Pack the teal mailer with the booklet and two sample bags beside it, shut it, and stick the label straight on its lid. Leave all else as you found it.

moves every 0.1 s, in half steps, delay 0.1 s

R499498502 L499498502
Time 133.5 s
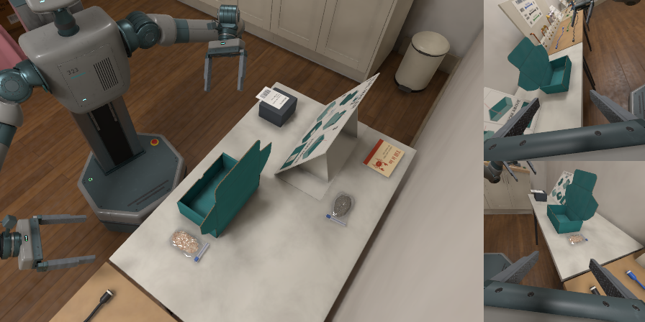C555 R391744350577555532542493410128e285754373 L484727482493557418413537533128e487748597

E510497
E535489
E569479
E601469
E621463
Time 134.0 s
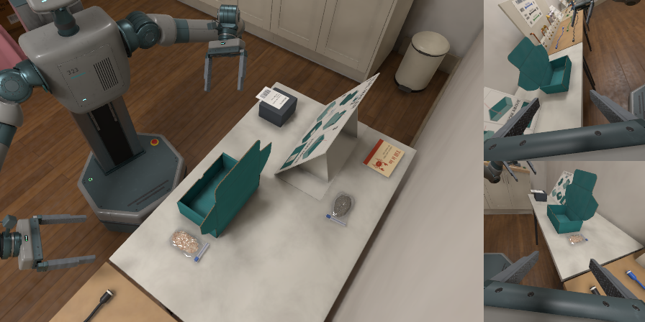C555 R391744350577555532542493410128e285754373 L484727482493557418413537533128e487748597

E624462
E609467
E577477
hold
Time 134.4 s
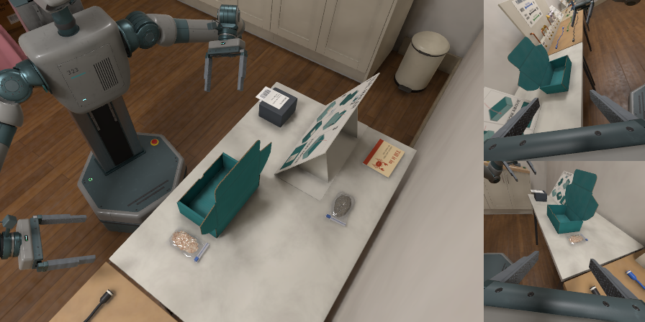C555 R391744350577555532542493410128e285754373 L484727482493557418413537533128e487748597

hold
hold
hold
hold
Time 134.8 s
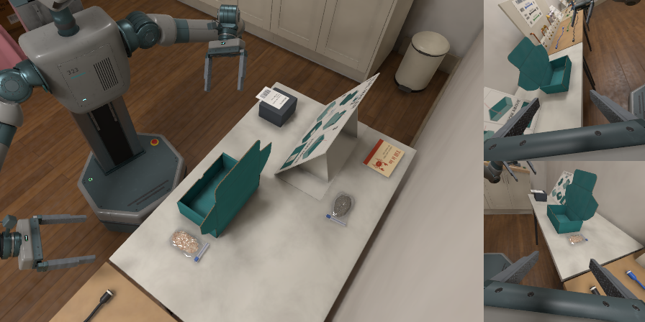C555 R391744350577555532542493410128e285754373 L484727482493557418413537533128e487748597

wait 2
R498496501 L498496501
R498488501e502490499 L498488501e500490500
R498476501e502478499 L498476501e500478500
R498462501e502464499 L499464502e500464500
R499450502e502454499 L499450502e500452500
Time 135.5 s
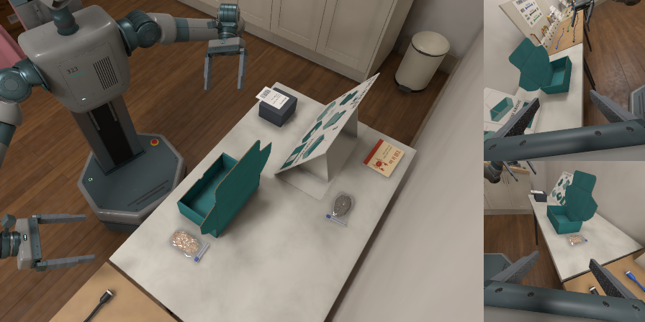C555 R391741350577555532542493410128e285752373 L484724482493557418413537533128e487746597

R499438502e503444497 L499438502e502438501
R499430502e503436497 L499428502e506428500
R498428501e503434497 L498428501e506428500
R498430501e503434497 L498430501e504430501
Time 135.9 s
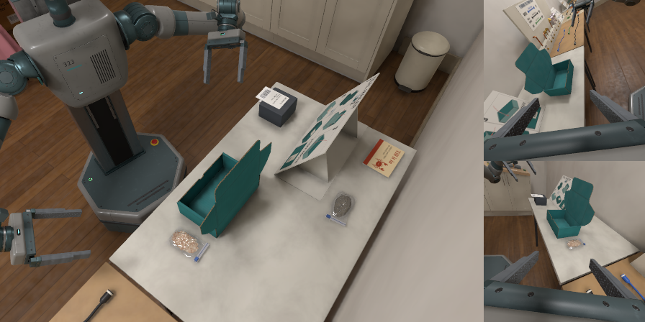C555 R391731350577555532542493410128e285743373 L484715482493557418413537533128e488736597

R498432501e503436497 L498434501e502434499
R498438501e502440499 L499438502e500440500
R499438502e502442499 L499438502e500440500
R499442502e502442499 L497440503e500442500
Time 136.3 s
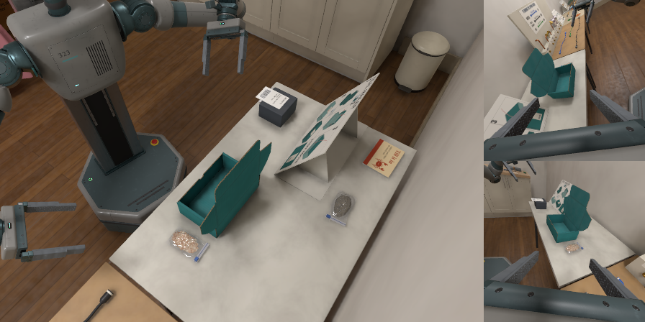C555 R391722350577555532542493410128e285733373 L484705482493557418413537533128e488726597

R499440502e502442499 L496438501e502440499
R498442501e502442499 L498440501e500442500
R498438501e502442499 L498440501e500440500
R498438501e502440499 L499438502e500438500
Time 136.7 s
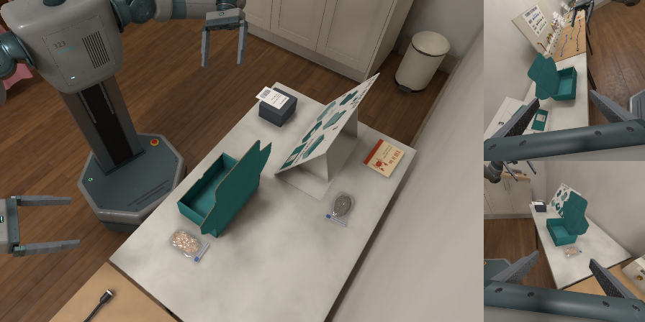C555 R391713350577555532542493410128e285724373 L484696482493557418413537533128e488717597

R499436502e504440499 L499438502e500438500
R499436502e502440499 L499438502e500438500
R499438502e502440499 L499440502e500440500
R498438501e502440499 L498438501e502438499
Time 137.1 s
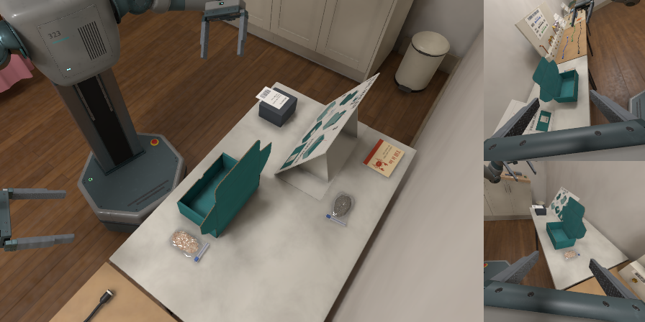C555 R391704350577555532542493410128e285715373 L484687482493557418413537533128e488708597

R498440501e502442499 L498438501e500438500
R498438501e502440499 L498438501e500438500
R499438502e502440499 L499438502e500440500
R499440502e502442499 L499440502e500442500
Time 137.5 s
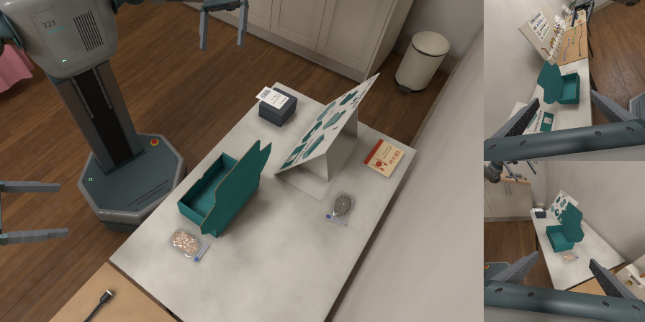C555 R391694350577555532542493410128e285706373 L484678482493557418413537533128e488699597

R499446502e502446501 L499446502e498448501
R498456501e501452504 L499456502e494456500
R498470501 L496470501
hold
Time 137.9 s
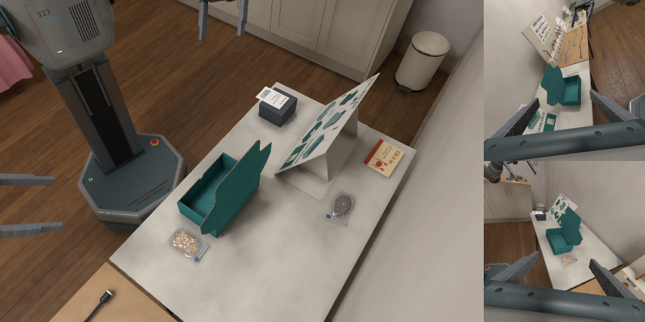C555 R391687350577555532542493410128e285698373 L484671482493557418413537533128e487692597

hold
hold
hold
L499496502
hold
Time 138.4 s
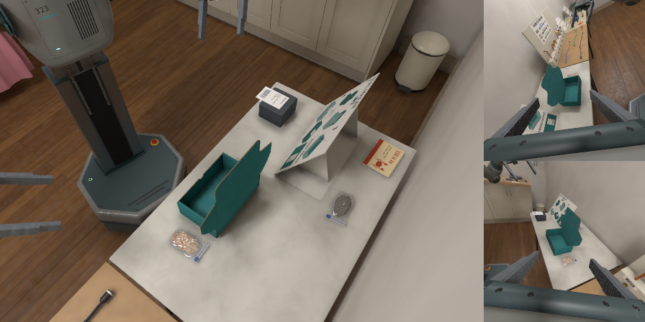C555 R391687350577555532542493410128e285697373 L484670482493557418413537533128e487691597

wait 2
L501498502
L502498499501500502500
L503498497499498504500
L506500492500498506500e505504488
L510500489498498509500e506508482
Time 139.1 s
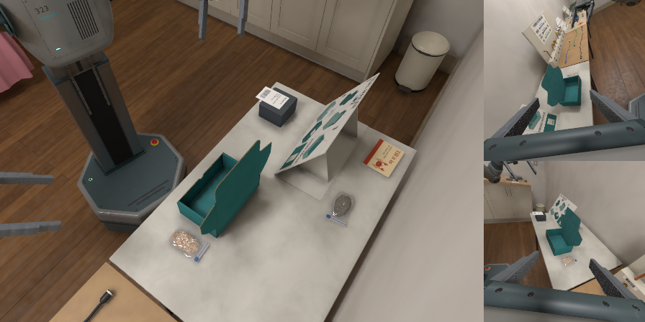C555 R391687350577555532542493410128e285697373 L485670481492557418412535533128e487691597

L512500484499498511500e510506477
L516500481500496515500e512506476
L519502478500496516500e515506471
L520504474501496518500e517506469
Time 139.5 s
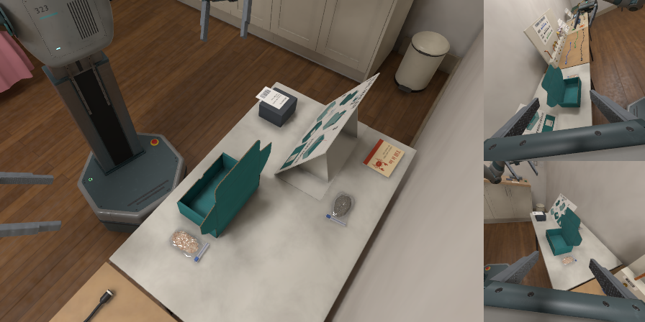C555 R391687350577555532542493410128e285697373 L487671479490556418410530532128e489692594

L523504471501496520500e519508464
L524506467502496522500e520506459
L527506462502494524500e523506453
L528508456504494524500e525504452
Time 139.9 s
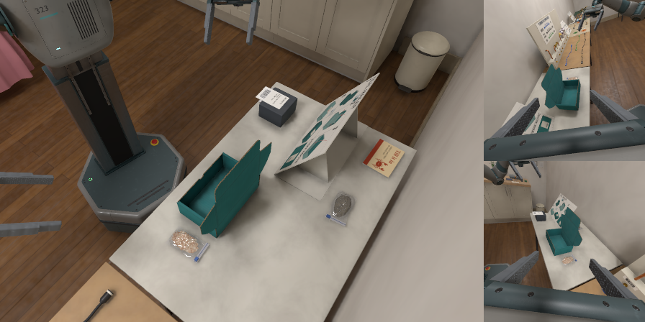C555 R391687350577555532542493410128e285697373 L490672474485556418407520530128e492694588

L529510451505494526500e526502448
L527512447507494525500e528500443
L528512443507494527500e529500439
L527514439509494527500
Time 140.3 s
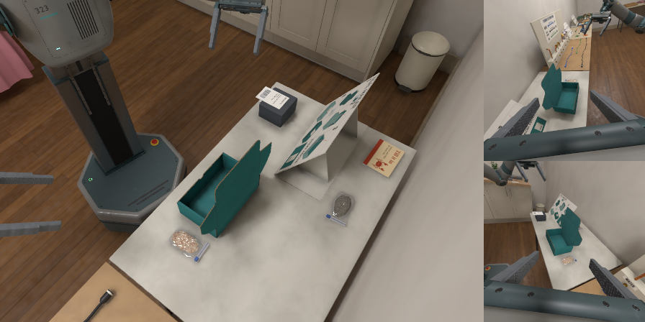C555 R391687350577555532542493410128e285697373 L495673466480556420404506528128e496694580

L526514435512494528500
L526516433513494527500
L525518431515494527500e533480427
L525518429515492525500e531476428
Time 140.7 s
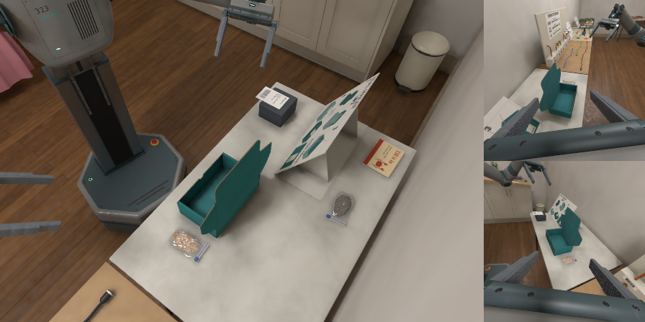C555 R391687350577555532542493410128e285697373 L499676456473558423404489525128e500692569

L526518427518492522500e532470425
L524518427520490522500e532466425
L524518427522490521500e532460423
L527518429524488519500e530454426
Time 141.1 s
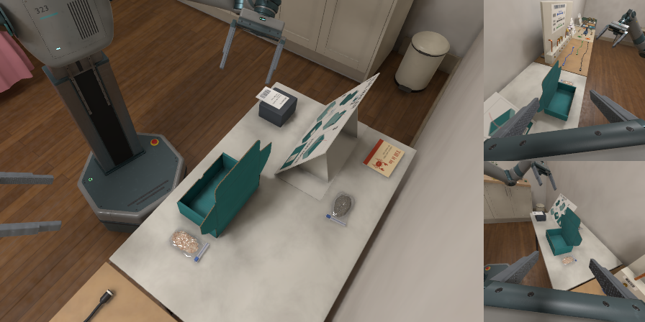C555 R391687350577555532542493410128e285697373 L503679445469561428405475520128e505687558

L527518431525488516500e528448426
L530516434526486514500e526444427
L532514440526484512500e525438429
L535512445527482507500e522434434
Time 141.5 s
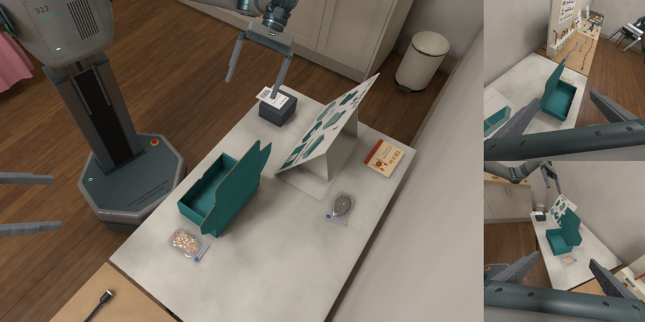C555 R391687350577555532542493410128e285697373 L507682434467568434407464510128e509679547

L539510451526482505500e520430435
L545506457528480503500e517426438
L552504463527478501500e514424443
L560502470529474499500e511422441
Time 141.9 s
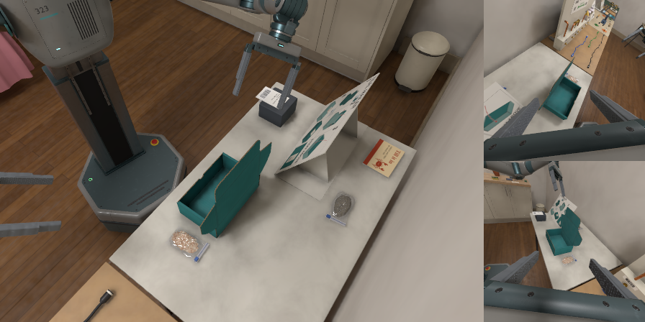C555 R391687350577555532542493410128e284697373 L513684426470576442408460496128e512668538

L570502475530470494500e508420444
L580502483529466490500e507418447
L588498489528464488500e503420448
L597494497527462485500e500422452
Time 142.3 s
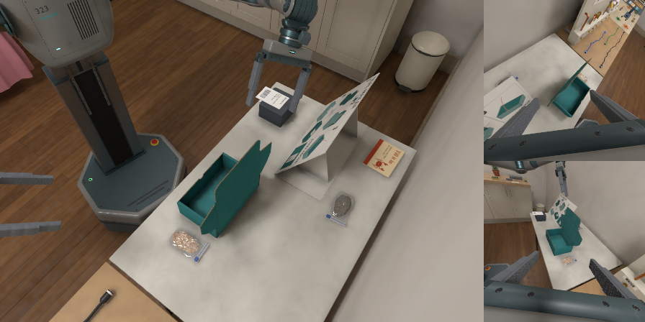C555 R391687350577555532542493410128e285697373 L524685422479584451410464476128e513656531

Re504498499 L601488507526460483500e497422455
L603482512524460481500e494426460
L603474521522460480500e493424465
L600466525519460478500e491430467
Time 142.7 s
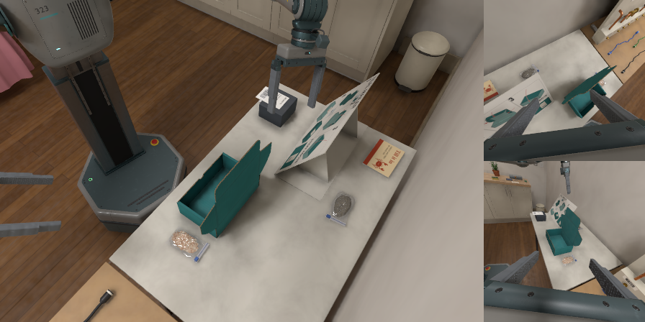C555 R391687350577555532542493410128e284697373 L539684422495592460414476454128e513644525

L595460531517462479500e489432474
L590458534515464479500e489438474
L584454538513468480500e488442478
L576454538511470480500e489448480
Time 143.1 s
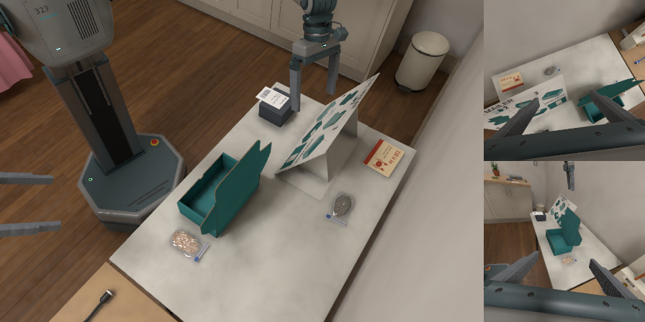C555 R391687350577555532542493410128e284697373 L554679426512594469423489437128e511634522

L567454536510474483500e487454483
L559458534507476486500e490460484
L550460532505480488500
L540466527505482488500
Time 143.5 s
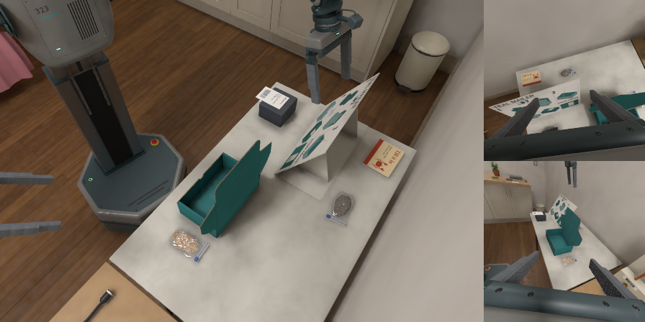C555 R391687350577555532542493410128e284697373 L564672431524594476432499426128e510628521

L529472523504486491500
L519480516
L511488512
L504494507501498498500
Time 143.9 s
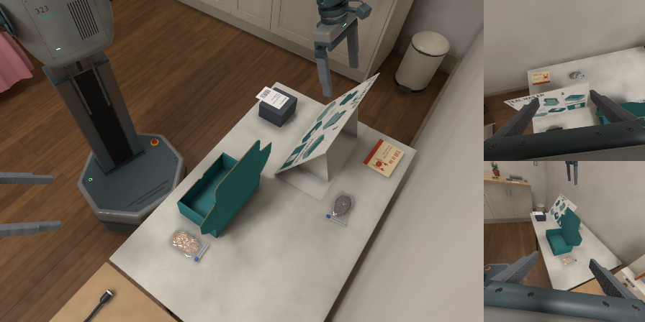C555 R391687350577555532542493410128e284697373 L569668434529594480438503422128e509625521

hold
hold
hold
hold
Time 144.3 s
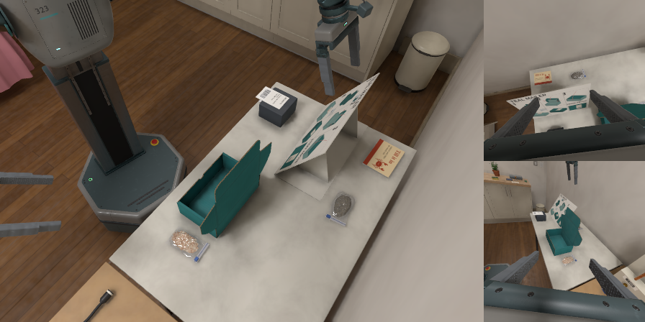C555 R391687350577555532542493410128e284697373 L570668434530593481438504421128e509625520

hold
L497496505
hold
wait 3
B500503498
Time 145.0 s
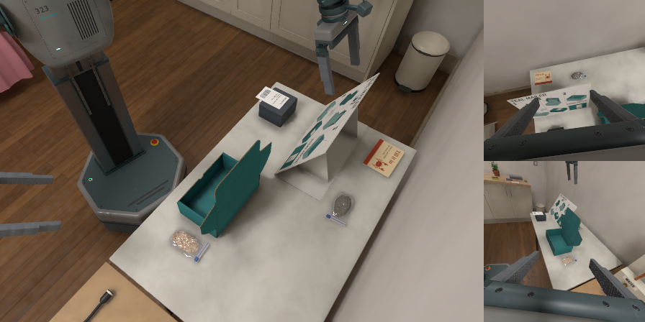C555 R391687350577555532542493410128e284697373 L570668435530593481438504421128e509625521

B500509492
B500519483
B500528474
B501538466
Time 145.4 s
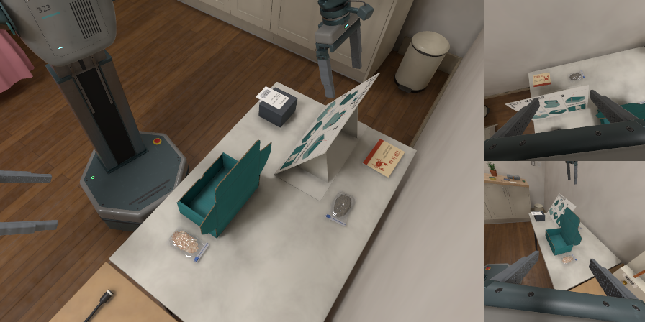C555 R388687352578555529538493408128e283697381 L570667429530593480435504424128e515625518

B501546459
B502554452
R501498504 B502559446
B503565441
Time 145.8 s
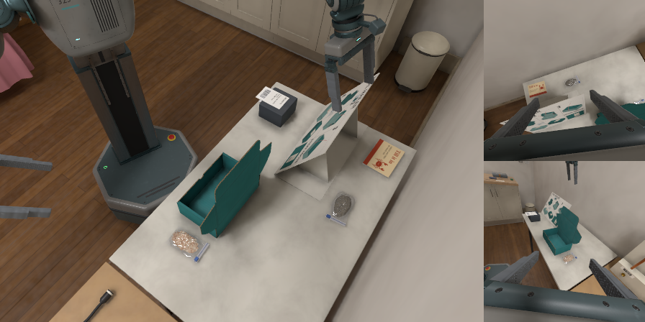C555 R384687361581555518526493404128e283697403 L575668413526593476425504434128e531625508

B503569438
B504571436
B504572434
B504573434
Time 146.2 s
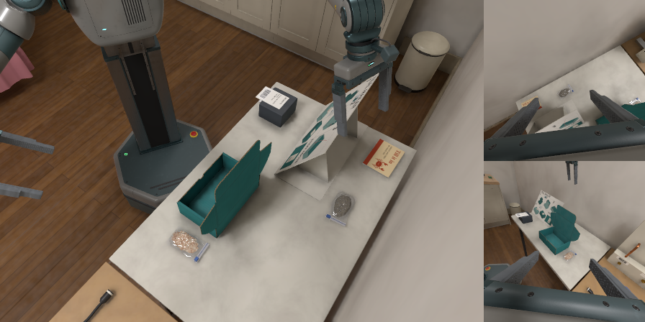C555 R379687374583555503508493401128e288697433 L576668390521593471415504448128e550625491

B503572435
B503569438
B503565441
B503560446
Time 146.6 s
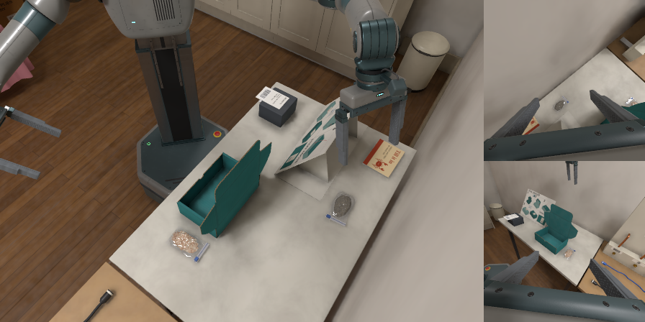C555 R377686387582555487490493401128e298697462 L574668367516593468407504465128e566625472

B502553452
B501545458
B501537465
B500529474
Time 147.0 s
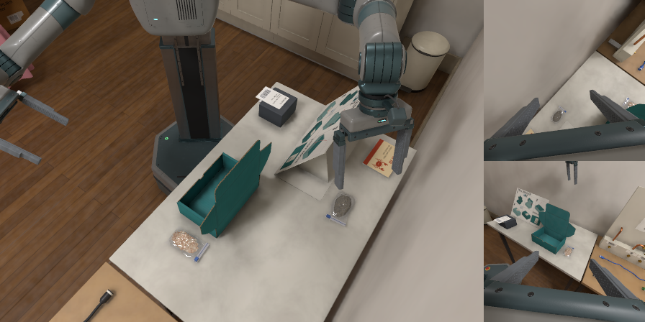C555 R376687396580555477477493403128e307697481 L569668352512593466403504477128e575625457

B500520483
B500510491
hold
hold
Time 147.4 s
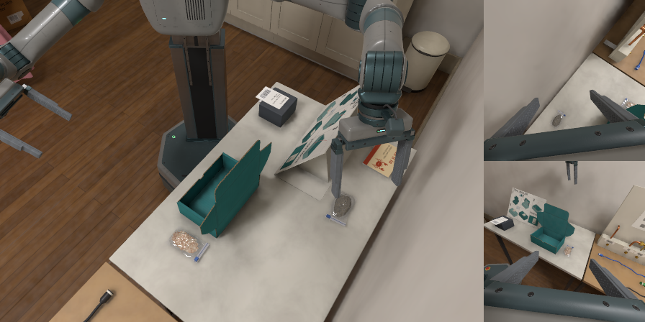C555 R377687399579555475474493404128e310697485 L568668348511593466402504480128e577625453

hold
hold
hold
R540528484504504508467 L526526536500508500500
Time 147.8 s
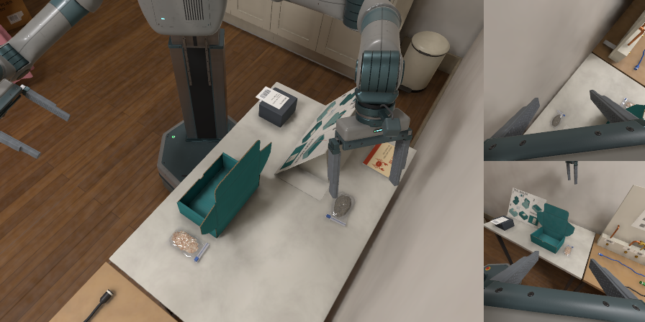C555 R376687399579555475474493404128e310697485 L567668348511593466402504480128e577625453

R575560467508508516500 L548554568500516500500
R608588451511512522500 L569578597499524502500
R624598446512512525500 L580588608500526503500
R626600442513514526500 L583590612500528503500
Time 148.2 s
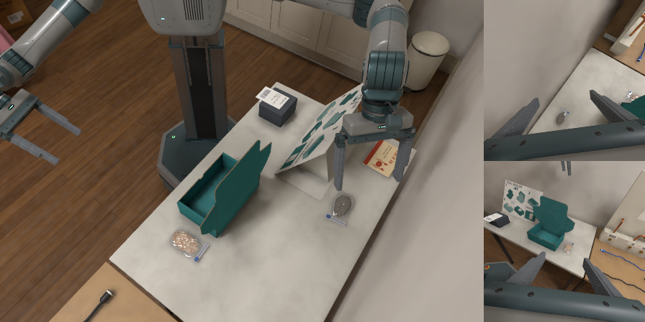C555 R388697392573563475470496405095e316699478 L576677359508593465401504489128e591631464

R626602442513514526500e595526420 L579590614500528503500
R622604442513514526500e604524419 L576590615500528503500
R622604441513514526500 L576590615500528503500
R624604443513514526500 L576590615500528503500
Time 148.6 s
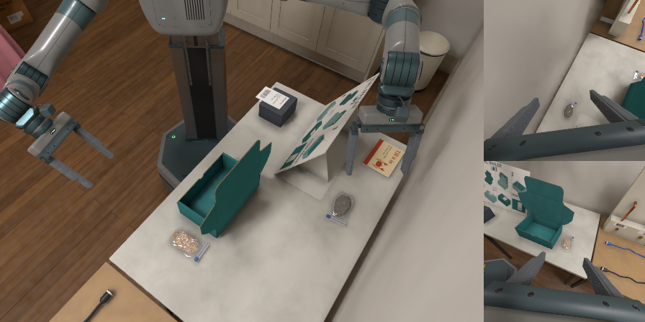C555 R407713383562574475464499407095e330703466 L588691375502593464400503504128e605640483

R624602443513516526500 L579590614502528501500
R624602443512516528500 L578590616502528501500
R624602443512516528500 L578588616502528501500
R621602443512514528500 L576588615500528503500
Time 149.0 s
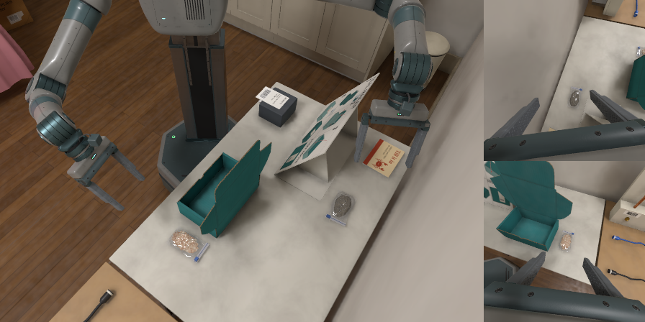C555 R426729374549584477458500409095e349704455 L600706392496593465402503518128e613646501

R621602443513514526500e655492436 L576588615500528503500
R621602443512514525500e666486441 L577588613500526503500
R616596447512514525500 L579588614502526501500
R585570462508510520500 L579588614500526500500
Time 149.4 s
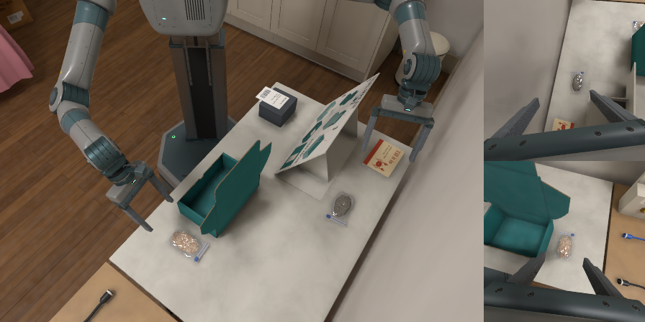C555 R445745364536591481451501413095e372702445 L612720409489593466405501533128e617650517

R548542480 L579588614500528500500
L578588616499528502500
R503504500499502502500 L575586616499528502500
L576586615500526500500
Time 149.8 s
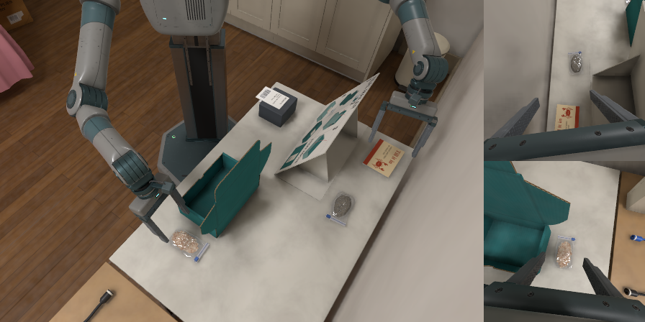C555 R451750362531594482449500414095e381700442 L625733426484593468411500546128e618650529

R499498502 L579590614500528500500
L580590615500528500500
L577586610500526500500
L556560584500518500500
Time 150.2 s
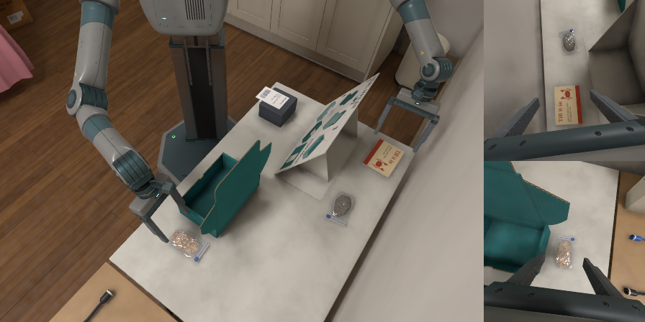C555 R451750362530594482449500414095e381700442 L637748442479593471419500558128e618650534

L531534549
hold
hold
hold
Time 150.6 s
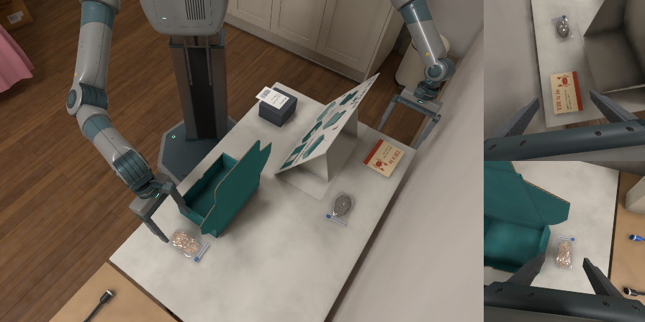C555 R451750362530593482449500414095e381700443 L641752448477593471422500562128e618650534

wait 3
R498496503
L494496501
R495496504
hold
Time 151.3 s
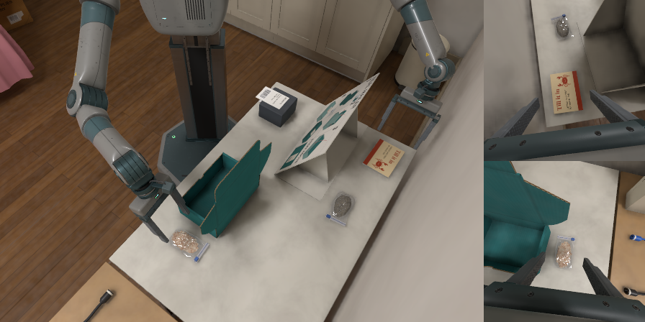C555 R451750362530593482449500414095e381700443 L641752448477593472422500562128e618650534

hold
hold
hold
L492540494
L485584487
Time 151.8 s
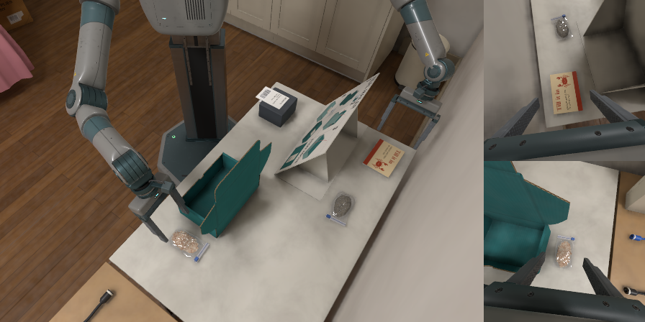C555 R451750362530593482449500414095e381700443 L641752448478593472421500562128e618651534

R499498502 L478624479
L476636478
L482614485e492542411
L487582491
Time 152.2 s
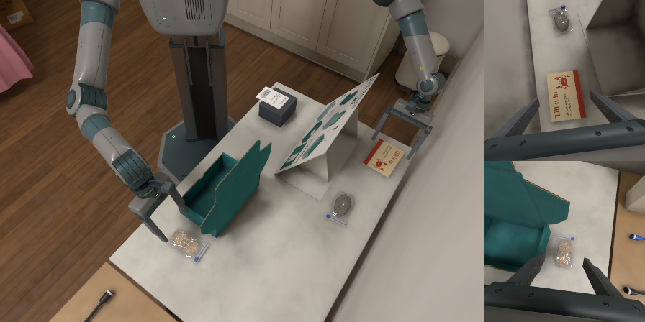C555 R451750362530594482449500414095e381700443 L638770445477593472422499562128e617656521

L493544495
L496520499
hold
hold
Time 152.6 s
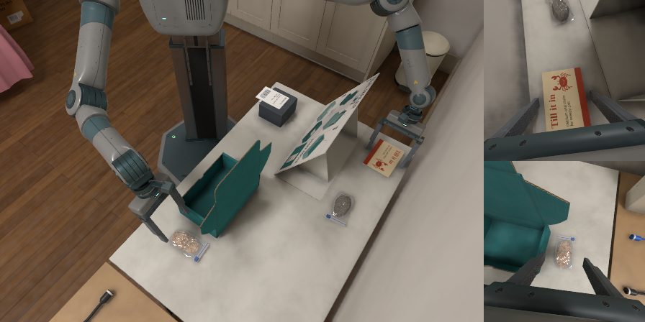C555 R451750362531593482449500414095e381700443 L637777444477593471421500562127e617658517

L497508500501502498460
L497508500500502500460
L497508500500502500460
L493508503500500500490
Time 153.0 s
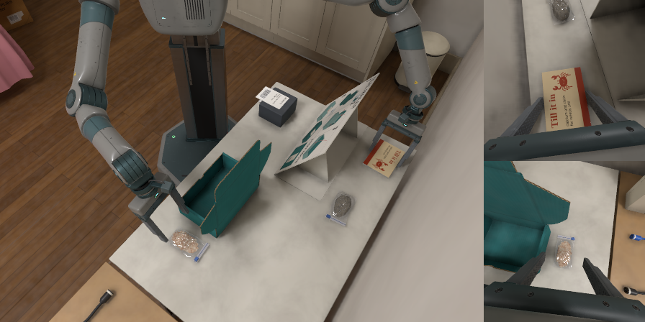C555 R451750362531593482449500414095e381700442 L637777444478593471422500562104e616658517

L494508501500500500490
L494508501500500500490
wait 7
L498462506
L502412511
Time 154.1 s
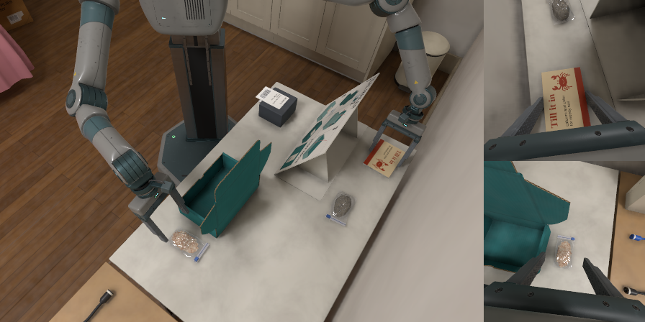C555 R451750362530593482449500414095e381700443 L637777444477593472422500562104e617658517

L504360512
L502324514
L499314512
L500312507
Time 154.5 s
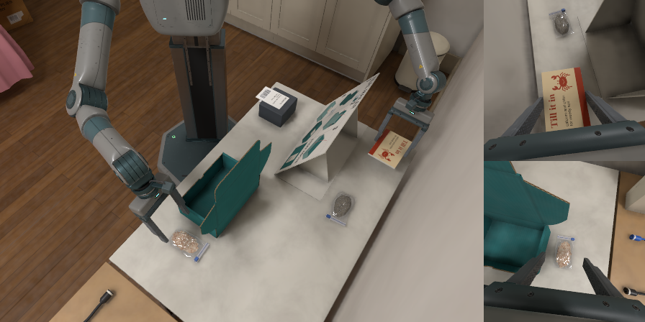C555 R451750362530593482449500414095e381700443 L638755445478593471422500562104e618652532

L502312504
L502312501
L498314503e498492528
L492318501e501496516
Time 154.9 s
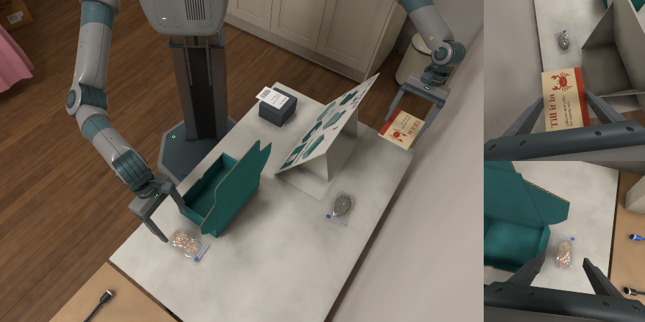C555 R451750362530594482449500414095e381700443 L638727445478593471422500562104e618649542

L477332498e500498503
L459350493e502498494
L433376484
L408402477
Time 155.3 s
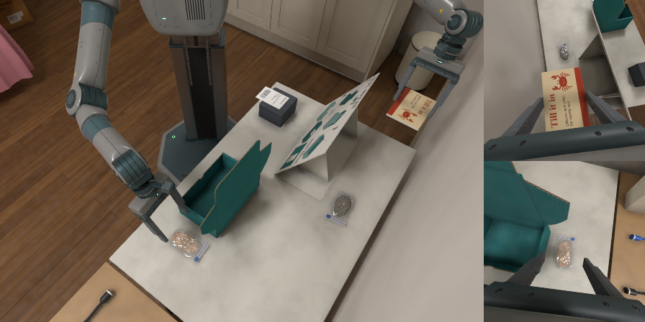C555 R451750362530594482449500414095e381700443 L634704444478593471421500562104e618649543

L380432469
L357456463
L339476458
L327488454499498502500
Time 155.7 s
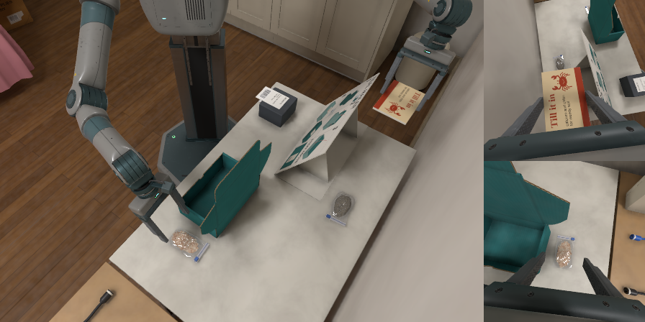C555 R451750362530594482449500414095e381700443 L615695439478593472421501562104e618648542

L321494452
L318496453
L316496451
L316498451500500503500
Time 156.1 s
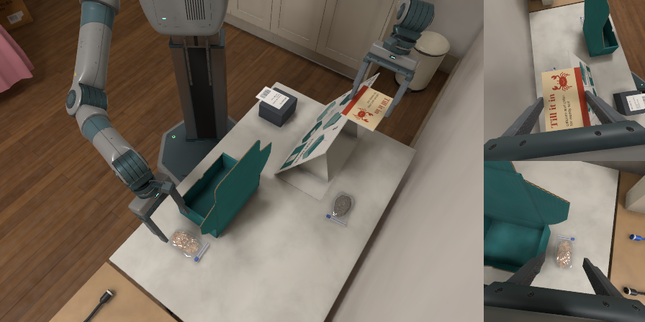C555 R451750362530594482449500414095e381700443 L588695432479593471421501561104e618647533

L316498451
L318496453e486496378
Re504494498 L318496453499498502500e480492366
L318496453e469488356
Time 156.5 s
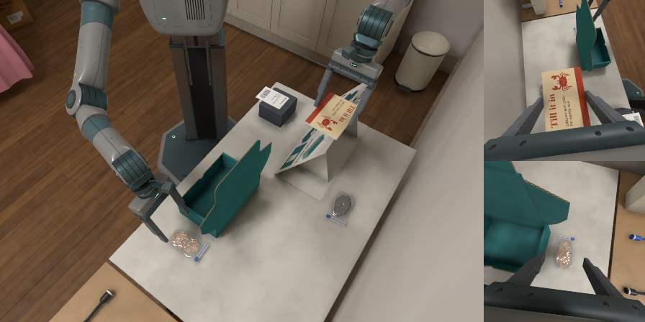C555 R451750362530594482449500414095e381700443 L561695424478593472420500560104e617647516

L318496453e461486348
L318496453
L318496453
L320496454500498500500
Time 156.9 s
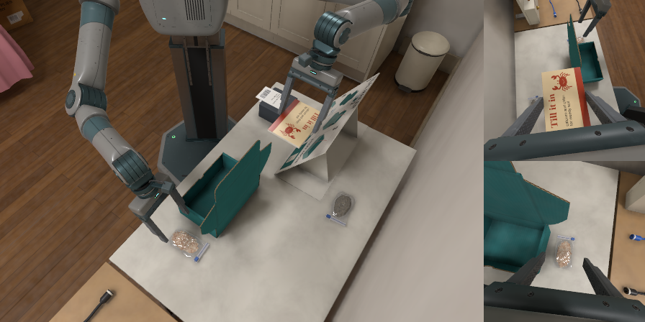C555 R451750362530594482449500414095e381700442 L534695416479593471420500560104e610645493

L320496454e409488333
L320496454e396482339
L324502454
L333510456
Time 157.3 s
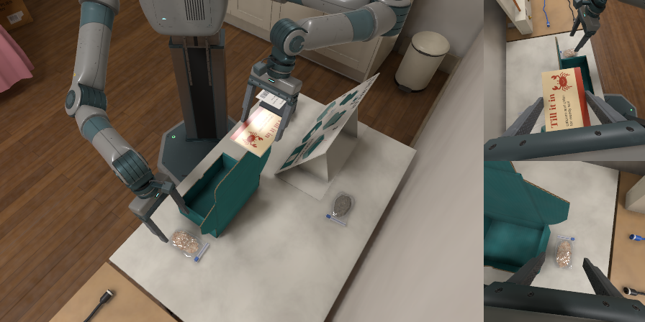C555 R451750362530594482449500414095e380701442 L507695409479594472419500559104e595642468

L351528461
L373548469499500502500
L401576477
L427600483
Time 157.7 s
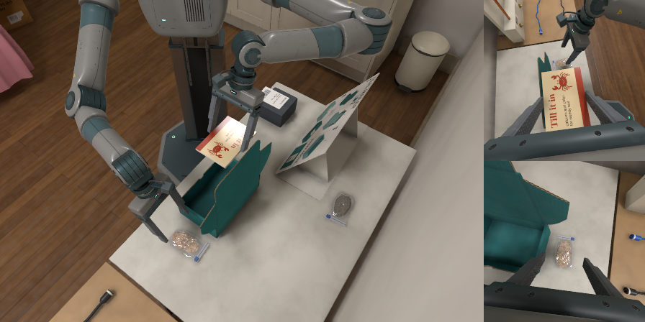C555 R451750362530593482449500414095e380701442 L486701403479594472419500559104e580644452

L454626489e466574471
L473646496e480582486
L489660502e490588498
L498668503e492594504
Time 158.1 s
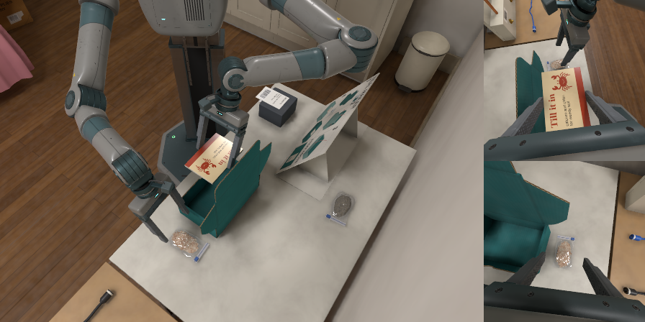C555 R451750362530593482449500414095e381700442 L480721402479593471419500559104e575655448

L499672504e490600508
L500662503e489594509
L499622504
L502572504
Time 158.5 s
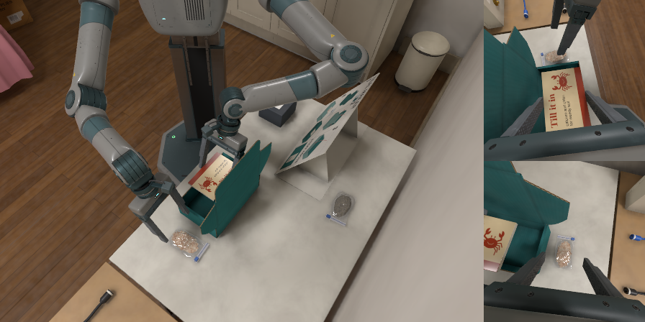C555 R451750362530594482449500414095e381700442 L480746402479593472419499559104e573669449

hold
hold
hold
hold
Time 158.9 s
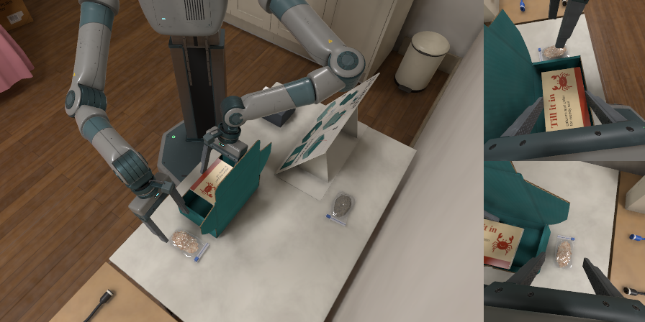C555 R451750362530593482449500414095e381700442 L480750402479593471419500559104e573671450

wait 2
R506542499 L509532494
R512586494 L515568489
R517628490 L516606487
R520638489 L511622491e485564511
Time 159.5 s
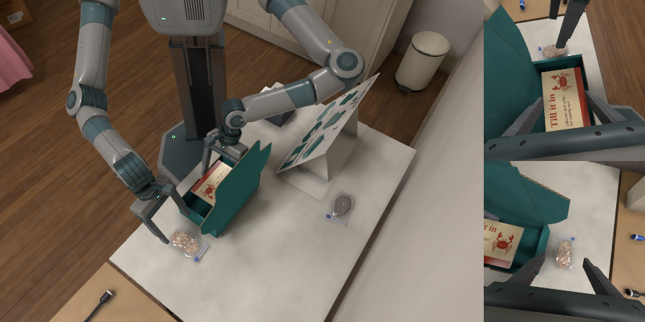C555 R452757361530594482449500414095e384702443 L482756401479593471419500559104e573676451

R516616492 L504616498e481560509
R511582495 L500596503e481550506
R506546499 L499564504
R502524501 L498536503
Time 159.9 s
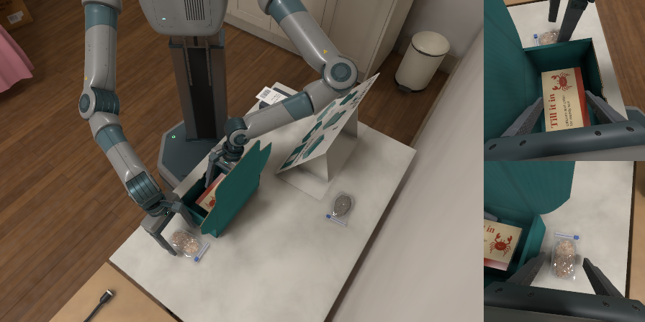C555 R454774359531594482449500414095e390705445 L483773400479593471419499559104e571684452

L499514502
hold
hold
R498496503500500500460 L499498502500500500510
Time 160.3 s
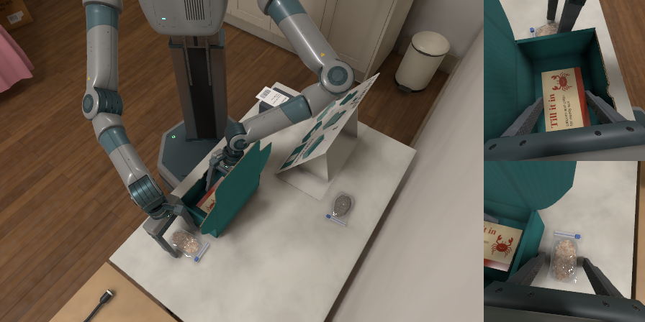C555 R455776359530594482449500414095e391706445 L483776400479593471419500559104e570685452

R498496503500500500460 L499498502500500500508
R498496503500500500460
R499496502498500499490
R499498502498500499490
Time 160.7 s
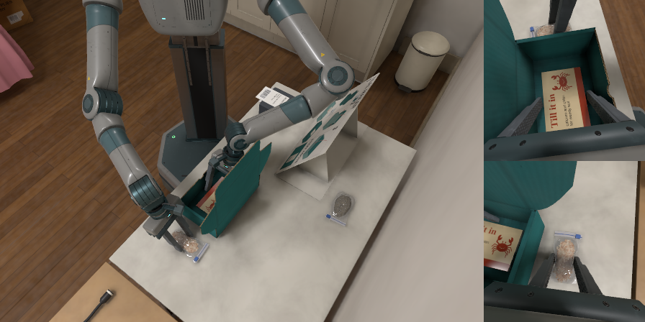C555 R455776359530594482449500414047e391706445 L483776400479593471419500559112e570685452

R498498503500500500490
R498498503500500500490
R498496503500500500490
R498496503500500500490
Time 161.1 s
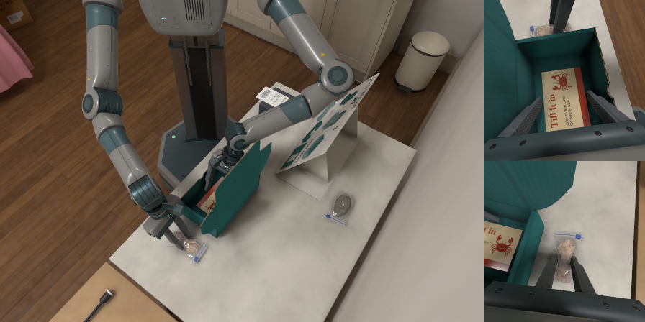C555 R455776359531593482449500414029e391706445 L483776400479593471419500559112e570685452

hold
R498498503500500500497 L498498503
hold
hold
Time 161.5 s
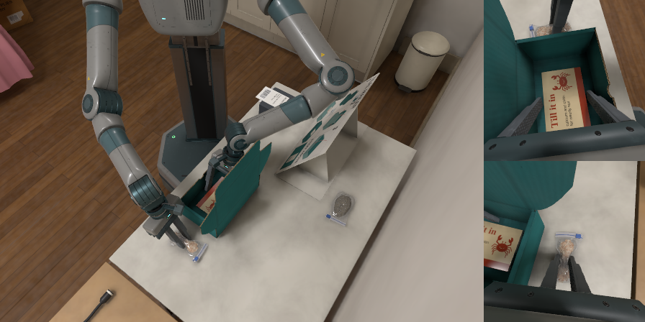C555 R455776359531593482449500414022e391706445 L483776400479593471419500559112e570685452

hold
hold
hold
hold
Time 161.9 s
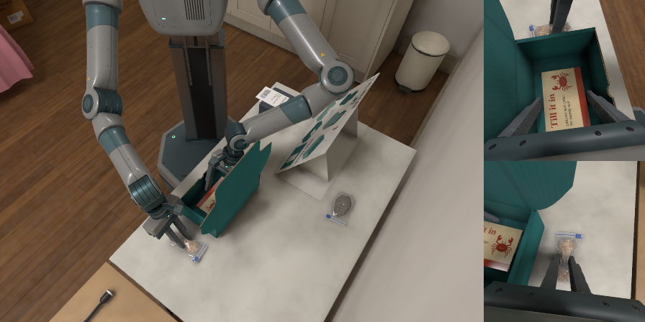C555 R455776359531593482449500414022e391706445 L483776400479593471419500559112e570685452

hold
hold
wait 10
L498452503
R497490505 L495404504
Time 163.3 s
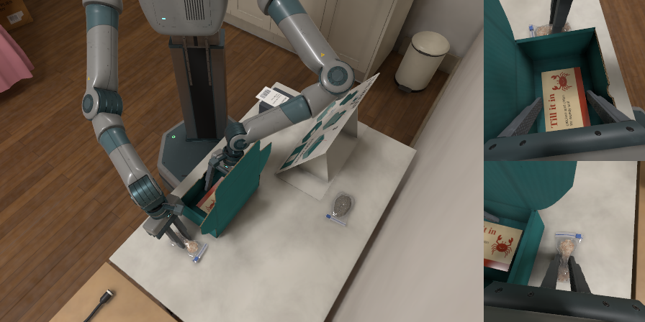C555 R455776359531593482449500414022e391706445 L483776400479593471419500559112e570685452

R490454508 L494362505e519428487
R480414515 L495346511500500500483e518418485
R469378530500502500500 L497338522e524410490
R461364548500504500500 L502332536
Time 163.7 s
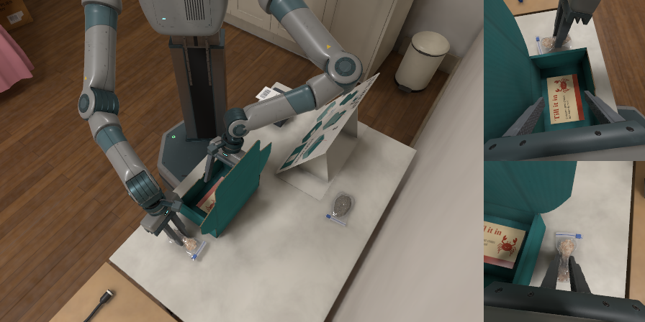C555 R453767360530593481449500414022e385705445 L482754401478593471419500559095e574673451

R468370566501506498500 L507328549501498498500
R482386578501506498500 L510326556
R515418586501506498500 L510326559e529404508
R548448592503506500500 L513328558501498498500e523404509
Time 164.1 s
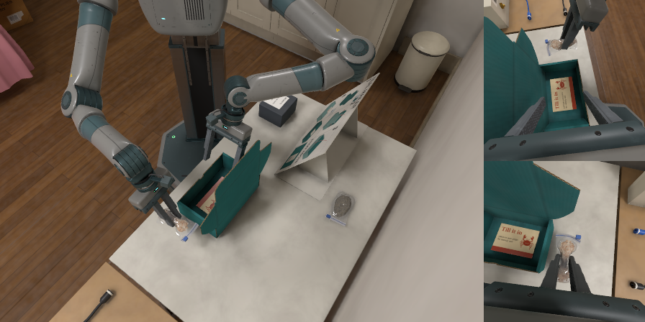C555 R450749370530593480446499416022e373705446 L483728408479593470419500558095e579660452

R579478597502506501500e513512506 L522336555e527404517
R599496602502506501500e552536517 L534348549501498498500e532412527
R610508604500506500500 L555368536
R609512602501506498500 L575392526503498500500
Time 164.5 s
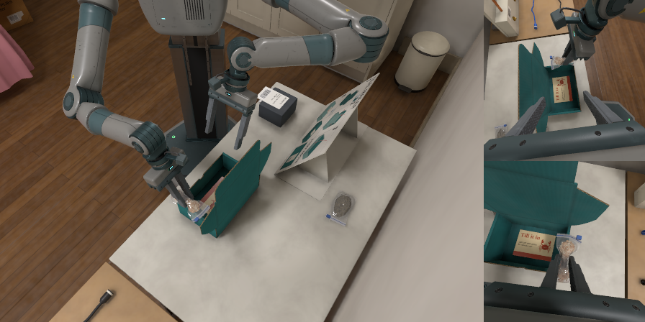C555 R463747385529593479443499418022e378709448 L488705415479593470418500557095e584646456

R582508575 L602420511502496501500
R548504546 L623444499
L645470485500496500500
L659486475501496498500e581508614
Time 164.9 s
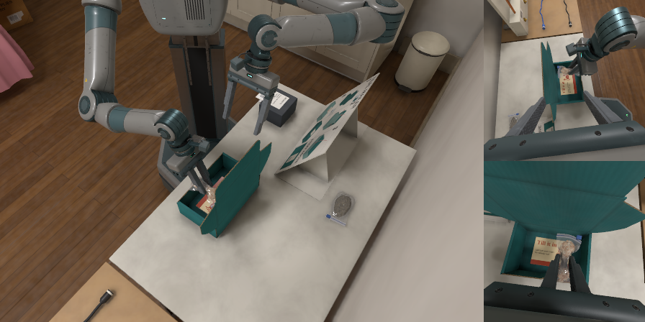C555 R473748394529593479441500419022e385713450 L505694415479593470417499556095e596642469

L671496469501496498500e575512616
R499498502 L677500468501496498500e564510611
L679502467498496499500e552512603
L681502469498494499500
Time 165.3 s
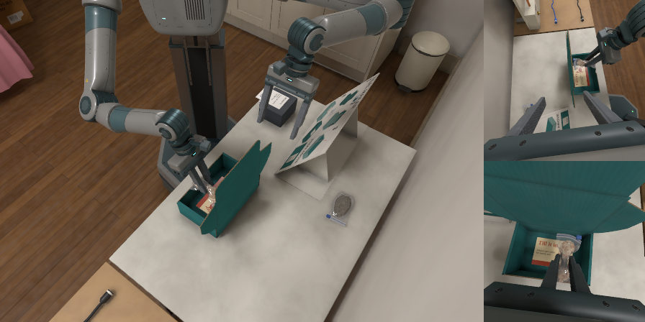C555 R473749394529593479441500419022e385713450 L532694410480593470416499554095e607644486

L679502467
L678504469498494499500
L674510468
L666518470500496497500
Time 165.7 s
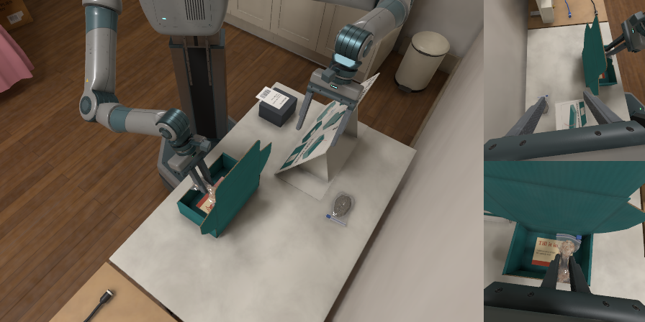C555 R473748394529593479441500419022e385713450 L559695404480593470415499552095e612646499

L649532473500496497500
L631552477
L605576483500496497500
L582602487500496497500e504516505
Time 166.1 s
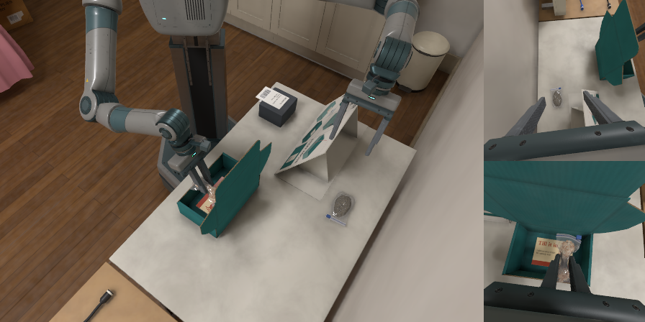C555 R473749394529593479441500419022e385713450 L580702400481593470414499551095e614648503

L559624493
L539644496498496499500
L527656500498496499500
L519664501498496499500
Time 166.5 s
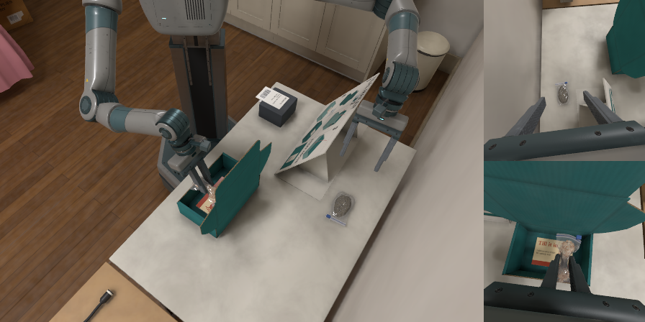C555 R473749394529593479441500419022e385713450 L588723398482593469413499550095e614652503

L516666502
L515660503
L510618502498498499500
hold
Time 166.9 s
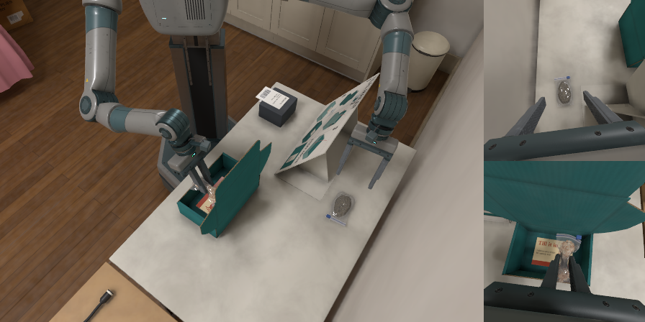C555 R473749394529593479441500419022e385713450 L591747398482593469413499549095e612658500

hold
hold
hold
hold
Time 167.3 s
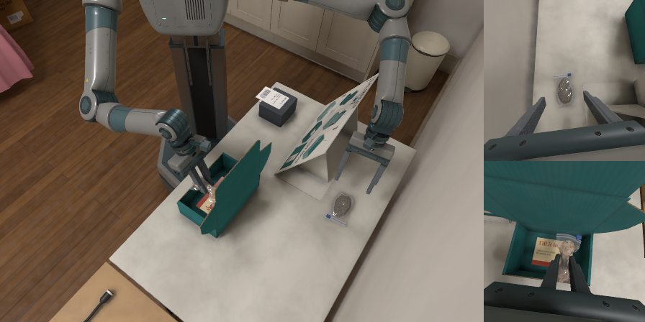C555 R473749394529593479441500419022e385713450 L591751398483593468412500548095e612659500

hold
hold
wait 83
R499532502 L493540493500502500500
R500568500 L490584483500504500500e479530451
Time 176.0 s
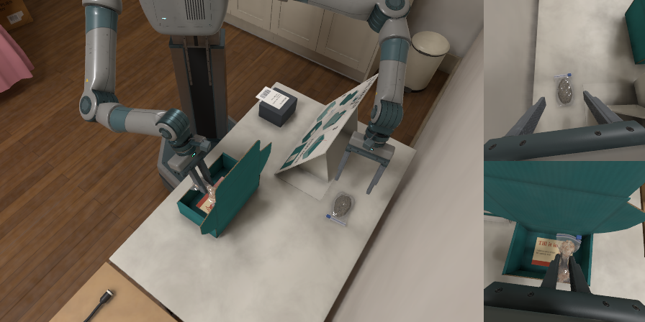C555 R473749394529593479441500419022e385713451 L591751398483593468412500548095e612660500

R500604500 L486624475500506500500e467554435
R500616497 L487634474e462560432
R500606500 L489612480500504500500
R498588503 L494580488
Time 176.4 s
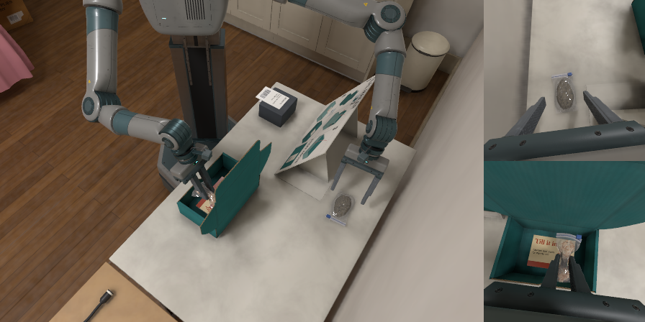C555 R474763393529593479441500419022e385719455 L590768394481593469414499551095e607667490

R499556504 L496544495
R498530503 L496522499
L497508500
hold
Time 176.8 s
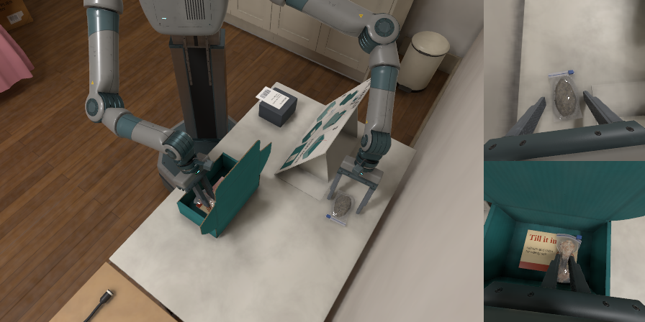C555 R474772394529593479441500419022e385721457 L589776393481593469414499551095e605671488

hold
R499500502500500500540 L497498500498500499460
R499498502500500500540 L498496503498500499460
R499498502500500500540 L498496503498500499460
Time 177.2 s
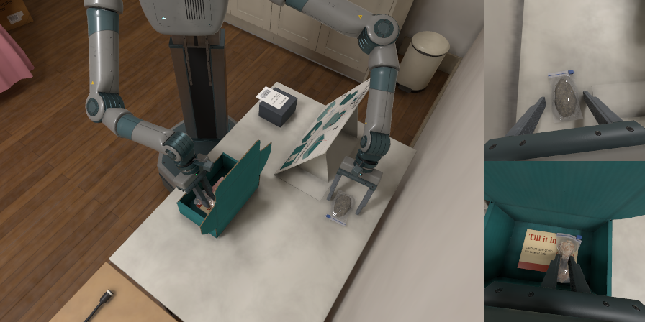C555 R474773394529593479441500419046e385721457 L589777393481593469414500551080e605671488

L498496503500500500460
L499496502500500500490
L497496500500500500490
L499496502500500500490
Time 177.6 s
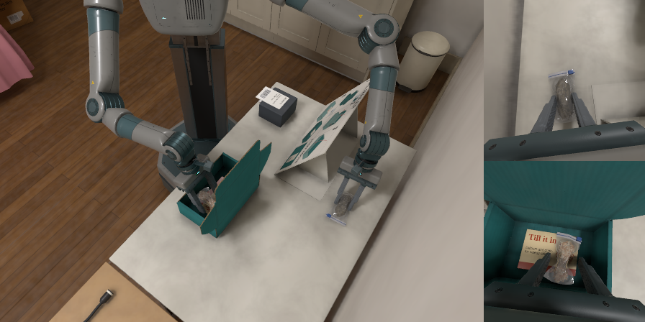C555 R474773394529593479441500419070e385721457 L589777393481593469414500551041e605671488

L499496502500500500490
L499496502500500500490
L498498503500500500490
hold
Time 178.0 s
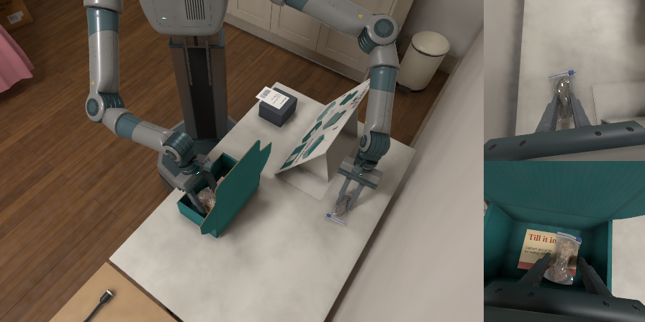C555 R474773393529593479441500419070e385721457 L589776393481593469414500551020e605671488

hold
hold
hold
hold
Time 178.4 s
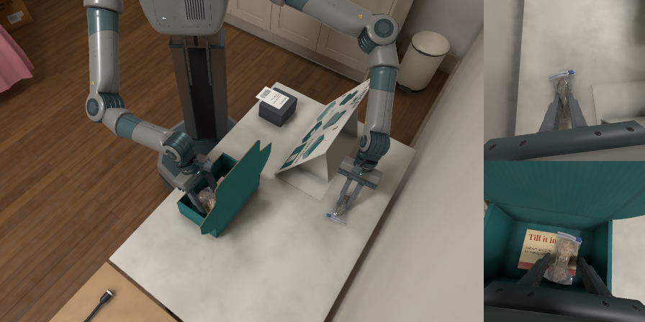C555 R474773393529593479441500419070e385721457 L589777393481593469414500551020e605671488

L499496502501500498503
hold
hold
L499498502500500500497
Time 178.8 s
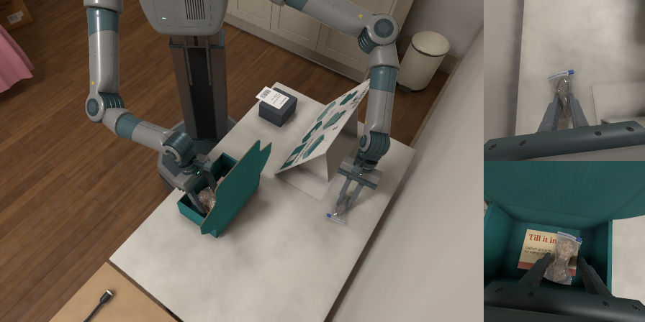C555 R474773393529593479441500419070e385721457 L589776393482593469414500551023e605671488

hold
hold
hold
hold
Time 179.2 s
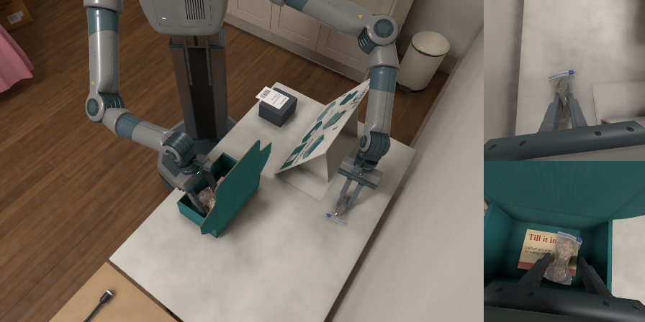C555 R474773393529593479441500419070e385721457 L589777393481593469414500551021e605671488

hold
hold
hold
hold
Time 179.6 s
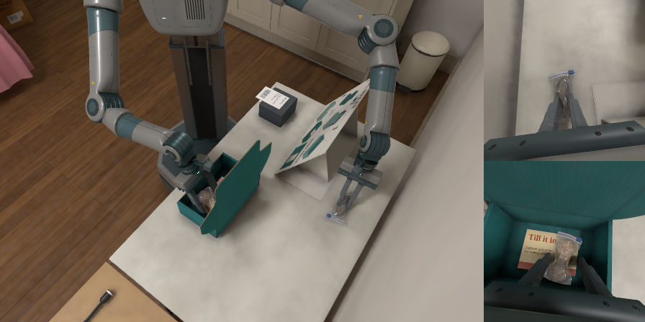C555 R474773393529593479441500419070e385721457 L589777393481593469414500551021e605671488

hold
R497452505 L500448507498498499500
R495408504e500474476 L502400511498496499500
R492366504e498460464 L497350508498486499500
R487354505500498503460 L492328501500476500500
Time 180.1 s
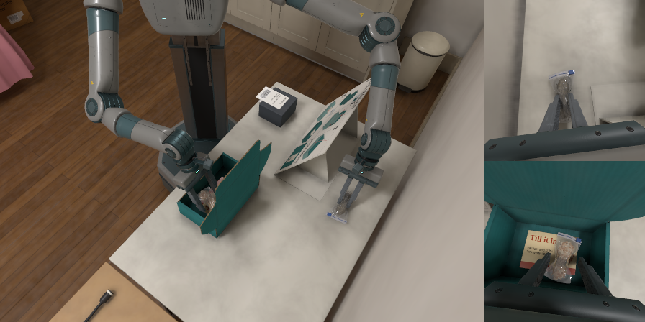C555 R474766394529593479441500419070e385718455 L589769393482593469413500550020e608666492

R458362500501488508500 L485318494500466500500
R424378490504478515500 L480314486502462501500
R389394483506468523500 L480312483500460500500
R369404481508462527500 L478312482500460500500e504446498
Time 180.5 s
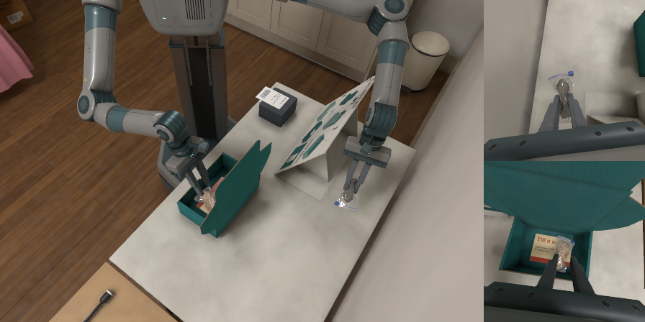C555 R467746393526595481447498416030e380708448 L588742392487593466406500535020e611656497

R358406479508458530500e419378445 L473316486500458500500
R354408478508456530500e409354446 L467324491500458500500
R352406477507456532500e402334451 L451342500500460500500
R351408476507458532500e410328461 L433362509500460500500
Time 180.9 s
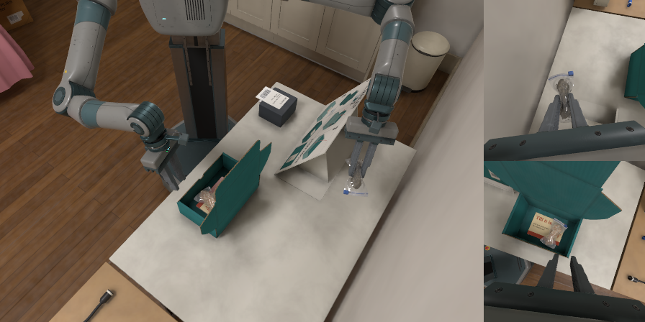C555 R447732390515598489467494406030e366689440 L584715390495593464401500514020e611648496

R351408476507458532500e419328472 L407390520500462500500
R351408476510458531500e430340485 L384412529500462500500
R351406476510458531500e437344495 L362436540500462500500
R351406476508458530500 L345454550500462500500
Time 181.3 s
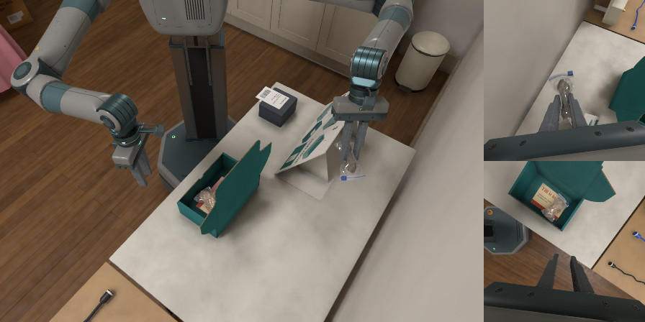C555 R425719386500600494490494401030e354664437 L570699392502593464400500494020e609644491

R352406474508458530500 L333468556502462501500
R358410476506460529500 L326474559502462501500
R395434482506470523500e474390513 L324478559502462501500
R435460491e488418506 L323478561502462501500
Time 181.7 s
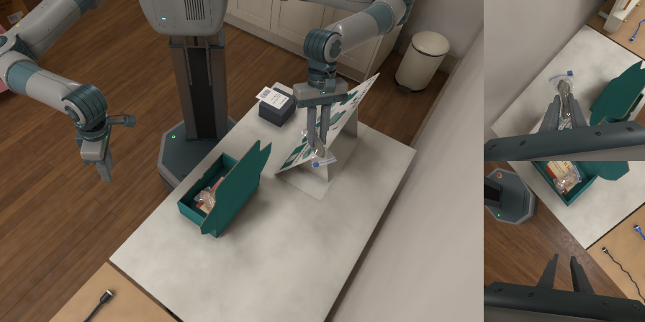C555 R403705382486599496512498401030e346648439 L546693400509593465403500474020e602641477

Re498442503 L324478562500462500500
L324478562500462500500
R496496502 L325480560500464500500e360440369
L326484559502464501500e344418381
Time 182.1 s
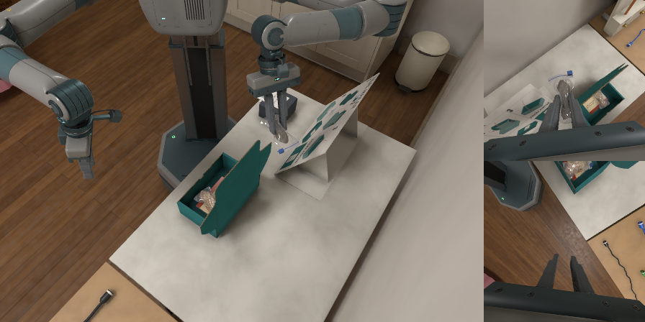C555 R397702381481598497517500402030e346641439 L519690409516593467411500455020e585635458

L339494555502464501500e346412399
L358512549502466501500e351440412
L383538538500468500500e369478425
L408566523500472500500
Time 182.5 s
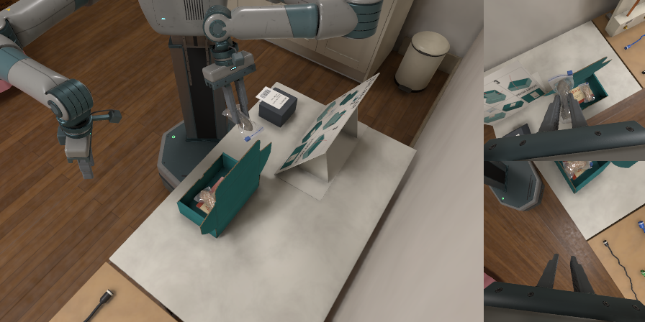C555 R397702381481598497517500402030e346641439 L495690417522593471420500440020e562624443

L437598509500474500500
L462622495502478501500
L484646488500480503500
L497658480499482502500e482604477
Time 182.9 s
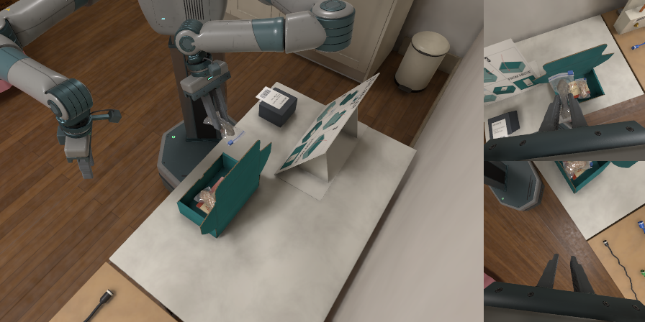C555 R397702381481598497517500402030e346641439 L485705418526593475429501429020e551633436

L505666479499482502500e484610484
Re505506496 L506668477499484502500e482610487
L507670476500484500500e485622494
L507662476500484500500e486624500
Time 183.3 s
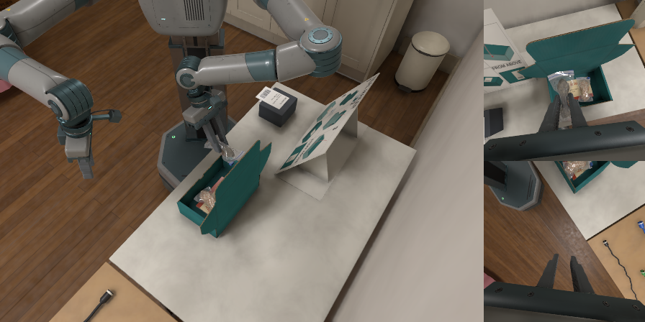C555 R397702381481598497517500402030e346641439 L485730415528593478436500423020e548649433

L506622485e489594502
L504572491
L502528497497498500500
hold
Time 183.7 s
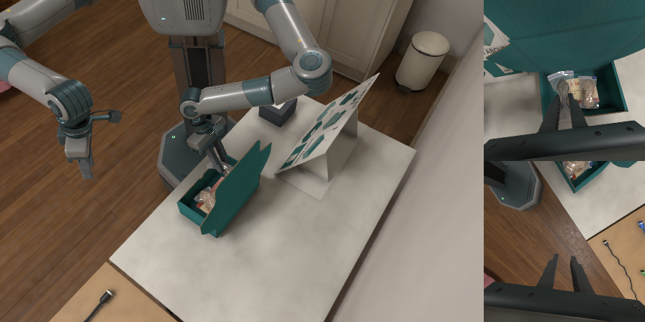C555 R397702381481598497517500402030e346641439 L486748412530593480441501419020e547661434

hold
hold
hold
hold
R503500502 L503498502
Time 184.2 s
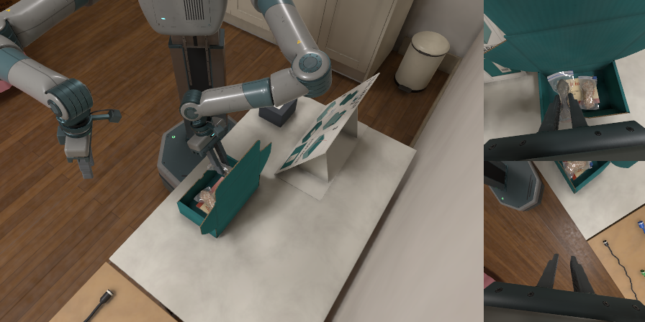C555 R397702381481598497517500402030e346641439 L486749412529593479441500419020e547661434

hold
L503498502
hold
hold
hold
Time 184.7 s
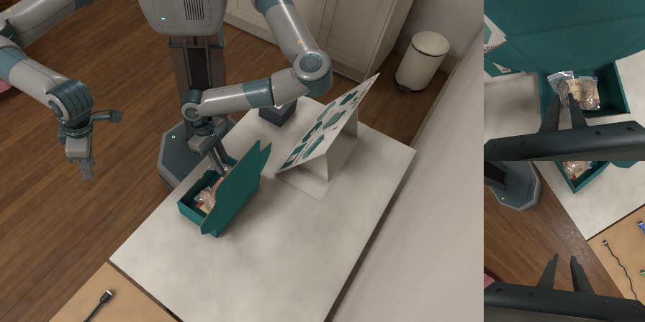C555 R397702381481598497517500402030e346642439 L486749412529593479441500419020e547661434

hold
hold
hold
hold
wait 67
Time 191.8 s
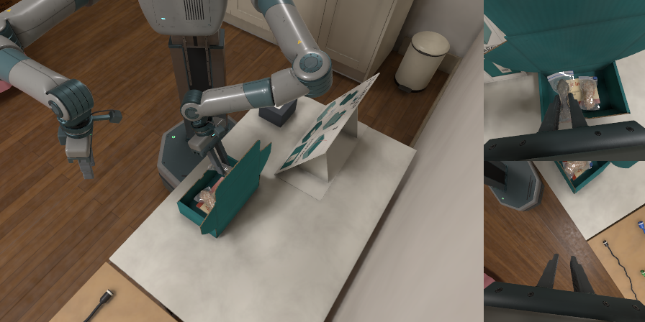C555 R397702381481598497517500402030e346642439 L486749412529593479441500419020e547661434

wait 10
L508532499
L515568493
L515602493
L511616495
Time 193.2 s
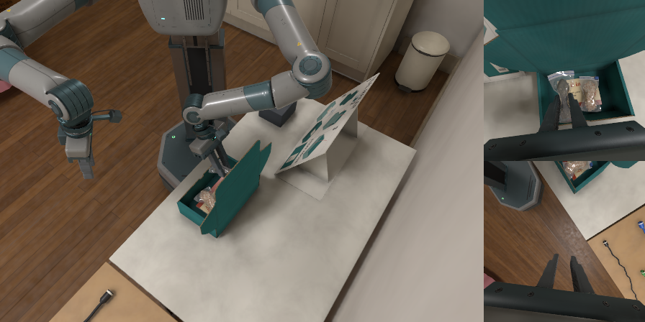C555 R397702381481598497517500402030e346642439 L488756411530593479442501419020e548666435

L503606500e484566508
L502590501e485552507
L500558503
L500534503499500502540
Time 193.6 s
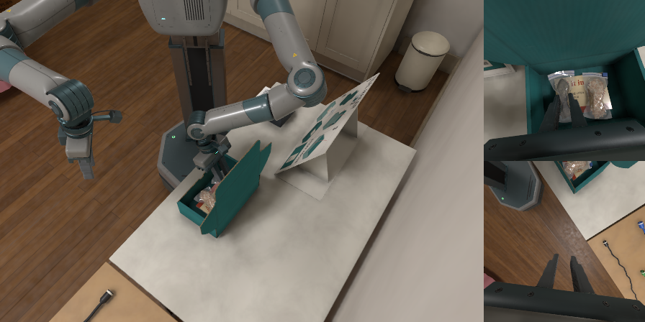C555 R397702381481598497517500402030e346642439 L488771410530593479442501419020e545675436

L500514503499500502540
L500504503499500502529
hold
hold
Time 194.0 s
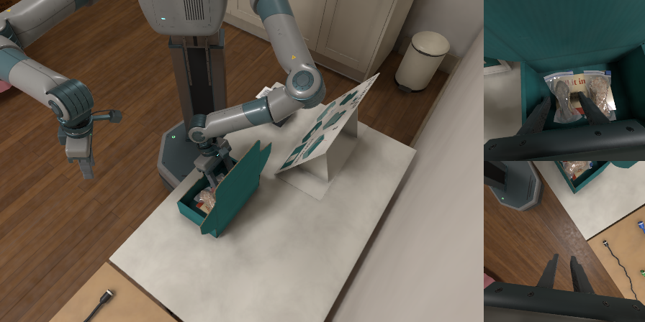C555 R397702381481598497517500402030e346642439 L488773410529593479442500419070e546676436

hold
hold
hold
hold
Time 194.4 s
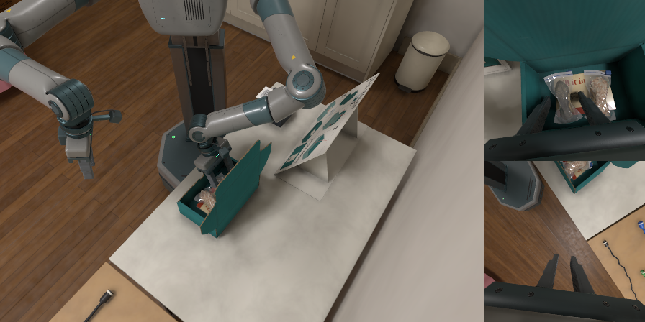C555 R397702381481598497517500402030e346642439 L488773410529593479442500419070e546676436

hold
hold
hold
hold
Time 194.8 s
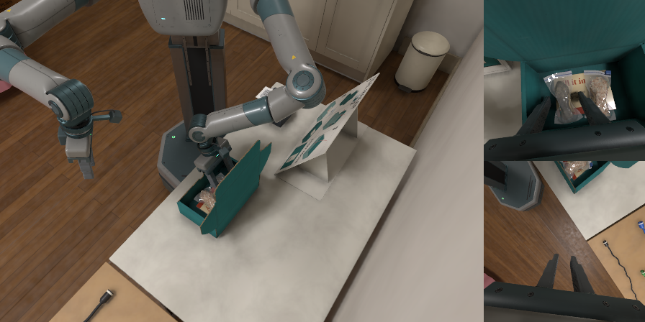C555 R397702381481598497517500402030e346642439 L488773410529593479442500419070e546676436

hold
hold
hold
hold
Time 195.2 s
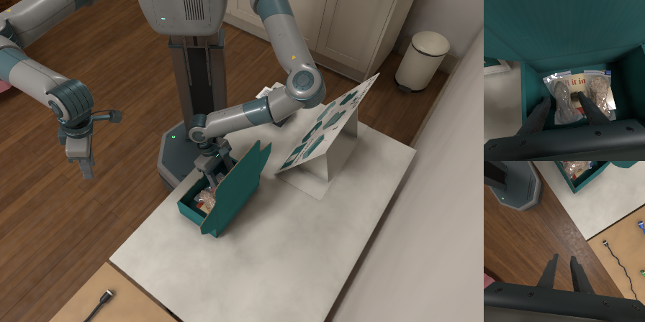C555 R397702381481598497517500402030e346642439 L488773410529593479442500419070e546676436

hold
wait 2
R483486510500502500500 L495454504
R466474517500506500500e475474514 L493412507
R448462525500508500500e457458526 L490372508
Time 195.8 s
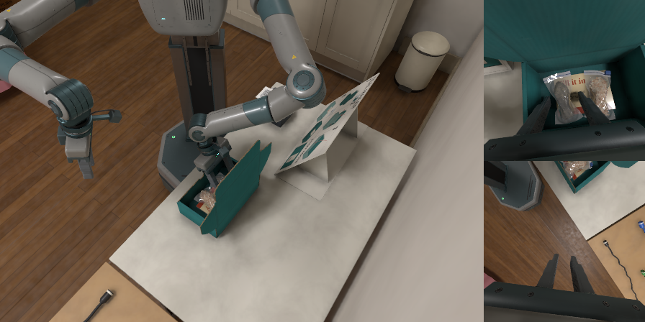C555 R396701382481598497517500401030e344641440 L488769411529593479441500419070e546674436

R440458529500510500500e456456528 L488360511501504498460
R438458529500510500500e456466528 L485370511507518497500
R439458528500510500500e455476529 L480388511511536495500
R439458528500510500500e458476529 L477408508516554494500
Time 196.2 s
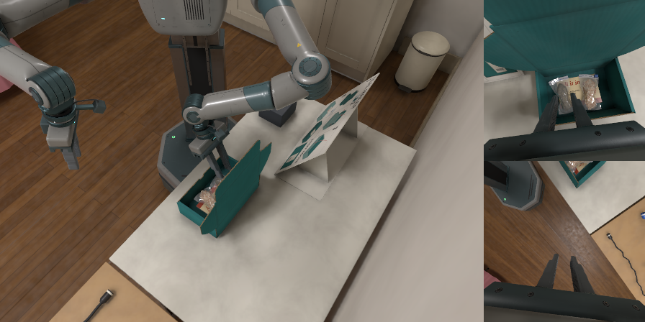C555 R387695386481598497512500401030e337634445 L485749412528594478436501423030e548661434

R443460526500510500500e458472532 L474422506519566494500
R458470522e472478522 L473428508522574493500
R475480514e488486511 L470430508522576493500
L470430508525578493500
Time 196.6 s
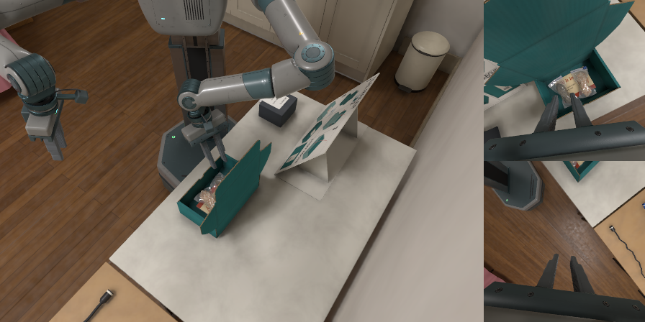C555 R379690389481598498507499400030e331631449 L481738413524595479413511452030e547651433

L471432509525578493500
L471432509525578493500
L471432509523578494500
L470432511523578494500
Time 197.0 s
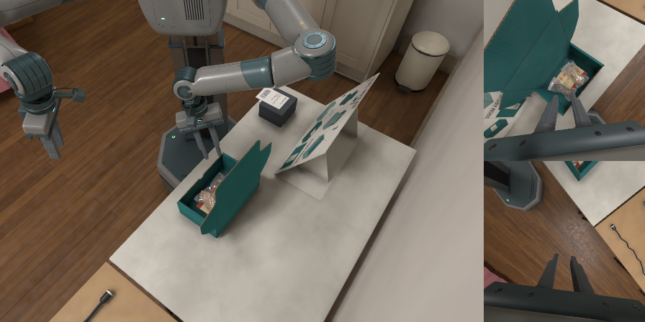C555 R379690389481598498507500400030e331630449 L477728414519596482402518492030e546643433

L473436510522574493500e488454499
L480452508515556496500e490464500
hold
hold
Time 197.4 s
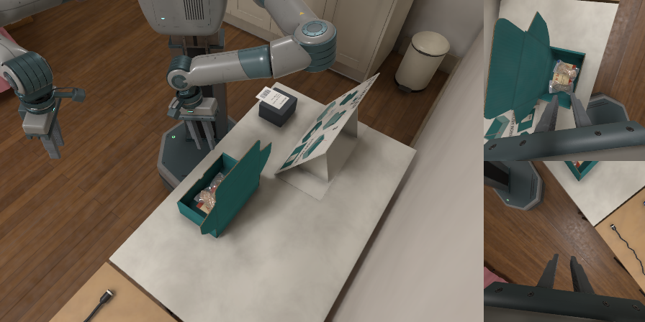C555 R379690389481598498507500400030e331631449 L473720415517598485405520526030e545637433

L500494503
hold
hold
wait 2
B500498502
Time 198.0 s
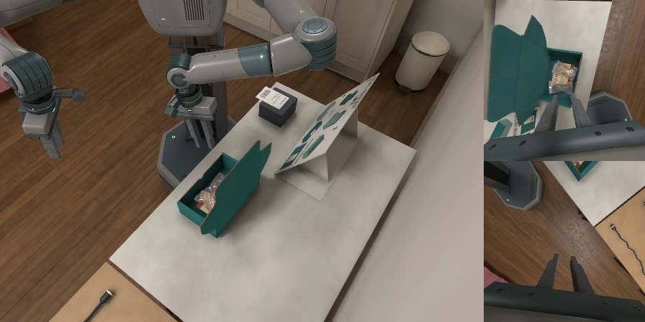C555 R379690389481598498507500400030e331631449 L473719415516598486406520528030e545637433

B499494510
B498487521
B498479532
B497472542
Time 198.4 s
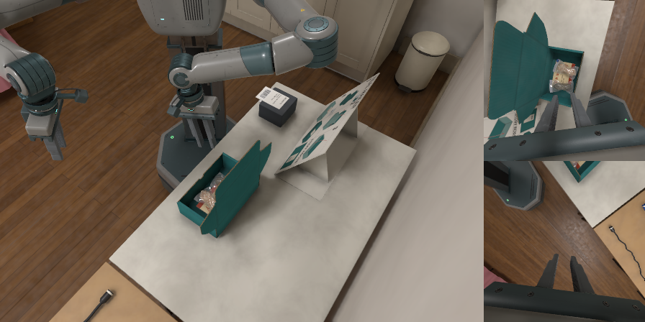C555 R382690387481598498511500401030e332631444 L475719416517598486405520524030e546637439

B497466552
B497460560
B497455568
B496452574
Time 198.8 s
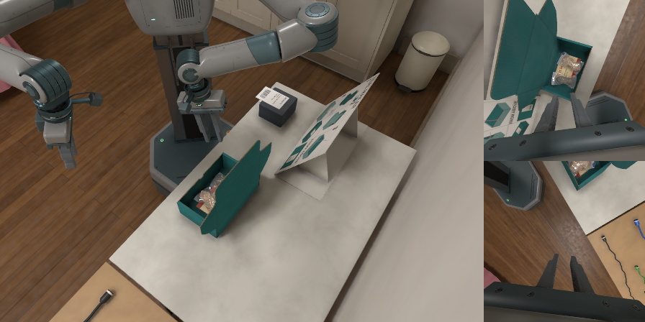C555 R394690379481598495526500404030e336631426 L481719423519598489402520509030e548637457

B496449579
B497447582
B497445583
B497446583
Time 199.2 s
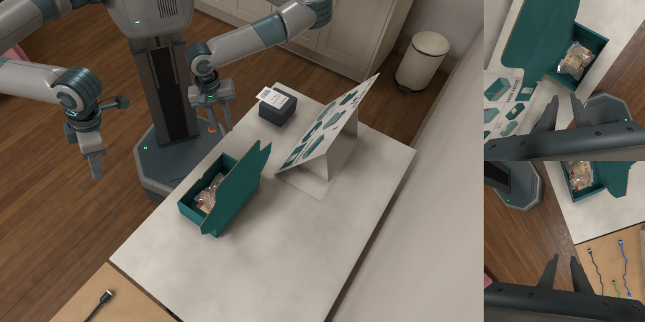C555 R413690372483598491548500412030e346631404 L489719434521598493403520486030e546637483

B497447582
B497449579
B496451574
B497456568
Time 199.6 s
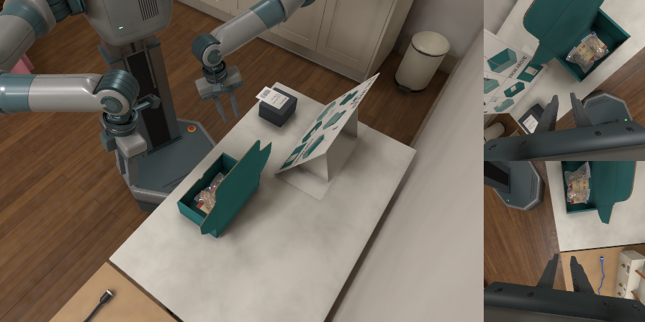C555 R434690368486598487567500425030e361631385 L493719446522598499409520465030e538637507

B497461560
B497467551
B497473542
B498479532
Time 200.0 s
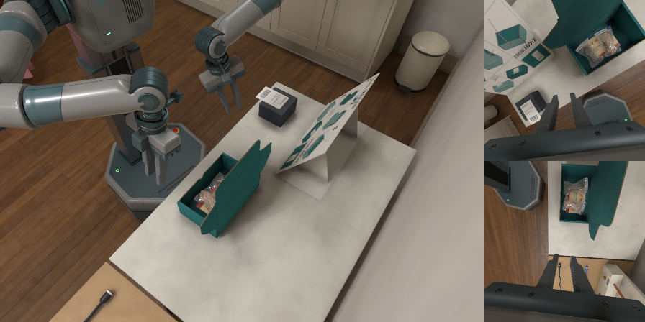C555 R449690369488598485578500437030e374631374 L494719455522598502416520450030e529637522

B498487521
B499494509
hold
hold
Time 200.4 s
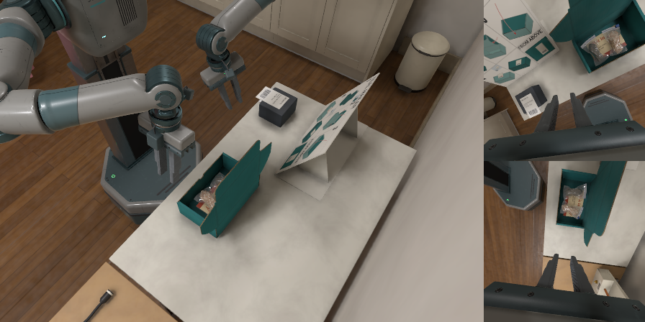C555 R454690370489598484581500442030e377631372 L494719459522598503418520446030e527637526

hold
hold
hold
R498500502 L498500502
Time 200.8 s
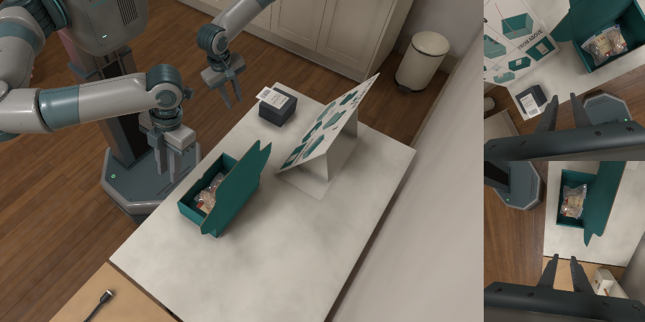C555 R454690370489598484581500442030e377631372 L495719459522598503418520446030e527637525

R498510502e506516501 L498512502e500516498
R500526504e506532501 L500528502e500532498
R500546502e506550501 L500548502e500550498
R500562502e506562501 L500564502e500564498
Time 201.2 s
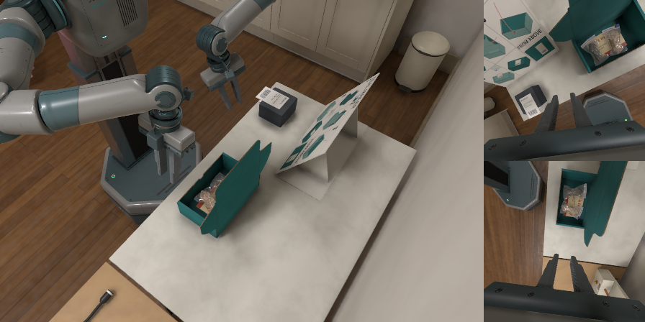C555 R454692370489598484581500441030e377634372 L495721459522598503418520446030e527640525

R498570502e506568499 L498570502e500572498
R498566502e506566499 L498566502e500570498
R498558504e506560501 L498556504e500562500
R498556504e506562501 L498556504e500562500
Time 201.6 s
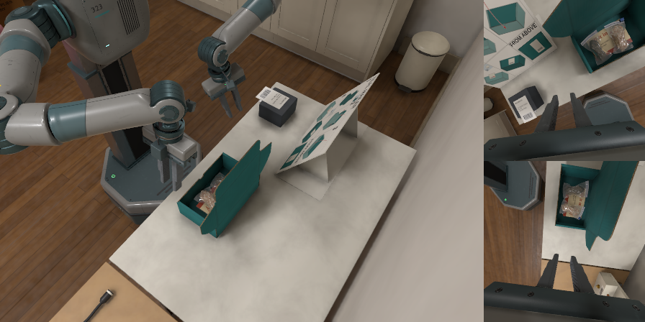C555 R454703370489598484581500441030e377643372 L495732458521598503418520446030e527650525

R498558504e506564501 L500558504e500564500
R498560502e506566501 L500562502e500566498
R500556502e506564501 L500558502e500562498
R500546502e506556501 L500548502e500554500
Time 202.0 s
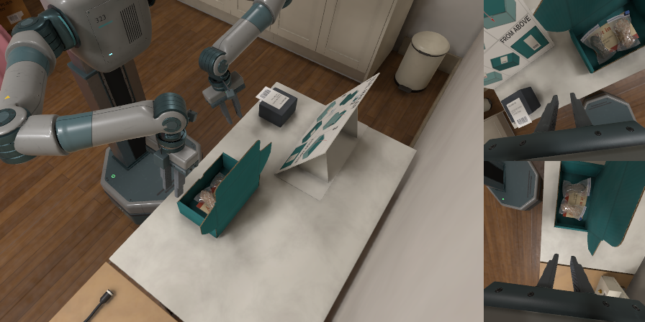C555 R454712370489598484581500442030e377653372 L495741459522598503418520446030e527659525

R500530502e506540503 L498530502e500538500
hold
hold
hold
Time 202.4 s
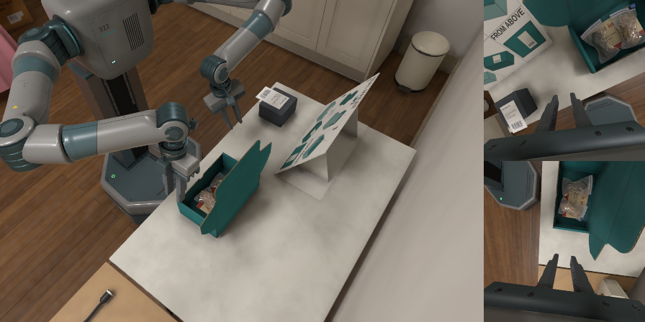C555 R454717370489598484581500441030e377657372 L495746459522598503418520446030e527663525

hold
hold
R498498502 E495500
E475500
E443500
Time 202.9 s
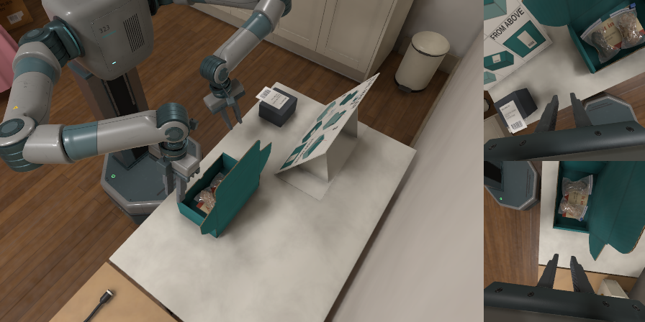C555 R454717370489598484581500442030e377657372 L495746459522598503418520446030e527663525

E408500
E380500
E366501
E368501
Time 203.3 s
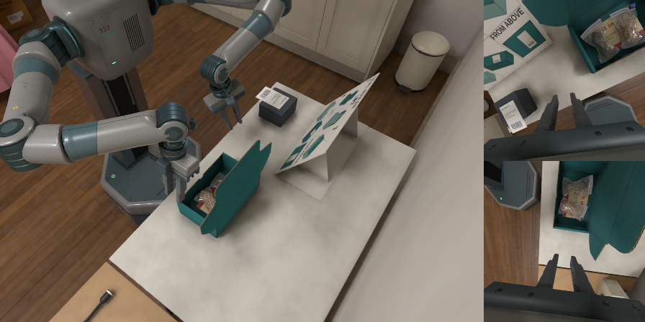C555 R454717370489598484581500442030e377657372 L495746459522598503418520446030e527663525

E386501
E417500
hold
hold
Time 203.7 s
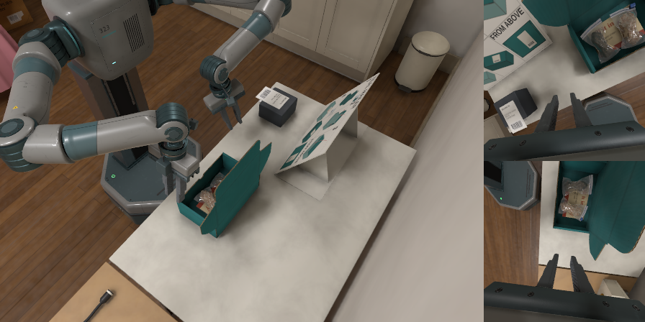C555 R454717370489598484581500441030e377657372 L495746459522598503418520446030e527663525

hold
hold
hold
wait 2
R520480492 L521466469507526505500
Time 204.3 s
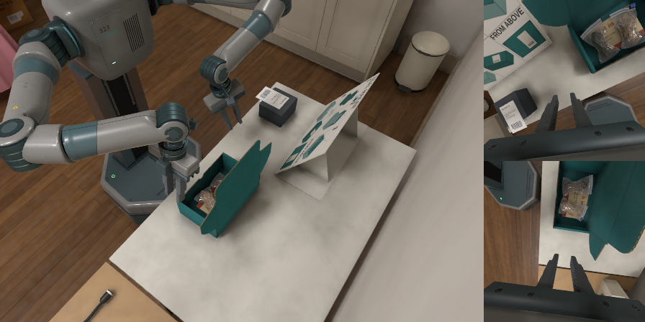C555 R454717370489598484581500441030e377657372 L495746459522598503418520446030e527664525

R541464479e545474519 L547432435513554509500
R561456467e565460530 L567402405518576512500
R570462458e574464534 L575390394521586515500
R573484458 L577388391523590516500
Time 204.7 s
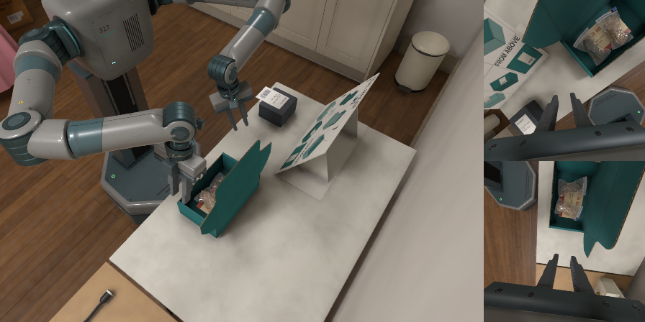C555 R461712365488598485581500441030e384653375 L503735447518598506405518475030e524658521

R571506459 L577386391521590515500
R566528460498498499500 L576388392521590515500
R561538464 L573394397520586514500
R544534474 L564434410520586514500
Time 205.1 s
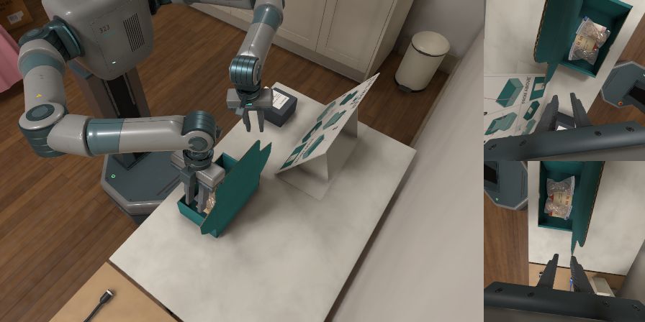C555 R472714359488598485581501442030e395654379 L515718430513599510403510522030e516652508

R526520486 L551482428520586514500
R511510495 L534512453515568510500
L521518476
L510510492504520501500
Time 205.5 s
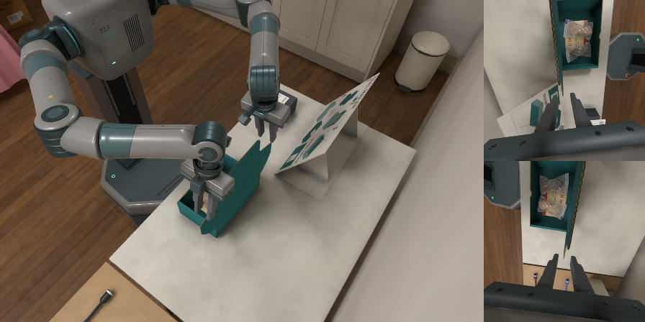C555 R475717356489598484581500442030e398656380 L521716420510598515418500557030e508654496

hold
hold
hold
R499530502 L499532502
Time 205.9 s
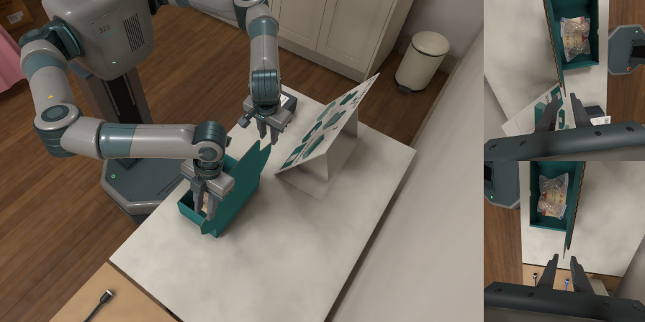C555 R475717357489598484582500442030e398656380 L522717420511598515420500560030e507655495

R499560502 L500562500500502500500
R499578502 L499580502
R500572500 L502574501
R499550502 L501550503
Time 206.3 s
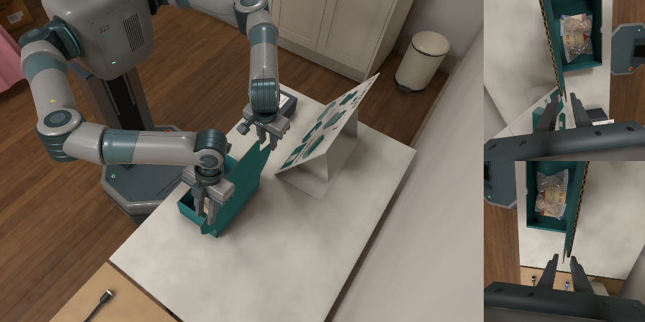C555 R475727356489598484581500442030e398661379 L522727419511598516420500560030e508660495

R498528503 L499528504
hold
hold
hold
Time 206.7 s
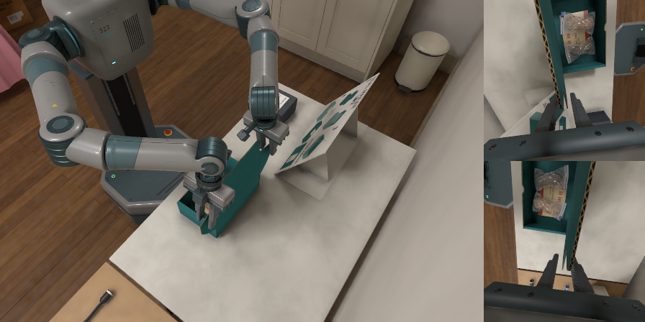C555 R475730356489598484582500442030e398663379 L522730420511598516420500560030e508662495

R501498503500500500492 L498500503500500500492
hold
hold
hold
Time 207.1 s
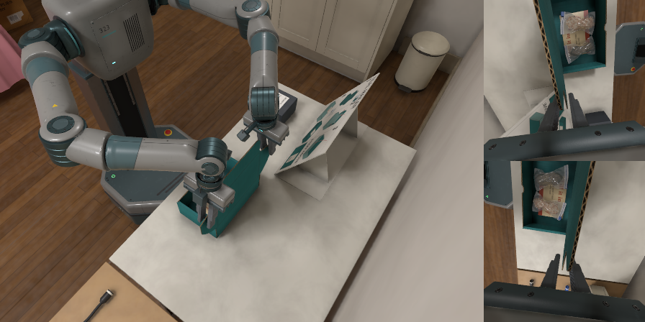C555 R475731356489598484582500442022e398663379 L522730420511598516420500560022e508662495

R498498503500500500478 L499498504500500500478
L501498503
hold
hold
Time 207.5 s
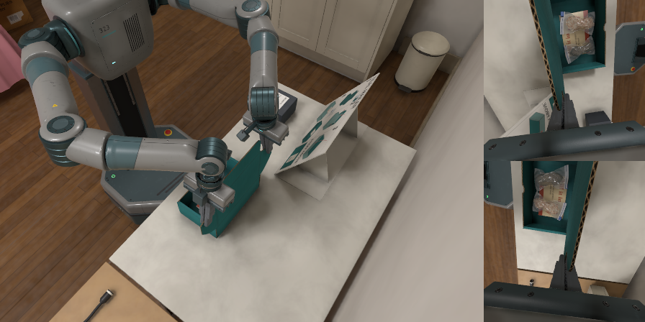C555 R475731356489598484581500442002e398663379 L522730419511598516420500561002e508662495

hold
hold
hold
R495498507500514500500 L495498507498486499500
R490498510500528500500 L490498510498472499500
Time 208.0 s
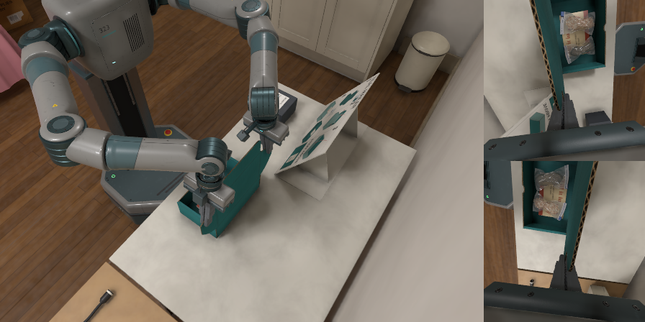C555 R475731356489598484581500442002e398663379 L522730419511598516420500560002e508662495

R484498516498548499500 L481498514498452499500
R480498523499564497500 L474498516498436499500
R477498530498578496500 L467500516497420498500
R476500535499590494500 L461500515495410497500
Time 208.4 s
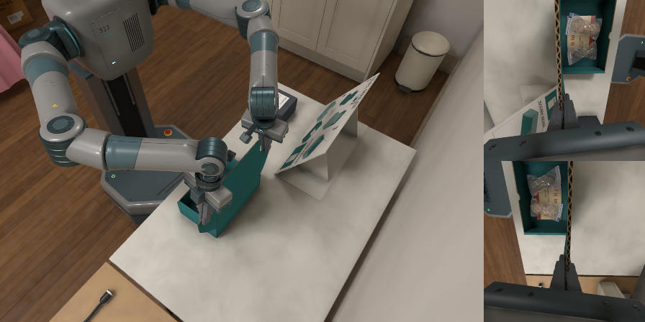C555 R473731358486598487565499424002e397663379 L519730421508598517408501540002e509662495

R476500542498596492500 L455502513491402496500
R478502546498602489500 L451502508489398495500
R482504551499604487500e476500489 L449504504486396495500
R487504551499606484500e469504486 L450506499485394494500
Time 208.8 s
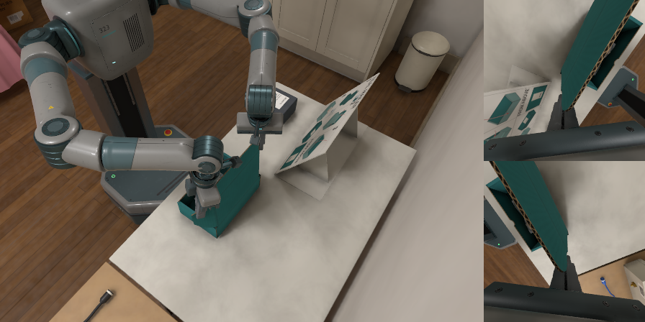C555 R470731364486599493521496402002e393663377 L513731423503599516401504490002e511662498

R490506554501602481500e461504483 L449508497480398494500
R491508552499598477500 L450510495477402491500
R491512549498588472500 L452512496474412489500
R489516548497576466500 L452516499469422486500
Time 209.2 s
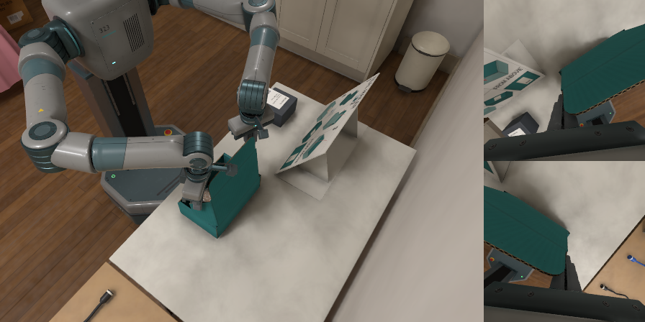C555 R468733371494600497468495405002e386664374 L505732422501600507419505441002e515662503

R483520542492560463500 L456522504466440479500
R480526537487542459500 L459526511465456474500e520484535
R473534532480526455500 L462534517465474466500e514486526
R467540531474514453500 L463540523464486461500
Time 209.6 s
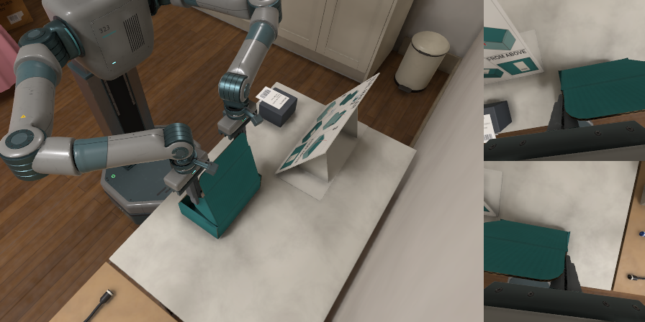C555 R466736377512599491440500420002e372666369 L499736422513599491442500419002e518660509

R466548528469506450500 L465550527464494454500
R468554526465502449500 L468554526462498450500
R470558523465500449500 L471558524462500450500
R474558521465500449500 L474558521462500450500
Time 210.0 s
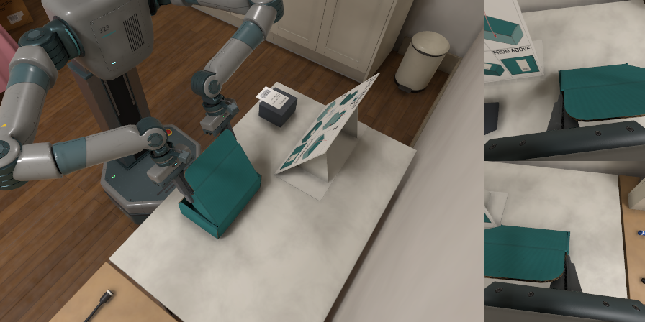C555 R462743381537589473438502422002e357675367 L494743425536589473444498417002e518660508

R479554517468500454500 L479554517466500455500
R484548513472500459500e458582505 L484548513471498461500e472558449
R490536510480500469500 L489536509476498471500e478548461
R494524508487500479500 L494524505484500481500
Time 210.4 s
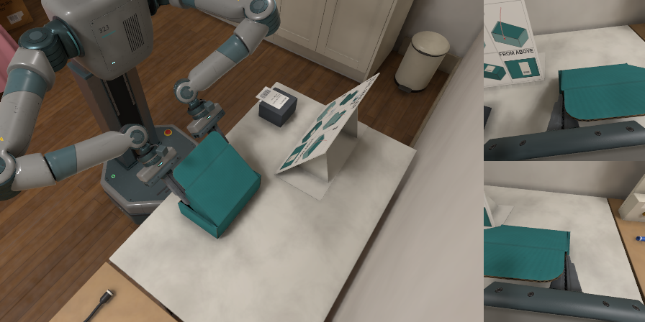C555 R459752383557572460439504421002e349687367 L491752427556572458443496418002e514669501

R497512505493500488500 L497512505491500489500
R498502503498500496500 L499502504496500495500
R500490500503498509500 L502490504507502505500
R501478498507496522500 L505478503515504513500
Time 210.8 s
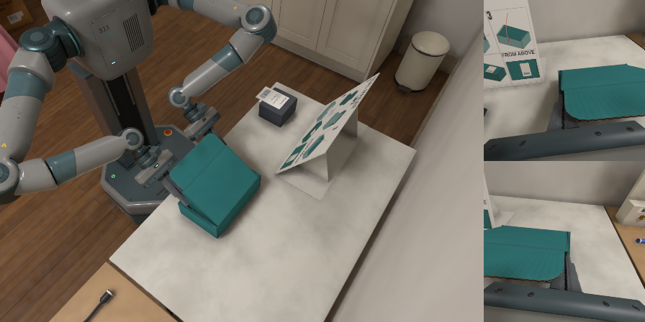C555 R458754383562566457439505421002e348690367 L490754428560566455443496418002e513670500

R502474497507496524500 L506472502519504515500
R502476497507496522512 L506476502517504514512
hold
hold
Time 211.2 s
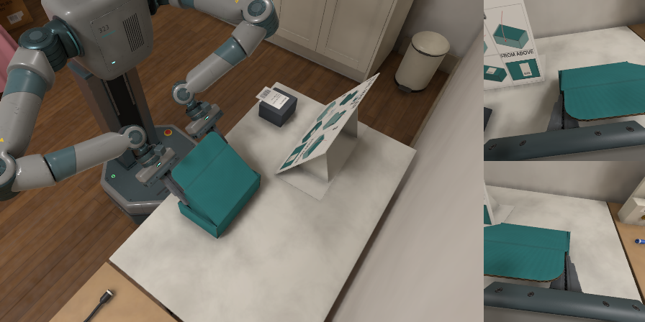C555 R458751383554575461441501419014e351683367 L491751428554575461442500419014e515665503

L499494502
hold
hold
hold
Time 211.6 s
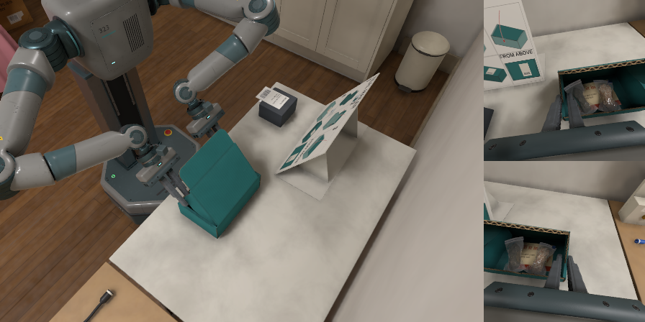C555 R458750382553575461441500419014e351682367 L491750428553576461441500419014e515665503

hold
hold
hold
R499496504 L501498506
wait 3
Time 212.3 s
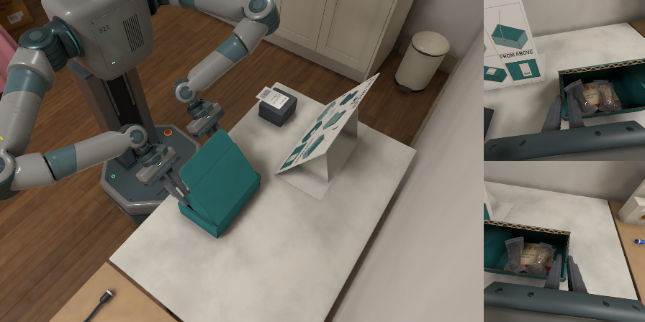C555 R459750383553575461441500419014e351682367 L492750428553575461441500419014e515665504

R501498503
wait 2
R493490507499498502500 L492492509501502498500
R483482515496498502500 L484484516
R463470526494498498500 L465472530501502496500e487478487
R448462537498500496522 L456468543498502496500
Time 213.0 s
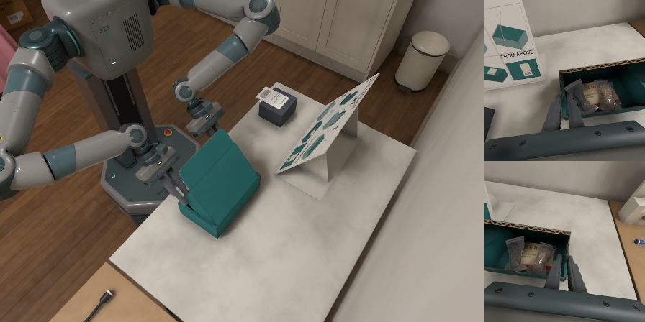C555 R457749383553575461442499419014e350682367 L490749429553575461441500419014e515663503

R451460532519502496500 L482494562498506513500e526480547
R461460522546504497500e421464502 L519530578500510536500e571500623
R476460510568504500500 L558554578500512556500e599518689
R484454506582504500500 L579560569502514564500e596528711
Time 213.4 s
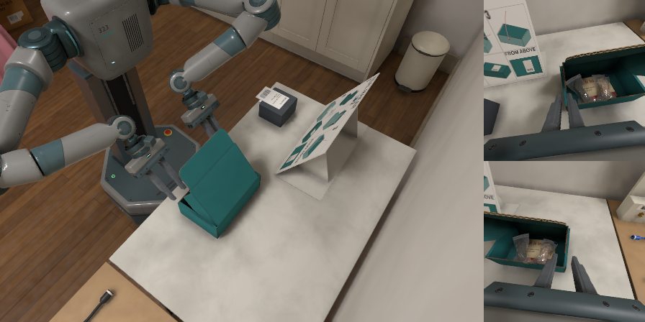C555 R450744387554578469441509420036e340678367 L488749437546579460438496421014e522662515

R487450505589506501500 L587542528500512563500e569522678
R484444501593506498500 L589518483500512556500e540508622
R486440500593508498500 L591488431499510548500e517498557
R487438498593508498500 L594470397498508542500e501500503
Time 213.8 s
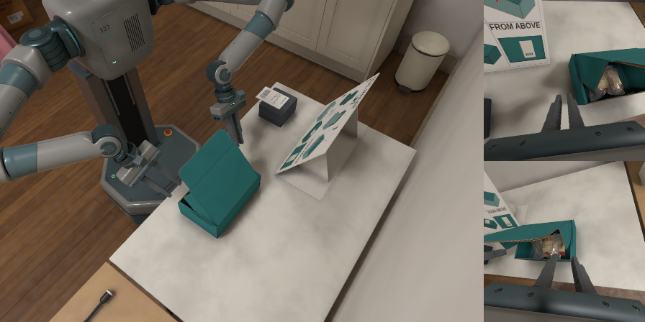C555 R448738388552585505438542433036e327674369 L501756442516590460438478425014e531664537

R488436499592506497500 L595458379496508538500
R487434501593506498500 L592458372497508537500
R490436500593506498500 L577466373497506532500
R493436500593506498500 L557478374497506529500
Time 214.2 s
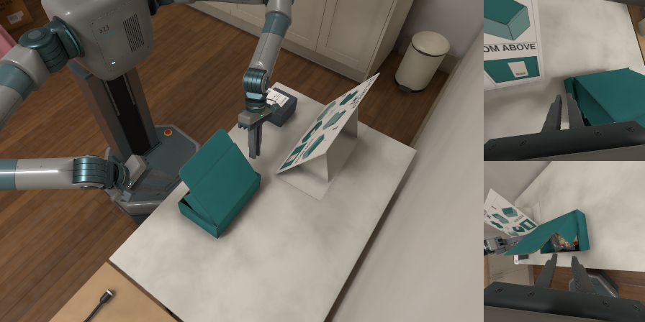C555 R445729387554573541436568463036e324677369 L515751423496591460441465427014e529667531

R501444496592506497500 L528500378497506525500
R510452492590506499500 L501520382498506521536
R522464489590506499500 L470544388499504516500
R531474487589506501500 L447564393499502512500
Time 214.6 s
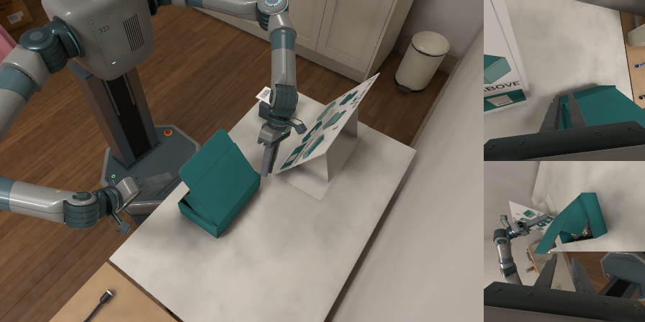C555 R446721386556546569436577500036e328684369 L521751404482590459444457429048e522677513

R537480484589506501500 L429578395499502509500
R540486481588506499500 L419586399500502507500
R533490484569504499500 L432568422
R521494490 L452544453
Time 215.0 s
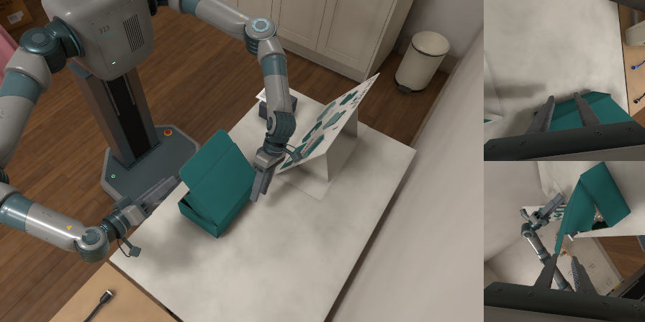C555 R451718383559511580437568537036e338696369 L511762388476588460446454430050e510687496

hold
hold
hold
hold
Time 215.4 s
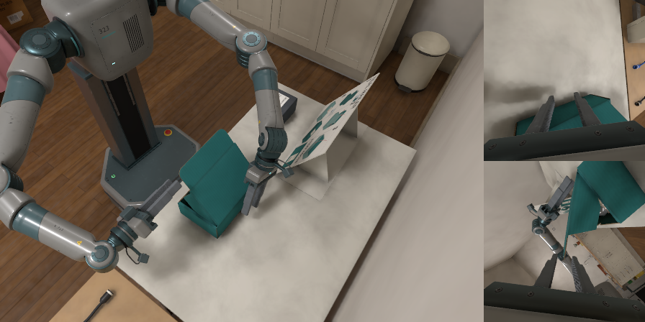C555 R453718382559500581437563546036e341698369 L507766384476588460446453430050e507689494

hold
hold
R515498525
R529496546
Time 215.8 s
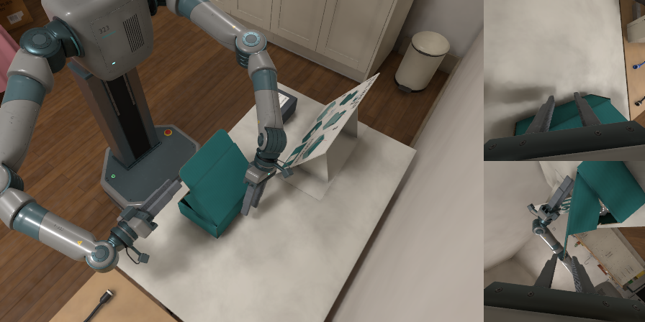C555 R453718382559500581438563546036e341698369 L507766383476588460446454430050e507689493

R537496559
R535498558500500500492
R527498542
R515498527500500500472
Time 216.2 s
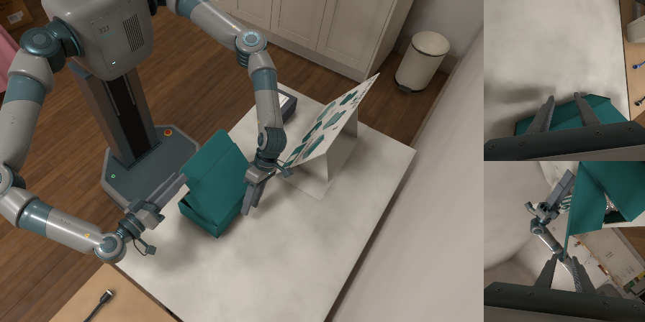C555 R458718389559500581437563546028e342699369 L507766384476588460446454430050e507689493

R507498515
hold
hold
L499498504499500502500
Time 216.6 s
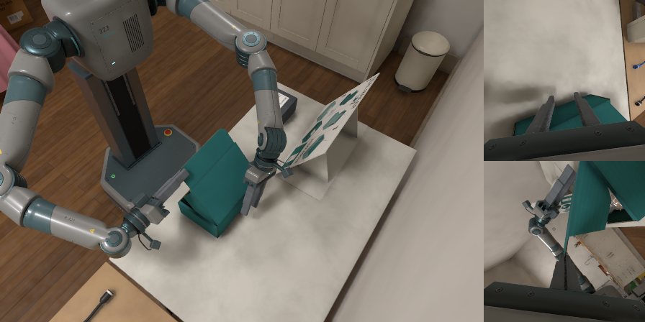C555 R460718391559500581438563546002e342700369 L507766383476588460446454430050e507689493

R497502508493500493500e508498498
R493508510486498481500
R488516514473500462500
R484524516461500447500
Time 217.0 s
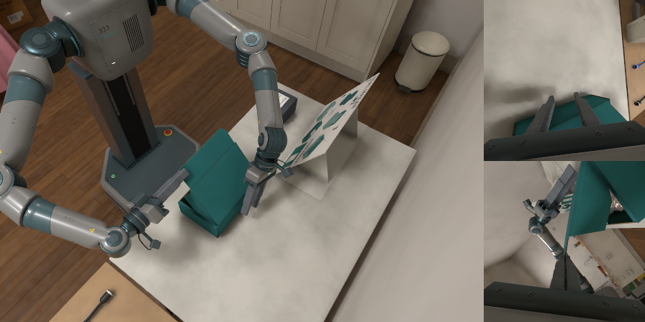C555 R459719392559500581441568543002e342700369 L507766384475588460446453430050e507689494

R482532516451500433500
R483536515445500424500
R487542513442500419500
R490544510438500417500
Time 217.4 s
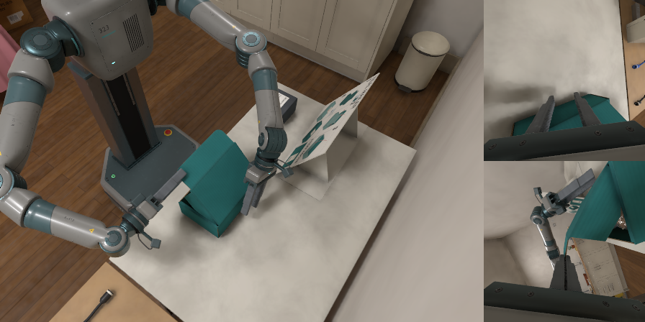C555 R456724394558500581468592524002e339706371 L507766384475588460446453430050e507689494

R494544508438502417500
R498544503438502417500e510546514
R503544499441502416500e517544514 L499496504
R507542497442500419500e524544514
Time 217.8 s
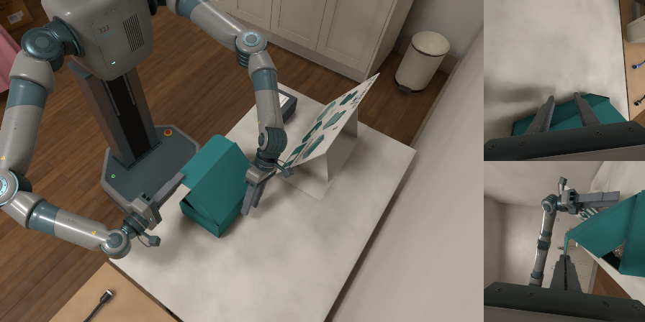C555 R456731394559500581510599493002e339713373 L507766384475588460446453430050e507689494

R511538495445500424500
R513532495450500432500
R513524495458500445500
R509516497469502460500
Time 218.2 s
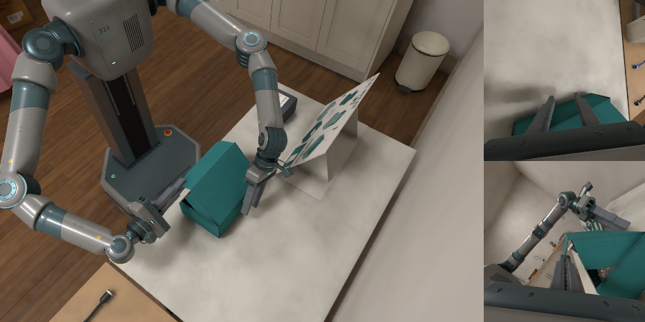C555 R457737393558500581546583467002e343719375 L507766384475588460446453430050e508689494

R504506501487502484500
R497496505503502507500
R490482510523500533500
R485470514539500556500
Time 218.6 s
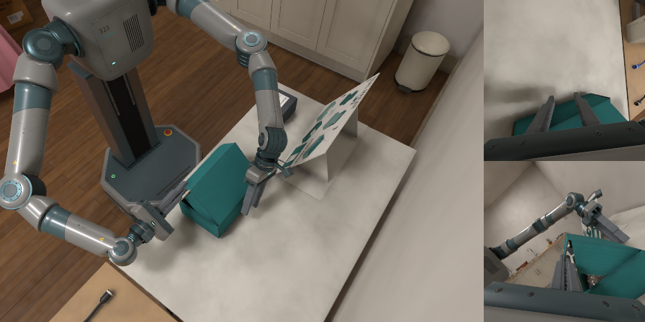C555 R458738393559500581552576462002e342719376 L507766384475588460446453430050e508689494

R483462515549500570500
R485456514553500575500
R489458509549498570500e491454484
R493462507543498561534
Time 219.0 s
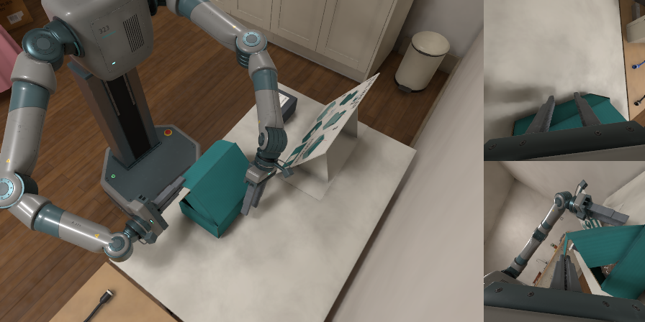C555 R456733394559500580522596484002e339714374 L507766384475588460446453430050e508689494

R497472505529498542500
R498484503
hold
R498496503502500504500
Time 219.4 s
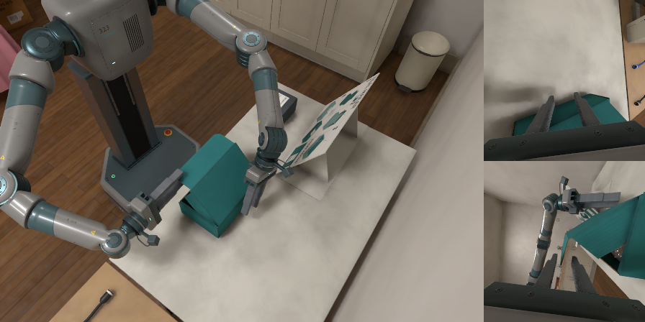C555 R455729395559500581500600500036e338710372 L507766384475588460446453430050e507689494

hold
hold
hold
R479498474
R460494446496498499540
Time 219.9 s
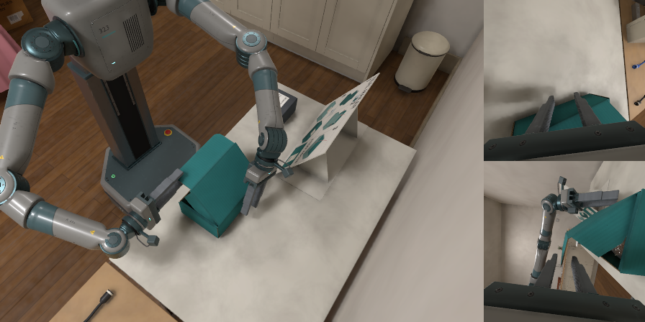C555 R455729395559500581498600501036e338709372 L507766384475588460446453430050e507689494

R453480434482488498540
R462462442464474492540
R479448464446462490517
R494440481435452489500
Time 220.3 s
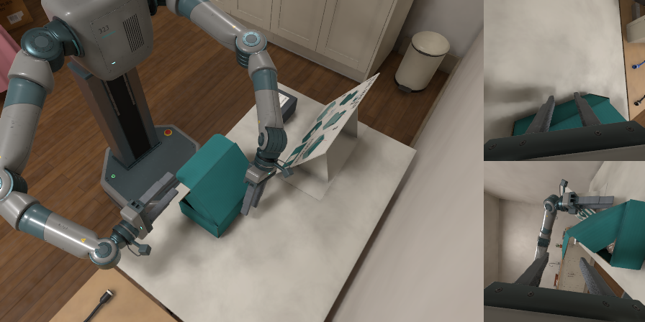C555 R448726385553507584501600491086e341704370 L507766384476588460446453430050e507689494

R507442497427448489500
R517448511426446488500
R528458526426446488500
R537466538426446488500
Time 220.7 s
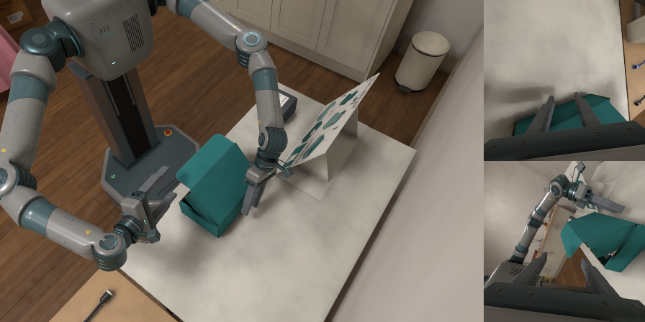C555 R450718385532536588514590458086e355692368 L507766384475588460446453430050e508689494

R544476545426446488500e603416505
R550484547426448488500 L497498505
R553494546426448488500 L484506506
R556502546426448488500 L470512511
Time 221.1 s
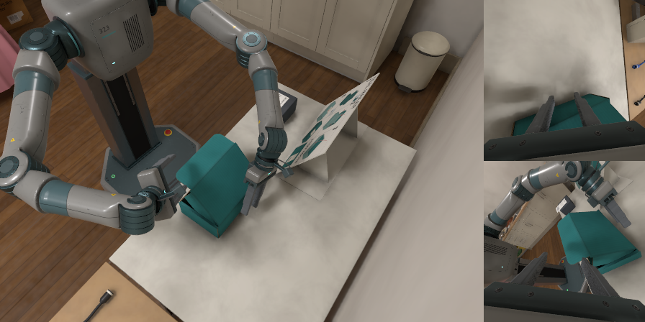C555 R456715391512567574534567434086e369680368 L507766384475588460446453430050e508689494

R557510544427448486500 L468514512
R560514543429448488500 L472512512
R561516542429450488500
R564518541429450488500
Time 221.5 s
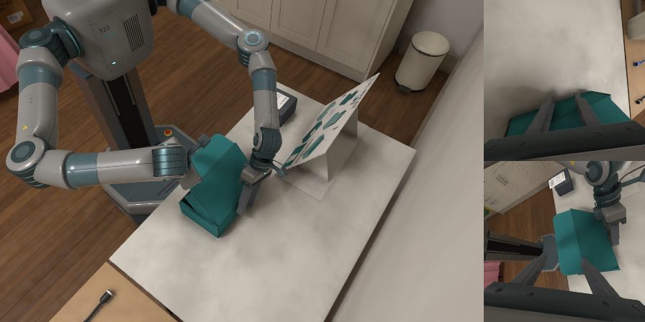C555 R465717397500589545557537426086e383671372 L502768385476588460446453430050e509690495

R563518538431450487500
R562522537436454488500 L497498505
R545536530451464491500
R527552524467478492500
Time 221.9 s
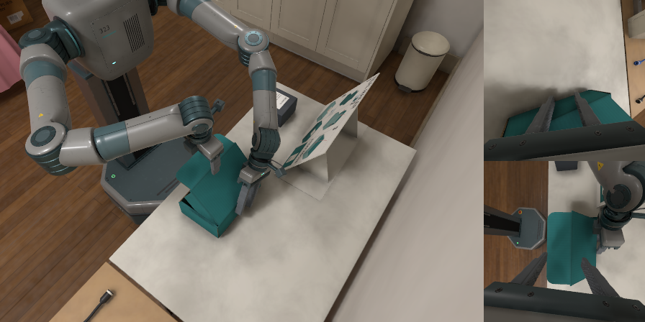C555 R475720402498599511576508436086e394665377 L502769385475588460446453430050e509690496

R507564515480488494500
R495568511487496491500
R487566513487498487500
R485564511485500480500
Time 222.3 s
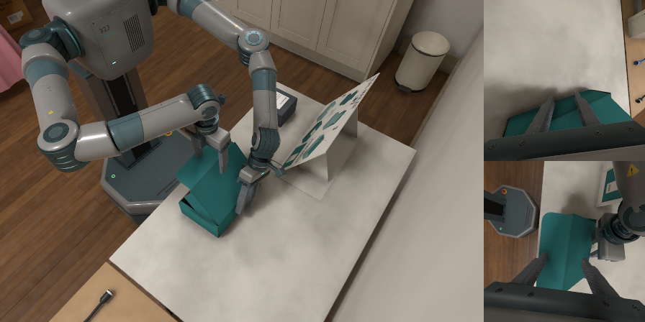C555 R477730404502600498581498441086e395669377 L502769385475588460446453430050e509690496

R489562509478500468500e454530478
R498562503474500460500e453534480 Le493502495
R511554495474498460500
R521548487478498468500
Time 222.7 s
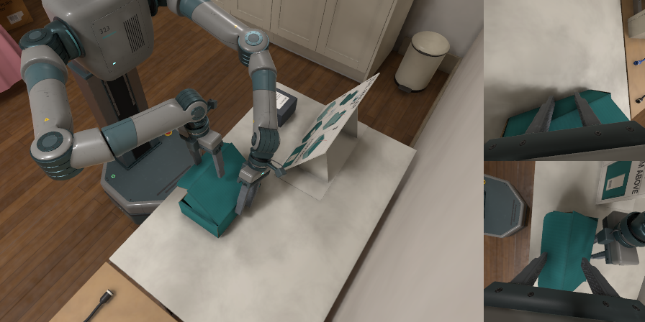C555 R475740405517598487579478442086e388673374 L502769385475588460446453430050e509690496

R520548489
R515550493495500494500
R506550499504500505500
R501548503508500513500
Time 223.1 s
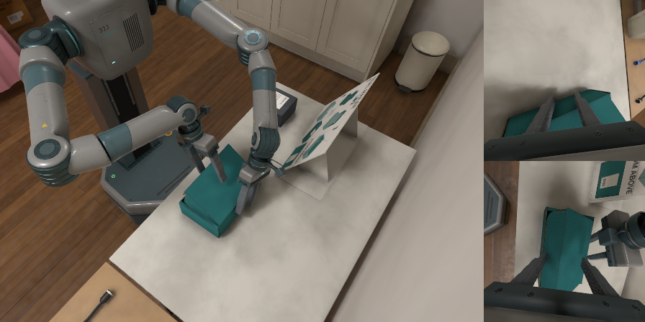C555 R477747404527594481576467445086e387678373 L502769385475588460446453430050e509689495

R495540507514500519500
R493534507516500523500
hold
R497512505508502510500
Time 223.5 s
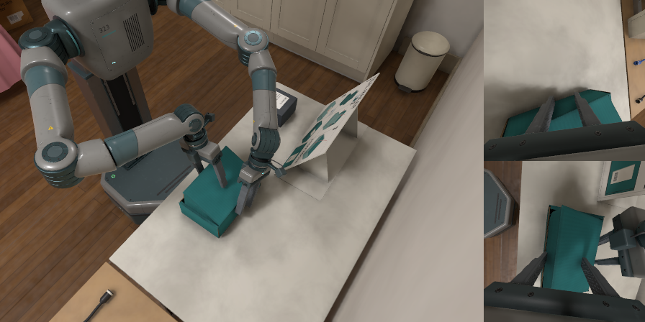C555 R477753404518598487579478443087e390680375 L502769385475588460446453430050e509689495

hold
R498508503
R498504503502500504500
R499504502
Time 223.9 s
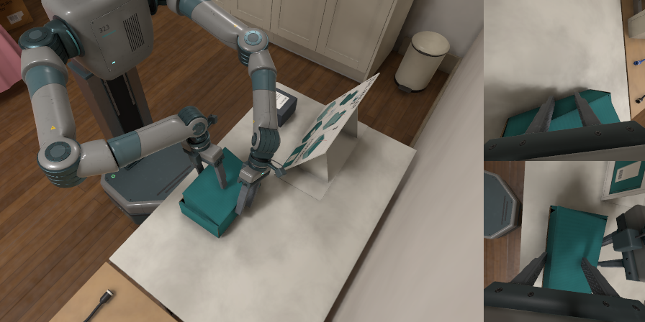C555 R477754404516598489579481442086e390681375 L502769385475588460446453430050e509689495

hold
hold
R494506505504500505500
R489506509505500506511
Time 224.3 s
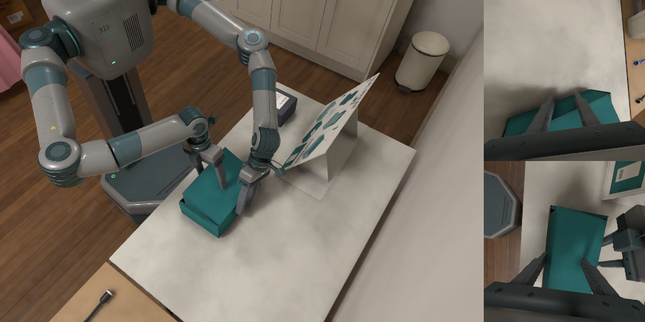C555 R477754404515598489579481442086e390681375 L502769385475588460446453430050e509689495

R485508511
R484506513504500508511
R479510517504500505500
R479514517501500503511
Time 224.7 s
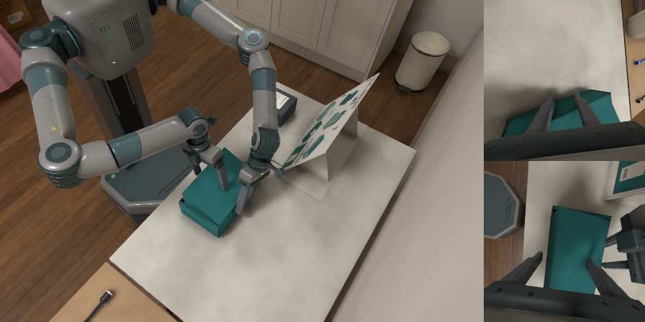C555 R475755406513599490580484442109e390681375 L502769385475588460446453430050e509689495

R483524515498500499500
R488528511496500495500
R491532506495500494500
R494532505496500492500
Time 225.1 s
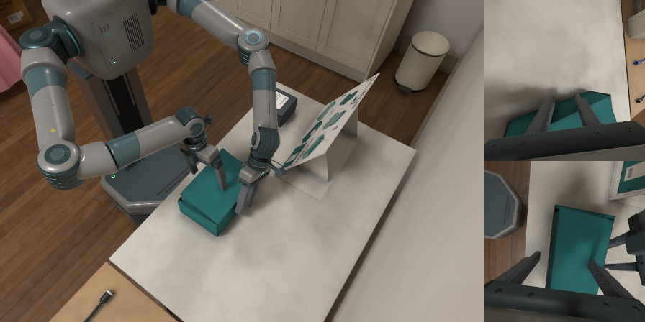C555 R473758407516598488579480442120e388683374 L502769385475588460446453430050e509689495

R495530504496500495500
R495528504
hold
hold
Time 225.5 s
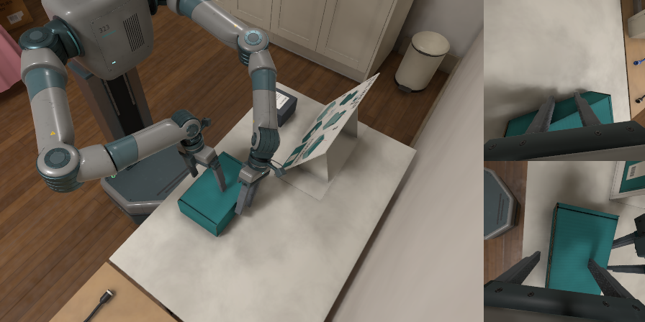C555 R473762407519597486578476443120e387686374 L502769385475588460446453430050e509689495

hold
hold
hold
hold
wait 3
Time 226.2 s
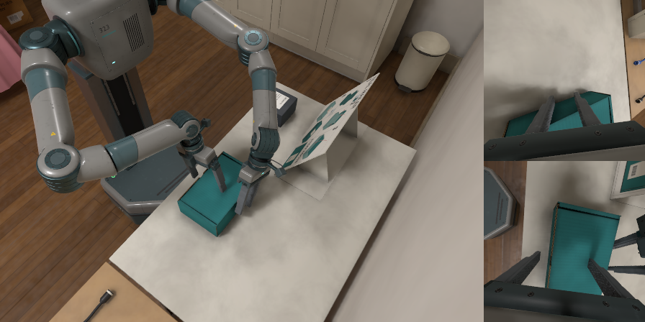C555 R473762407520597486578475443120e387686374 L502769385475588460446453430050e509689495

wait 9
R493476507 L514474507
R489448509 L531446514500500500484
R485420511 L543412532
R483406510502502501460e496442495 L545392555497498501500
R483416496506506499460 L541390589496498502500
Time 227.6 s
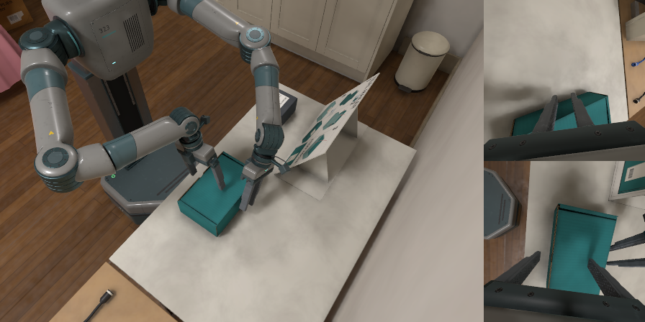C555 R471755408519597487579477443115e386681373 L506761387476588460446453430034e513683500

R487430477511514498460 L535398619492496504500e584440632
R491450450521522495460 L527416642490494508500e585450662
R494466428526530494460 L519434656485492511500e581466686
R494480413530536491460 L511460665479488517500
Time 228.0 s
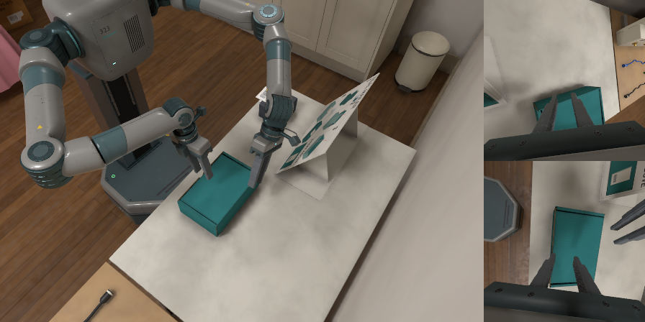C555 R470745404519598491574480436025e379676371 L512746404475586455449449431034e527674522

R495484405531538490500 L506476669473486522500
R496484403531538490500 L501490673469484525500
R496484403532538488500 L500496674468482526500
R496486403532538488500 L500498674465482527500
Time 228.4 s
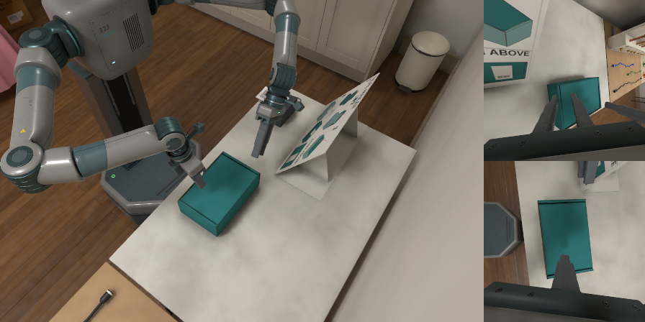C555 R469743390523597503559489420000e369679368 L514743429471576442460435435034e535678557

R497484406531538490500 L500500674465482527500
R497488430523528491500 L500502674465482527500
L502502674465482527500
L506502669466482525500
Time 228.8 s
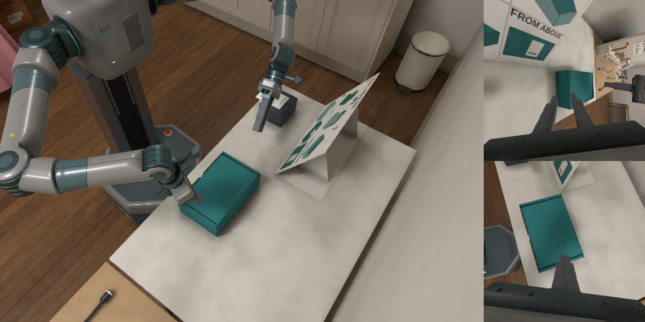C555 R469741377530594514543499410000e363681367 L514743455468560426476420445034e531687592

R499496494 L509504664467482523500
L512506656471482521500
L515510648472484520500
L518514643472484520500
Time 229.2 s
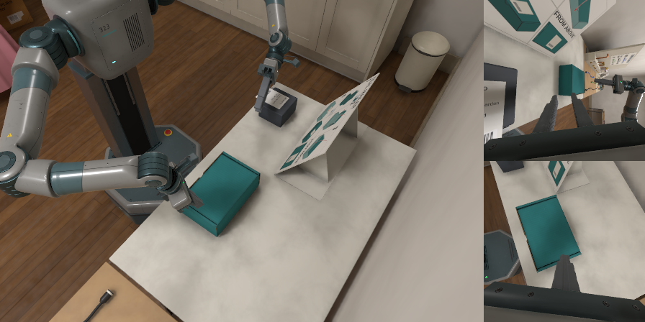C555 R469740376531594514542500409000e362681367 L516744479470543415491410458034e518693620

L521520643472486520500
L526522646472486520500
L533524651472484520500
L536524653470484519500
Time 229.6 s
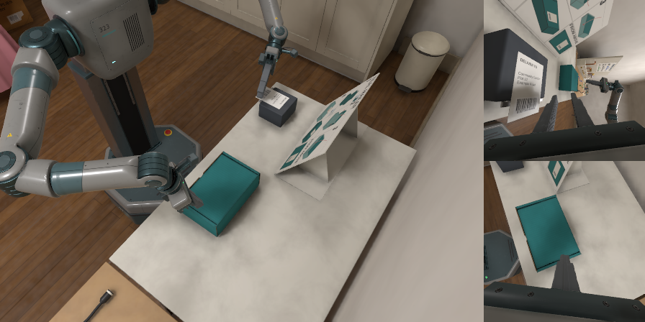C555 R469740375531594514542500409000e362681367 L519747501472528408504405470034e507690635

L538526654470482519500
L534522637473484515500
L524514596
L513506552
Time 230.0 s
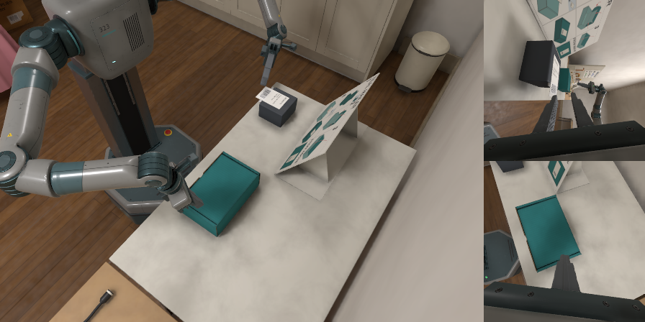C555 R469740376531594514542500409000e362681367 L525751524478512403515402485034e503685640

hold
hold
hold
hold
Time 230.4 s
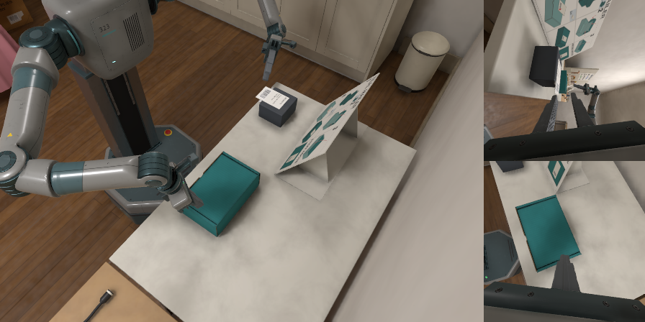C555 R469741376531594514542500409000e363681367 L526752528480509402517402488034e503685640

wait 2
R496498499 L495498497
L493498495
hold
R496500499
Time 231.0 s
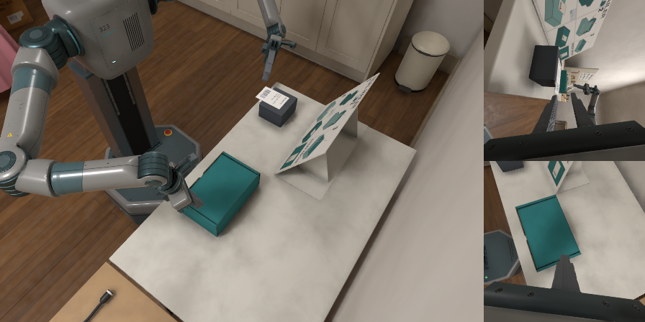C555 R469740375531594514542500409000e362681367 L526752528480509402517402488034e503685640

hold
hold
L497518486
L495536472
R498498499 L493538457
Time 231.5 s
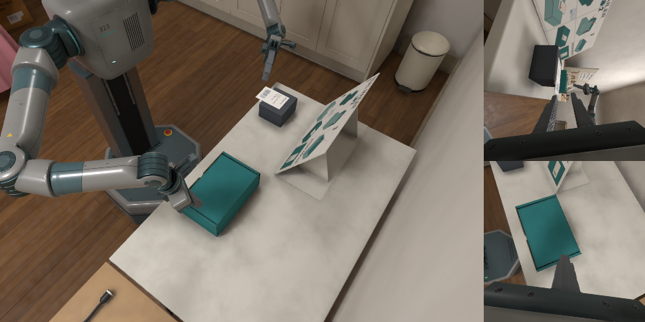C555 R468741375531594514542500409000e362681367 L526753527480509402517402488034e503687640

L491528450e517542475
L490514444e516534477
L487504445
L489500459
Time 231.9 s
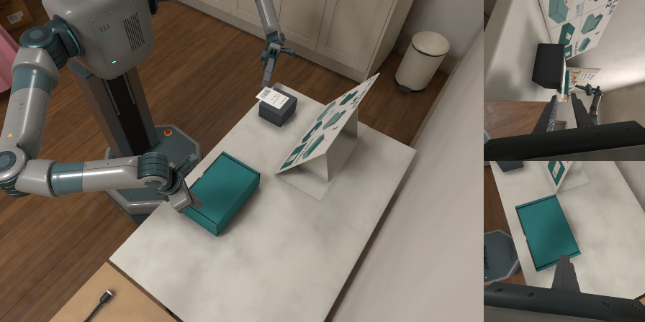C555 R469741375531594514542500409000e362681367 L525758519480508402517402488034e505693636

hold
hold
hold
hold
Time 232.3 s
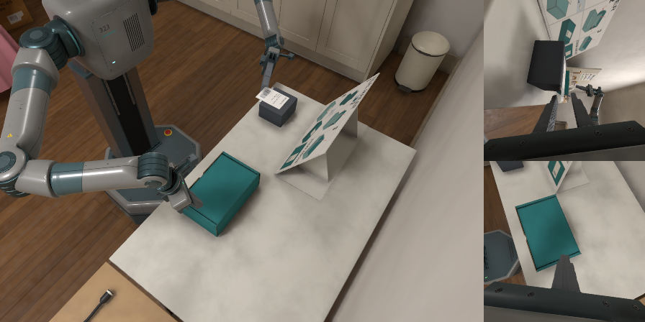C555 R469741375531594514542500409000e362681367 L524758515480509402517402488034e506694635

L497498501500500500466
hold
hold
hold
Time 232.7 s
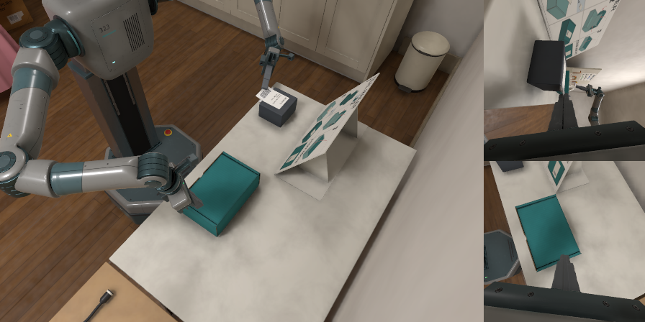C555 R468741375531594514542500409000e362681367 L524758515480509402517402488000e506694635

hold
hold
L498474503
L499448509
L498412511
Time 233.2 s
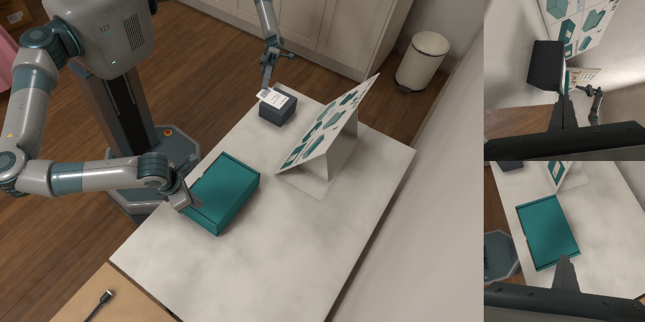C555 R469741375531594514542500409000e362681367 L524757515480508402517402488000e506693636

L492394504
L477408463
L458438416
L440468372
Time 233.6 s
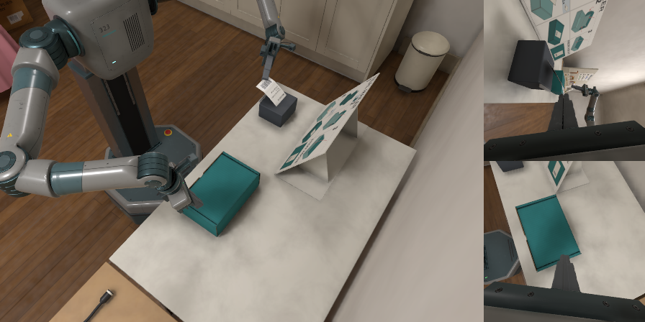C555 R468740375531594514542500409000e362681367 L522743514480509402517402488000e504685639

L431484349498500499500
L426492338
L423494336
L423496333499498497500
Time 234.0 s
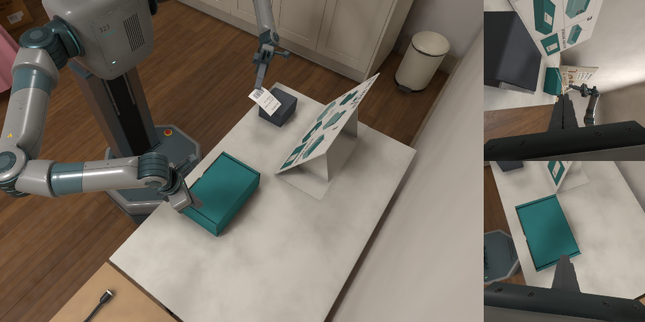C555 R469741375531594514542500409000e362681367 L513741492480508402517402488000e509699630

L423496333
L421496332
L424494332498498499500
L422494330
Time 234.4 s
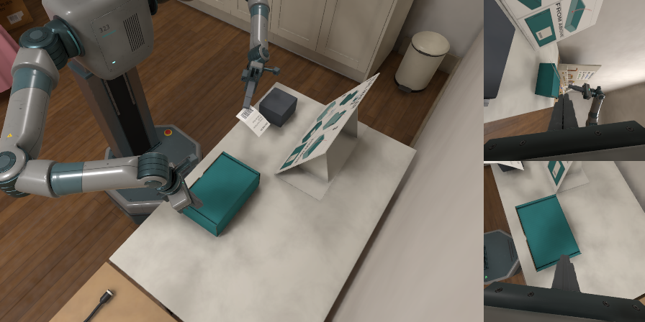C555 R468741375531594514542500409000e362681367 L501740467480508402516402489000e515716612

L424496332
L424496332499498497500
L423498333e495592322
L423500333
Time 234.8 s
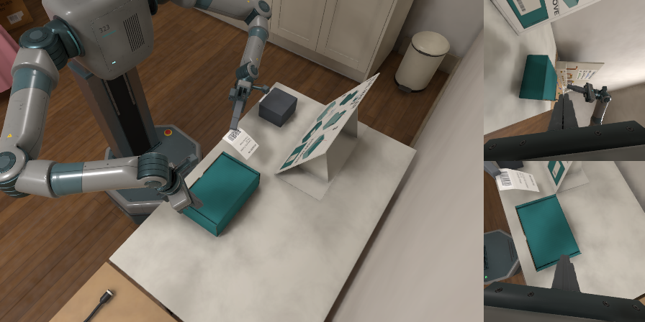C555 R468741375531594514542500409000e362681367 L490740441481507402515402490000e517731588

L423502336
L425506337
L430510348
L448508389499498497500
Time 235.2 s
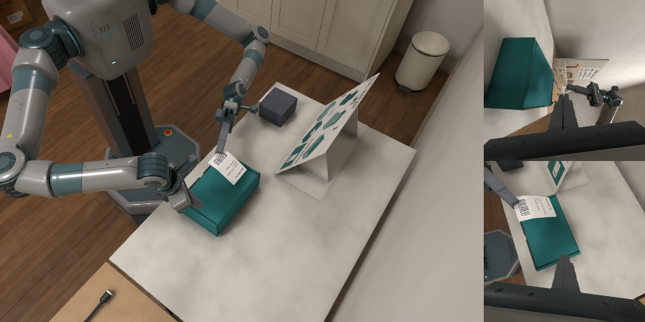C555 R468741375531594514542500409000e362681367 L479741416481507402515402490000e512742561

L467504434
hold
hold
hold
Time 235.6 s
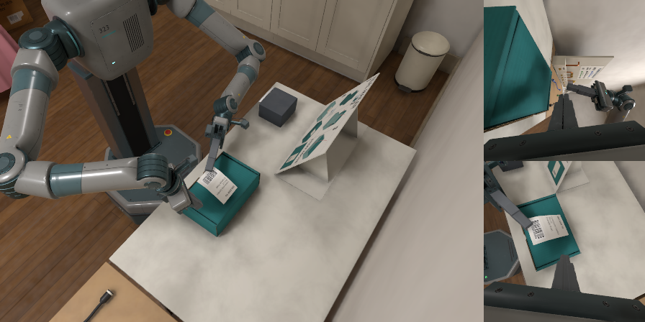C555 R468741375531594514542500409000e362681367 L473741405482507402514401490000e509745552

L499500502
hold
hold
L502498504
L503500507
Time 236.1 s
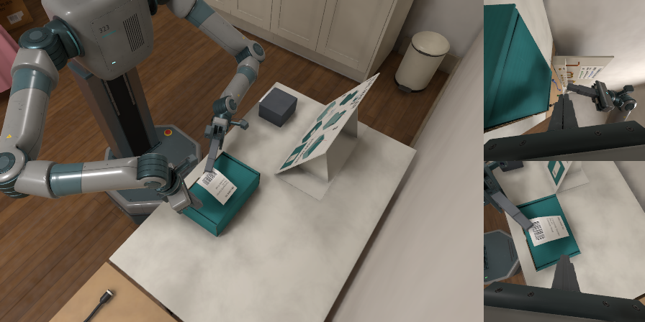C555 R468741375531594514542500409000e362681367 L473742405482507402514401490000e509745552

hold
hold
hold
hold
R521502529 L495506507
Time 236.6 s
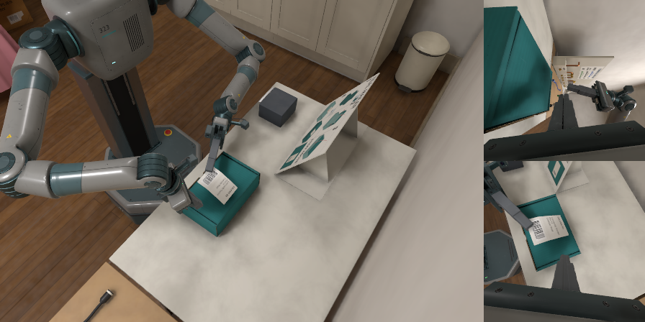C555 R468741375531594514542500409000e362681367 L474742405482507402514401490000e509745553

R546506553 L492516509
R572514576 L490526510
R586520583 L494532508
R584530582 L493536507
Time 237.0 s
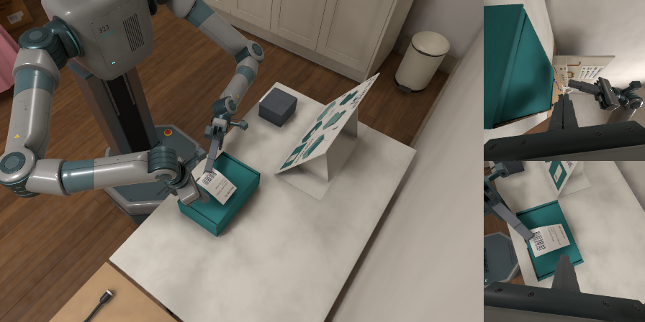C555 R477743383531594514542500409000e371682369 L473745406482507402514401490000e508747554

R576538576 L493538507
R560550561 L491536506
R544556545 L491530506
R525556527 L494522505
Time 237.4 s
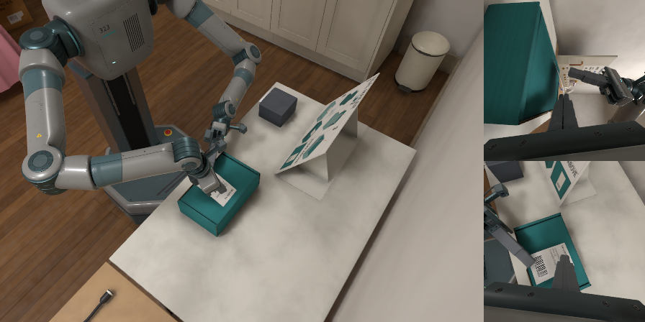C555 R488749393531594514542500409000e382686372 L472751407482507402514401490000e505750555

R511552515 L495514504
R503542507 L498508503
R501530503
R499518502
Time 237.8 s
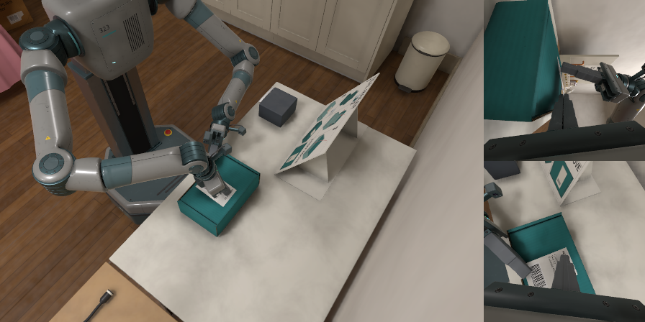C555 R489757395531594514542500409000e384690373 L471753407482507402514401490000e504751556

R499508502
hold
L499498502500500500513
L499496502
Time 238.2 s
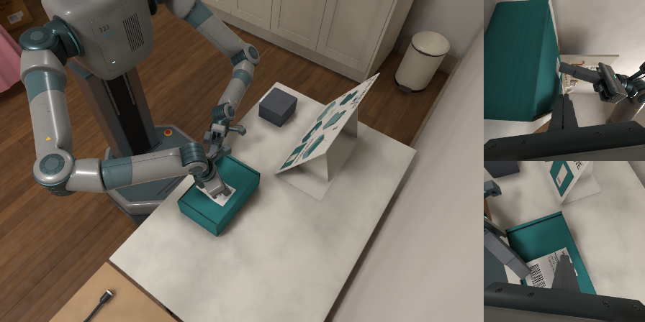C555 R489757395531594514542500409000e384690373 L471753407482507402514401490005e504751556

L499494504
L501494516
L505494532
L510494560
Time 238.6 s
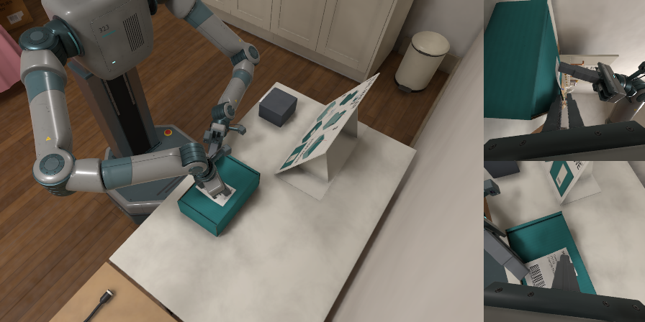C555 R489757395531594514542500409000e384691373 L471752409482508402514401490013e504751557

R498504503 L515492585
R494492505 L517484603
R487480513 L518472609499500502537
R465478527 L514458597
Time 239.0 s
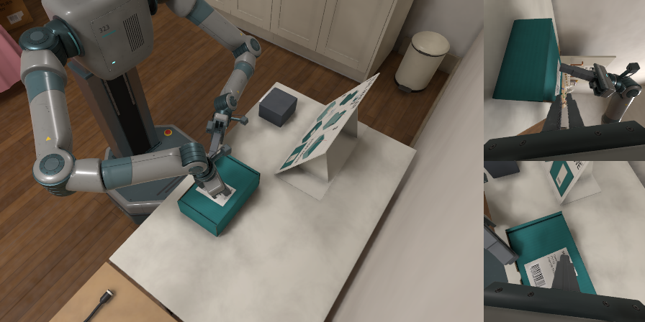C555 R489757395531594514542500409000e383690373 L474751422482508402514402490018e506749571

R448484537 L510448577
R449506533 L504450551
R465524522 L503456531
R483524510 L501470516
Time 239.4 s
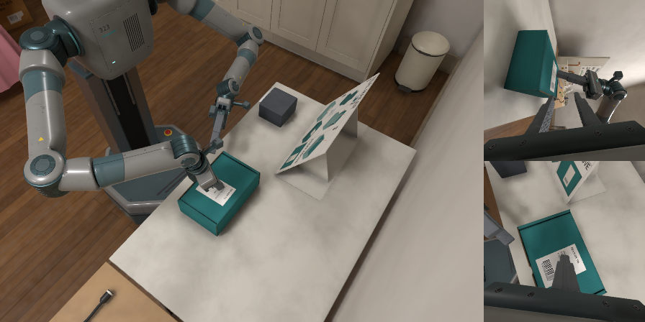C555 R482756400531594514542499409000e378690371 L476744432482507402515402490050e509744580

R495516504
hold
R497504505 L499496502
R493492507e503492499
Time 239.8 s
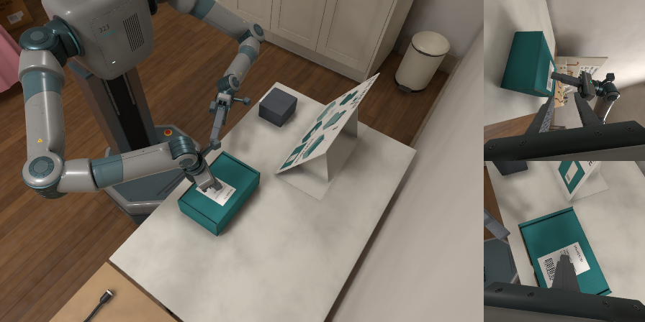C555 R482757400531594513541499409000e378691371 L476742433482507402515402490050e510743581

R484478513e493482495
R463476526
R448482537
R450508534
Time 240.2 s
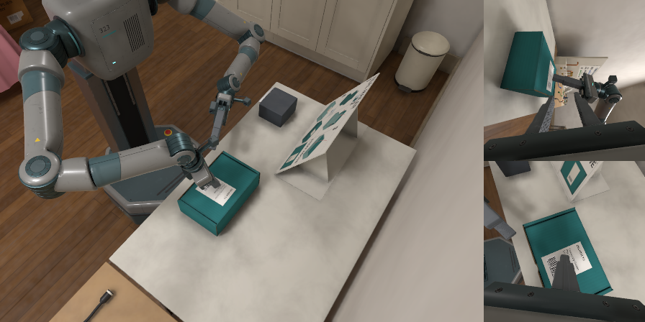C555 R478755403531594514542499409000e375689370 L476742433482507402515402490050e510743581

R465526522
R483528510
hold
hold
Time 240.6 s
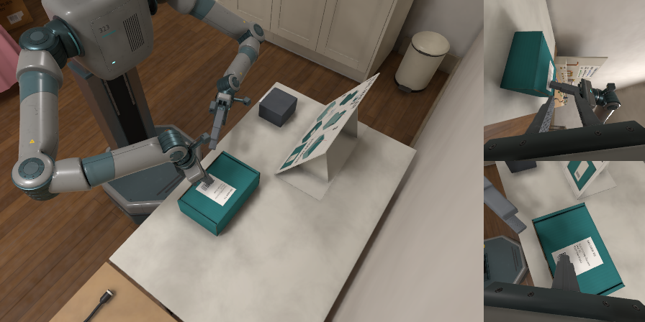C555 R474758406531594514542499409000e372690370 L476742433482507402515402490050e510743581

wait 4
L498498499
L498496499
hold
hold
hold
R488472497501500503540
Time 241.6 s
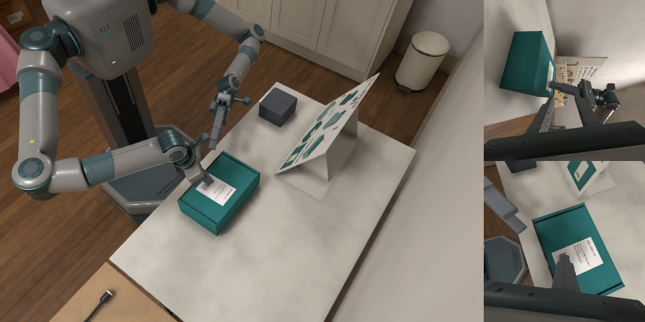C555 R474758406532594514542499409000e372690370 L476741433482507402515402490050e510743581

R475436490501500503540
R456404475500500500540
R439390465500500500520
R424392458
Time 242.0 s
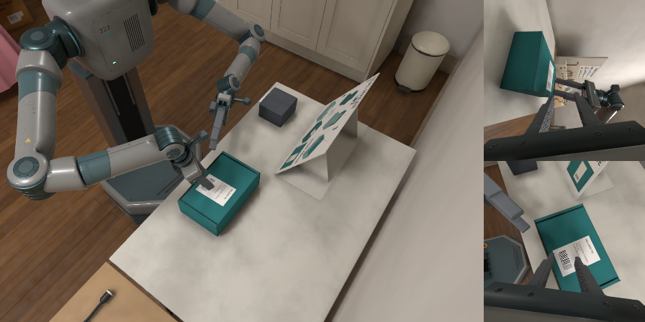C555 R470749404531594514542500409060e367685368 L476741433482507402515402490050e510743581

R420394455
R418396454e417446490
R421402456
R440428467
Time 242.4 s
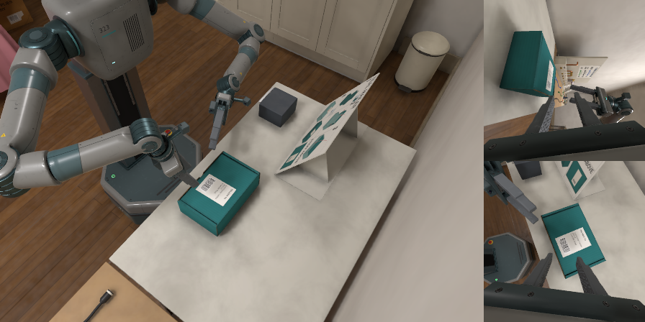C555 R458734397531594514541500409060e354677366 L476741433482507402515402490050e510742581

R464456482
hold
hold
hold
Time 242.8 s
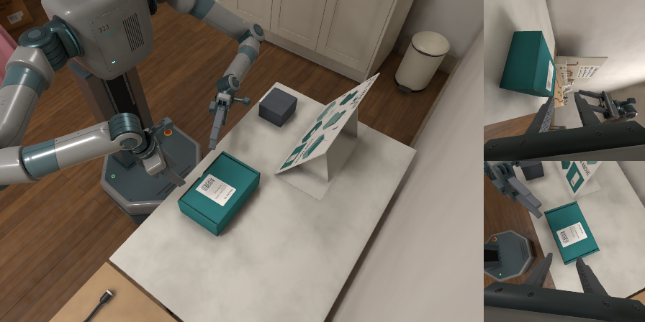C555 R452726393531594514542500409060e349674366 L476741433482507402515402490050e510742581

hold
L507478529500500500510
L517460557
L525444580
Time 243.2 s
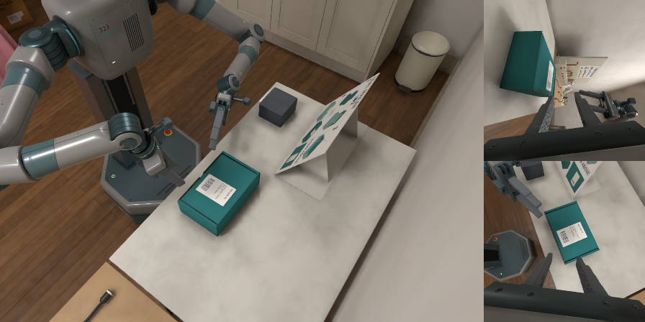C555 R452726393531594514541500409060e349674366 L476740434482507402515402490060e511740584

L526436590
L526432593
L526434590
L518450566
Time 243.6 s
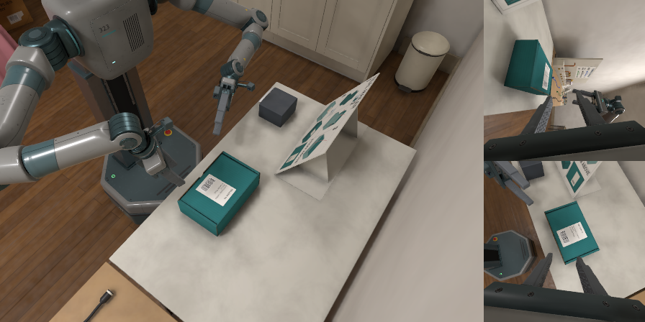C555 R452726393530594514542500409060e349674366 L481731447482507402515402490060e515729597

L509472540
hold
hold
hold
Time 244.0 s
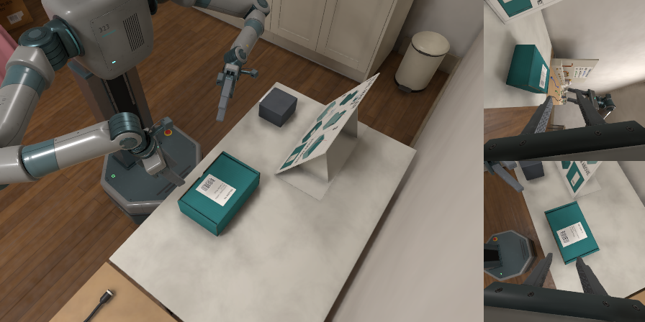C555 R452726393530594514541500409060e349674366 L483727454482507402515402490060e515725602

hold
hold
hold
hold
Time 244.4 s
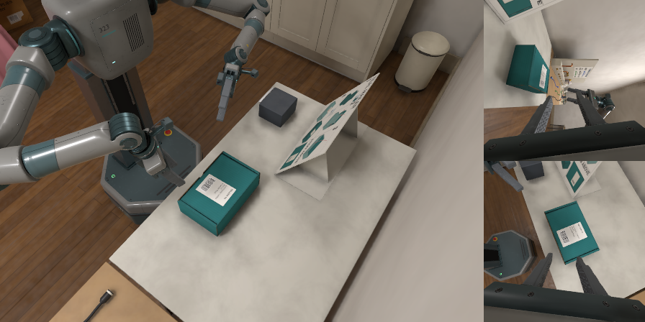C555 R452726393530594514542500409060e349674366 L483727454482507402515402490060e515725602

hold
hold
hold
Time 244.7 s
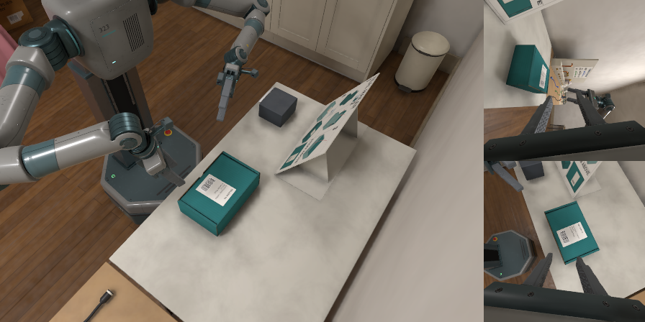C555 R452726393530594514542500409060e349674366 L483727454482507402515402490060e515725602

R499498502
done
